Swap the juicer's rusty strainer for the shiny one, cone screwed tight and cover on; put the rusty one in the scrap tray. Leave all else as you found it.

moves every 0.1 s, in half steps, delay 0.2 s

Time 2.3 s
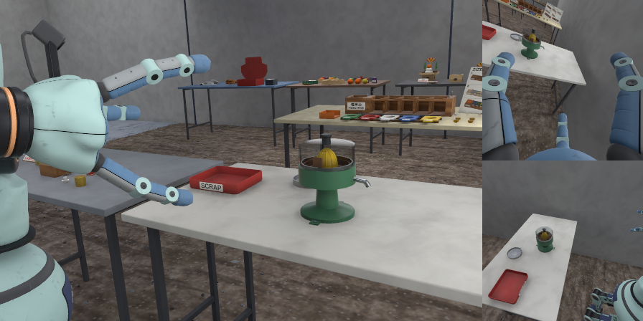C514 R479518366571518568567512427142t500418647i571541647m429541647e423441379

hold
B502500505
B508500516
B516501532
B522501546
B528502557
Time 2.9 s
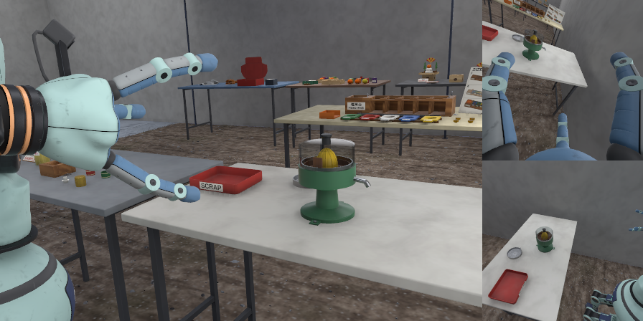C514 R482518369569518570570512429142t500418647i571541647m429541647e425441380

B532502565
B533503568
B532503567
B530502563
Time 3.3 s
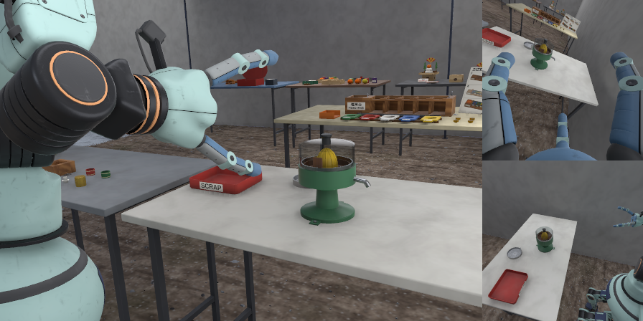C514 R500519392555518582581512443142t500418647i571541647m429541647e440441391

B525502553
B520501542
B513501527
B506500512
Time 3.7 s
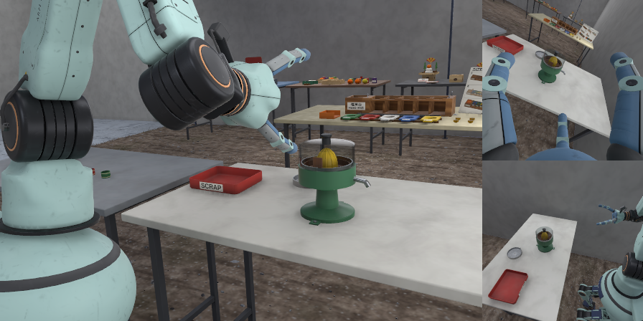C514 R513519418539518590590512458142t500418647i571541647m429541647e455441407

hold
hold
hold
hold
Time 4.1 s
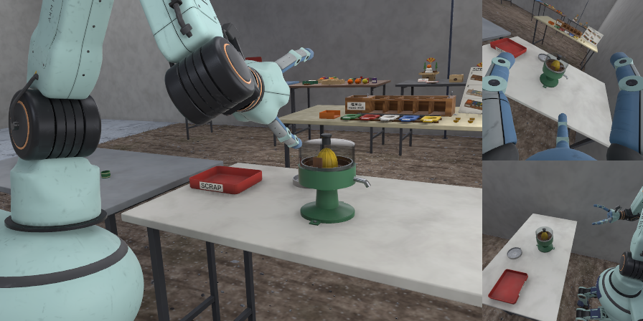C514 R515518423536518592592512462142t500418647i571541647m429541647e458441412

hold
hold
hold
R508504524498500500500t500511500i491495500m509495500
R519508552494500501500t500512500i490494500m510494500
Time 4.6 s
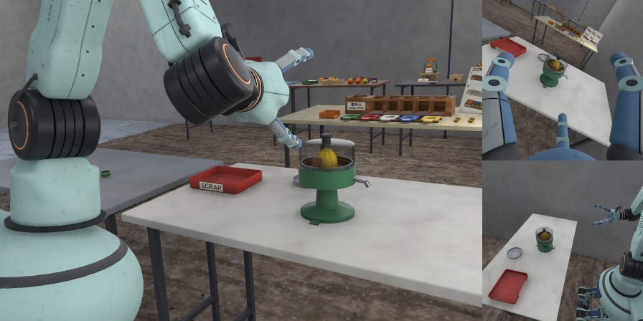C514 R514518423536518591592512462142t500418647i571541647m429541647e458441412

R530510583481502505500t500511499i491495499m509495499
R536514604468506510500t500507499i491495499m509495499
R538516617455508512500t500506500i490494500m510494500
R541516621449508513500t500505500i489494500m511494500
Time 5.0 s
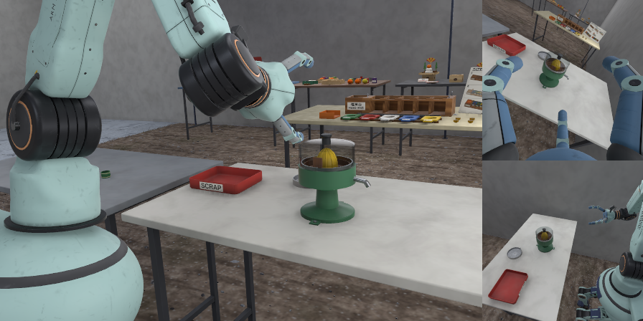C514 R519520434536525590591511460124t500430647i561535647m439535647e457439420

R543518624447508513500t500506500i489494500m511494500
R542520626445510512500t500507500i490494500m510494500
R543522624445510512500t500508500i490494500m510494500
R543524622445510512500t500508500i490494500m510494500
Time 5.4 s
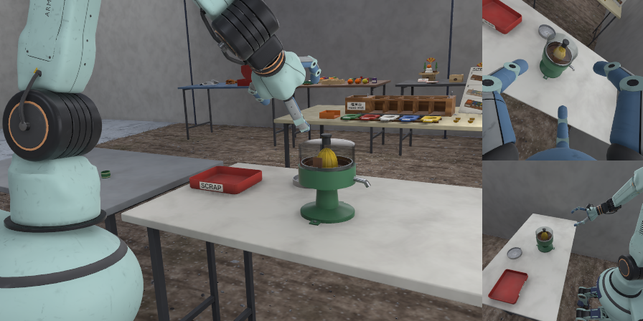C514 R527526460536559573588503454100t500438646i548528647m452528647e442434439

R546524618447510511500t500509500i490494500m510494500
R545524610454508508500t500509500i490494500m510494500
R541528597462506505500t500511500i490494500m510494500
R538532582473506503500t500512500i490494500m510494500
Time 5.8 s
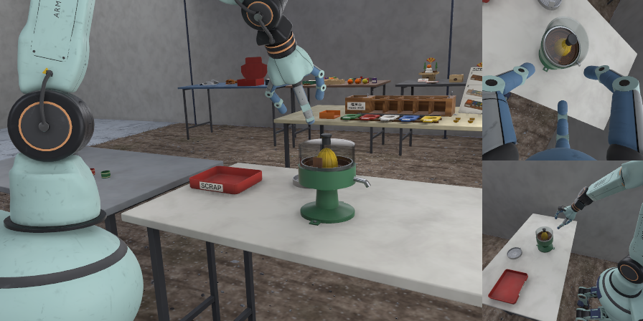C514 R536532485533586540585491449075t500448647i536521647m463521647e441434446

R528532560486504501500t500512500i496498500m504498500
R518528534496502499500t500512500i496498500m504498500
R510518514t500506500
R504506503500500500500t500509497i485491494m515491494
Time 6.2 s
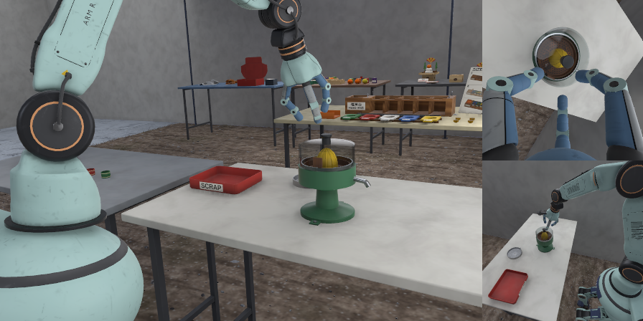C514 R544539503531593519584482449049t500462647i526515647m474515647e454441457

R500500500t500503500i498499500m502499500
Rt500511497i488493495m512493495
R500502500t500500501i506504502m494504502
R508508503t500499501
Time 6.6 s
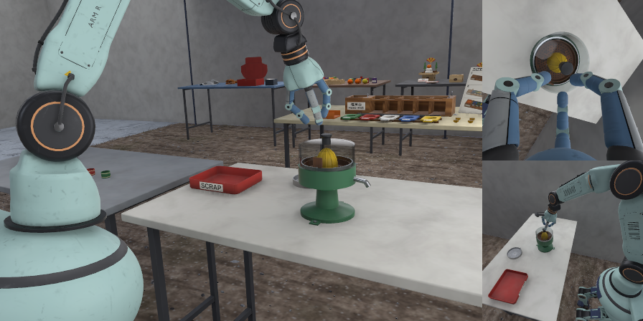C514 R545541505532593519584482449029t500472645i517510644m483510644e456443459

R519518509
R522530512500500498500
R518540511
R513536508i501500501m499500501
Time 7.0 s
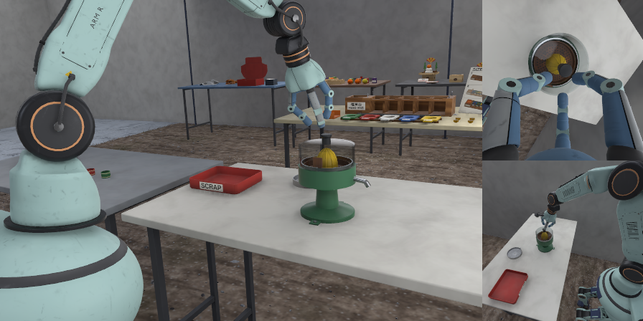C514 R547543506532593519584482449036t500473646i522513646m478513646e459444460

R511530506
R509524504
R506518503
R504510503
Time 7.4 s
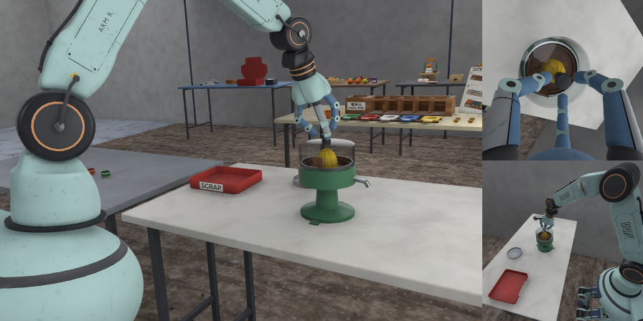C514 R551551508532593519584481449038t500473646i524514647m476514647e464448462

hold
hold
Rt500503501i496498500m504498500
Rt500504501i495497500m505497500
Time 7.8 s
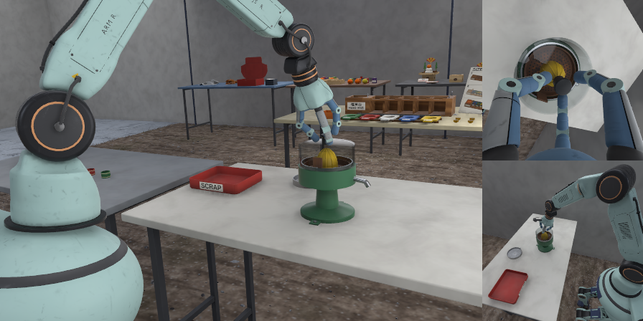C514 R552553509532593519584481449038t500473646i524514647m476514647e465449463

Rt500505500i495497500m505497500
Rt500506500i495497500m505497500
Rt500506500i495497500m505497500
Rt500506500i495497500m505497500
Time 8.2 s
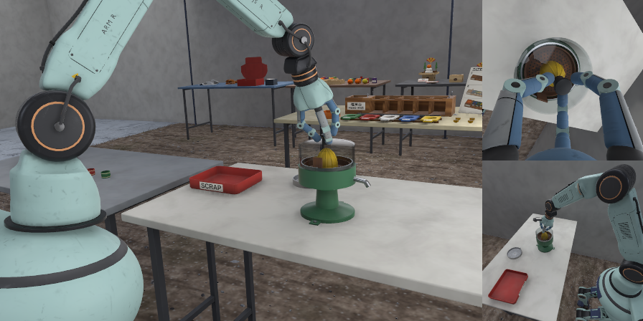C514 R552553509532593519584481449028t500478647i519511647m481511647e465449463

Rt500501499i499499499m505497499
Rt500506497i493496496m507496496
Rt500511494i486492492m513492492
Rt500514494i483491491m515492491
Rt500512495i485492493m513492493
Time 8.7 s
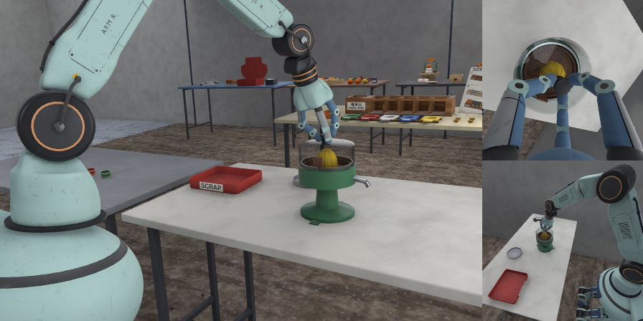C514 R552553509532593519584481449020t500482647i516509647m485509647e465449463

Ri486492493
Rt500511495
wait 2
R500476500
R500452498
R509434496
R526426492500502500500i485491492m514492492
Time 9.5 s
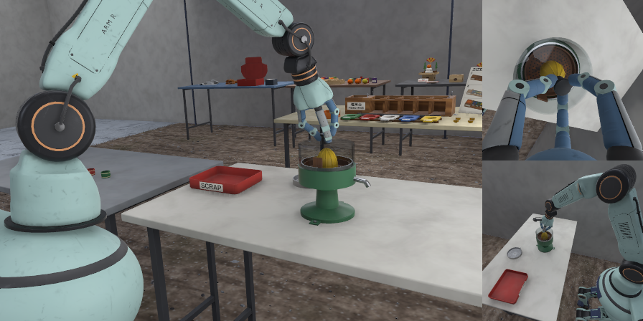C514 R552553509532593519584481449019t500483646i516509647m485509647e464449463

R558424482500504500500t500513494i483490491m516491491
R587430469500506500500t500515493i482489489m518490489
R606456462500508500500i481489489m519489489
R615484462500508500500
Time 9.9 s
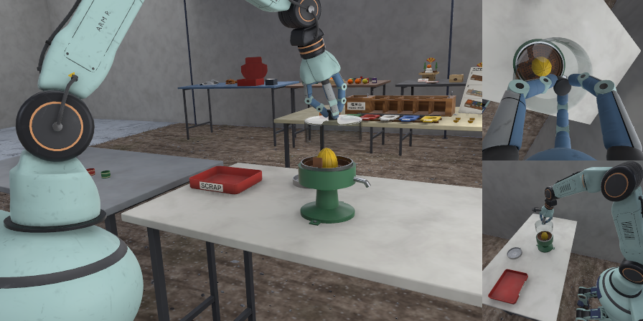C514 R558536507533593518583481448019t500483646i515509646m485509646e464447460

R612526464500510500500
R599564467500510498500
R578594476500510498500
R556612484500510498500
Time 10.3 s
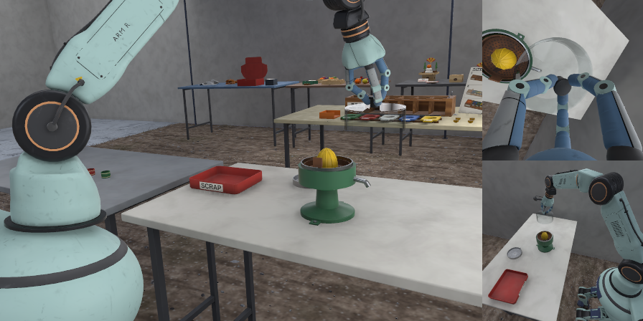C514 R579531499533593516580482443018t500483646i515509646m485509646e480459460

R536620490500510498500
R526626492500508498500
R515622497500506498500
R508612499500506498500
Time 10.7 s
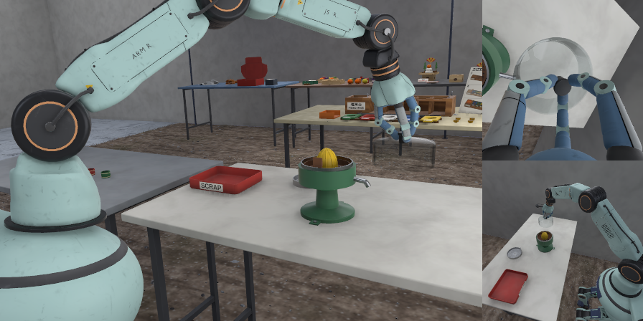C514 R596556494534593513575482436018t500483646i515509646m485509646e494476461

R502588500
R500562500500502498500
R500538500
R500526500t500511495i486491492m514491492
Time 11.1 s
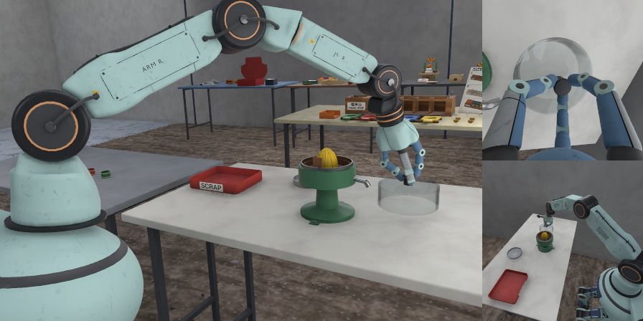C514 R598580493535593512572482434018t500483646i515509646m485509646e499487463

R500514500t500504499i495497498m505497498
R500506500t500499500i501501500m499501500
Rt500497500i503502500m497502500
Rt500495500i504502500m496502500
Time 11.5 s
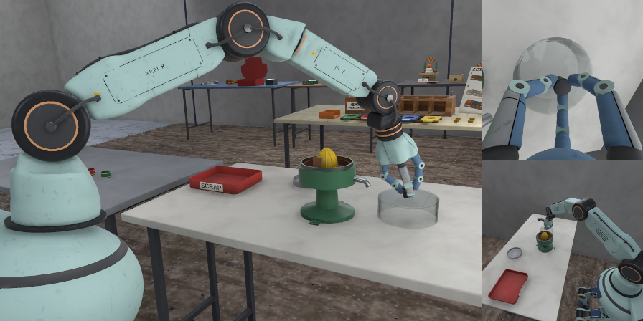C514 R598586493535593512572481433019t500482647i516509647m485509647e501490463

Rt500490500i508505500m491505500
Rt500492500i506504500m493504500
Rt500496500i504502500
R500496500t500496500i504502500m496502500
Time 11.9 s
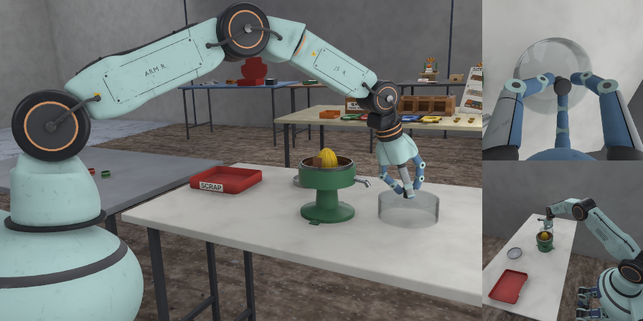C514 R598587493535593512572481433031t500476647i520512647m480511647e501490463

R500478500t500495500i505502500m495503500
R498458502500502500500i504502500m496502500
R485446503504510501500
R472442509510520502500
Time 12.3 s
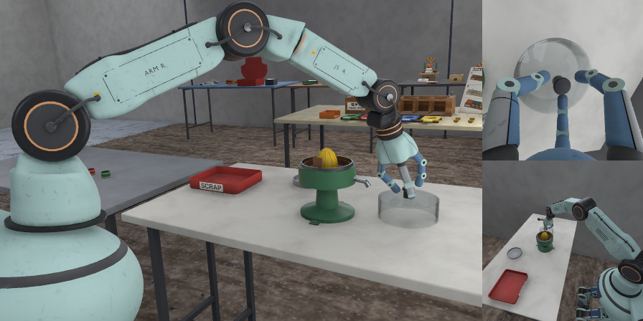C514 R598585493535593512572481433045t500469647i526515647m474515647e500489463

R459442513520538504500
R448446517527556507500
R439446521532570512500
R431446524534580516500
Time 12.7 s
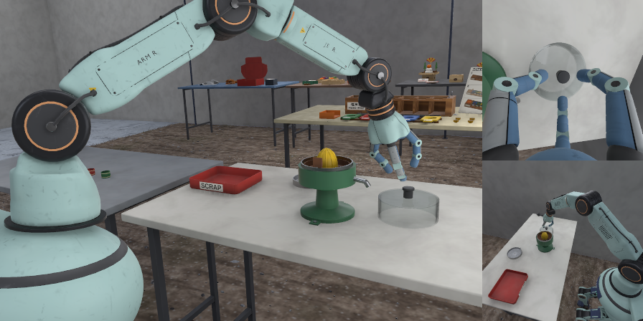C514 R593572495537592514560488421050t500467647i528516647m471516647e494477463

R428450526528582523500
R430454526521578530500
R435460525512576537500
R437466523505572540500
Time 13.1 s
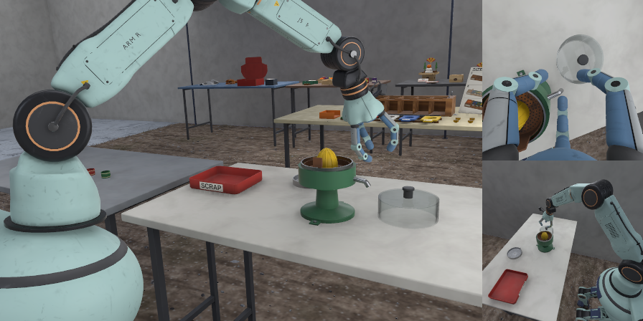C514 R578560500534593515506514401050t500467647i528516647m471516647e483464464

R443472522499564536500
R447476523496560534500
R450486519495546528500
R452496518494534519500
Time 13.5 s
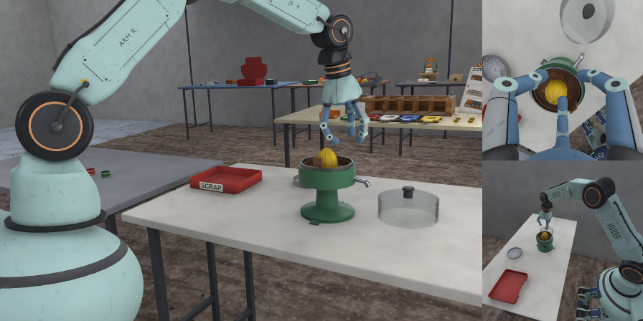C514 R563553505515599506450513414050t500467647i528516647m471516647e479461467

R465508514496520511500
R480516507497508506500
R491514503
hold
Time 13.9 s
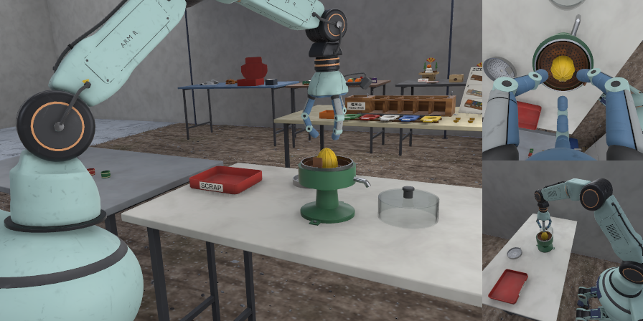C514 R554551508502600501429502430050t500467647i528516647m471516647e479462469

hold
R500500500
R500504500
R500520502
R502538502502502502500
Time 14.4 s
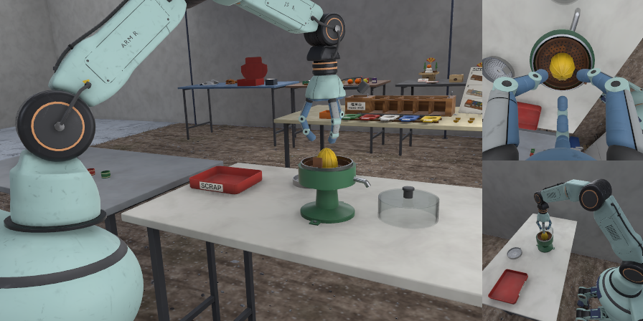C514 R552553509500600500427500431050t500467647i528516647m471516647e479463470

R502548500
R502546500
R500536500
R500524500
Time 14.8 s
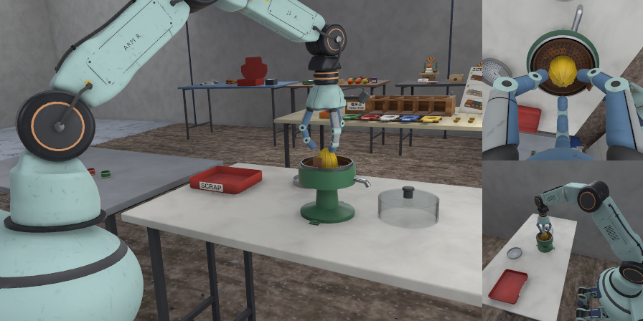C514 R552559509499600500427500432050t500467647i528516647m471516647e481465471

R500512500
hold
hold
Rt500506500i495497500m505497500
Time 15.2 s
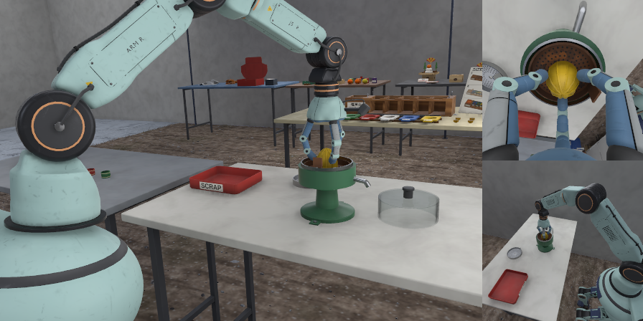C514 R552566509499600500427500432050t500467647i528516647m471516647e482468472

hold
Rt500506500i495497500
Rt500501500i499500500m505497500
Rt500512496i485492494m514492494
Rt500523489i471484483m528484484
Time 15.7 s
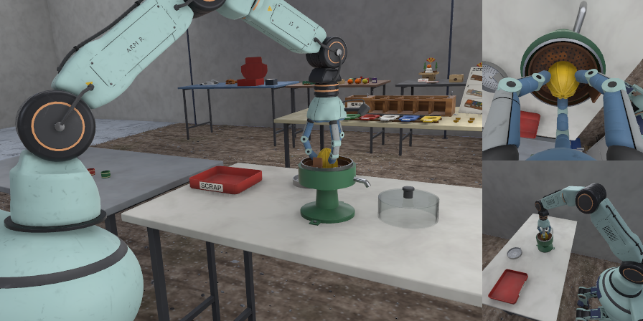C514 R552566509499600500427500432041t500472647i525514647m476514647e482467472

Rt500525488i469482481m529483482
Rt500522490i473484484m526485485
Rt500521490
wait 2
R500500500500484500500
R500498500500464500500
R500498500500436498500
R500498500500410498500
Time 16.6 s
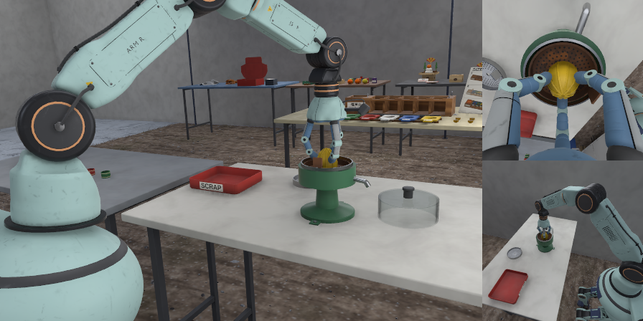C514 R552566509499600500433500426037t500474646i523514646m477513646e482468472

R500498500500400498500t500522489i472482483m528485483
R500498500500398500500t500525488i469480480m532483480
R500498500500396500500t500528485i466479476m535482476
R500498500502394498500t500529484i464478474m536481475
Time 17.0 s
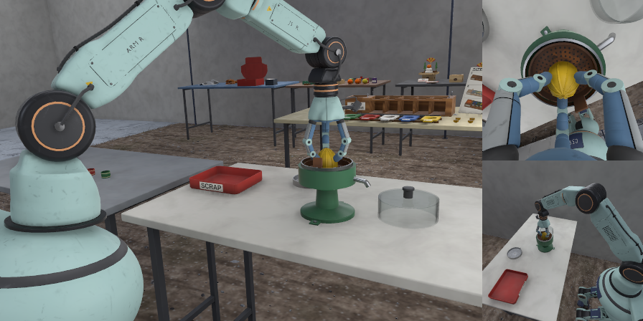C514 R552566509500600500493500400037t500474646i523514646m477513646e482467472

R500498500502398498500
R500498500500398500500
R500500500500398500500
R502500500502396498500
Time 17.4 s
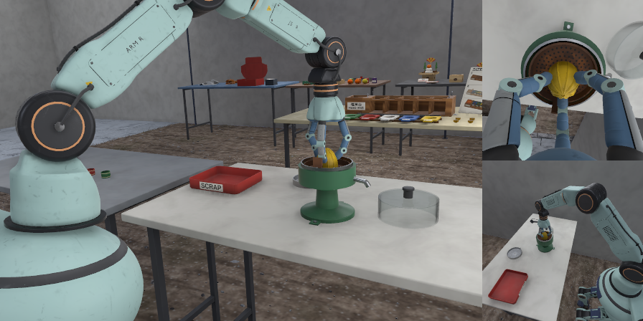C514 R552566509500600500566500425036t500475646i523514646m477513646e482467472

R502498500502396498500
R502500500500396500500
R500500502500398500500
R500500502502396500500
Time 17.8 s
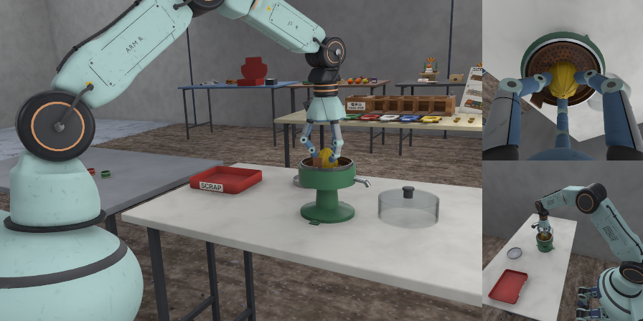C514 R552566509500600500600500494036t500475646i523513646m477513646e482467472

R500500502502398500500
R500500502502396500500
R500500502502398500500
R500500502500398498500
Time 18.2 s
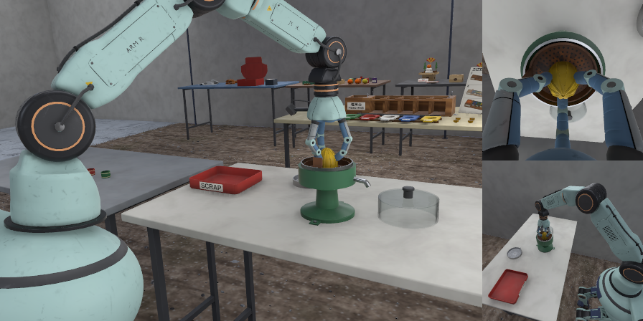C514 R552566509500600500575500566036t500475646i523514646m477513646e482467472

R500500502500398498500
R500500502502396500500
R500500502502398500500
R498500502500398500500
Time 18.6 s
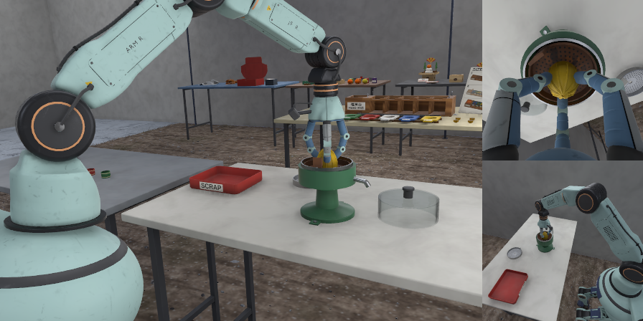C514 R552566509500600500506500600036t500475646i523513646m477513646e482467472

R498500502500396500500
R498500502500396500500
R498500502500398500500
R498500502500396500500
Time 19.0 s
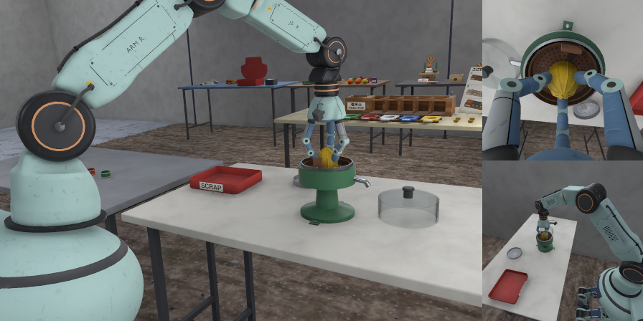C514 R552566509500600500434500575036t500475646i523514646m477513646e482467472

R498500502502398500500
R498500500502402500500
R498500500500426500500
R498500500500452500500t500522490i472482483m528485483
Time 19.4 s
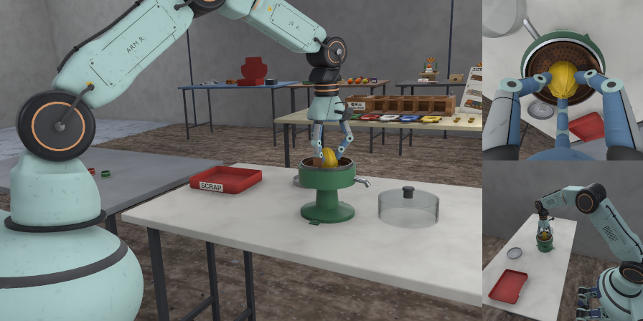C514 R552566509499600500400499507036t500475646i523514646m478513646e482467472

R498500500500478500500t500508497i490493496m511495496
Rt500499500i501500500m499500500
Rt500497500i502502500m498502500
Rt500497500i502502500m497502500
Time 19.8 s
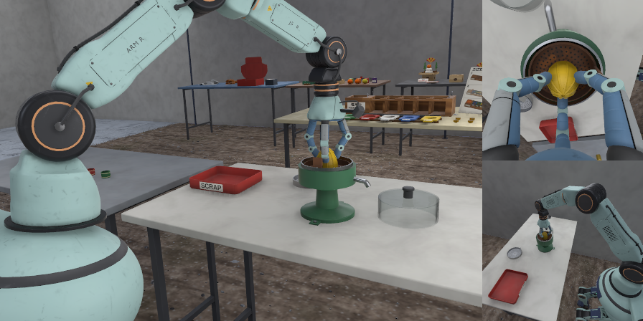C514 R552566509499600500403499475038t500473646i524514646m477513646e482467472

hold
Ri501501500
hold
R500500500500502500500
R500492500500516500500
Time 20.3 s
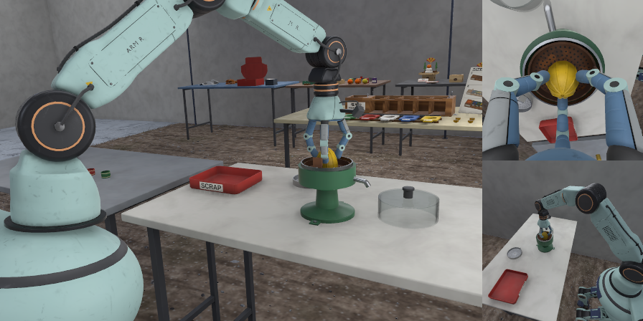C514 R552566509499600500403499476045t500470646i527516647m474515646e482467472

R500484500500534500500
R500488500500562500500
R500496500500588500500t500499500i501500500m499501500
R500498500500598500500
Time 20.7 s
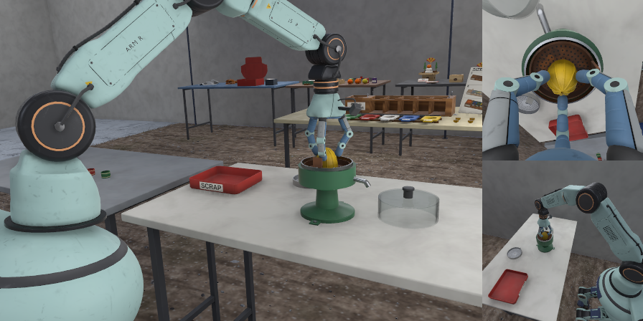C514 R552564509500600500400500495045t500470646i527516647m474515646e481467471

R500498500500600502500t500499500
R500500500500602502500
R500502500500602502500t500499500
R500500500500602500500
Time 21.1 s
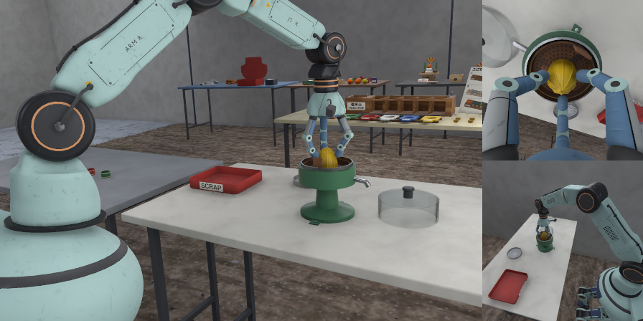C514 R552563509499600500423499564047t500469646i528516647m473516646e481466471

R500500500500602500500
R500500500500598502500
R500500500500602502500
R500500500500600502500
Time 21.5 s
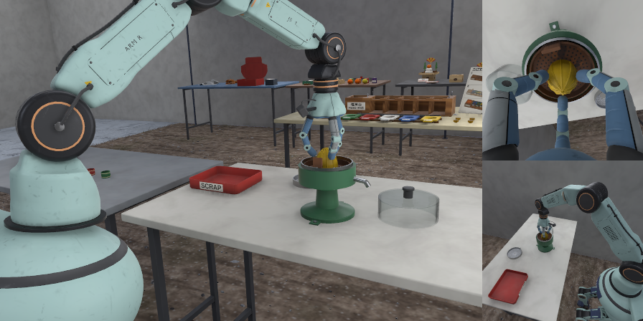C514 R552564509500600501489499599047t500468646i528516647m473516646e481466471

R500500500500600502500
R500500500500602502500
R500500500498602500500
R500500500498600500500
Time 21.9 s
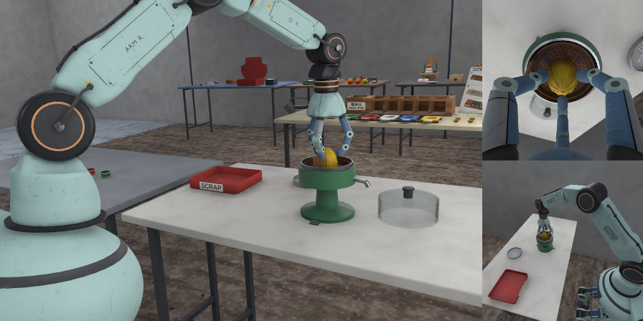C514 R552564509499600501553500585048t500468646i528516647m473516646e481466471

R500500502500600500500
R500500500500602502500
R500500500500600502500
R500500500500602500500
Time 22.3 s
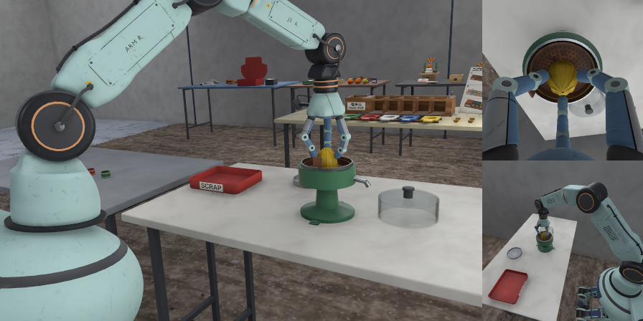C514 R552564509500600500599500514048t500468646i528516647m473516646e481466471

R500500500500600500500
R500500500500600500500
R500500500500600500500
R500500500500602502500
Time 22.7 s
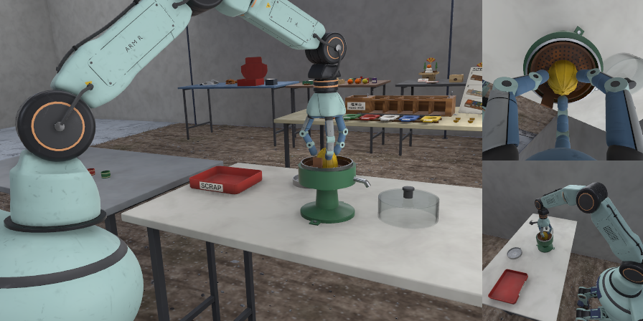C514 R552564509500600500586501449048t500468646i528516647m473516646e481466471

R500500500500596502500
R500508500500574500500
R500516500500548500500t500504500i496498500m504498500
R500512500500526500500
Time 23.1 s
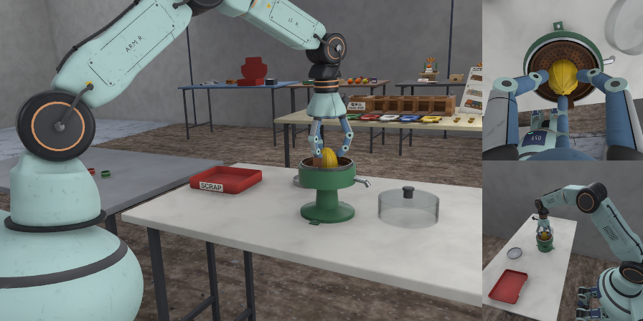C514 R552564509499600500528501404048t500468646i528516647m473516646e481467471

R500504500500510500500t500504500i496498500m504498500
Rt500504500i500501500m501499500
Rt500499500i498499499
R500502500500500500500t500511496i484491493m515491494
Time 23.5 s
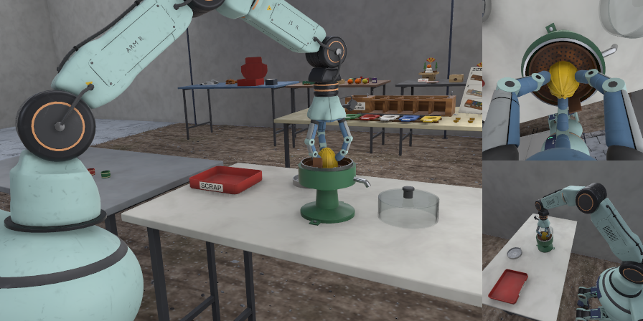C514 R552566509500600501504501400041t500472646i526515647m475515647e482467472

Rt500522490i470483483m528483484
Rt500529485i463479475m536479475
hold
R500500500500492500500
R500496500500478500500
R500496500500452500500
R500496502500422498500
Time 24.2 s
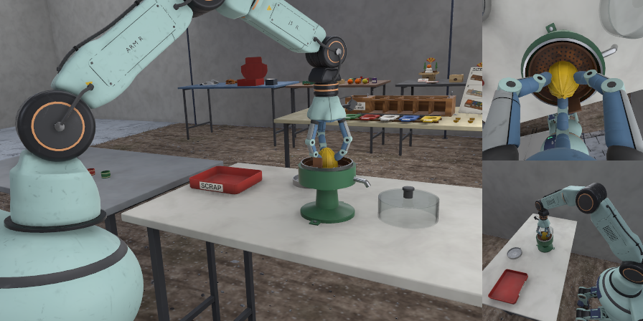C514 R552566509500600501506501400036t500474645i523513646m478513646e482467471

R500496502500404498500
R500496500500400500500
R500496500500398500500
R500496500502400498500
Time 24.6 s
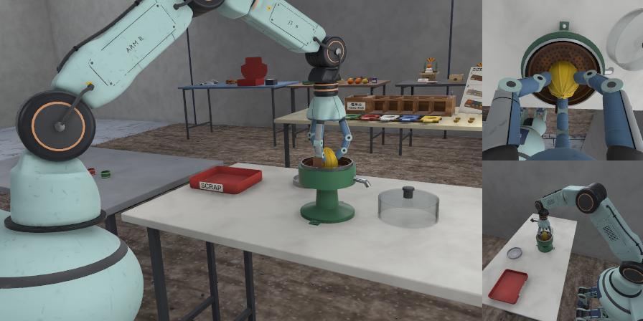C514 R552566509500600500556500417036t500474645i523513646m477513646e482467472

R500496500502400498500
R500496500500400500500
R500496502500400500500
R500496500502400498500
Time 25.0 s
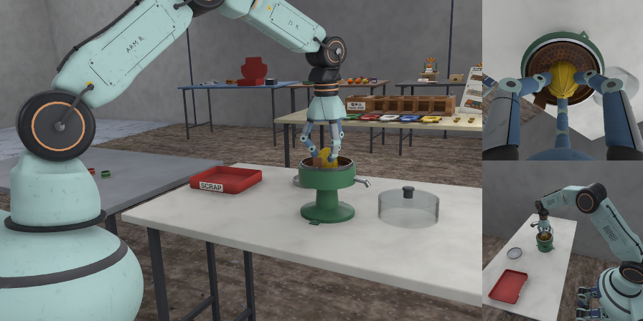C514 R552566509500600500596500471036t500474645i522513646m477513646e482467471

R500496500502400498500
R500496500500398500500
R500496500500396500500
R500496500502400498500
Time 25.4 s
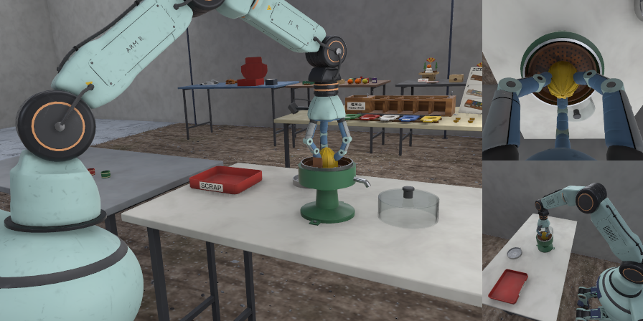C514 R552565509500600500585500553036t500474645i522513646m477513646e482467472

R500498500502398498500i466479476m535482475
R500498500500398500500
R500498502500400500500
R500498502502400500500
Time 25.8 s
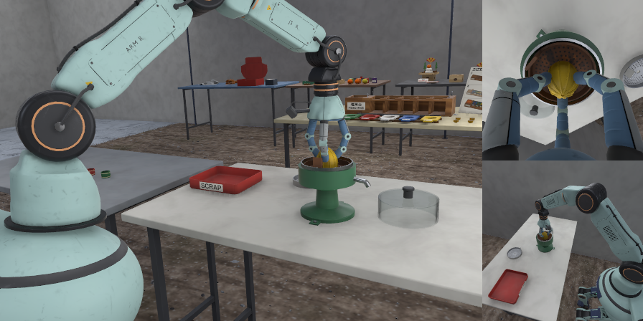C514 R552565509500600500522500598036t500474645i523513646m478513646e482467472

R500498500502398498500
R500498500502396498500
R498498500500398500500
R500498500500400500500
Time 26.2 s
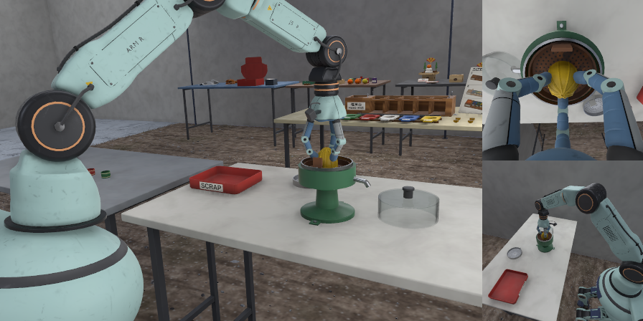C514 R552565509500600500448500586036t500474645i523513646m478513646e482467472

R500498500502398498500
R498498500502398498500
R500498500500412500500
R500498500500438500500
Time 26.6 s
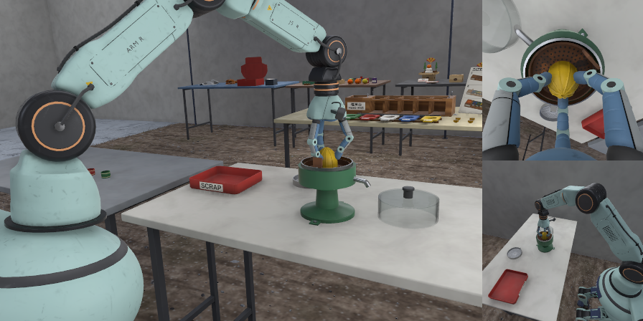C514 R552565509500600500403500525036t500475645i523513646m478513646e482467472

R500500500500466500500t500515494i481488491m519489491
Rt500499500i499500500m500499500
R500500500502498500500t500498500i502501500m498501500
R500500500t500497500i502501500m498501500
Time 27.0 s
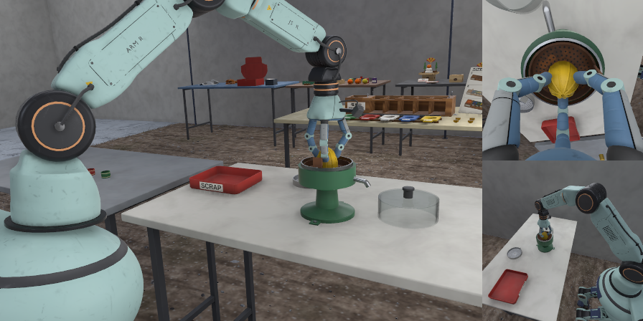C514 R552565509500600500403500477036t500474645i523513646m478513646e482467472

R500500500500500500500
hold
R500496500500508500500
R500490500500524500500t500501500
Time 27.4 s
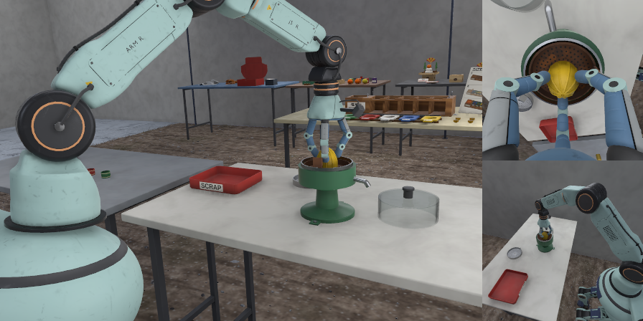C514 R552565509500600500403500476042t500471646i526515646m475515646e482467471

R500488500500548500500t500501500i501501500m499501500
R500492500500574502500t500499500m498501500
R500498500500592502500t500498501i502501500
R500500500500598500500t500497501
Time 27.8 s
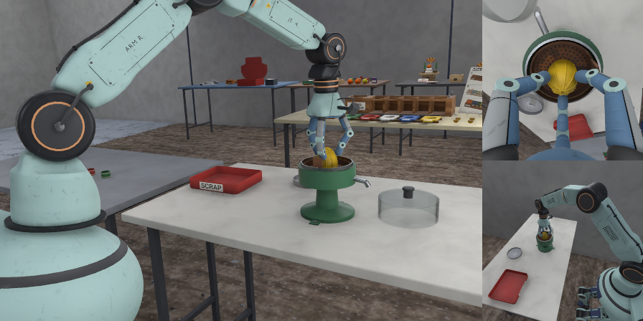C514 R552563509500600500400500503043t500471646i526515646m475515646e481466471

R500500500500598500500
R498500500500598502500m499500500
R500500500500598502500
R500500500500598502500
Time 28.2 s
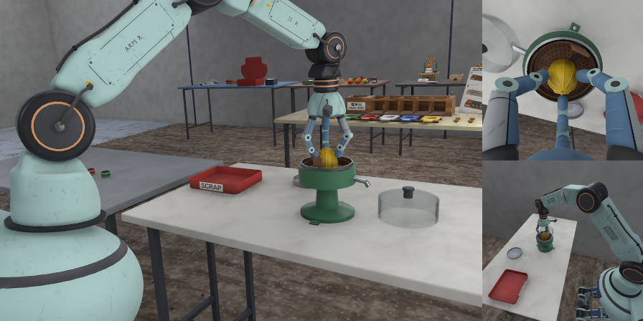C514 R552563509500600501428499570047t500469647i528516647m473516646e481466471

R500500500500598502500
R500500500498600502500
R500500500498600502500
R500500502500598500500
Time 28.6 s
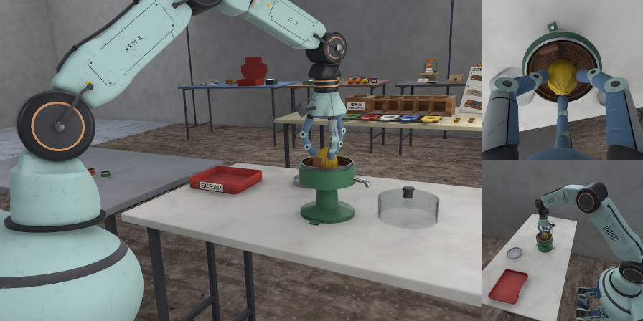C514 R552563509499600501495499600047t500468647i528516647m472516646e481466471

R500500500500598500500
R500500500500600500500
R500500500500598502500
R500500500500598502500
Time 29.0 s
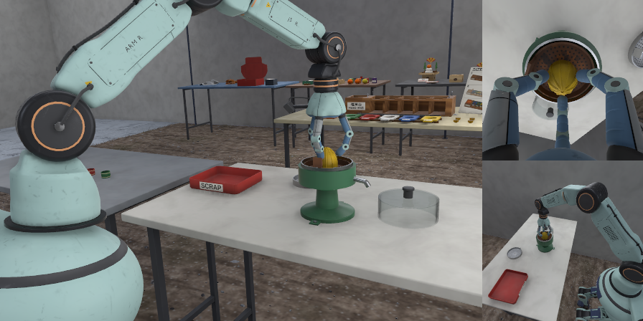C514 R552563509500600500565500576047t500468647i528516647m472516646e481466471

R500500500500598500500
R500500500500598500500
R500500500500598502500
R500500500500598502500
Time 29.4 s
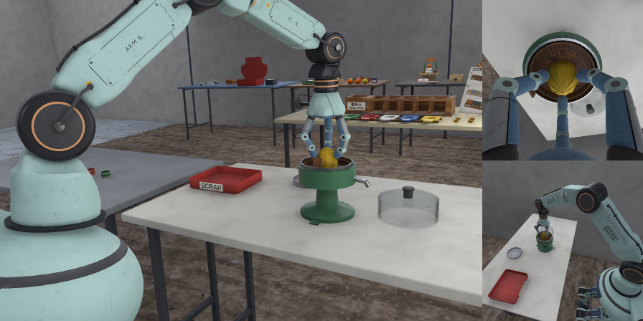C514 R552563509500600500599500511047t500468647i528516647m472516646e481466471

R500504500500586500500
R500512500500560500500
R500514500500534500500t500505500i496498500m504498500
R500508500500518500500
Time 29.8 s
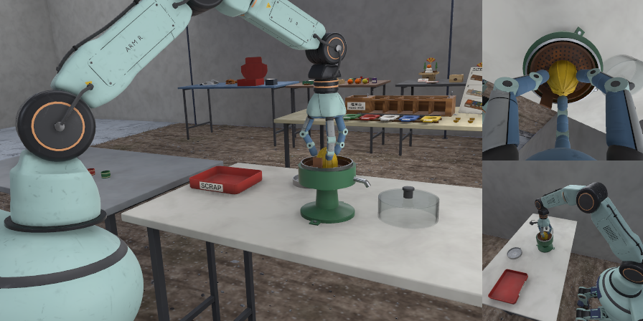C514 R552564509500600501585501447047t500468647i528516647m472516646e481466471

R500502500t500505500i496498500m504498500
Rt500501500i499500500m501500500
Rt500511496i485492494m515491494
Rt500523489i472484484m528483484
Rt500530483i464479474m536479474
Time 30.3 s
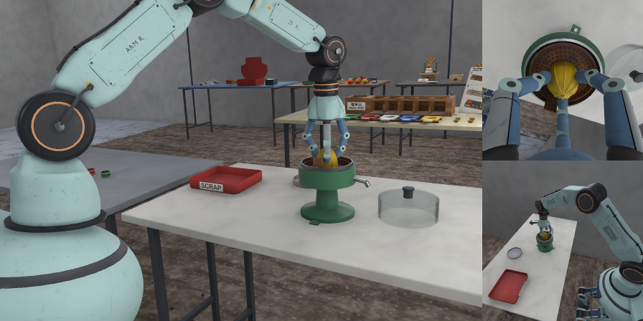C514 R552565509500600501578501437039t500473647i524514647m476514647e482467471

R500500500500492500500t500529484i465480475m535479475
R500496500500478500500i465481476
R500496500500452500500t500528485
R500496500500424500500
R500496500500406498500
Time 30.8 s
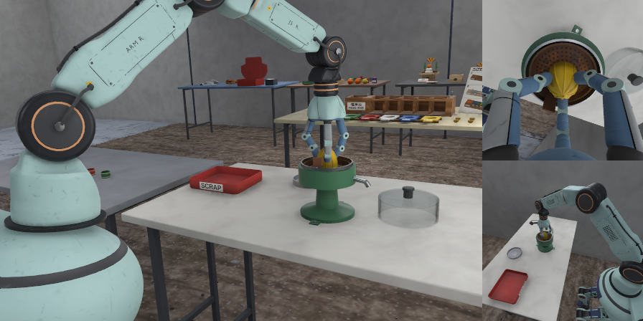C514 R552565509499600500582501443036t500475645i523513646m477513646e482467471

R500496500500400498500
R500496500500402500500
R500496500502402500500
R500496500502402498500
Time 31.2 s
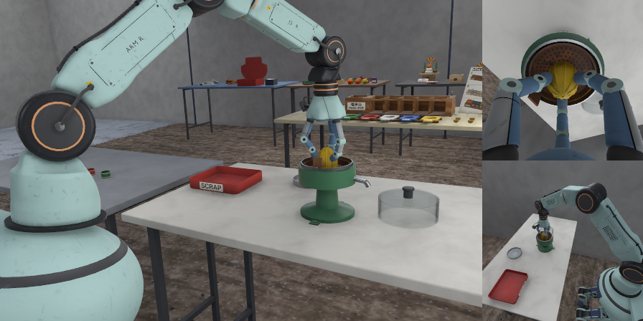C514 R552565509500600500600500507036t500475645i522513646m477513646e482467472

R500496500500402498500
R502496500500400498500
R502496500502402500500
R502496500502400500500
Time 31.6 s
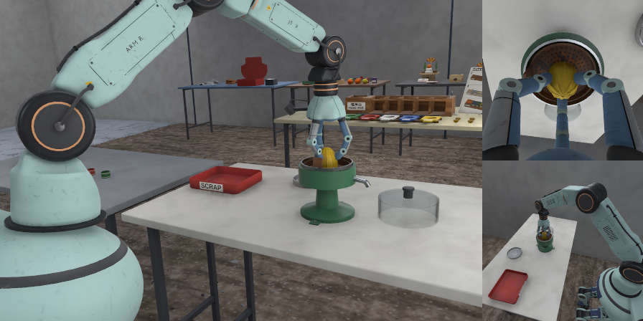C514 R552565509500600500568500573036t500475645i522513646m476513646e482467472

R500496502500402498500i467480477m536481476
R500496502500402498500
R500496502502400498500
R500496502502400500500
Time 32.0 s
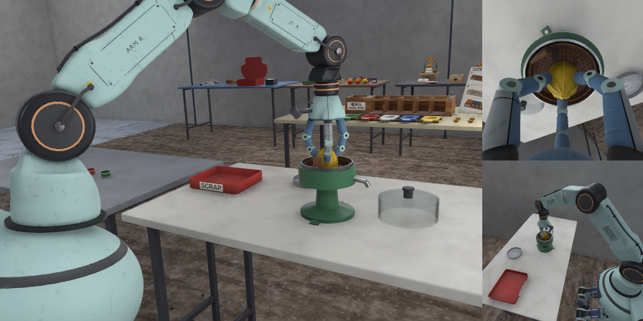C514 R552565509500600500500500600036t500475645i522513646m477513646e482467472

R500496502500400500500
R500496502500400498500
R500496502502400498500
R500496502502400500500
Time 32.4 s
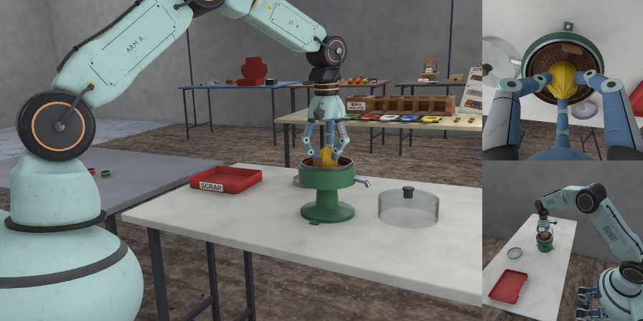C514 R552565509499600500431500573036t500475645i523513646m477513646e482467472

R500496502502400500500
R498498502502414500500
R498498502500440500500
R498498502500466500500t500515494i481489491m519489491
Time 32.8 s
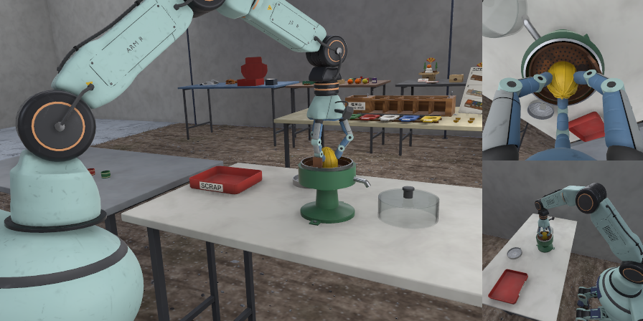C514 R552565509499600500400499506036t500475645i523513646m477513646e482467472

Rt500501500i499500500m501500500
Rt500498500i502501500m498501500
Rt500497500i502501500m497502500
hold
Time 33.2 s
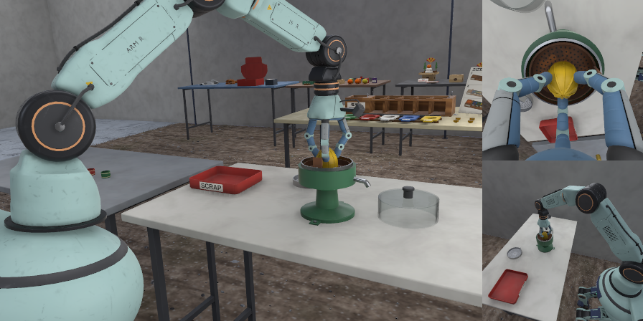C514 R552565509500600500403500475038t500474646i524513646m476514646e482467472

Rm499501500
hold
hold
R500496500500508500500
R500490500500522500500
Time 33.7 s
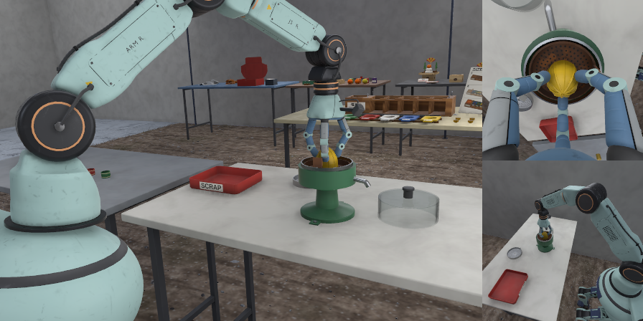C514 R552565509499600500403499476043t500471646i526514646m474516646e482467472

R500488500500548500500i501501500
R500494500500576500500t500499500m499500500
R500498500500596500500t500498500
R500500500500600502500i501501500
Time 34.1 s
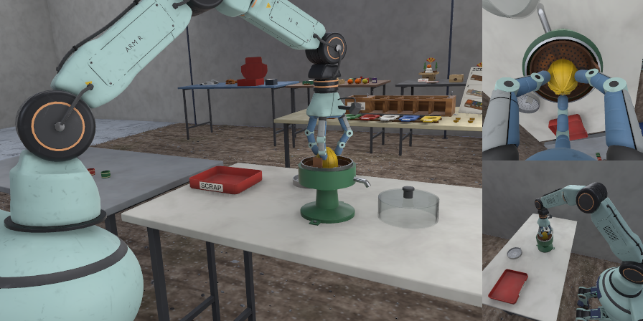C514 R552563509499600500400499495043t500471646i526514646m474516646e481466471

R500500500500602502500m499500500
R500500500500602502500t500499500
R500500500500600500500
R500500500498600500500
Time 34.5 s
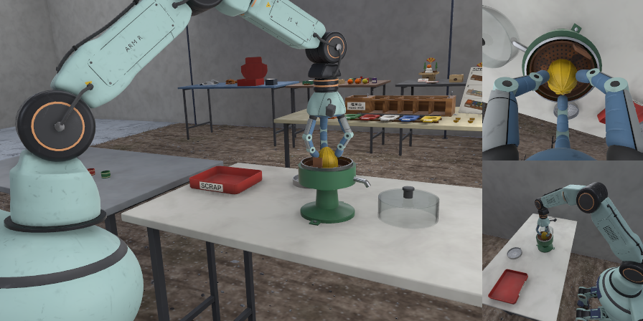C514 R552563509499600501423499564046t500469646i527515646m473516646e481466471

R500500500500602502500
R500500500500602502500
R500500500500600502500
R500500500500600500500
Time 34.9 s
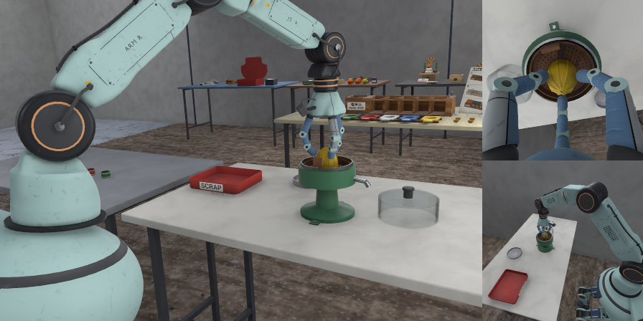C514 R552563509500600500489499599047t500468646i527516646m473516646e481466471

R500500500500602500500
R500500500500602502500
R500500500500602502500
R500500500500602502500
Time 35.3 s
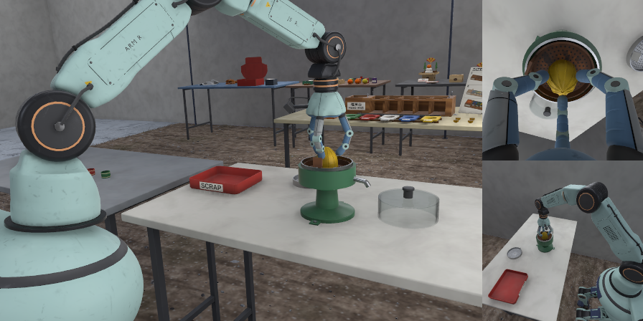C514 R552563509500600501561500579047t500468646i527516646m473516646e481466471

R500498500500602500500
R500500500500600500500
R500500500500602502500
R500500500500602502500
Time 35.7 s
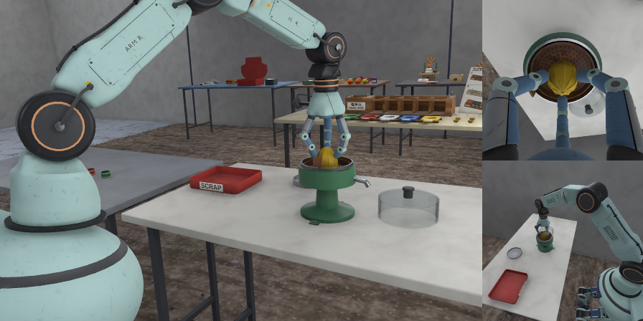C514 R552563509500600501599500514047t500468646i527516646m473516646e481466471

R500500500500602500500
R500500500500602500500
R500500500500600502500
R500500500500602502500
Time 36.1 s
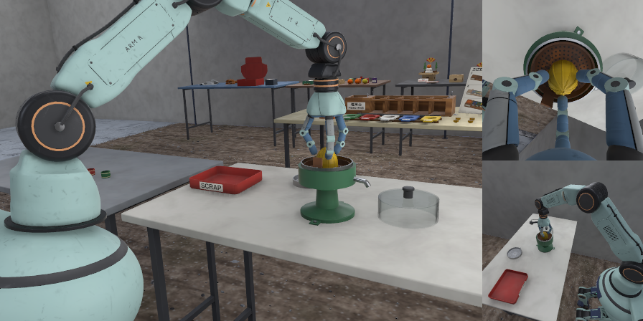C514 R552563509500600501581501441047t500468646i527516646m473516646e481466471

R500504500498586502500
R500512500498560500500
R500514500500536500500t500504500i496498500m504498500
R500508500500516500500
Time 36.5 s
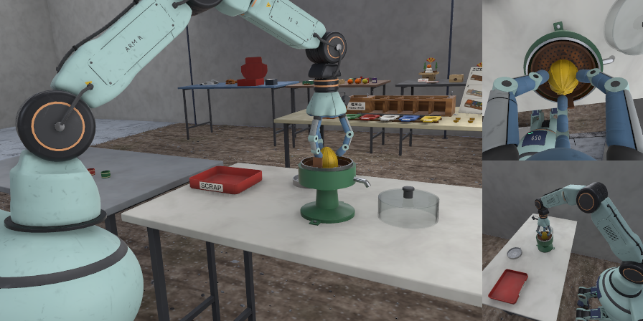C514 R552563509499600500521500402047t500468646i527516646m473516646e481467471

R500502500500506500500i496498500m504498500
Rt500501501i500501500m501499500
Rt500510497i486492494m514492494
R500502500t500521490i472484484m527484484
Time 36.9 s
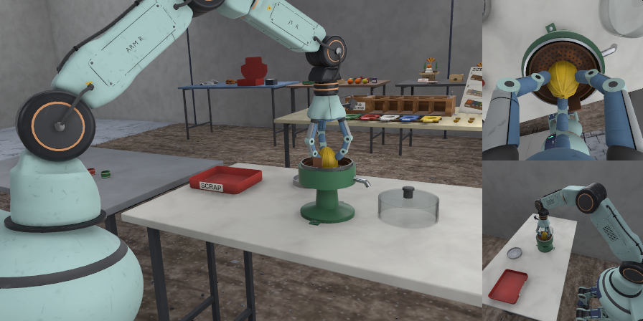C514 R552565509499600500504500400041t500472646i525514647m475514647e482467472

Rt500529484i463479475m536479475
hold
R500500500500498500500t500527486i465480476m534481477
R500498500500486500500t500526486
R500496500500466500500
R500496500500436500500
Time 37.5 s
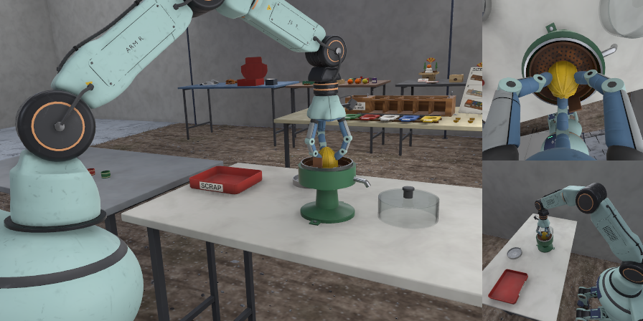C514 R552565509500600500506500400036t500475645i523513646m478513645e482467472

R500496500502412498500
R500496500502402498500
R500496500500400500500
R500496500500400500500
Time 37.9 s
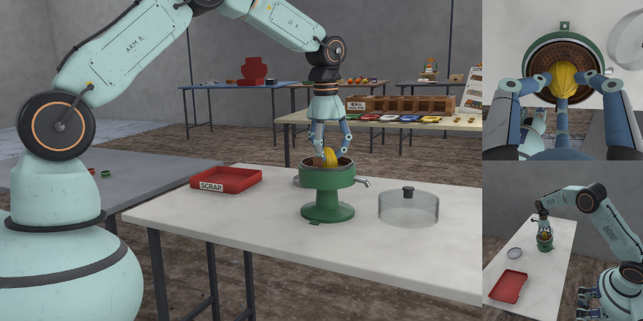C514 R552565509500600500556501417035t500475645i523513646m478512645e482467471

R500496500502398498500
R500496500502400498500
R500496502500398500500
R500496502500398500500
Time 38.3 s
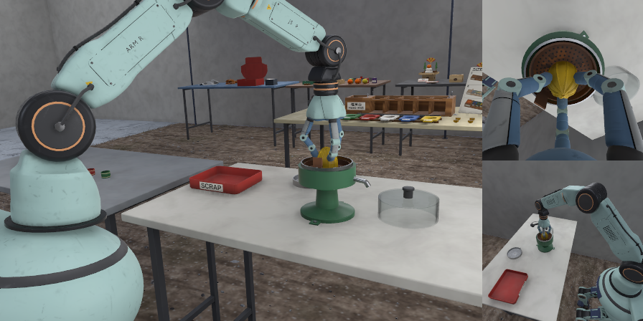C514 R552565509500600500598500479035t500475645i523513646m477512645e482467471

R500496502502396500500
R500496500502398500500
R500496502502400498500i467479476m536483476
R500496502502398498500
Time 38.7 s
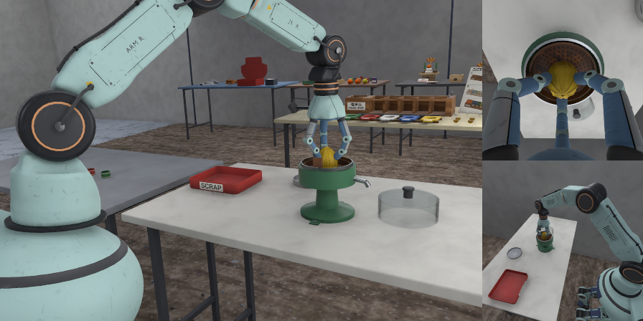C514 R552565509499600500584501554035t500475645i522513646m477512646e482467472

R500496502500396500500
R500496502500398500500
R500498502502398500500
R498498502502398500500
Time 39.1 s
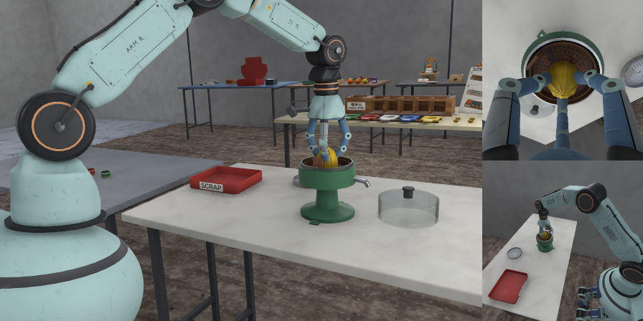C514 R552565509500600500523500597035t500474645i523513646m478512645e482467472

R498498502500398498500
R498498502500398498500
R498498502502398500500
R498498500502400500500
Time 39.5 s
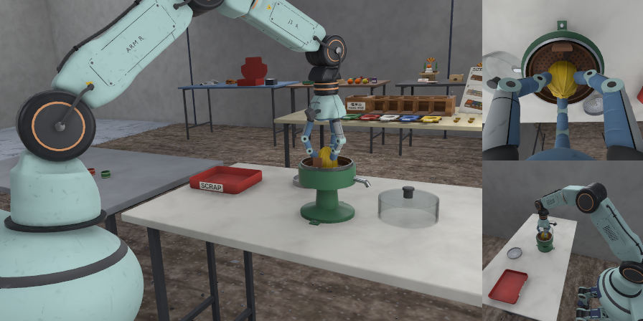C514 R552565509500600500448500585035t500474645i523513646m478512645e482467472

R498498500500398500500
R498498500500400500500
R500500500500402500500
R500500500500426500500
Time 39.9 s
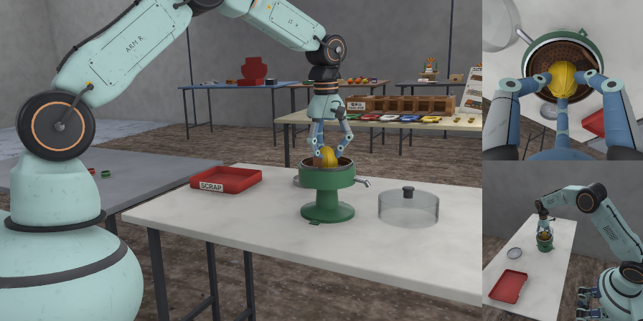C514 R552565509500600500403500525035t500474645i523513646m478513645e482467471

R500498500500452500500
R500498500500476500500
hold
hold
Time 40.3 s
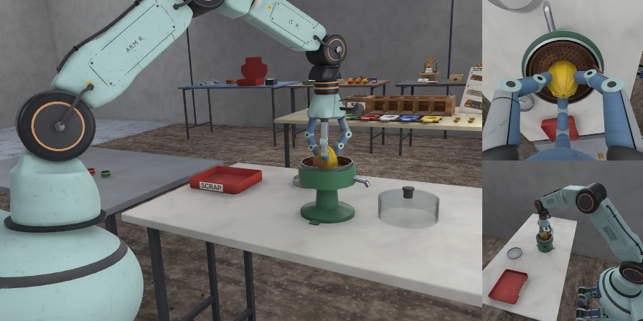C514 R552564509499600500403499476035t500475645i523513646m478513645e482467472

R500482500
R498462502
R490448510500504500500
R479444525500510500500
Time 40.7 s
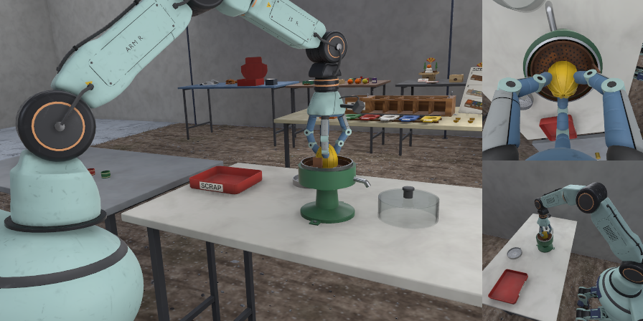C514 R552562509499600500403499475035t500475645i523513646m478513645e481467471

R460458550500522500500
R442482575500534500500
R431514587500542500500
R429538591500548502500
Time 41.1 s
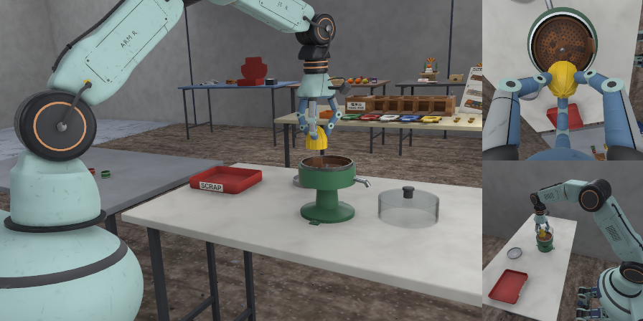C514 R545552517500600500401500488035t500475645i523513646m478513645e476462472

R433562587500550502500i465480476m534482477
R441576579500550500500
R450590564502550500500
R458598551502550500500
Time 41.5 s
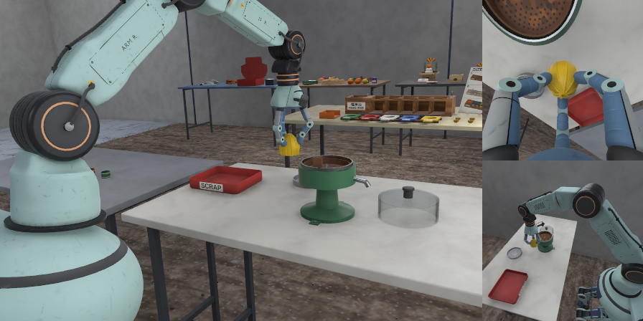C514 R530562536500600500403500524035t500475645i523513646m478513645e471464481

R471596537500540500500
R482590523500530500500
R492572511502518500500
R497554504
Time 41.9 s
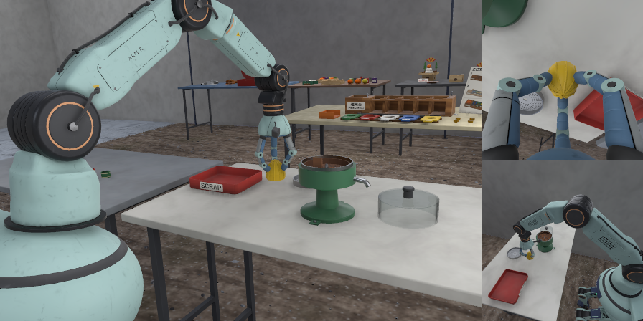C514 R522583547500600500416500554035t500475645i523513646m478513645e471474491

R498536502
R498524500500500500500t500520491i472484484m527486485
R500514500t500507497i490494496m510495496
Rt500499500i501500500m499500500
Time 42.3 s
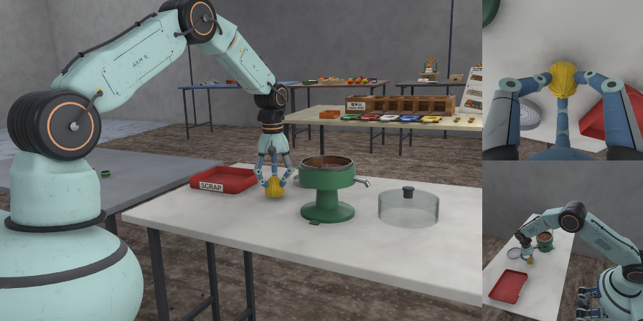C514 R521594548500600500419499559035t500475645i523513646m478513645e473481494

R500500500t500497500i502501500m498501500
Rt500496500i504502500m496502500
Rt500493501i505503500m494504500
Rt500493501i505503500m494504500
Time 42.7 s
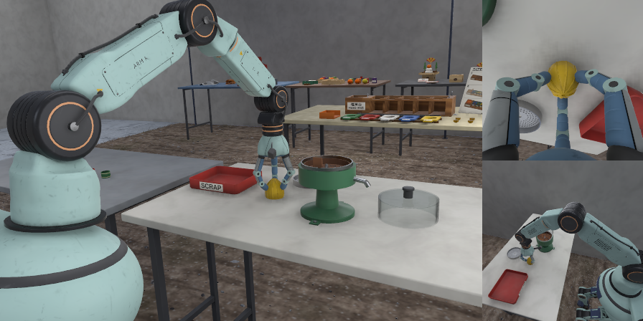C514 R521595548500600500419499559041t500472645i526514646m476514646e474482495

R500498500t500496501i503502500
R500478500m499501500
R500456498
R503436492502498498500
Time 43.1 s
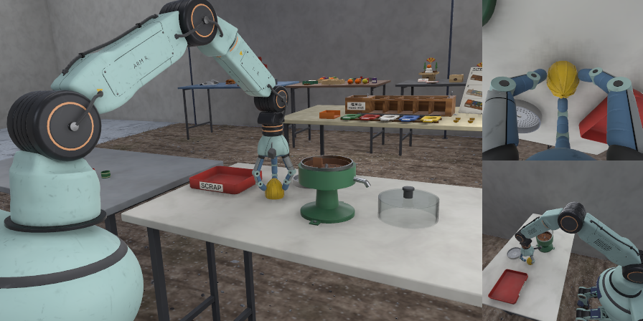C514 R521595548499600500419499559054t500465646i530517646m470518646e474482495

R508422481505494493500t500506500i495498500m504497500
R518414459511484484500t500512500i490495500m509494500
R526414438517476475500t500512500i490494500m509494500
R532418423516470468500t500505500i491494500m509495500
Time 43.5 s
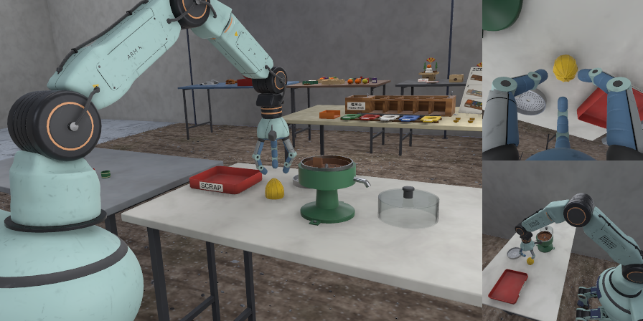C514 R522582546502600502418500557052t500466647i530517646m471517646e471472490

R536424413510468467500t500505500i496497500m504498500
R539434409496468477500i497498500m504498500
R543442410482470485500t500504499i496498499m503498499
R545450411473472493500t500509496i488493495m511494495
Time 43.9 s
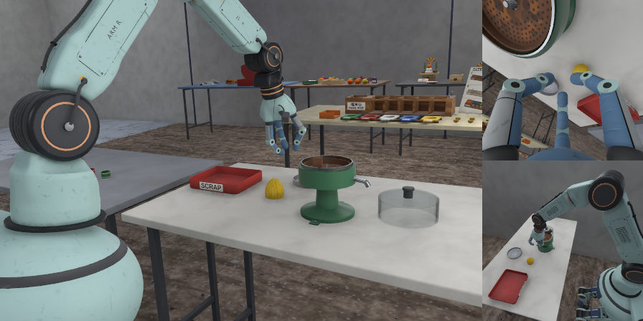C514 R531562527523596517408516536028t500478647i519511646m481511646e462453474

R545456411468474498500t500502499i497499499m502499499
R539470420471480501500t500498502i503502502m498501502
R535486433479486502500t500495502
R523506453487494502500t500497501
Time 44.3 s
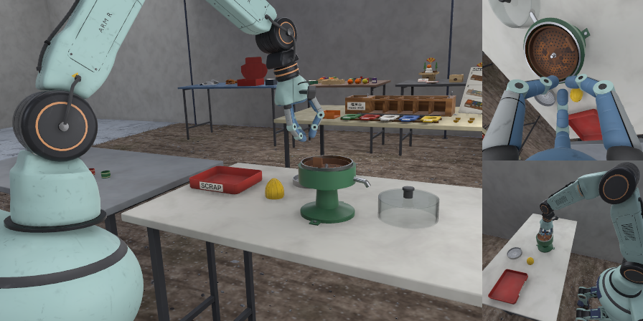C514 R540551508526597504404525512014t500484645i512507644m487508644e460447465

R513516474494498499500i501501500
R506512489
hold
hold
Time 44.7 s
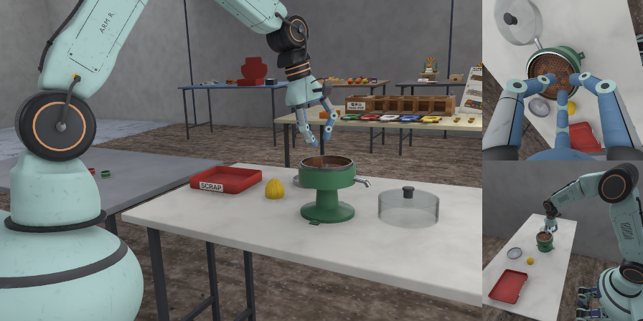C514 R544552499525597498403525505023t500480646i517510647m483510647e463448464

R500520502498500500500
R500540502
R500544502
R500542500
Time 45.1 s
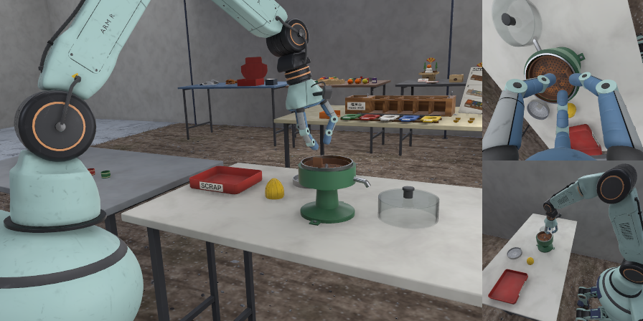C514 R545556498525597497403525505023t500480646i517510646m483510647e464449464

R500532500
R500522500
R500510500
R500504500
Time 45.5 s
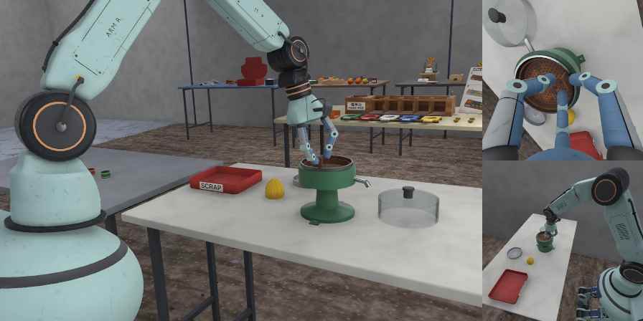C514 R545564499525597496403525505023t500480646i517510646m483510647e467452466

hold
Rt500505500i496497500m504498500
hold
Rt500505500i496497500m505497500
Rt500505500i496498500m505497500
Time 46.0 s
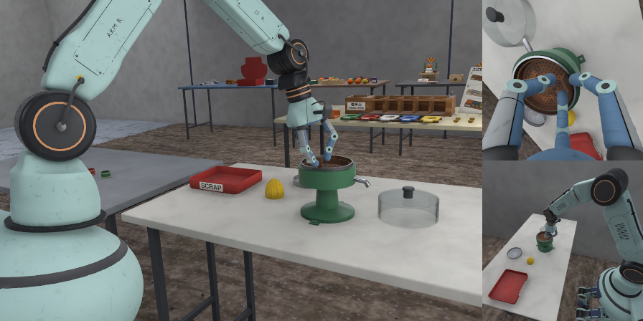C514 R545565499525597497403525505022t500481646i516510646m484509647e467452467

Rt500505500i496498500m505497500
Rt500505500i496498500m505497500
Rt500505500i495497500m505497500
Rt500505500i500500499m506497500
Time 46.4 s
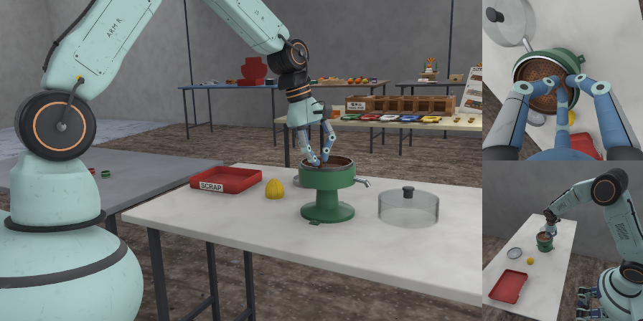C514 R545565499525597497403525505009t500488647i512507647m489506647e467452467

Rt500506500i500500499
Rt500511494i484490490m515492490
Rt500520486i471483479m526485477
Rt500527478i463478467m534480464
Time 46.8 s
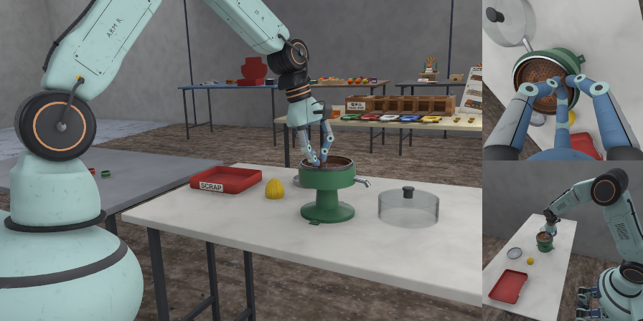C514 R545565499525597497403525505004t500492648i512507647m493504648e467452467

Rm533481466
Rm533481466
hold
hold
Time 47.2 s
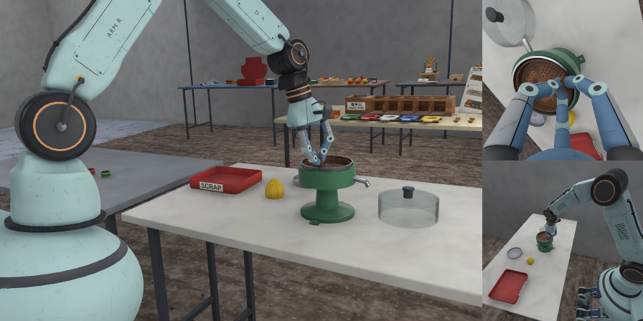C514 R545565499525597496403525505000t500494646i509505646m495502646e468452467

R500482500
R500464500
R497456504
R492458511500498500500
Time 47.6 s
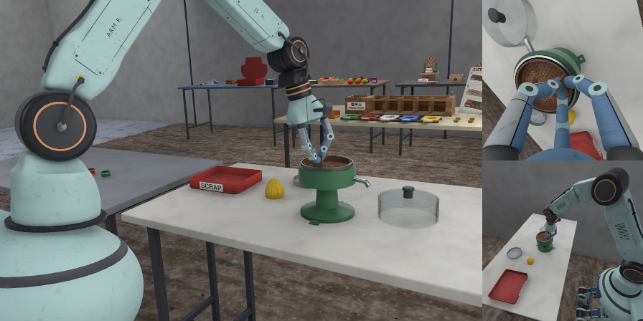C514 R545562499525597496403525505000t500494645i509505646m495502646e467452466

R474468534500494500500
R453480558500490500500
R437492578500482500500
R431500589500472500500
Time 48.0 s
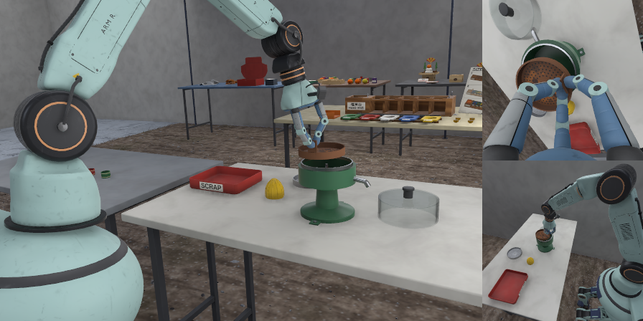C514 R542555502525597497403526503000t500494645i509505646m495502646e463448465

R426510592500468500500
R426514594502466502500
R426518592502464502500
R428522593502464500500
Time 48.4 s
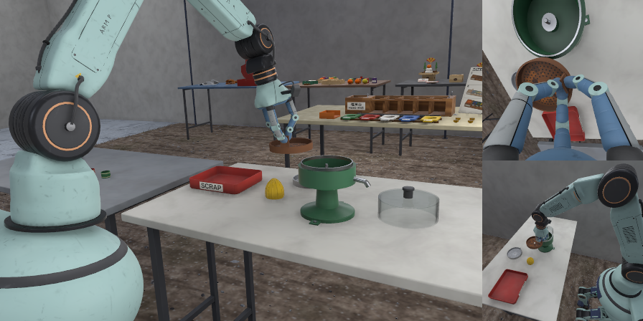C514 R527555521526597501405526485000t500494645i509505646m495502646e456448470

R431524591502464500500
R429528591502464500500
R429534589502466500500
R431536589502466500500
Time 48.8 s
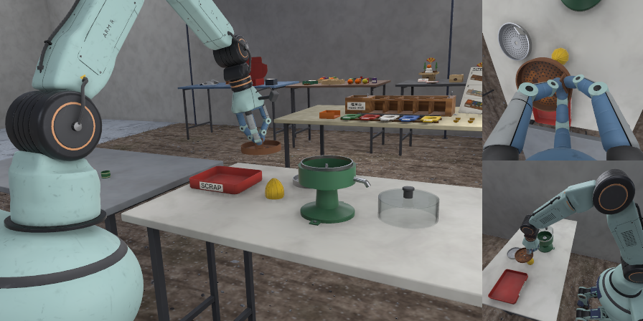C514 R509560544524597509414525456000t500494645i509505646m495502646e453450478

R433542587502466500500
R439548580502468500500
R447552568502476502500
R460552550502486502500
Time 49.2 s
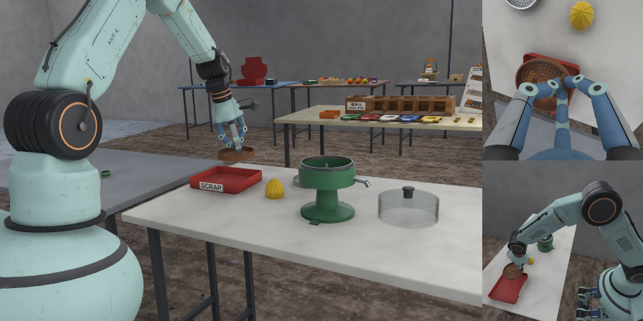C514 R493569563521597515428525436000t500494645i509505646m495502646e450457489

R477544528502494500500
R490530512
R497516504
hold
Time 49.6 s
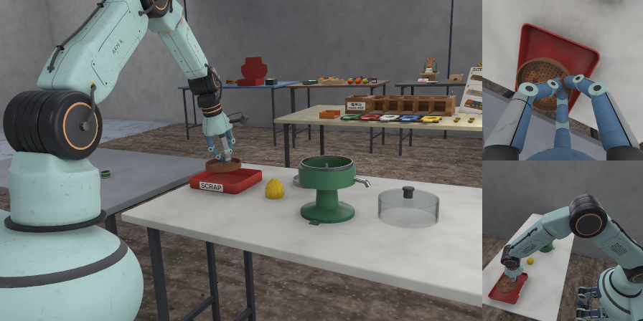C514 R485580573519597517434525429000t500494645i509505646m495502646e449465498

hold
hold
hold
R507516505
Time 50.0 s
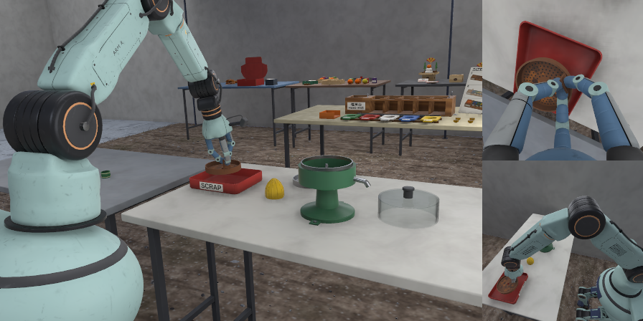C514 R485581573519597517434525429000t500494645i509505646m495502646e449466499

R513534508498500500500
R509544508
R502542502
R500534500
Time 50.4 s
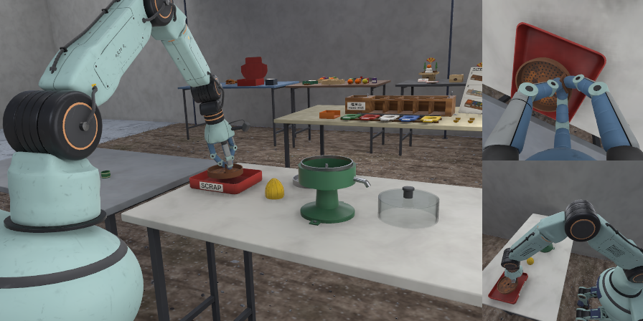C514 R487586574519597516434524429000t500494645i509505646m495502646e450469501

R500522500t500521486i471484478m527485477
R500514500t500507496i489494494m510494494
Rt500499500i501500500m499500500
Rt500497500i502502500m498502500
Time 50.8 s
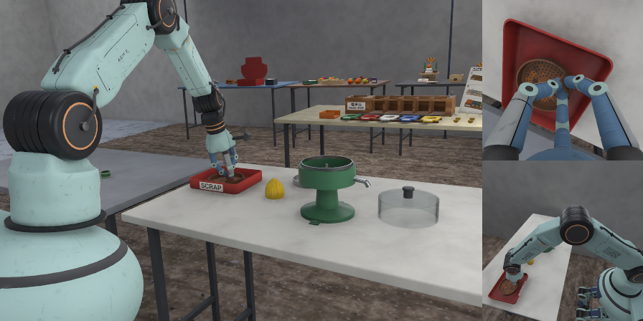C514 R487593575519597516434525429000t500494646i509505646m495502646e451474504

Rt500496500i503503500m496503500
Rt500489500i509506500m490507500
Rt500488500i509506500m490507500
R500500500t500493500i504503500m493505500
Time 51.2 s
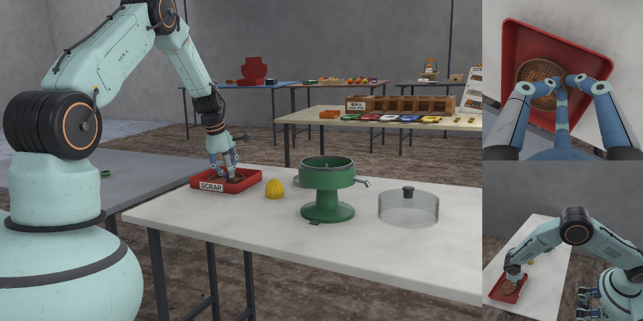C514 R487593574519597516434525429008t500489646i513507647m491504647e451474504

R500496500i499500500
R500478500i498499500
R502456498
R517450495504508503500
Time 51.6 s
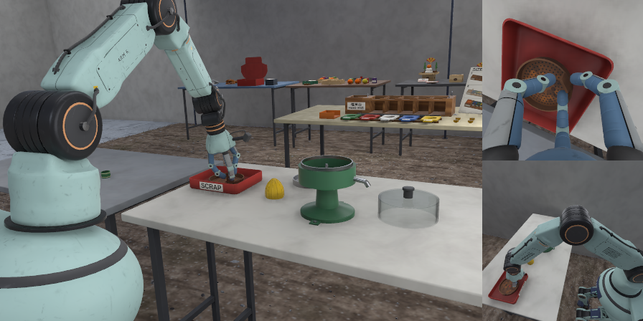C514 R487593574519597516434525429025t500479646i518511647m483510647e451474504

R536454492508520503500
R553464487515540507500
R564472485523560510500
R573478481530576516500
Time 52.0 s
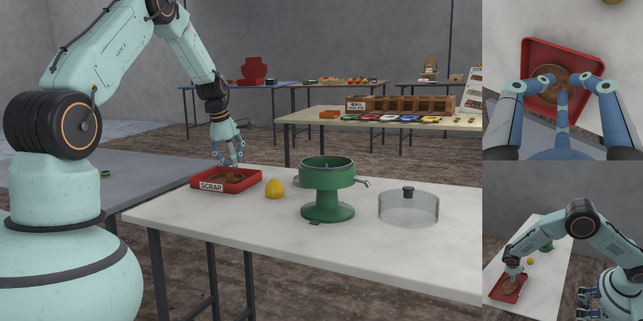C514 R492582573519596519426526438024t500480646i517510647m483510647e452469500

R577480481533582518500
R579484482533586520500
R581488480529590521500
R583492481522590522500
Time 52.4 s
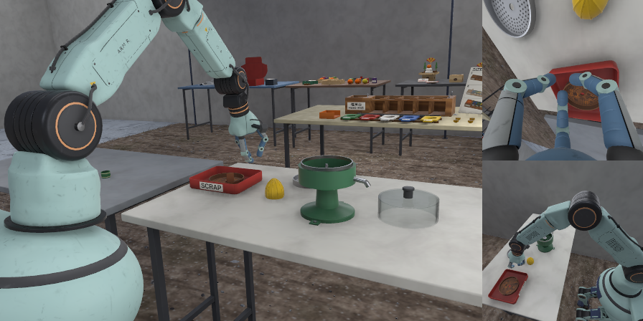C514 R506578570520594528404525487024t500480646i517510647m483510647e458466494

R585494481520592524500
R582496482514592523500
R578500484509588520500
R574504485507582516500
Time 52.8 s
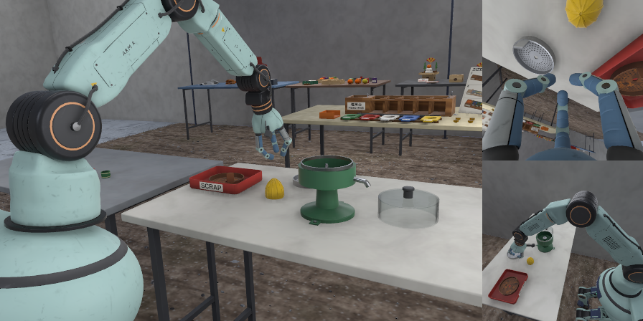C514 R525576566524592530417504555024t500480646i517510647m483510647e465468491

R565508487506572511500
R561512487505560507500
R553516489504542503500
R540522493504524501500
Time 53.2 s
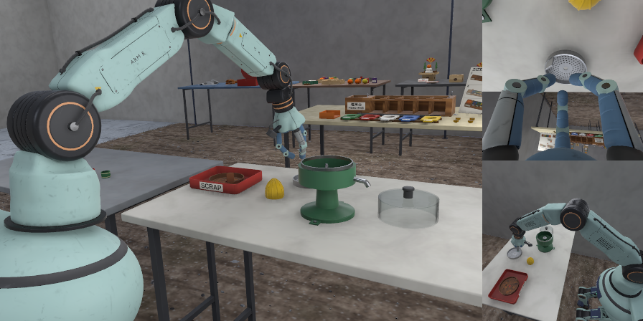C514 R543577562528594517470491595024t500480646i517510647m483510647e472478493

R523524496502512500500
R511516498
hold
hold
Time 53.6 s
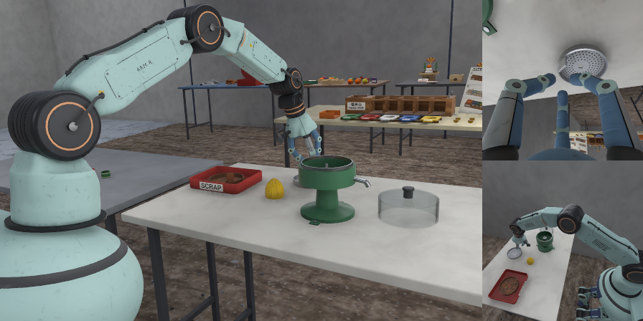C514 R551581561529595514487489599024t500480646i517510647m483510647e477486494

hold
R503508505500506500500
R506516509500512500500
R507528507500512500500
R505538505
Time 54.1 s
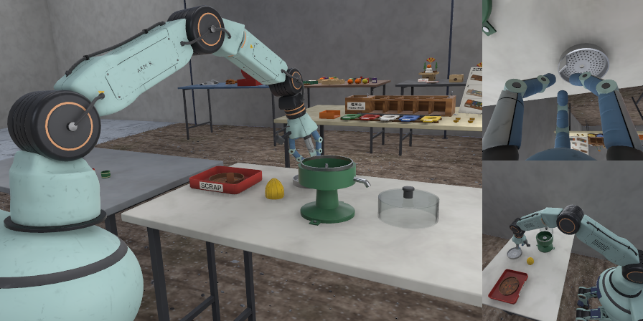C514 R551582561530595514488489599024t500480646i517510647m483510647e477487495

R502536502500502500500
R500532500
R500524500
R500520500
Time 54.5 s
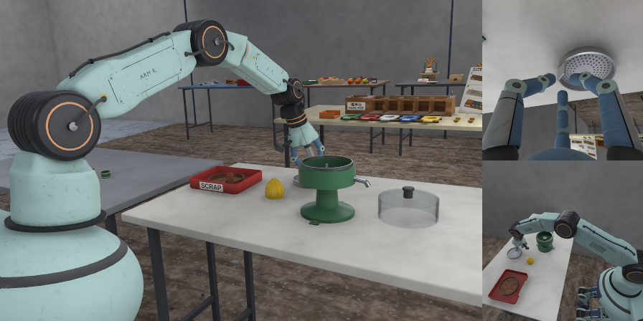C514 R552589562530595512494489599024t500480646i517510647m483510647e479494497

R500510500
hold
hold
Rt500504500i496497500m504498500
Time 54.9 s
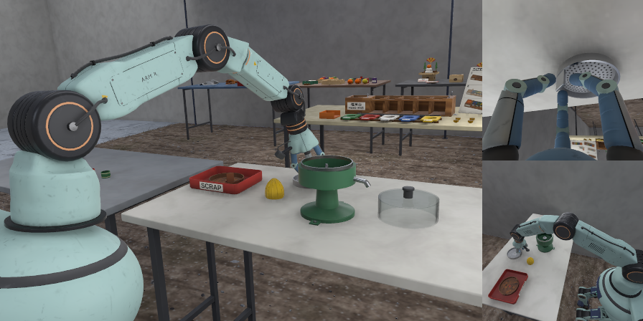C514 R552594562530595512494489599024t500480646i517510647m483510647e479496498

hold
Rt500504500i496497500m504498500
Rt500504500i495498500m504497500
Rt500504500i495498500m504497500
Rt500504500i495498500m505497500
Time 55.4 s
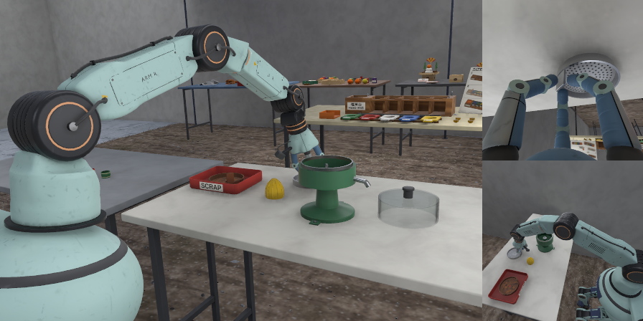C514 R552594562530595512494489599016t500483646i514508647m486508647e479496498

Rt500504501i495497500m505497500
Rt500500501i495497500m505497500
Rt500499500i495496500m500500499
Rt500508496i492495495m508495495
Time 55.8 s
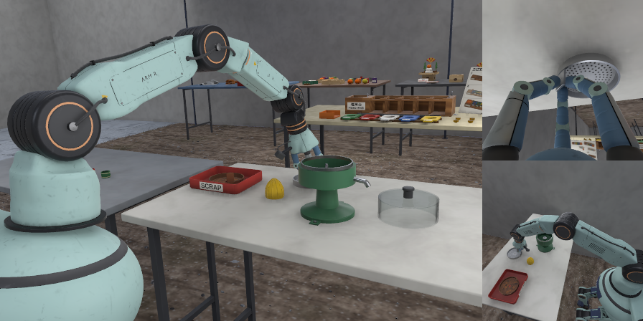C514 R552594562530595512494489599006t500488647i509506647m491505647e479496498

Rt500520489i480488484m521487484
Rt500529482i470482470m532481472
Rt500529480i468480467m533480468
hold
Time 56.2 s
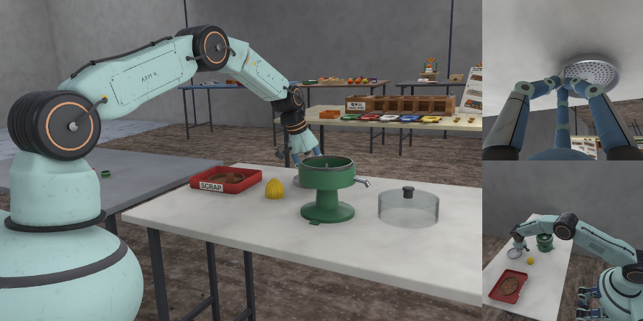C514 R552594562530595512494490599001t500489646i505504646m493504646e479496498

Rt500528480
hold
hold
R500474500
R500446498
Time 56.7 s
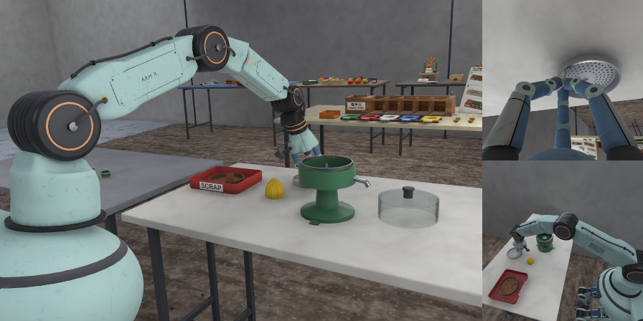C514 R552594562530595512494490599000t500491646i505504646m495504645e479496498

R501414486
R498398469
R499390447
R499402425
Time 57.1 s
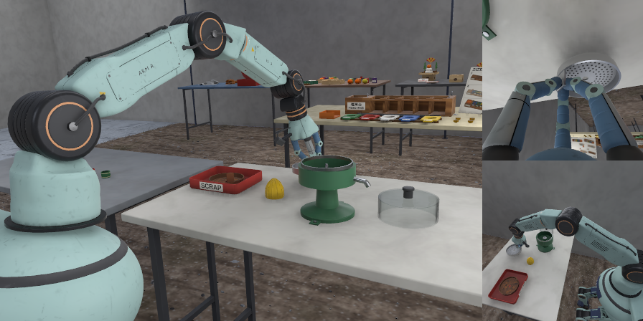C514 R552580560530595512494489599000t500491646i505504646m495504645e478489496

R499414404
R497432392
R499444384
R499456380
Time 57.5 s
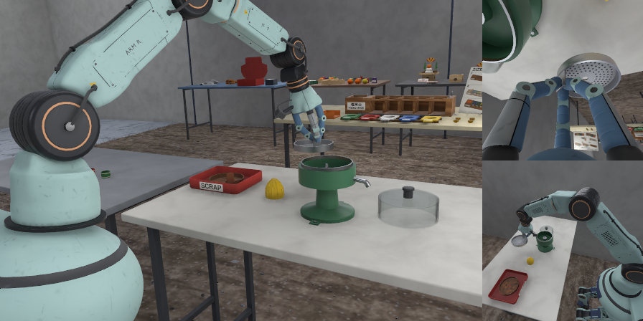C514 R552561545531594512494489599000t500491646i505504646m495504645e473468484

R500470376
R499482374
R498498386
R500510400
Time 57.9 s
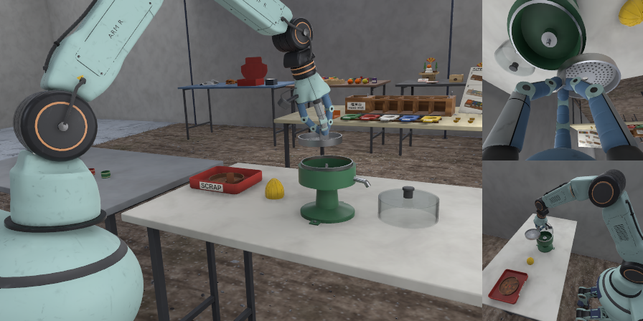C514 R552551515530594512494489599000t500491646i505504646m495504645e467453469

R500520433
R500524465
R500516488
hold
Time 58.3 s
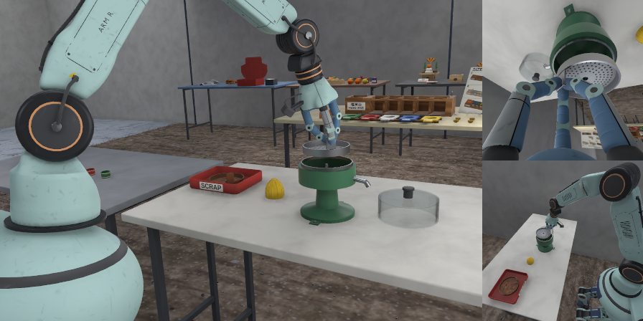C514 R552554497530595512494489599000t500491646i505504646m495504645e465448460

hold
hold
R500510498502500500500
R501522496504500501500
R501528496504500501500
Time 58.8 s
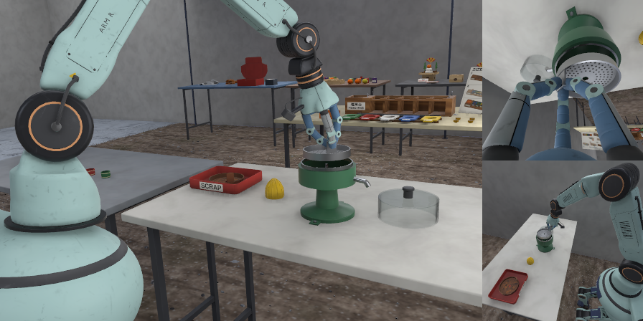C514 R552555496530595512494490599000t500491646i505504646m495504645e466448460

R500526498
R500524500
R500520500
R500518500
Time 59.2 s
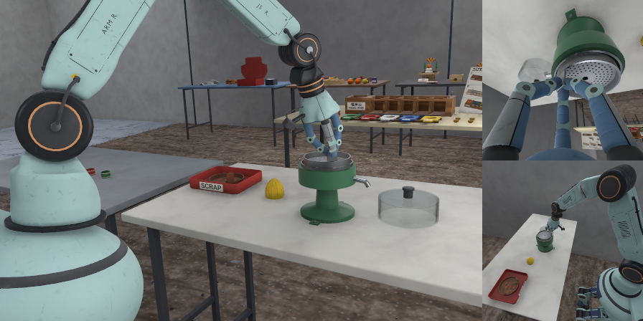C514 R552560495530595514494488599000t500491646i505504646m495504645e468450461

R500516500t500522486i475484477m526484478
R500510500t500508496i490494494m510494494
R500504500t500499500i501500500m499500500
R500502500t500497500i502501500m497501500
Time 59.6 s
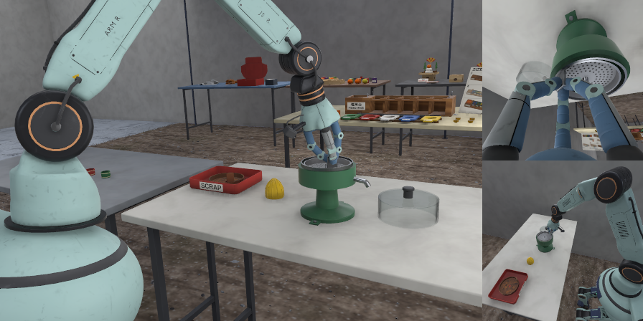C514 R552565495530595514494487599000t500490646i505504646m495504646e470451462

Rt500496499i504502499m496502499
Rt500490500i510505500m491504500
Rt500490500i510505500m491504501
Rt500496501i508503501
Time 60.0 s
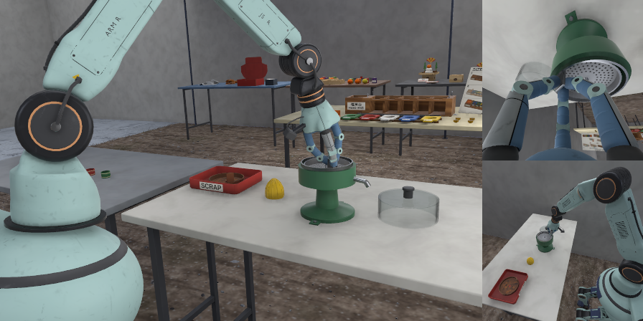C514 R552565496530594514494487599006t500487646i507506646m492506646e470452462

hold
R500492500
R500472500
R495458505t500491500i508505500m491505500
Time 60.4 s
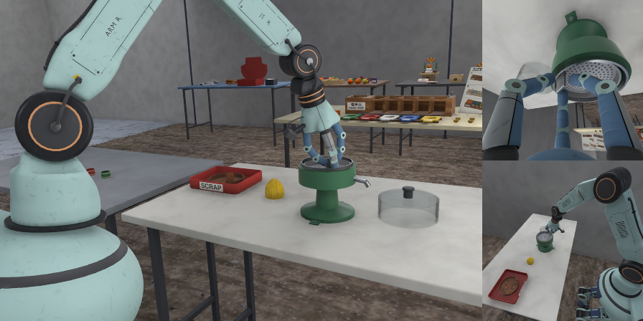C514 R552565495530594514494487599024t500479647i516510646m484510647e470452462

R489458518500494498500t500484500i514508500m486508500
R479468535497484495500
R471486550493466493500
R462500562490448490500
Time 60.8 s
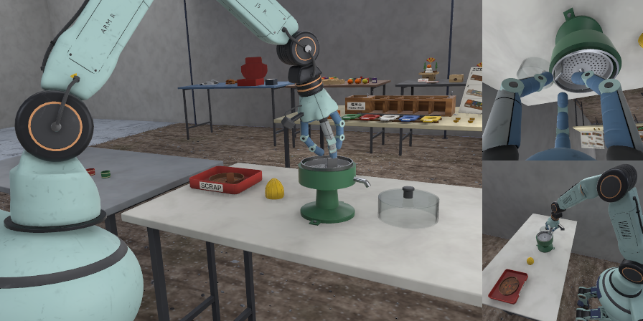C514 R551558497530594515492487599039t500472647i523514647m477514647e466449461

R458508572486432485500
R455516577485422483500
R453524581481414484500
R455528577475416489500
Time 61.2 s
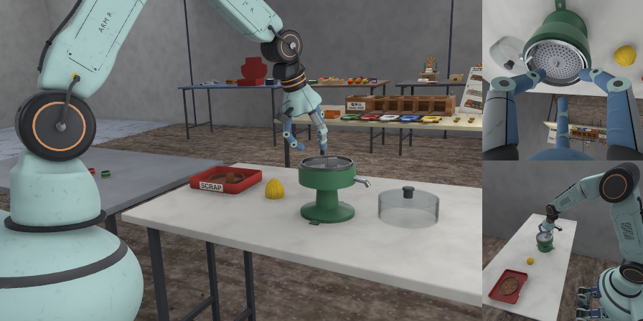C514 R543557510532593519456497590055t500464647i531518647m469518647e462447464

R458532576470416495500
R460536572469420502500
R463536569468424510500
R466540563469426515500
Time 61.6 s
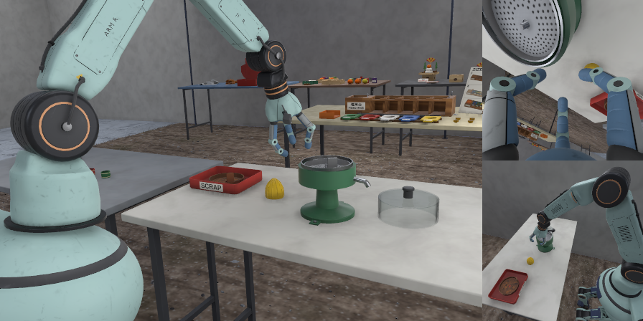C514 R533563528526594520411515543056t500464647i531518647m469518647e462451472

R472542554475432516500
R478542545481442515500
R481546537485456514500
R485546528492470511500
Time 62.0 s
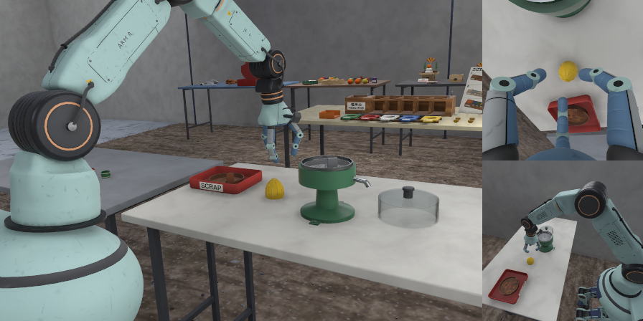C514 R525572541509599507401510486056t500464647i531518647m469518647e467463484

R491540517497484506500
R497528508
R500512502
R500502500500500500500
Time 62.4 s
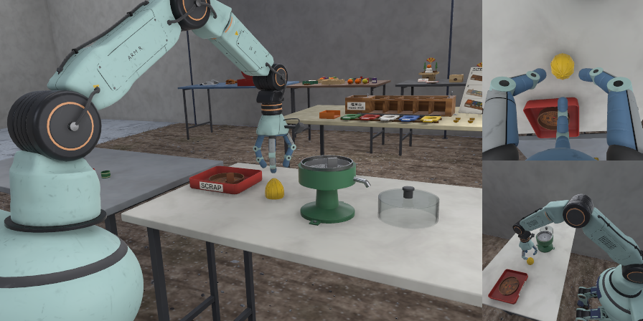C514 R521581547500600500407500462056t500464647i531518647m469518647e471474491

hold
hold
R500520502
R497542504
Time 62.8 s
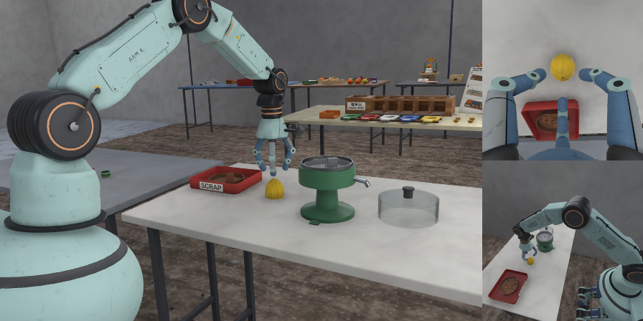C514 R521583547500600500408500462056t500464647i531518647m469518647e471475492

R498548502
R500544500
R500536500
R500524500
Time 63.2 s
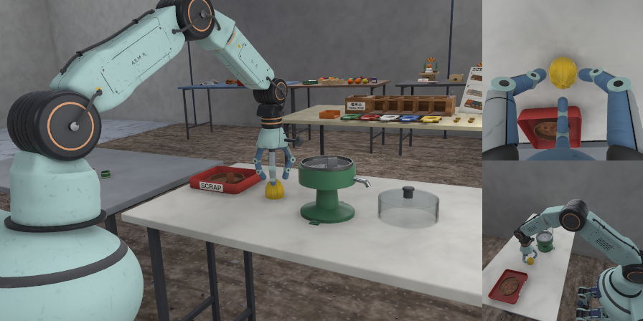C514 R521590548500600500408500462056t500464647i531518647m469518647e472479494

R500512500
R500504500
hold
Rt500506500i495497500m505497500
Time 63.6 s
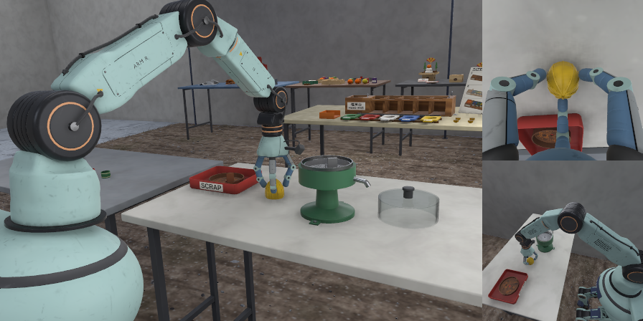C514 R521596548500600500408500462056t500464647i531518647m469518647e474482495

hold
Rt500506500i495497500
Rt500506500i495497500m505497500
Rt500506500i495497500
Rt500501500i499499500m501499500
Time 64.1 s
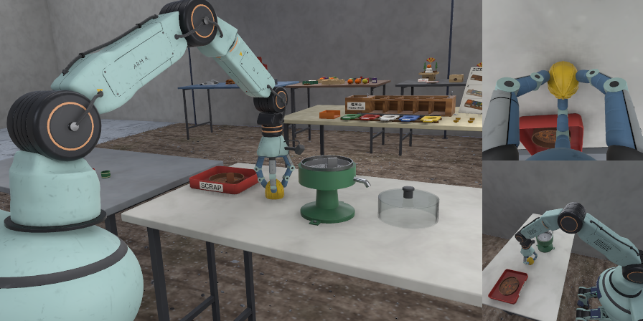C514 R521596548500600500408500462044t500470647i526515647m474515647e474482495

Rt500512495i485491493m515491493
Rt500523489i471483483m529483483
Rt500531483i463478474m537479474
Ri464479475
Rt500529484m535480476
Rt500528485
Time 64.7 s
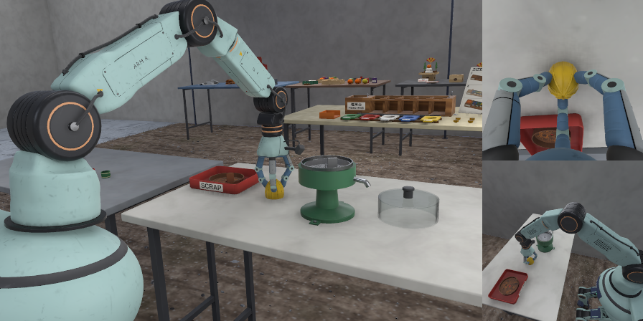C514 R521596548500600500408500462037t500474646i524514646m477514646e474482495

hold
hold
R500478500
R500452498
R506420491500502500500
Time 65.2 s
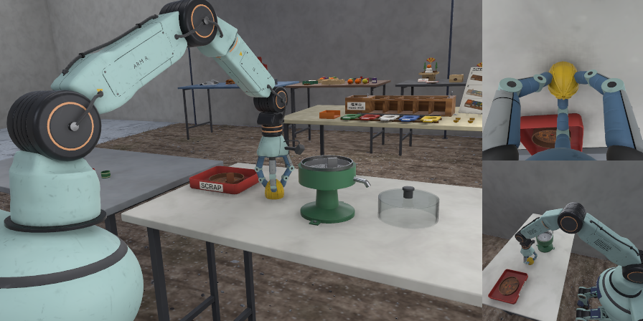C514 R521595548500600500408500462037t500475646i524514646m477514646e474482495

R513400482500504500500
R526396466500506500500
R537400452500508500500
R548410440500510500500
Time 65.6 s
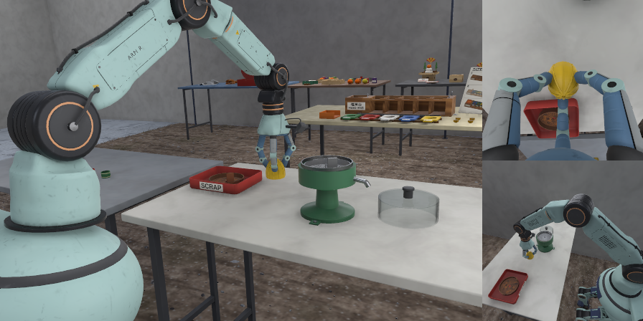C514 R523577545500600500407500464037t500475646i524514646m477514646e471473490

R558424429500510500500
R565440420500508502500
R568454415498508502500
R568472415498510500500
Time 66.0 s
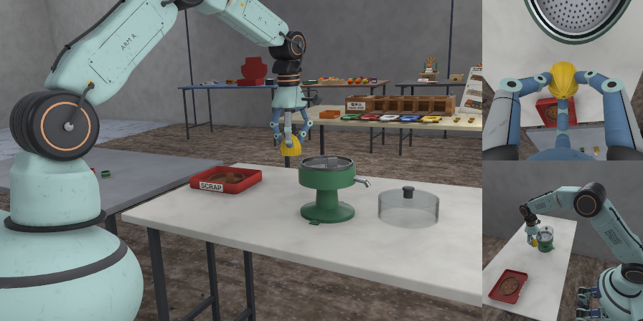C514 R534558531500600501404501470037t500475646i524514646m477514646e471464480

R568490419500508498500
R550514438500504500500
R534532457
R516536481
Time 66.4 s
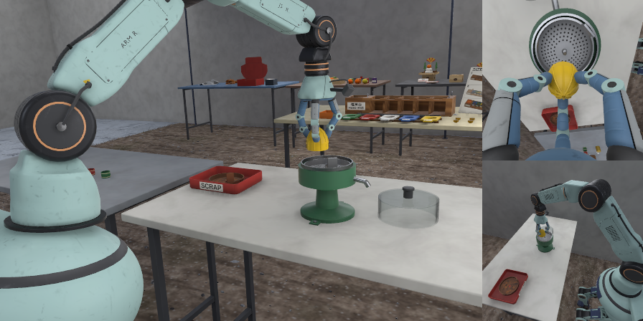C514 R549554513500600501403500476037t500475646i524514646m477514646e477462472

R505530495
R500518502
hold
hold
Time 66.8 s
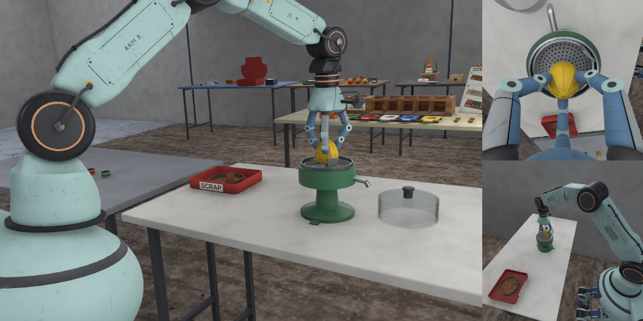C514 R552561509500600501403500476037t500475646i524514646m477514646e481466471

hold
R500500500
R500502498498502500500
R500504498
R500508500
R500508500
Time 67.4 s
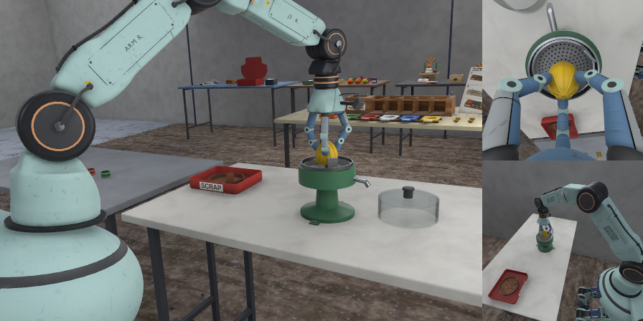C514 R552561509500600500403500477037t500475646i524514646m477514646e481466471

R500508500
R500508500
R500508500
R500508500
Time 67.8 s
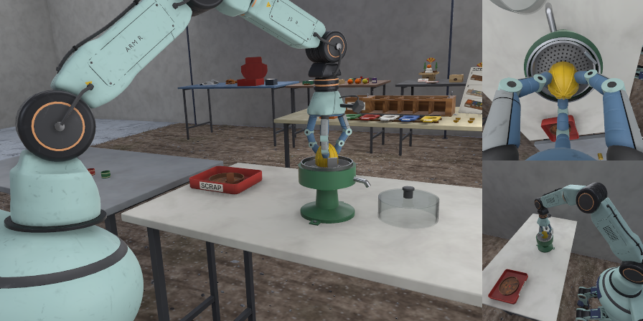C514 R552563509500600500403500477037t500475646i524514646m477514646e481467471

R500506500
R500506500
hold
R500504500
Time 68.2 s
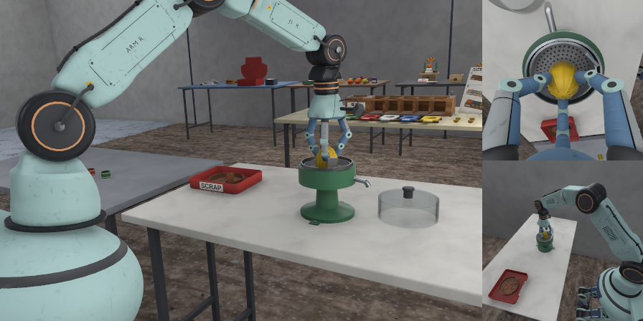C514 R552565509500600500403500477037t500475646i524514646m477514646e482467472

R500504500t500527486i464479474m535480476
R500500500
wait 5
R500500498500502500500
R500502498500514498500
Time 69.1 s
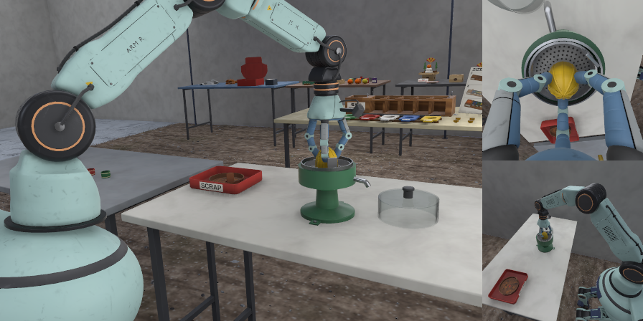C514 R552565509500600500403500477037t500475646i524514646m477514646e482467472

R500502498500534498500
R500502498502564500500
R500502498502590502500
R500502498500602502500
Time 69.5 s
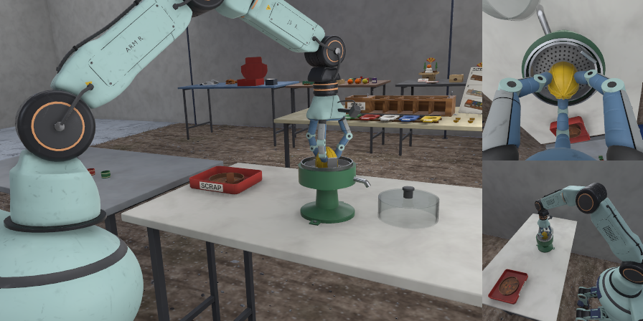C514 R552565509501600500400501496037t500475646i524514646m477514646e482467472

R500502498500600500500
R500502498500602500500
R500502498500602500500
R500502498500604500500
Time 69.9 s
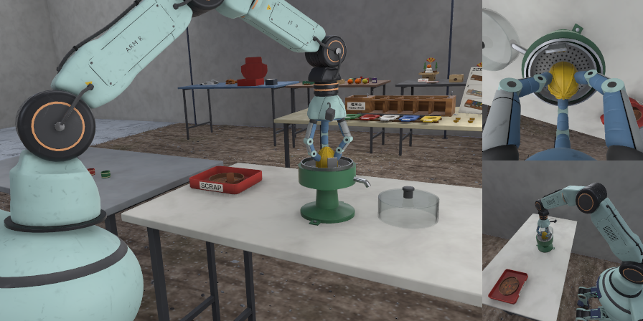C514 R552565509501600500424500566037t500475645i523514646m477514646e482467471

R500502498502602502500
R500502498502602502500
R500502498500602500500
R498502500500604500500
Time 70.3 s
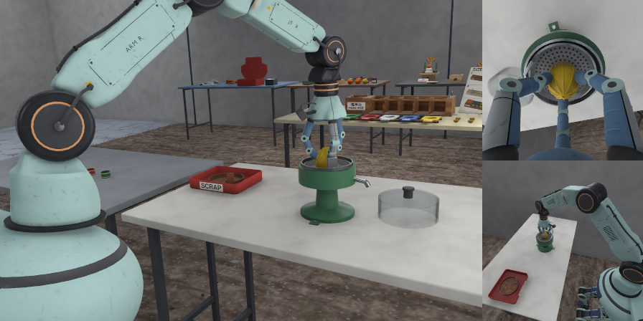C514 R552565508500600500483500599037t500475645i524514646m477514646e482467471

R498502500500604500500
R500502500500604502500
R500502500502602502500
R500502500502602500500
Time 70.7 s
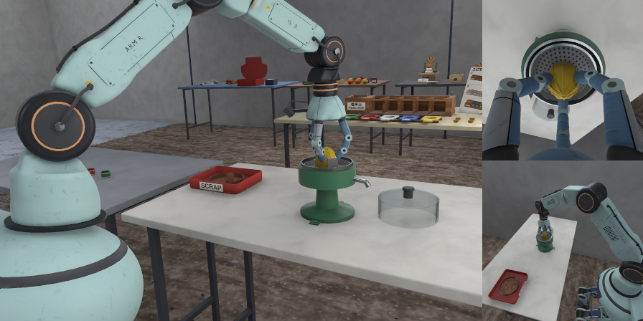C514 R552565508501600500566500575037t500475645i524514646m477514646e481467471

R500502500500602500500i463480474m535480476
R500502500500604500500
R500500500500602500500
R500500500502602500500
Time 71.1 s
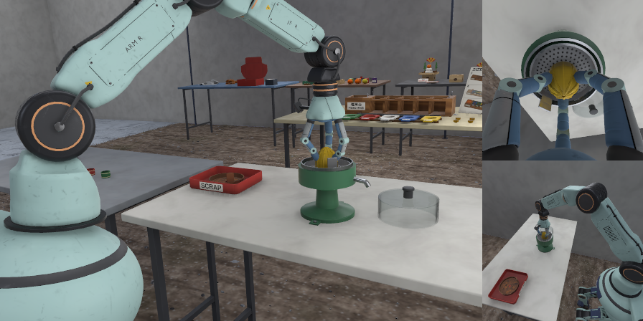C514 R552566509500600500600500507037t500475645i524514646m478514646e481467471

R500502500502602500500
R500500500500602500500
R502500500500602502500
R502500500502602500500
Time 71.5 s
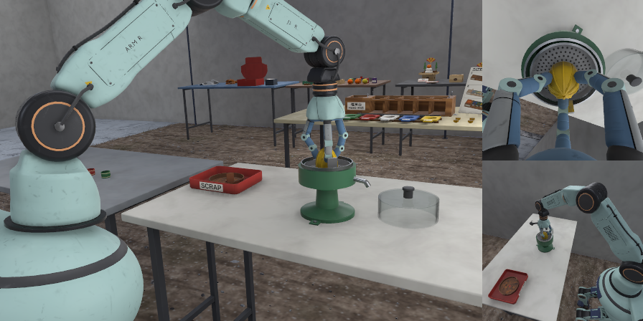C514 R552566509501600500582500443037t500475645i524514646m478514646e481467471

R500500498500604500500
R500500500500602500500
R502500500500602500500
R502500498500604500500
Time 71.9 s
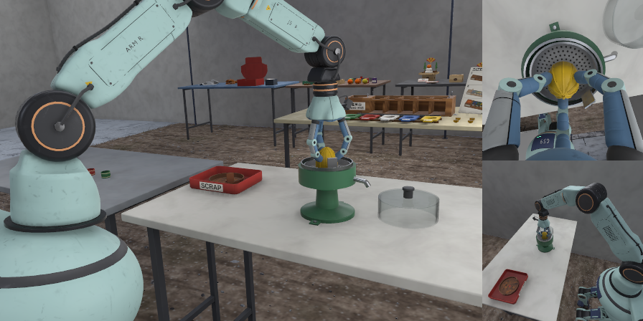C514 R552566509500600500508500400037t500475646i524513646m478514646e481467472

R502500498500598500500
R500500498500574500500
R500500498500548500500t500521491i470485483m528484484
R500500498500522500500t500507497i489494496m510494496
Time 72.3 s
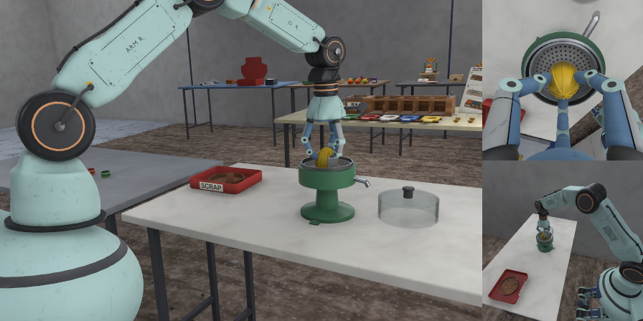C514 R552566509500600500439500421037t500475646i524514646m477514646e482467472

Rt500499500i501500500m499501500
Rt500497500i503501500m498502500
R500502500500500500500i502502500m498502500
hold
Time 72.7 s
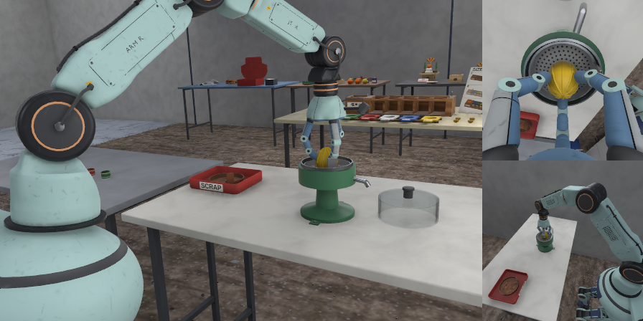C514 R552565509500600500428500431041t500472646i525514646m475514646e482467472

R500500500500498500500
R500490498500484500500
R500484498500466500500
R500488498500438500500t500499500i501500500
R500496500500412498500m499500500
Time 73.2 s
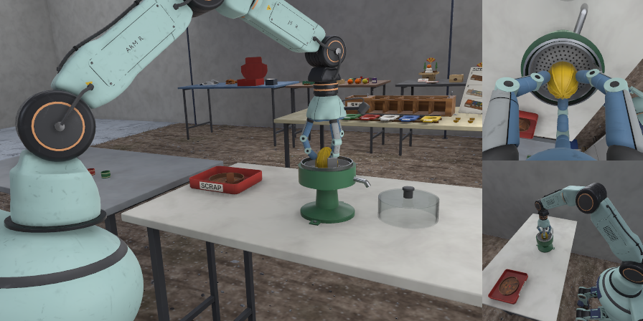C514 R552565509500600500431500428044t500471646i526516646m474516646e481467471

R500498500500402498500t500498500
R500498500500398500500
R500500500500400500500m499500500
R500502500500398500500
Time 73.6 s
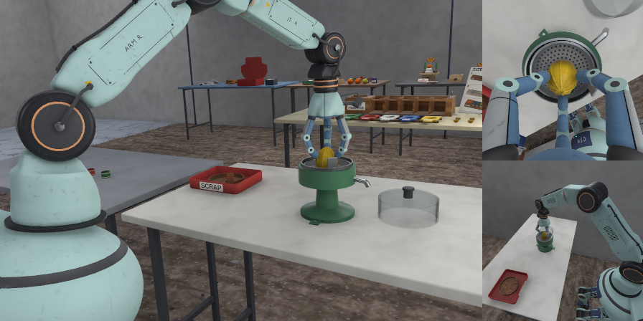C514 R552563508501600500484500401046t500470646i527516646m473516646e481466471

R500500500500398500500
R500500500500400500500
R500500500500400498500
R500500500500400498500
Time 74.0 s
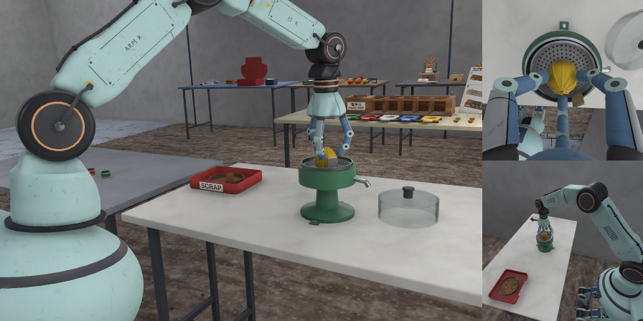C514 R552563508500600500558500418047t500469646i527516646m472516646e481466471

R500500500498400500500
R500500500498400500500
R500500500500400500500
R500500500500398500500
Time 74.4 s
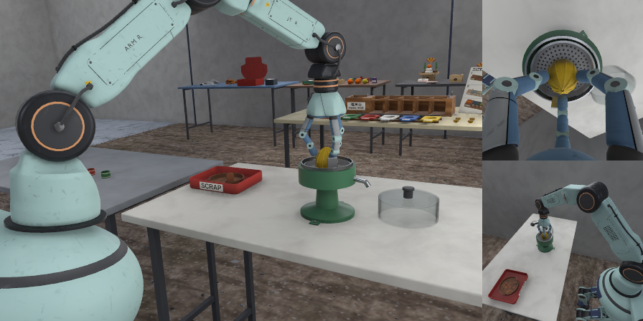C514 R552563508500600500598500481047t500469646i527516646m472516646e481466471

R500500500500400500500
R500500500500400500500
R500500500500400498500
R500500500500398498500
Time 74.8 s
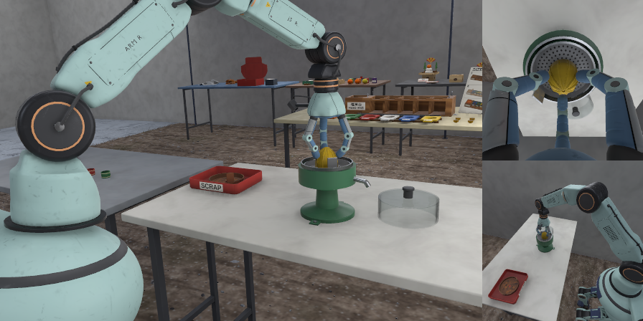C514 R552563508500600500584500555047t500469646i527516646m472516646e481466471

R500500500498400500500
R500500500498398500500
R500500502500400500500
R500500500500400500500
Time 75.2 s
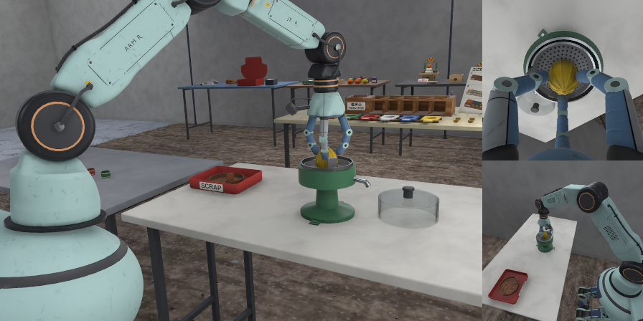C514 R552563508500600500522500598047t500469646i527516646m472516646e481466471

R500500500500398498500
R500502500500404498500
R500508500500426500500
R500516500500452500500t500503500i496498500m504498500
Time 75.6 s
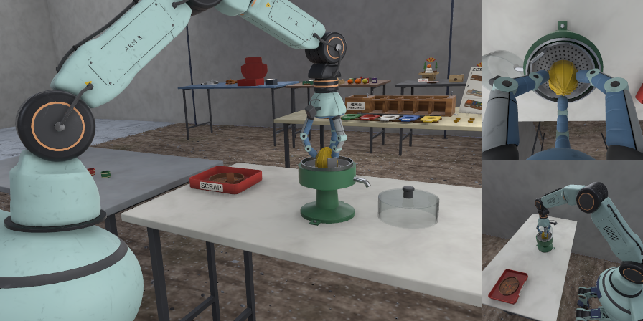C514 R552563508500600500448500585047t500469646i527516646m472516646e481466471

R500512500500476500500
R500504500500490500500t500503501i496498500m504498500
Rt500503501i501500500m499500500
Rt500504500i501500500
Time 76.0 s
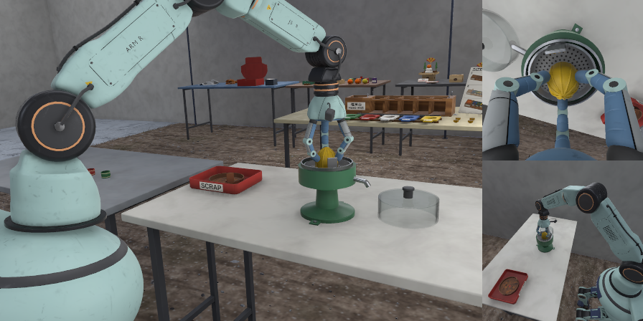C514 R552566508500600501418500558042t500471646i525515647m474515647e482467471

Rt500505498i492495497m509496497
Rt500516493i476486489m524487489
R498500500500502500500t500526486i465480478m535480478
R500500500500514500500t500528485i463479475m537479475
R500502500500534500500t500528485i464481475
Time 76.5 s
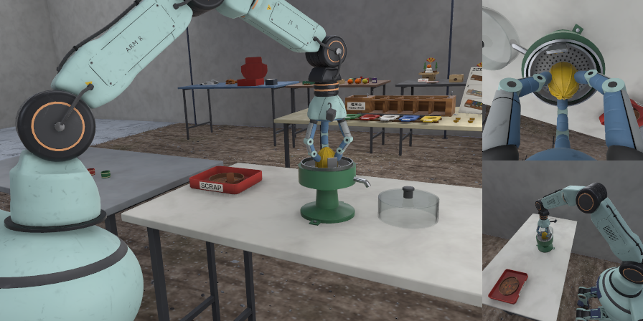C514 R552566508500600501418500557038t500474646i524514646m475514646e482467471

R500502500500562500500
R500502500500588500500
R500502500500600502500
R500502500500602502500
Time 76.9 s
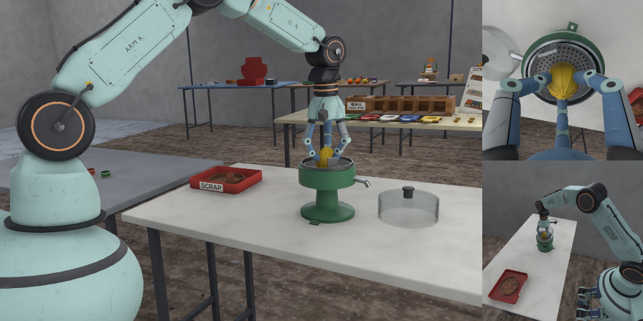C514 R552565508500600501435500576036t500475645i523513646m476513646e482467471

R502502500500602500500
R502502500500602500500
R502500500500602500500
R502500500500602502500
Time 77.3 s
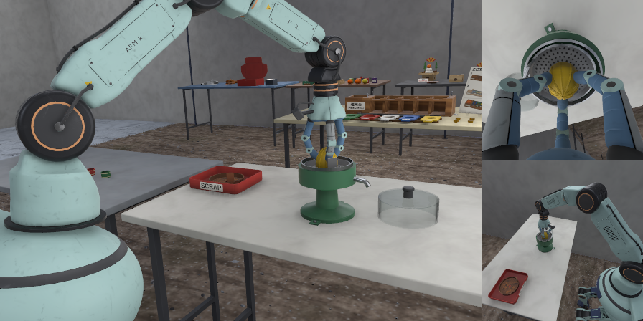C514 R552566508500600500506500600036t500475645i523513646m477513646e481467471

R502502498500604502500
R502500498500602500500
R502500498500602500500i463483475
R502500498500602500500
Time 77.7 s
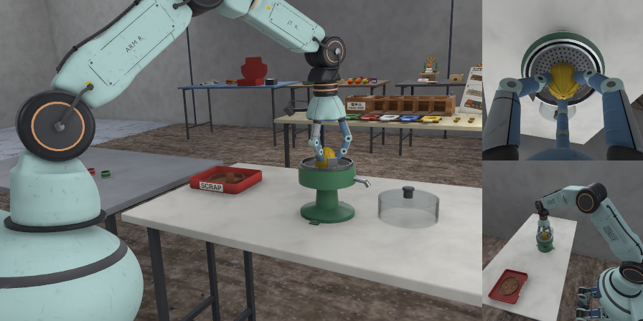C514 R552566509500600500568500574036t500475645i523512646m477513646e482467471

R502500498500602500500
R503500496502600500500
R503500496502602500500
R503500496500602502500
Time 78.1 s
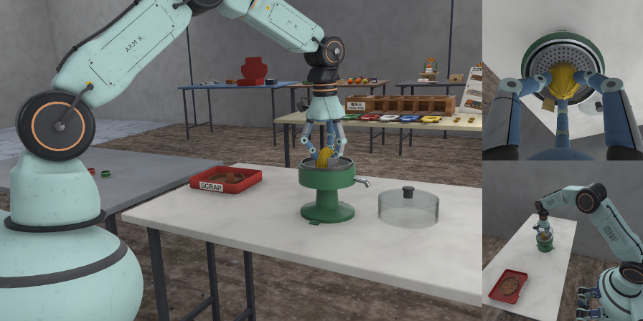C514 R552566509501600500600499495036t500475645i523512646m477513646e481467472

R503500496500602502500
R503500496500602500500
R501500496500600500500
R501500496502600500500i462484475
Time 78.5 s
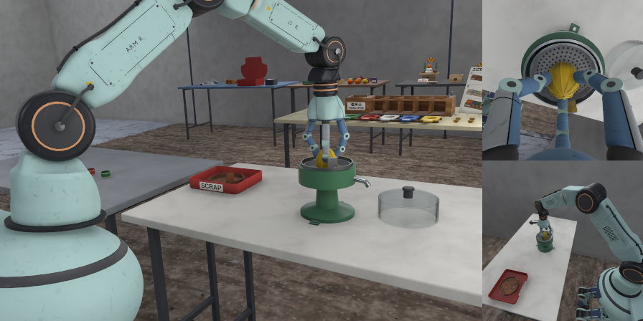C514 R552566509500600500568500427036t500475646i523512646m477513646e482467472

R501500496502602500500
R501500496500602500500
R501500496500602500500
R499500496500598500500
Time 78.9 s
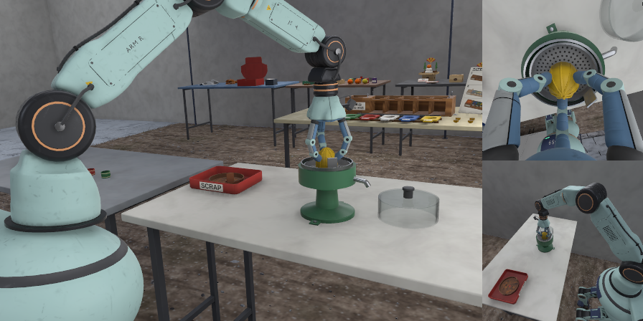C514 R552566509500600500508500400036t500475646i523513646m477513646e482467472

R499500496500574500500
R499500496500546500500t500521490i471486483m529485484
R498500498500522500500t500508497i489495496m511494496
Rt500499500i501501500m499500500
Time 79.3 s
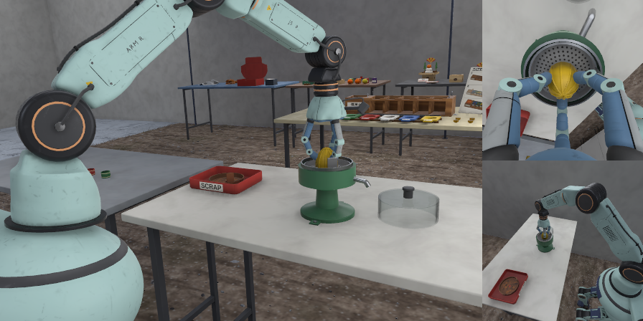C514 R552566509500600500439500421036t500475646i523513646m476513646e482467472

Rt500497500i502502500m497502500
R500500498500500500500i502502500
hold
R500500500500498500500
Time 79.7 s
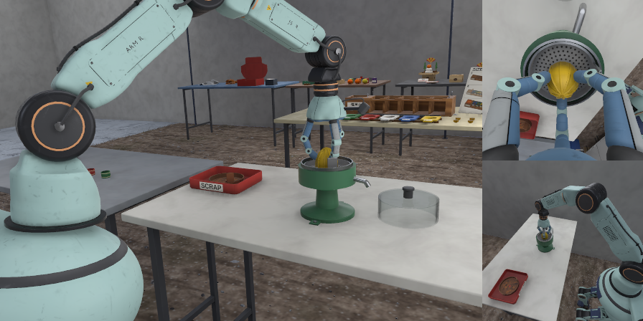C514 R552566509500600500428500431041t500471646i525513646m474513646e482467472

R500492500500484498500
R500486500500466498500
R500488500500438500500i501501500
R500496500500412500500t500499500m500501500
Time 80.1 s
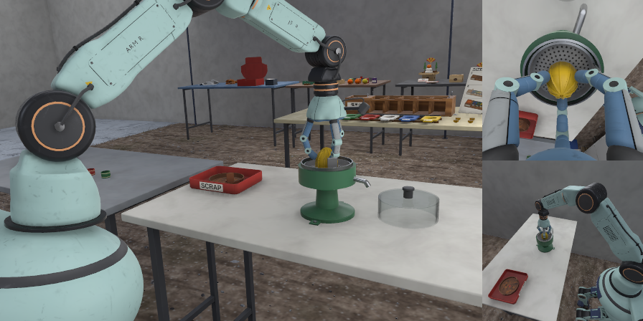C514 R552565508501600500431500428044t500471646i526514646m473515646e481467471

R500500500500402500500t500498500i501501500m499501500
R500500500500400500500i501501500
R500500500500400500500
R500500500500400500500t500499500
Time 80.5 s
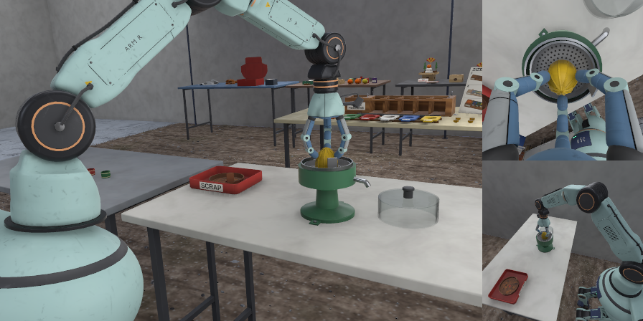C514 R552564508500600500484500401045t500470646i527515646m473515646e481466471

R500500500500398498500t500499500
R500500500500398498500t500499500
R500500500500398500500t500500501
R500500500498400500500
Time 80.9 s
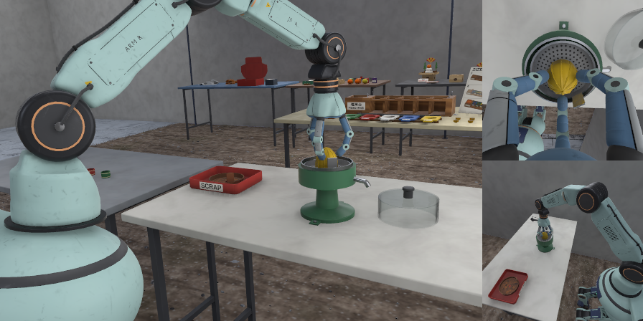C514 R552564508500600500557500418047t500468646i527516646m472516646e481466471

R500500500500398500500
R500500500500400500500
R500500500500398498500
R500500500500398498500
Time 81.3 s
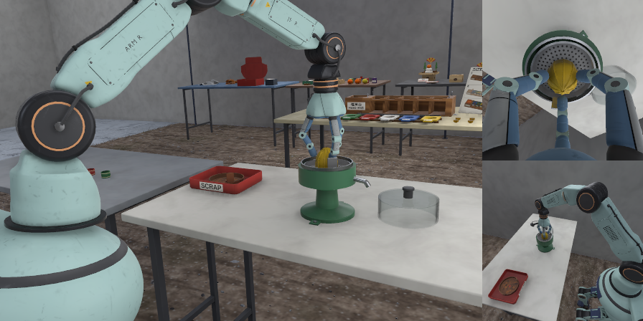C514 R552564509500600500598500481047t500468647i527516646m472516646e481466471

R500500500498398500500
R500500500498400500500
R500500500500400500500
R500500500500400500500
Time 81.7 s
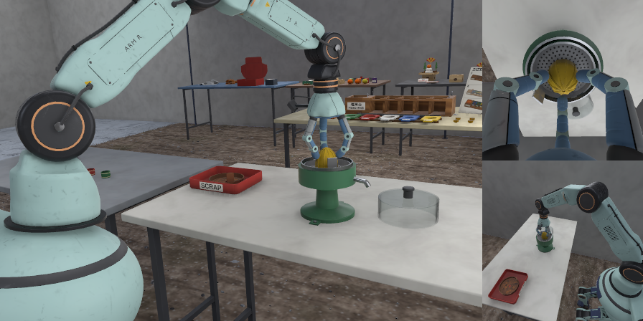C514 R552564508501600500584499555047t500468647i527516646m472516646e481466471

R500500500500398500500
R500500500500400500500
R500500500500400498500
R500500500500400498500
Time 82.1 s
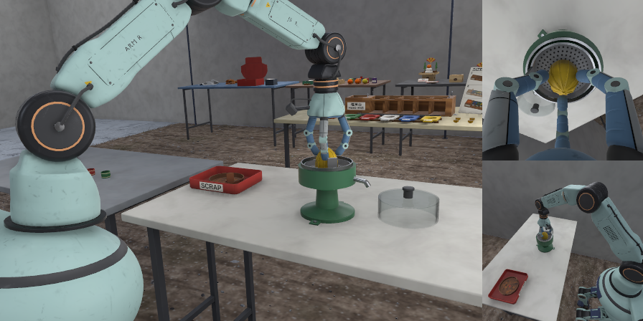C514 R552564508500600500522500598047t500468647i527516646m472516646e481466471

R500500500498400500500
R500502500498406500500
R500508500500428498500
R500514500500452498500t500505500i496498500m504498500
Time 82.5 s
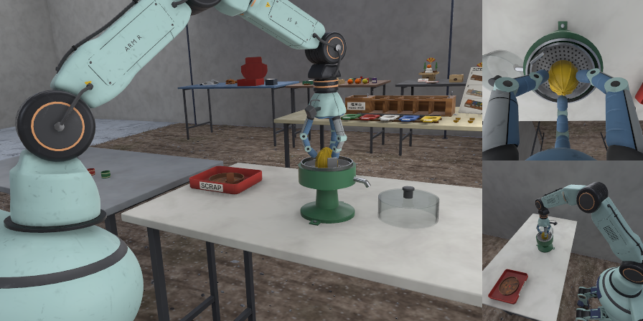C514 R552564508500600500448500585047t500468647i527516646m472516646e481466471

R500512500500474500500
R500504500500490500500t500506500
Rt500501500i499500500m500501500
Rt500512496i485491494m514492495
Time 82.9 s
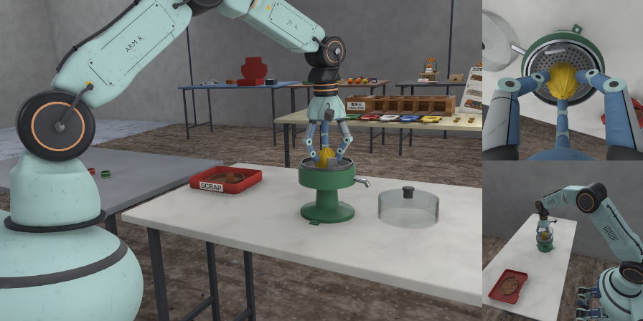C514 R552566508501600500418500558042t500472647i525515646m474514646e482467471

R500502500t500523489i472483484m528484485
Rt500530483i464479475m537479475
R500502500500502500500
R500502500500514502500t500526486i468481479m533482479
R500502500500534502500t500521490i473484484m527484484
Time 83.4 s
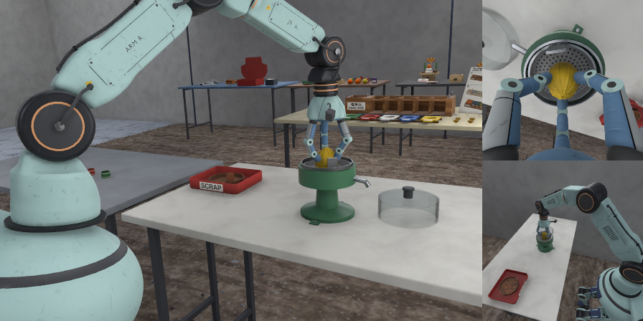C514 R552566508501600500418500557036t500475646i523513646m476513646e481467471

R500502500500564500500t500523488i470483481m531482481
R500502500500588500500t500526486i466481477m534480478
R500502500500598500500t500527485i465480476m535480476
R500502500500602500500
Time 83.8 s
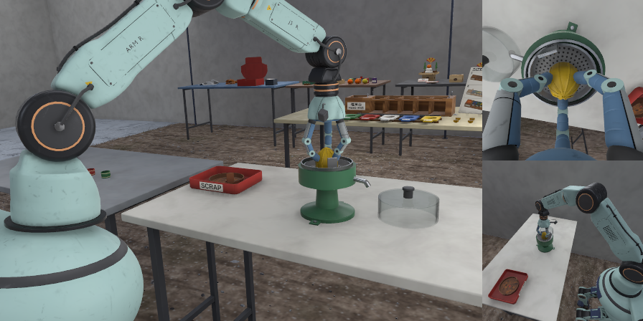C514 R552566508500600500436500577036t500475646i523513646m476514646e482467471

R502502500500600502500
R502502500500600502500
R502502500500602500500
R502502500500604500500
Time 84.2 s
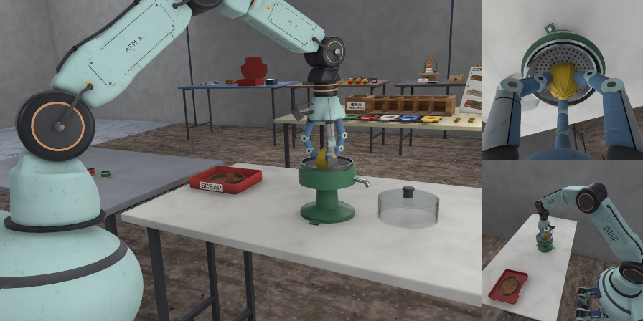C514 R552566508500600500507500600036t500476646i523513646m477514645e482467471

R502502500500602500500i464482475m533479477
R502502500500602500500
R502502498502600500500
R502500498502600500500
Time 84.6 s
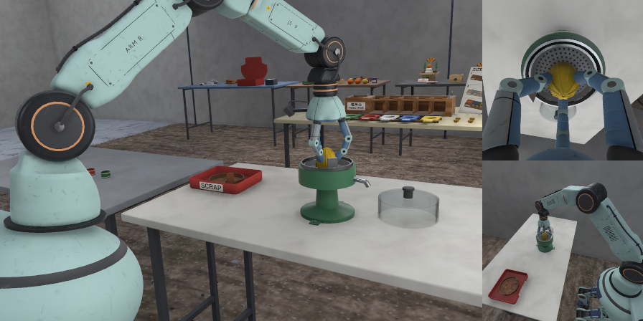C514 R552566509500600500575500566036t500475646i523513646m477514645e481467472

R502500498500602500500
R502502498500602502500
R503500496500604500500
R503500496500602500500
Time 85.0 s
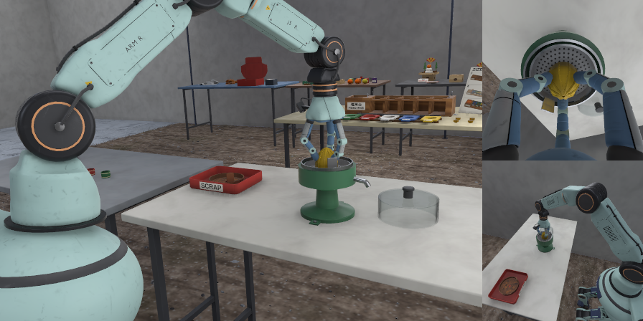C514 R552566509501600500600499496036t500475646i523513646m477514645e481467472

R503500496502600500500
R503500496502602500500
R501500496500602500500
R501500496500602500500
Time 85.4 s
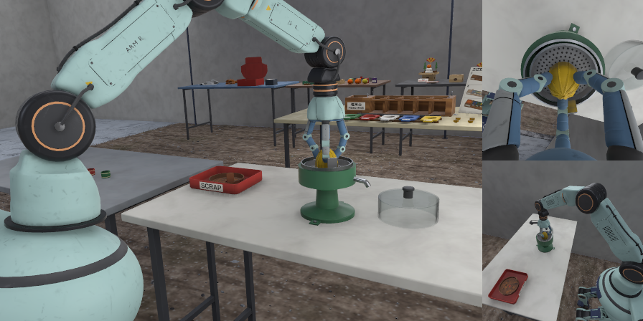C514 R552566509500600500568500427036t500475646i523513646m477513645e482467472

R501500496500600500500
R501500496500600500500t500528485i464483476
R501500496500600500500
R499500496502598500500
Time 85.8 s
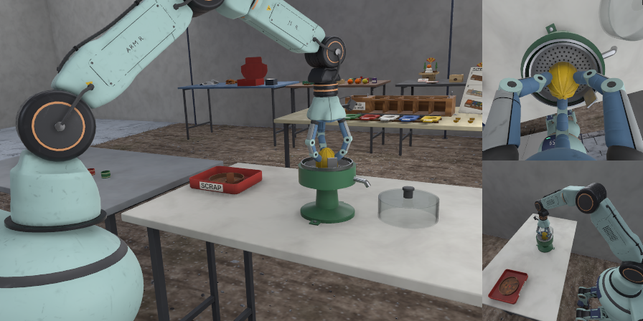C514 R552566509500600500507500400036t500475646i523513646m476513645e482467472

R499500496500574500500
R498500498500548500500t500522490i472486484m527485485
R498500498500524500500t500508497i490495496m510495496
Rt500499500i501500500m500501500
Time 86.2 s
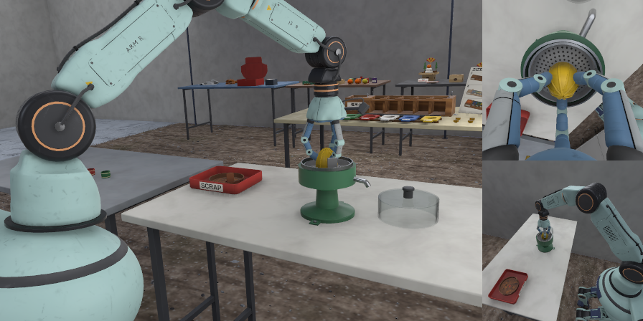C514 R552566509500600500435500424036t500475646i522513645m476512645e482467472

Rt500497500i503502500m498502500
hold
Rm499501500
R500498500500496500500
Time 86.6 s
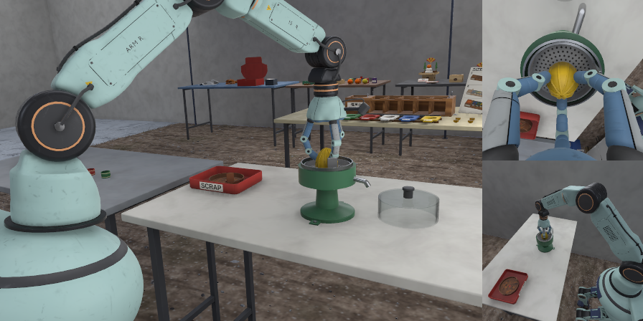C514 R552566509500600500427500432041t500472646i524514646m474513646e482467471

R500492500500484500500m501500500
R500486500500466500500
R500488500500438500500
R500496500500412500500t500499500i501501500m499501500
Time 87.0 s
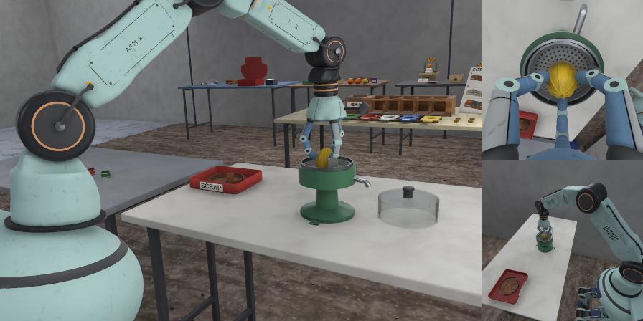C514 R552565508500600500431500428043t500471646i525515646m473514646e481467471

R500500500500400498500t500498500i502501501m499501501
R500500500500398498500
R500500500500398500500m499501501
R502500500500400500500t500499500i501500500
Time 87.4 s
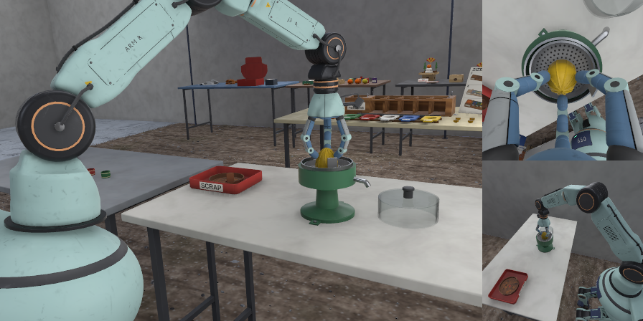C514 R552564508500600500474500403044t500470646i526515646m474515646e481466471

R502500500500402500500
R500500500500398498500
R500500500500400498500
R500500500498398500500
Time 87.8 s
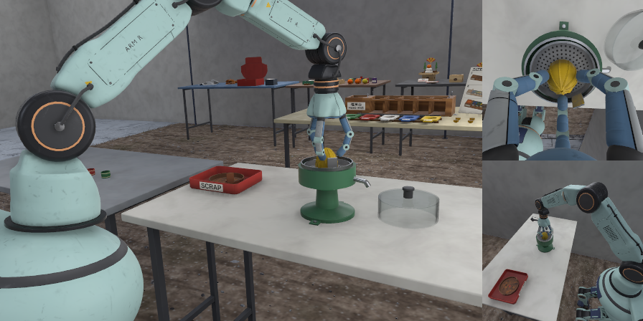C514 R552564508500600500557500418047t500468646i527516646m473516647e481466471

R500500500498398500500
R500500500500398500500
R500500500500400500500
R500500500500400500500
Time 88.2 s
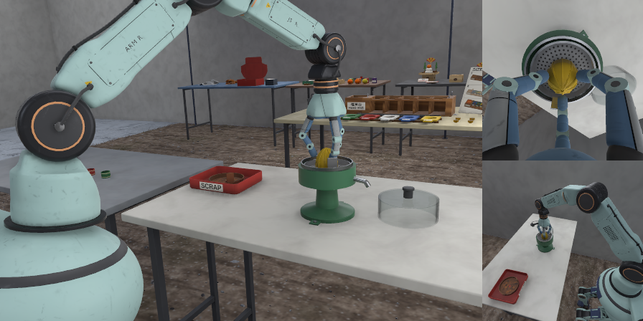C514 R552564508500600500598500482047t500468646i528516646m473516647e481466471

R500500500500400500500
R500500500500398498500
R500500500500400498500
R500500500500398500500
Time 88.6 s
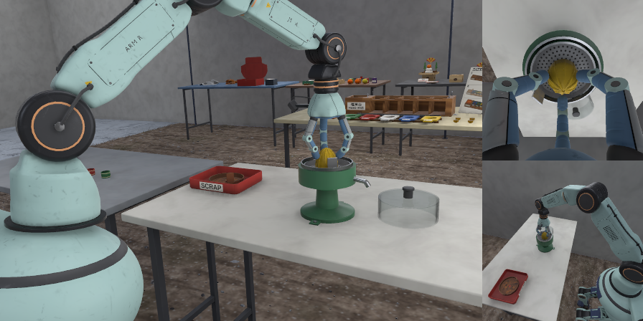C514 R552564508500600500589500546047t500468646i528516646m473516647e481466471

R500500500498398500500
R500500500498400498500
R500500502500398498500
R500500500500398500500
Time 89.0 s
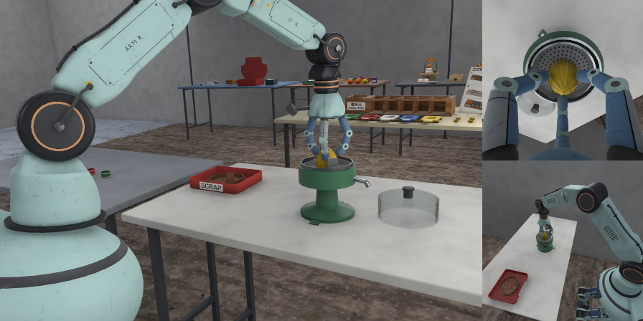C514 R552564508500600500522500597047t500468646i528516646m473516647e481466471

R500500500498400500500
R500502500500404500500
R500510500500426500500
R500516500500452500500t500504500i496498500m504498500
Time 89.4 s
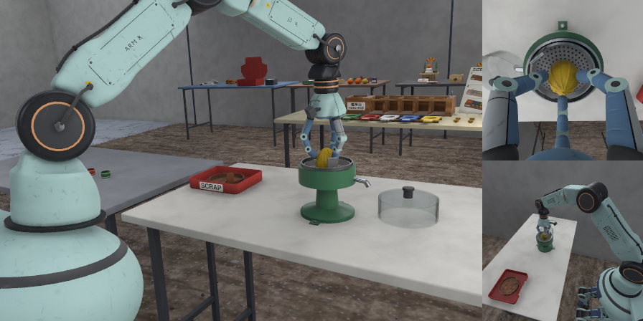C514 R552564508500600500448500586047t500468646i528516646m473516647e481466471

R500510500500474500500
R500504500500488500500t500504500i496498500m505497500
Rt500504500i501500500m500500499
hold
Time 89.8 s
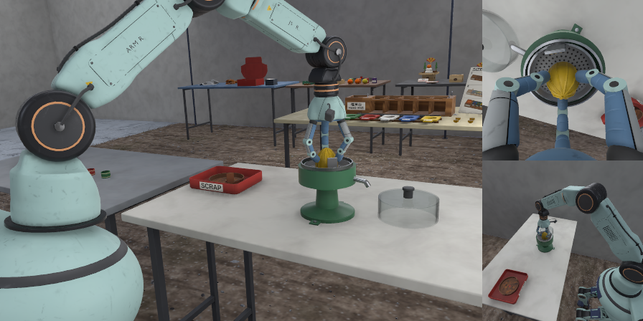C514 R552566509500600500418500558042t500471646i525515647m474515647e482467471

Rt500510497i486491494m515492494
Rt500520491i472483485m530484485
R498500500500502500500t500529484i463479475m538478474
R498502500500516500500m537479475
R500502500500534500500
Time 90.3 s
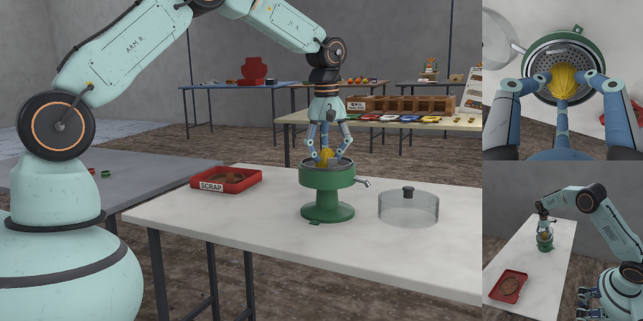C514 R552566508500600500418500557038t500474646i524514646m476514646e482467471

R500502500500564500500t500527485m536480476
R500502500500594500500
R500502500500606500500
R500502500500608502500
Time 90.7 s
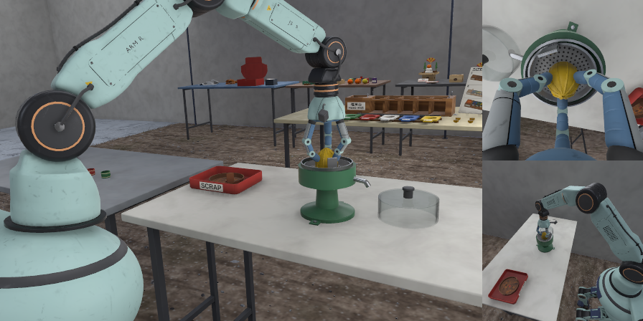C514 R552566509500600500436500577036t500475645i523513646m477513646e482467471

R500502500500608502500
R500502500500608500500
R500502500500608500500
R502502500500608500500
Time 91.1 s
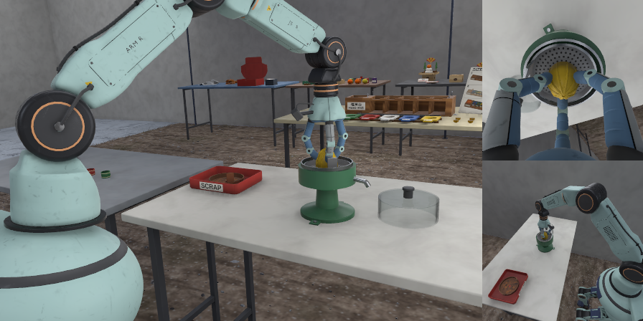C514 R552566508500600500501500600036t500475645i524513646m477513646e482467472

R502502500500606502500
R502502500502608502500i463482476
R502502498502606500500
R502502498500606500500
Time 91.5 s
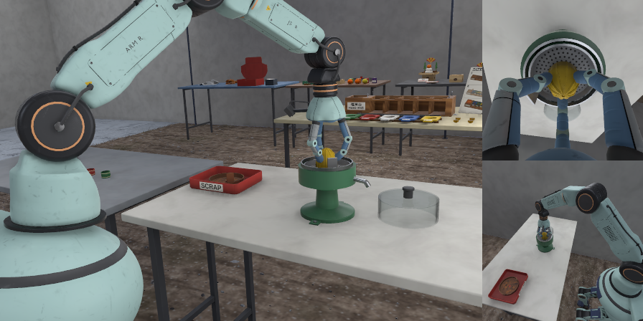C514 R552566509501600500574500567036t500475645i524512646m477513646e482467472

R502500498500606502500
R502500498500606500500
R502500498500606500500
R502500498502608500500t500528485i463483476m534480477
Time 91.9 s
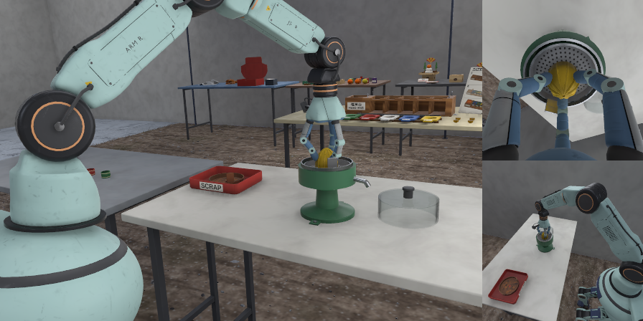C514 R552566509500600500598500482036t500475646i524512646m477513646e482467472

R502500498502606500500
R503500496502602500500
R503500496500576500500
R503500496500548500500i460486475m532477477
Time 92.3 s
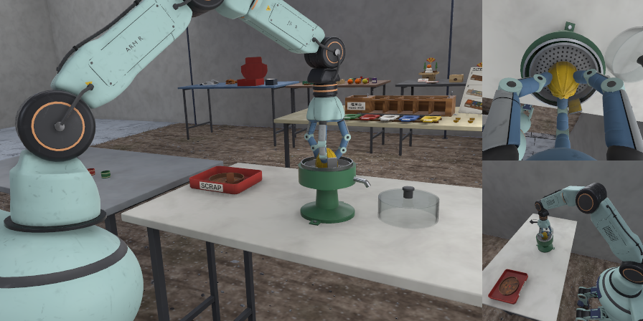C514 R552566509500600500556500417036t500475646i524512646m478513646e482467472

R505502497500534500500
R505502497500530500500i459488475m530475478
R503500496500522500500
R503500496502514500500
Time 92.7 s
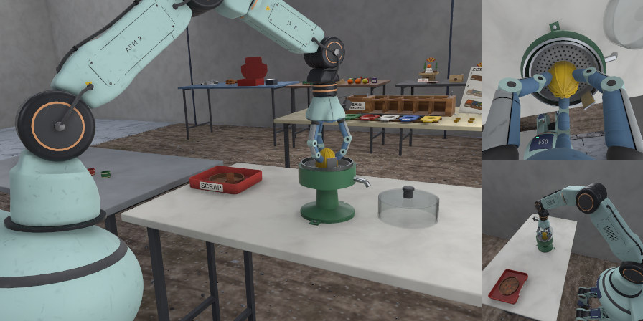C514 R552566509501600500516500401036t500474646i526510646m479515645e481467472

R503502496502512500500
R503500496500510500500
R503500496500510500500
R503502496500512500500
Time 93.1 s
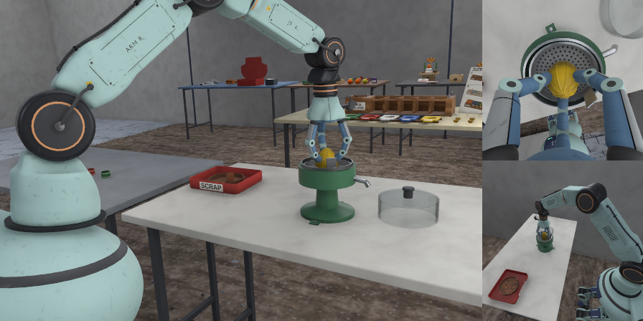C514 R552566509500600500504500400036t500474646i524511646m478513646e482467472

R503502496500520500500i460488475m532476477
R503500496500526500500
R503500496500522500500
R501502496500516500500
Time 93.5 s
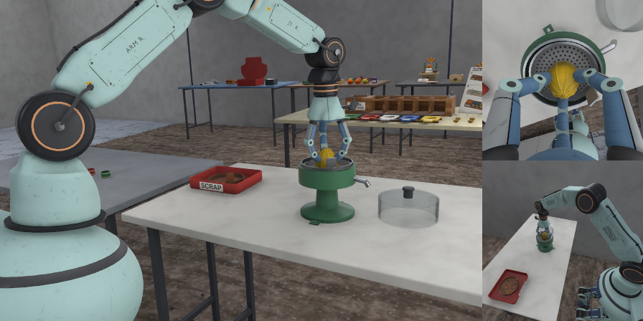C514 R552566509500600500494500400036t500475646i524511646m478513646e482467472

R501502496502512498500
R501500496502512500500i459489475m531474477
R503500496500512500500
R503502496500512500500
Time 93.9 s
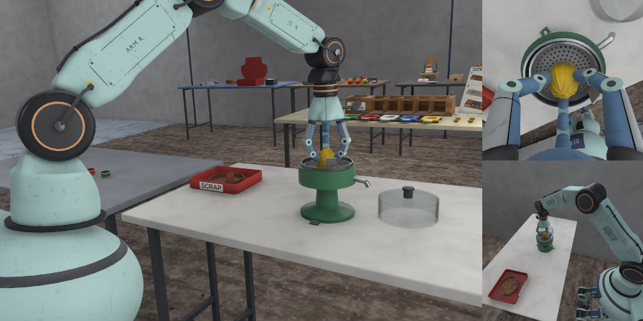C514 R552566509501600500482500402036t500475646i524511646m478514646e482467472

R501502496500512500500
R501502496500512500500i459491474m530473476
R501502496500512500500
R501502496500514500500
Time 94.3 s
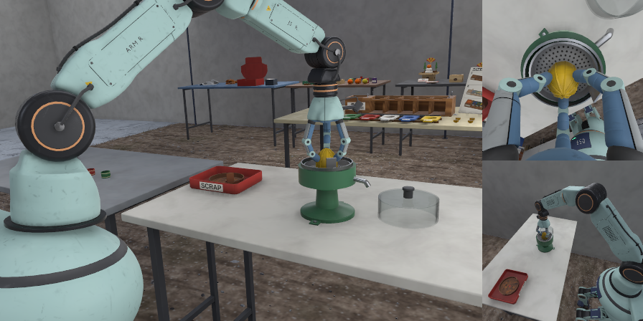C514 R552566509500600500475500403036t500475646i525511646m478514646e482467472

R501500496500514500500
R500500500500496500500
Ri458492475m530471476
hold
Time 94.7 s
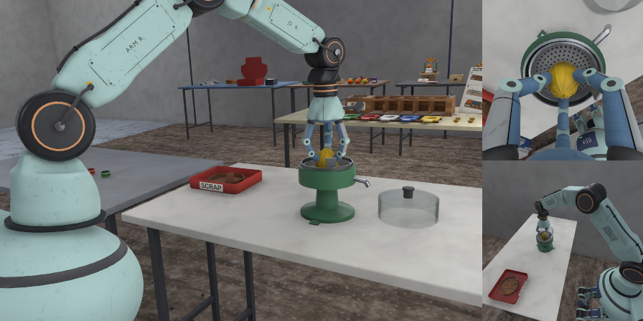C514 R552566509500600500468500405036t500475646i525511646m478514646e482467472

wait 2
Rt500519491i469492485m523482486
Rt500505498i492499498m505495498
Rt500498500i501501500m499500500
Rt500497500i502502500m497501500
hold
Rt500499500
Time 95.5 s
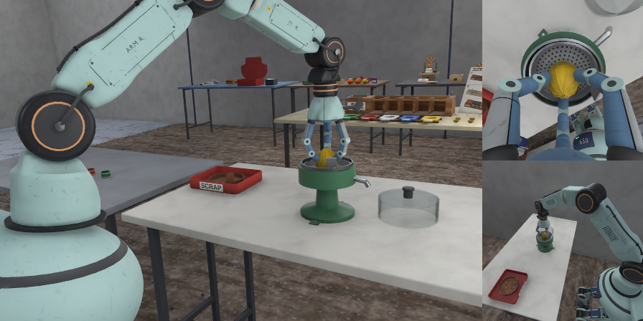C514 R552566509500600500472500404039t500473646i526512646m477515646e482467472

R500494500
R500474500
R503454496500500498500i500501500m499500500
R512446492503494494500t500499500m498500500
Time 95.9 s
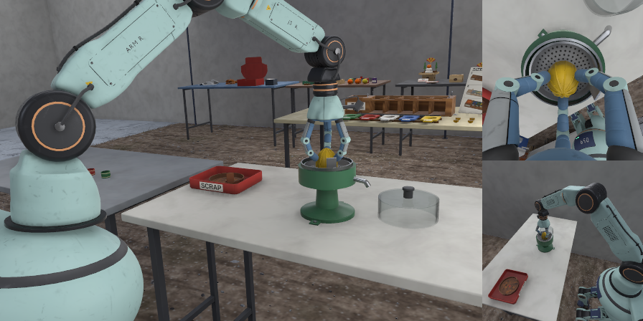C514 R552565509500600500472500404043t500471646i527513646m475515646e481467472

R525450486504482489500t500499501i498501500m500499500
R543468477506468477500t500507498i489495496m510494496
R557490468508456467500t500501500i498500500m501499500
R566510463505446460500t500510497i487493495m513493495
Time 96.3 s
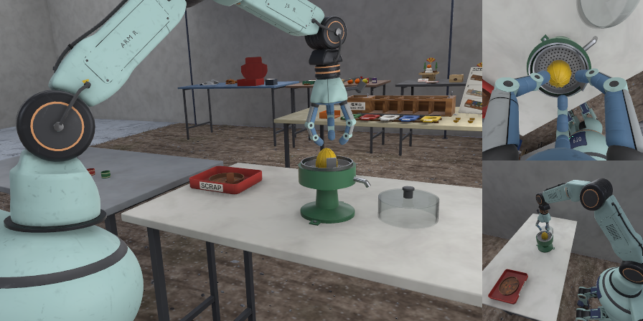C514 R556554507507600503481504402043t500471646i526514646m474515646e479462469

R574526461500440457500t500499501i500500501m499500501
R581538460490436464500t500508498i490494497m510494497
R582548460481432470500t500496502i507504503m494504503
R575552467477438480500t500496502
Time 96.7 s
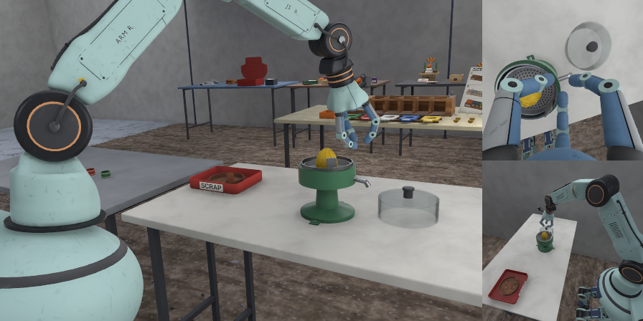C514 R570556500529595512518507402025t500477644i517510643m483510643e478459464

R566552473476446487500
R555548479479460492500
R543544486485472495500
R530536493492484499500
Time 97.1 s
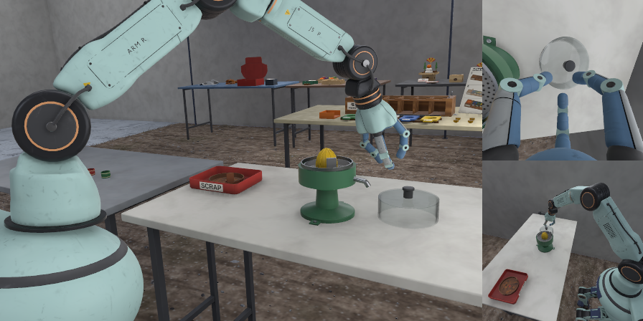C514 R588568492537592513563485424036t500474647i523513646m478513646e489469462

R517526497
R508514499500498498500
hold
hold
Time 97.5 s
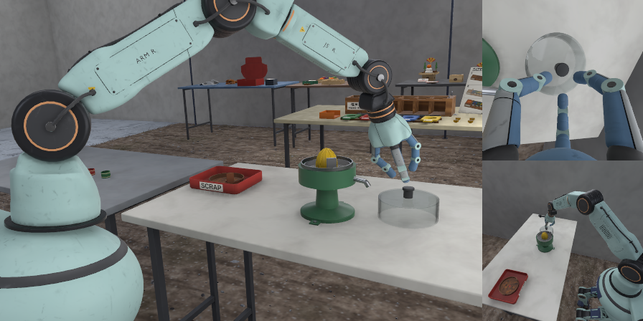C514 R594575491537592512571481432037t500473647i523513646m477514646e495478462

R505516507500500502500
R510536512500498502500
R514542511
R515540507
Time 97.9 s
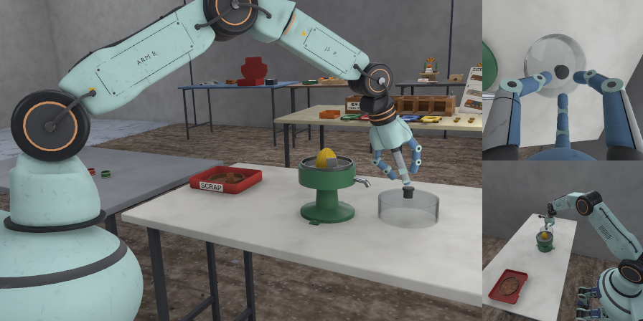C514 R594578492537592512571481432037t500473647i523513646m477514646e496480462

R511532504
R508522501
R504510501
R502502500
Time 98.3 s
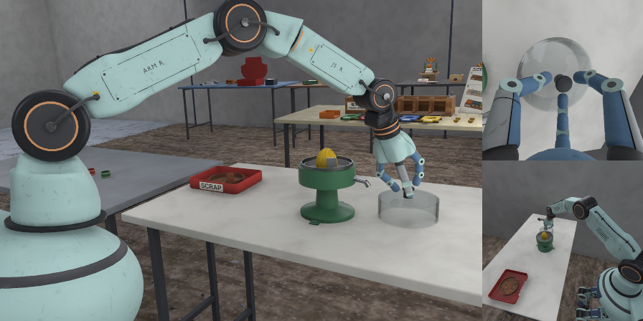C514 R597585493536592513572481433037t500473647i523513646m477514646e500488463

hold
Rt500505500i496498500m503498500
hold
Rt500505500i496498500m503498500
Rt500505500i496498500m503498500
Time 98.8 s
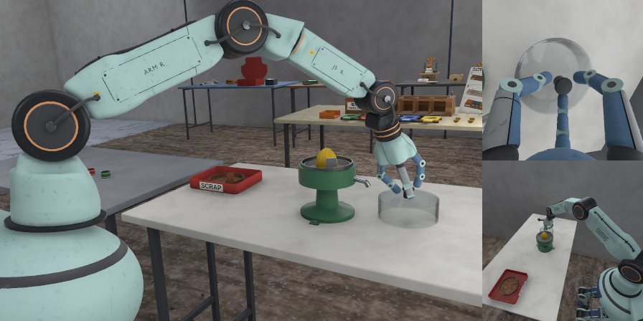C514 R598586493537592513572481433036t500474647i523513646m478513646e500489463

Rt500505500i496498500m503498500
Rt500505500i496498500m503498500
Rt500501500i500499500m504498500
Rm504498500
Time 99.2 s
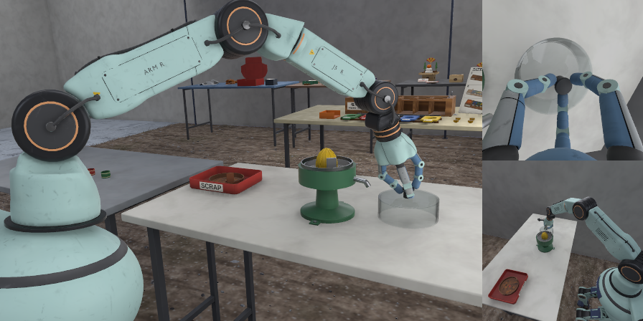C514 R598586493537592513572481433025t500481647i518511647m481511646e500489463

Rt500505498i495497498m503498499
Rt500511495i487493494m509495495
Rt500513494i484491492m512493493
hold
hold
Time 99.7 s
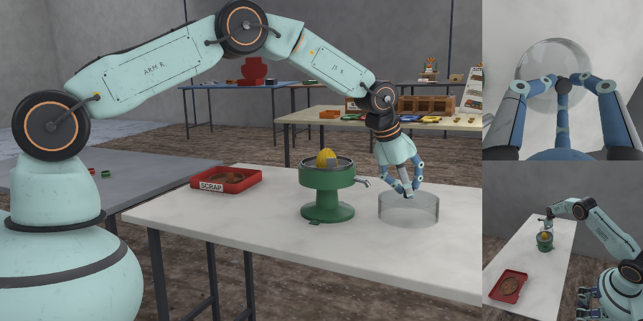C514 R598586493537592513572481433021t500483647i517510647m484510646e500489463

hold
R500476500
R498446500500498500500
R496412501500496500500
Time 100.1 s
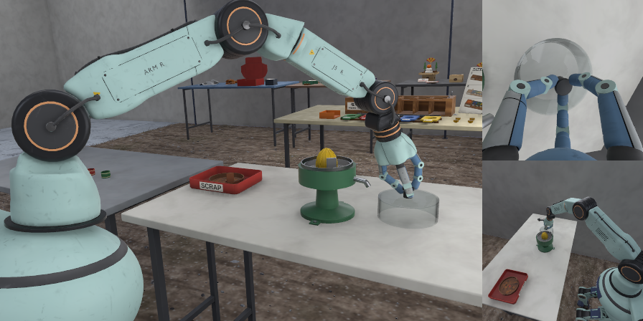C514 R598586493537592513572481433019t500484646i516510646m484509646e500489463

R489388502500496500500m512493493
R480380507500494500500t500513494i484490491m514492492
R470376511500490500500t500514493i482489490m516491491
R456386516500490502500t500515493i481488489m517490490
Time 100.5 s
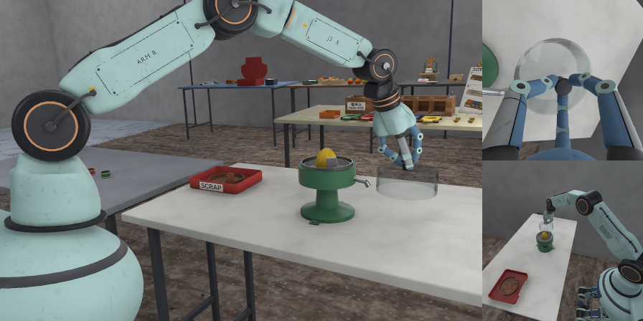C514 R596565494537592514573481435019t500484646i516510646m484509646e496479462

R441392522500490502500
R422408526500490500500
R405426531500490500500
R392456537500490502500
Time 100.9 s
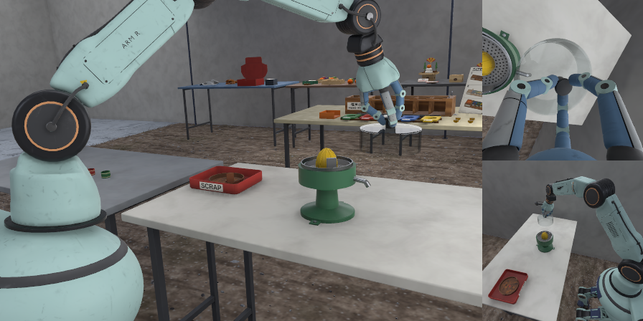C514 R585541498535592517578481440019t500485646i516510646m484509646e485464461

R387486538500490502500
R398514536500492502500
R417534530500494502500
R450540517
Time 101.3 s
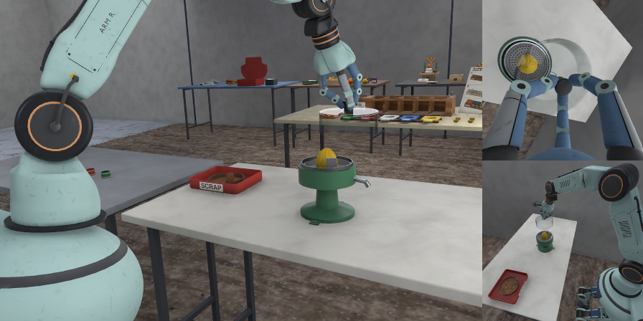C514 R562533506535592519582480446019t500485646i516510646m484509646e466448460

R476534508
R491518503
hold
R500500500
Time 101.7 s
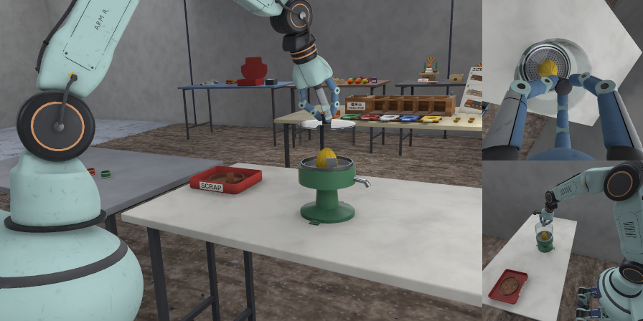C514 R552540509534592520583481448019t500485646i516510646m484509646e460445461

hold
hold
hold
R498514500500500498500
R498530500501500496500
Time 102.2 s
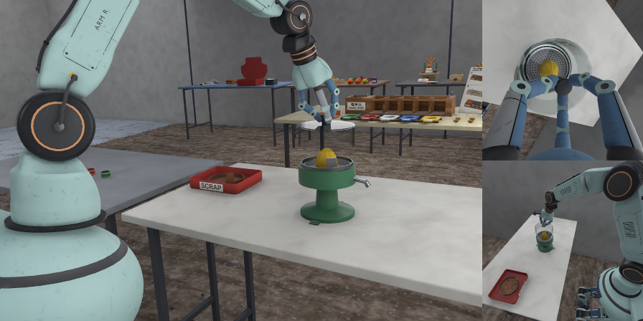C514 R552541509533592520583481448019t500485646i516510646m484509646e461445461

R500538500501500496500
R500538500
R500530500
R500522500
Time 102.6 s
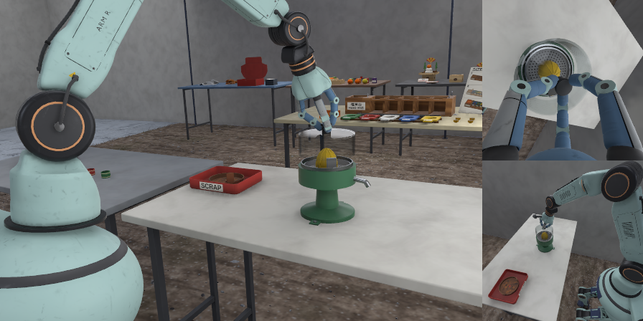C514 R552547509535591520583480448019t500485646i516510646m484509646e462446462

R500518500
R498516500t500511495i486491492m513493493
R500510500t500504499i495497498m505498498
R500504500t500499500i501500500m499500500
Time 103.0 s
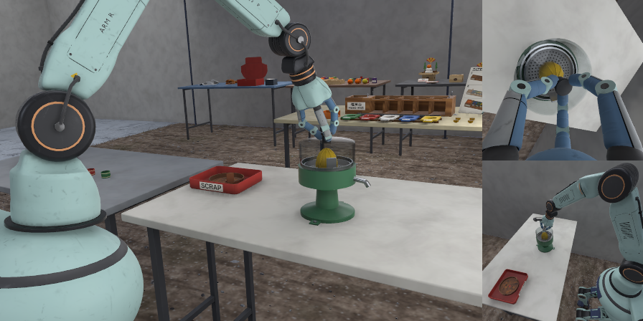C514 R552552509535591520583479448019t500485646i516510646m484509646e464448463

Rt500497500i503501500m497501500
Rt500495500i504502500m496502500
R500502500t500488499i508504499m491505500
Rt500490500i506504500m494504501
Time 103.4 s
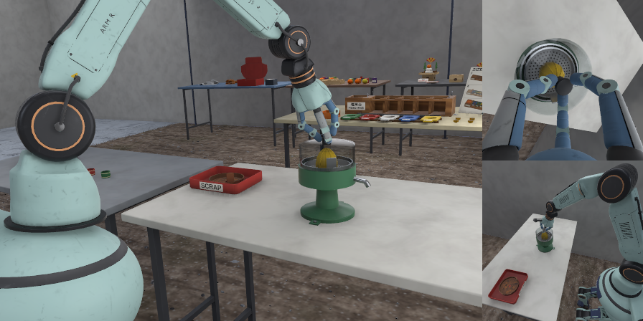C514 R552553509535591520583479448024t500482647i519511647m482510646e464448463

Rt500494500i503502500m496502501
hold
R496490497t500488500i510506500m489506500
R487472494t500485500i513507500m487507500
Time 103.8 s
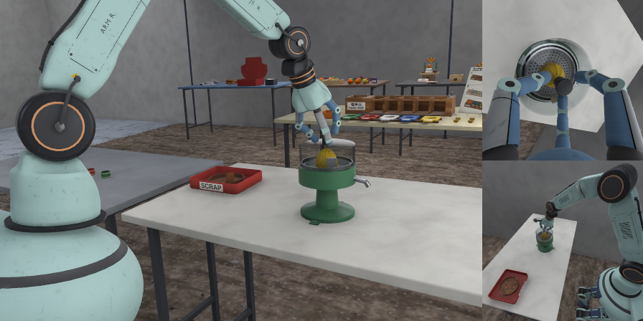C514 R551554509535591520583479448040t500472646i524514646m476514647e464448463

R476452487t500488500
R467436482
R460430476
R456438476m499501500
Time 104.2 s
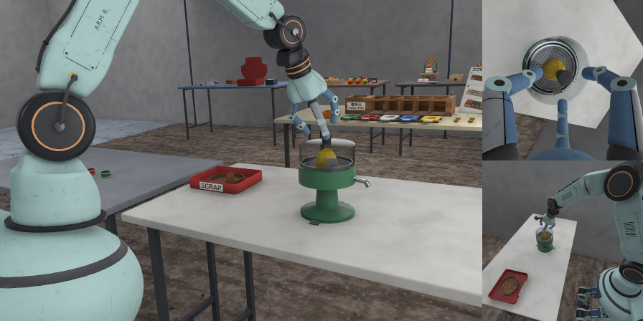C514 R548546507535591520583479448067t500458647i536521646m464520647e460445461

R459450478
R470468484
R485482491
hold
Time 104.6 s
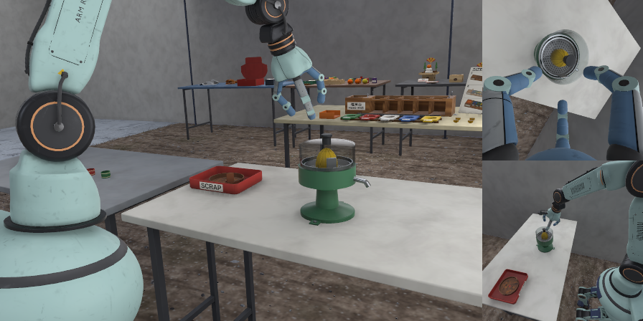C514 R539533502536591520583479448070t500457647i537521646m463521647e448438454

hold
R500500500
hold
hold
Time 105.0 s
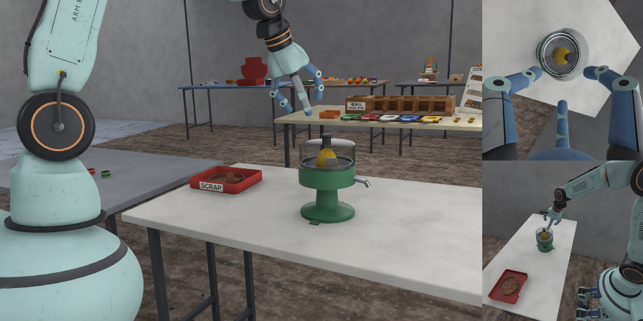C514 R538532501535591520583479448070t500457647i537521646m463521647e445437453

hold
hold
hold
hold
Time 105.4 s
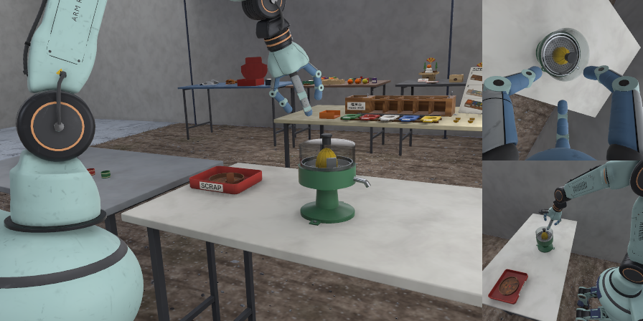C514 R538532501535591520583479448070t500457647i537521646m463521647e445437453

hold
hold
hold
hold
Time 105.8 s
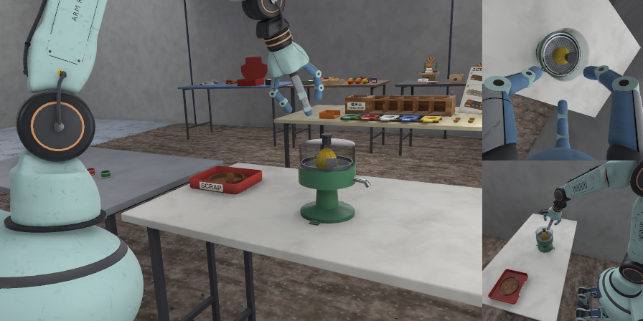C514 R538532501535591520583479448070t500457647i537521646m463521647e445437453

done
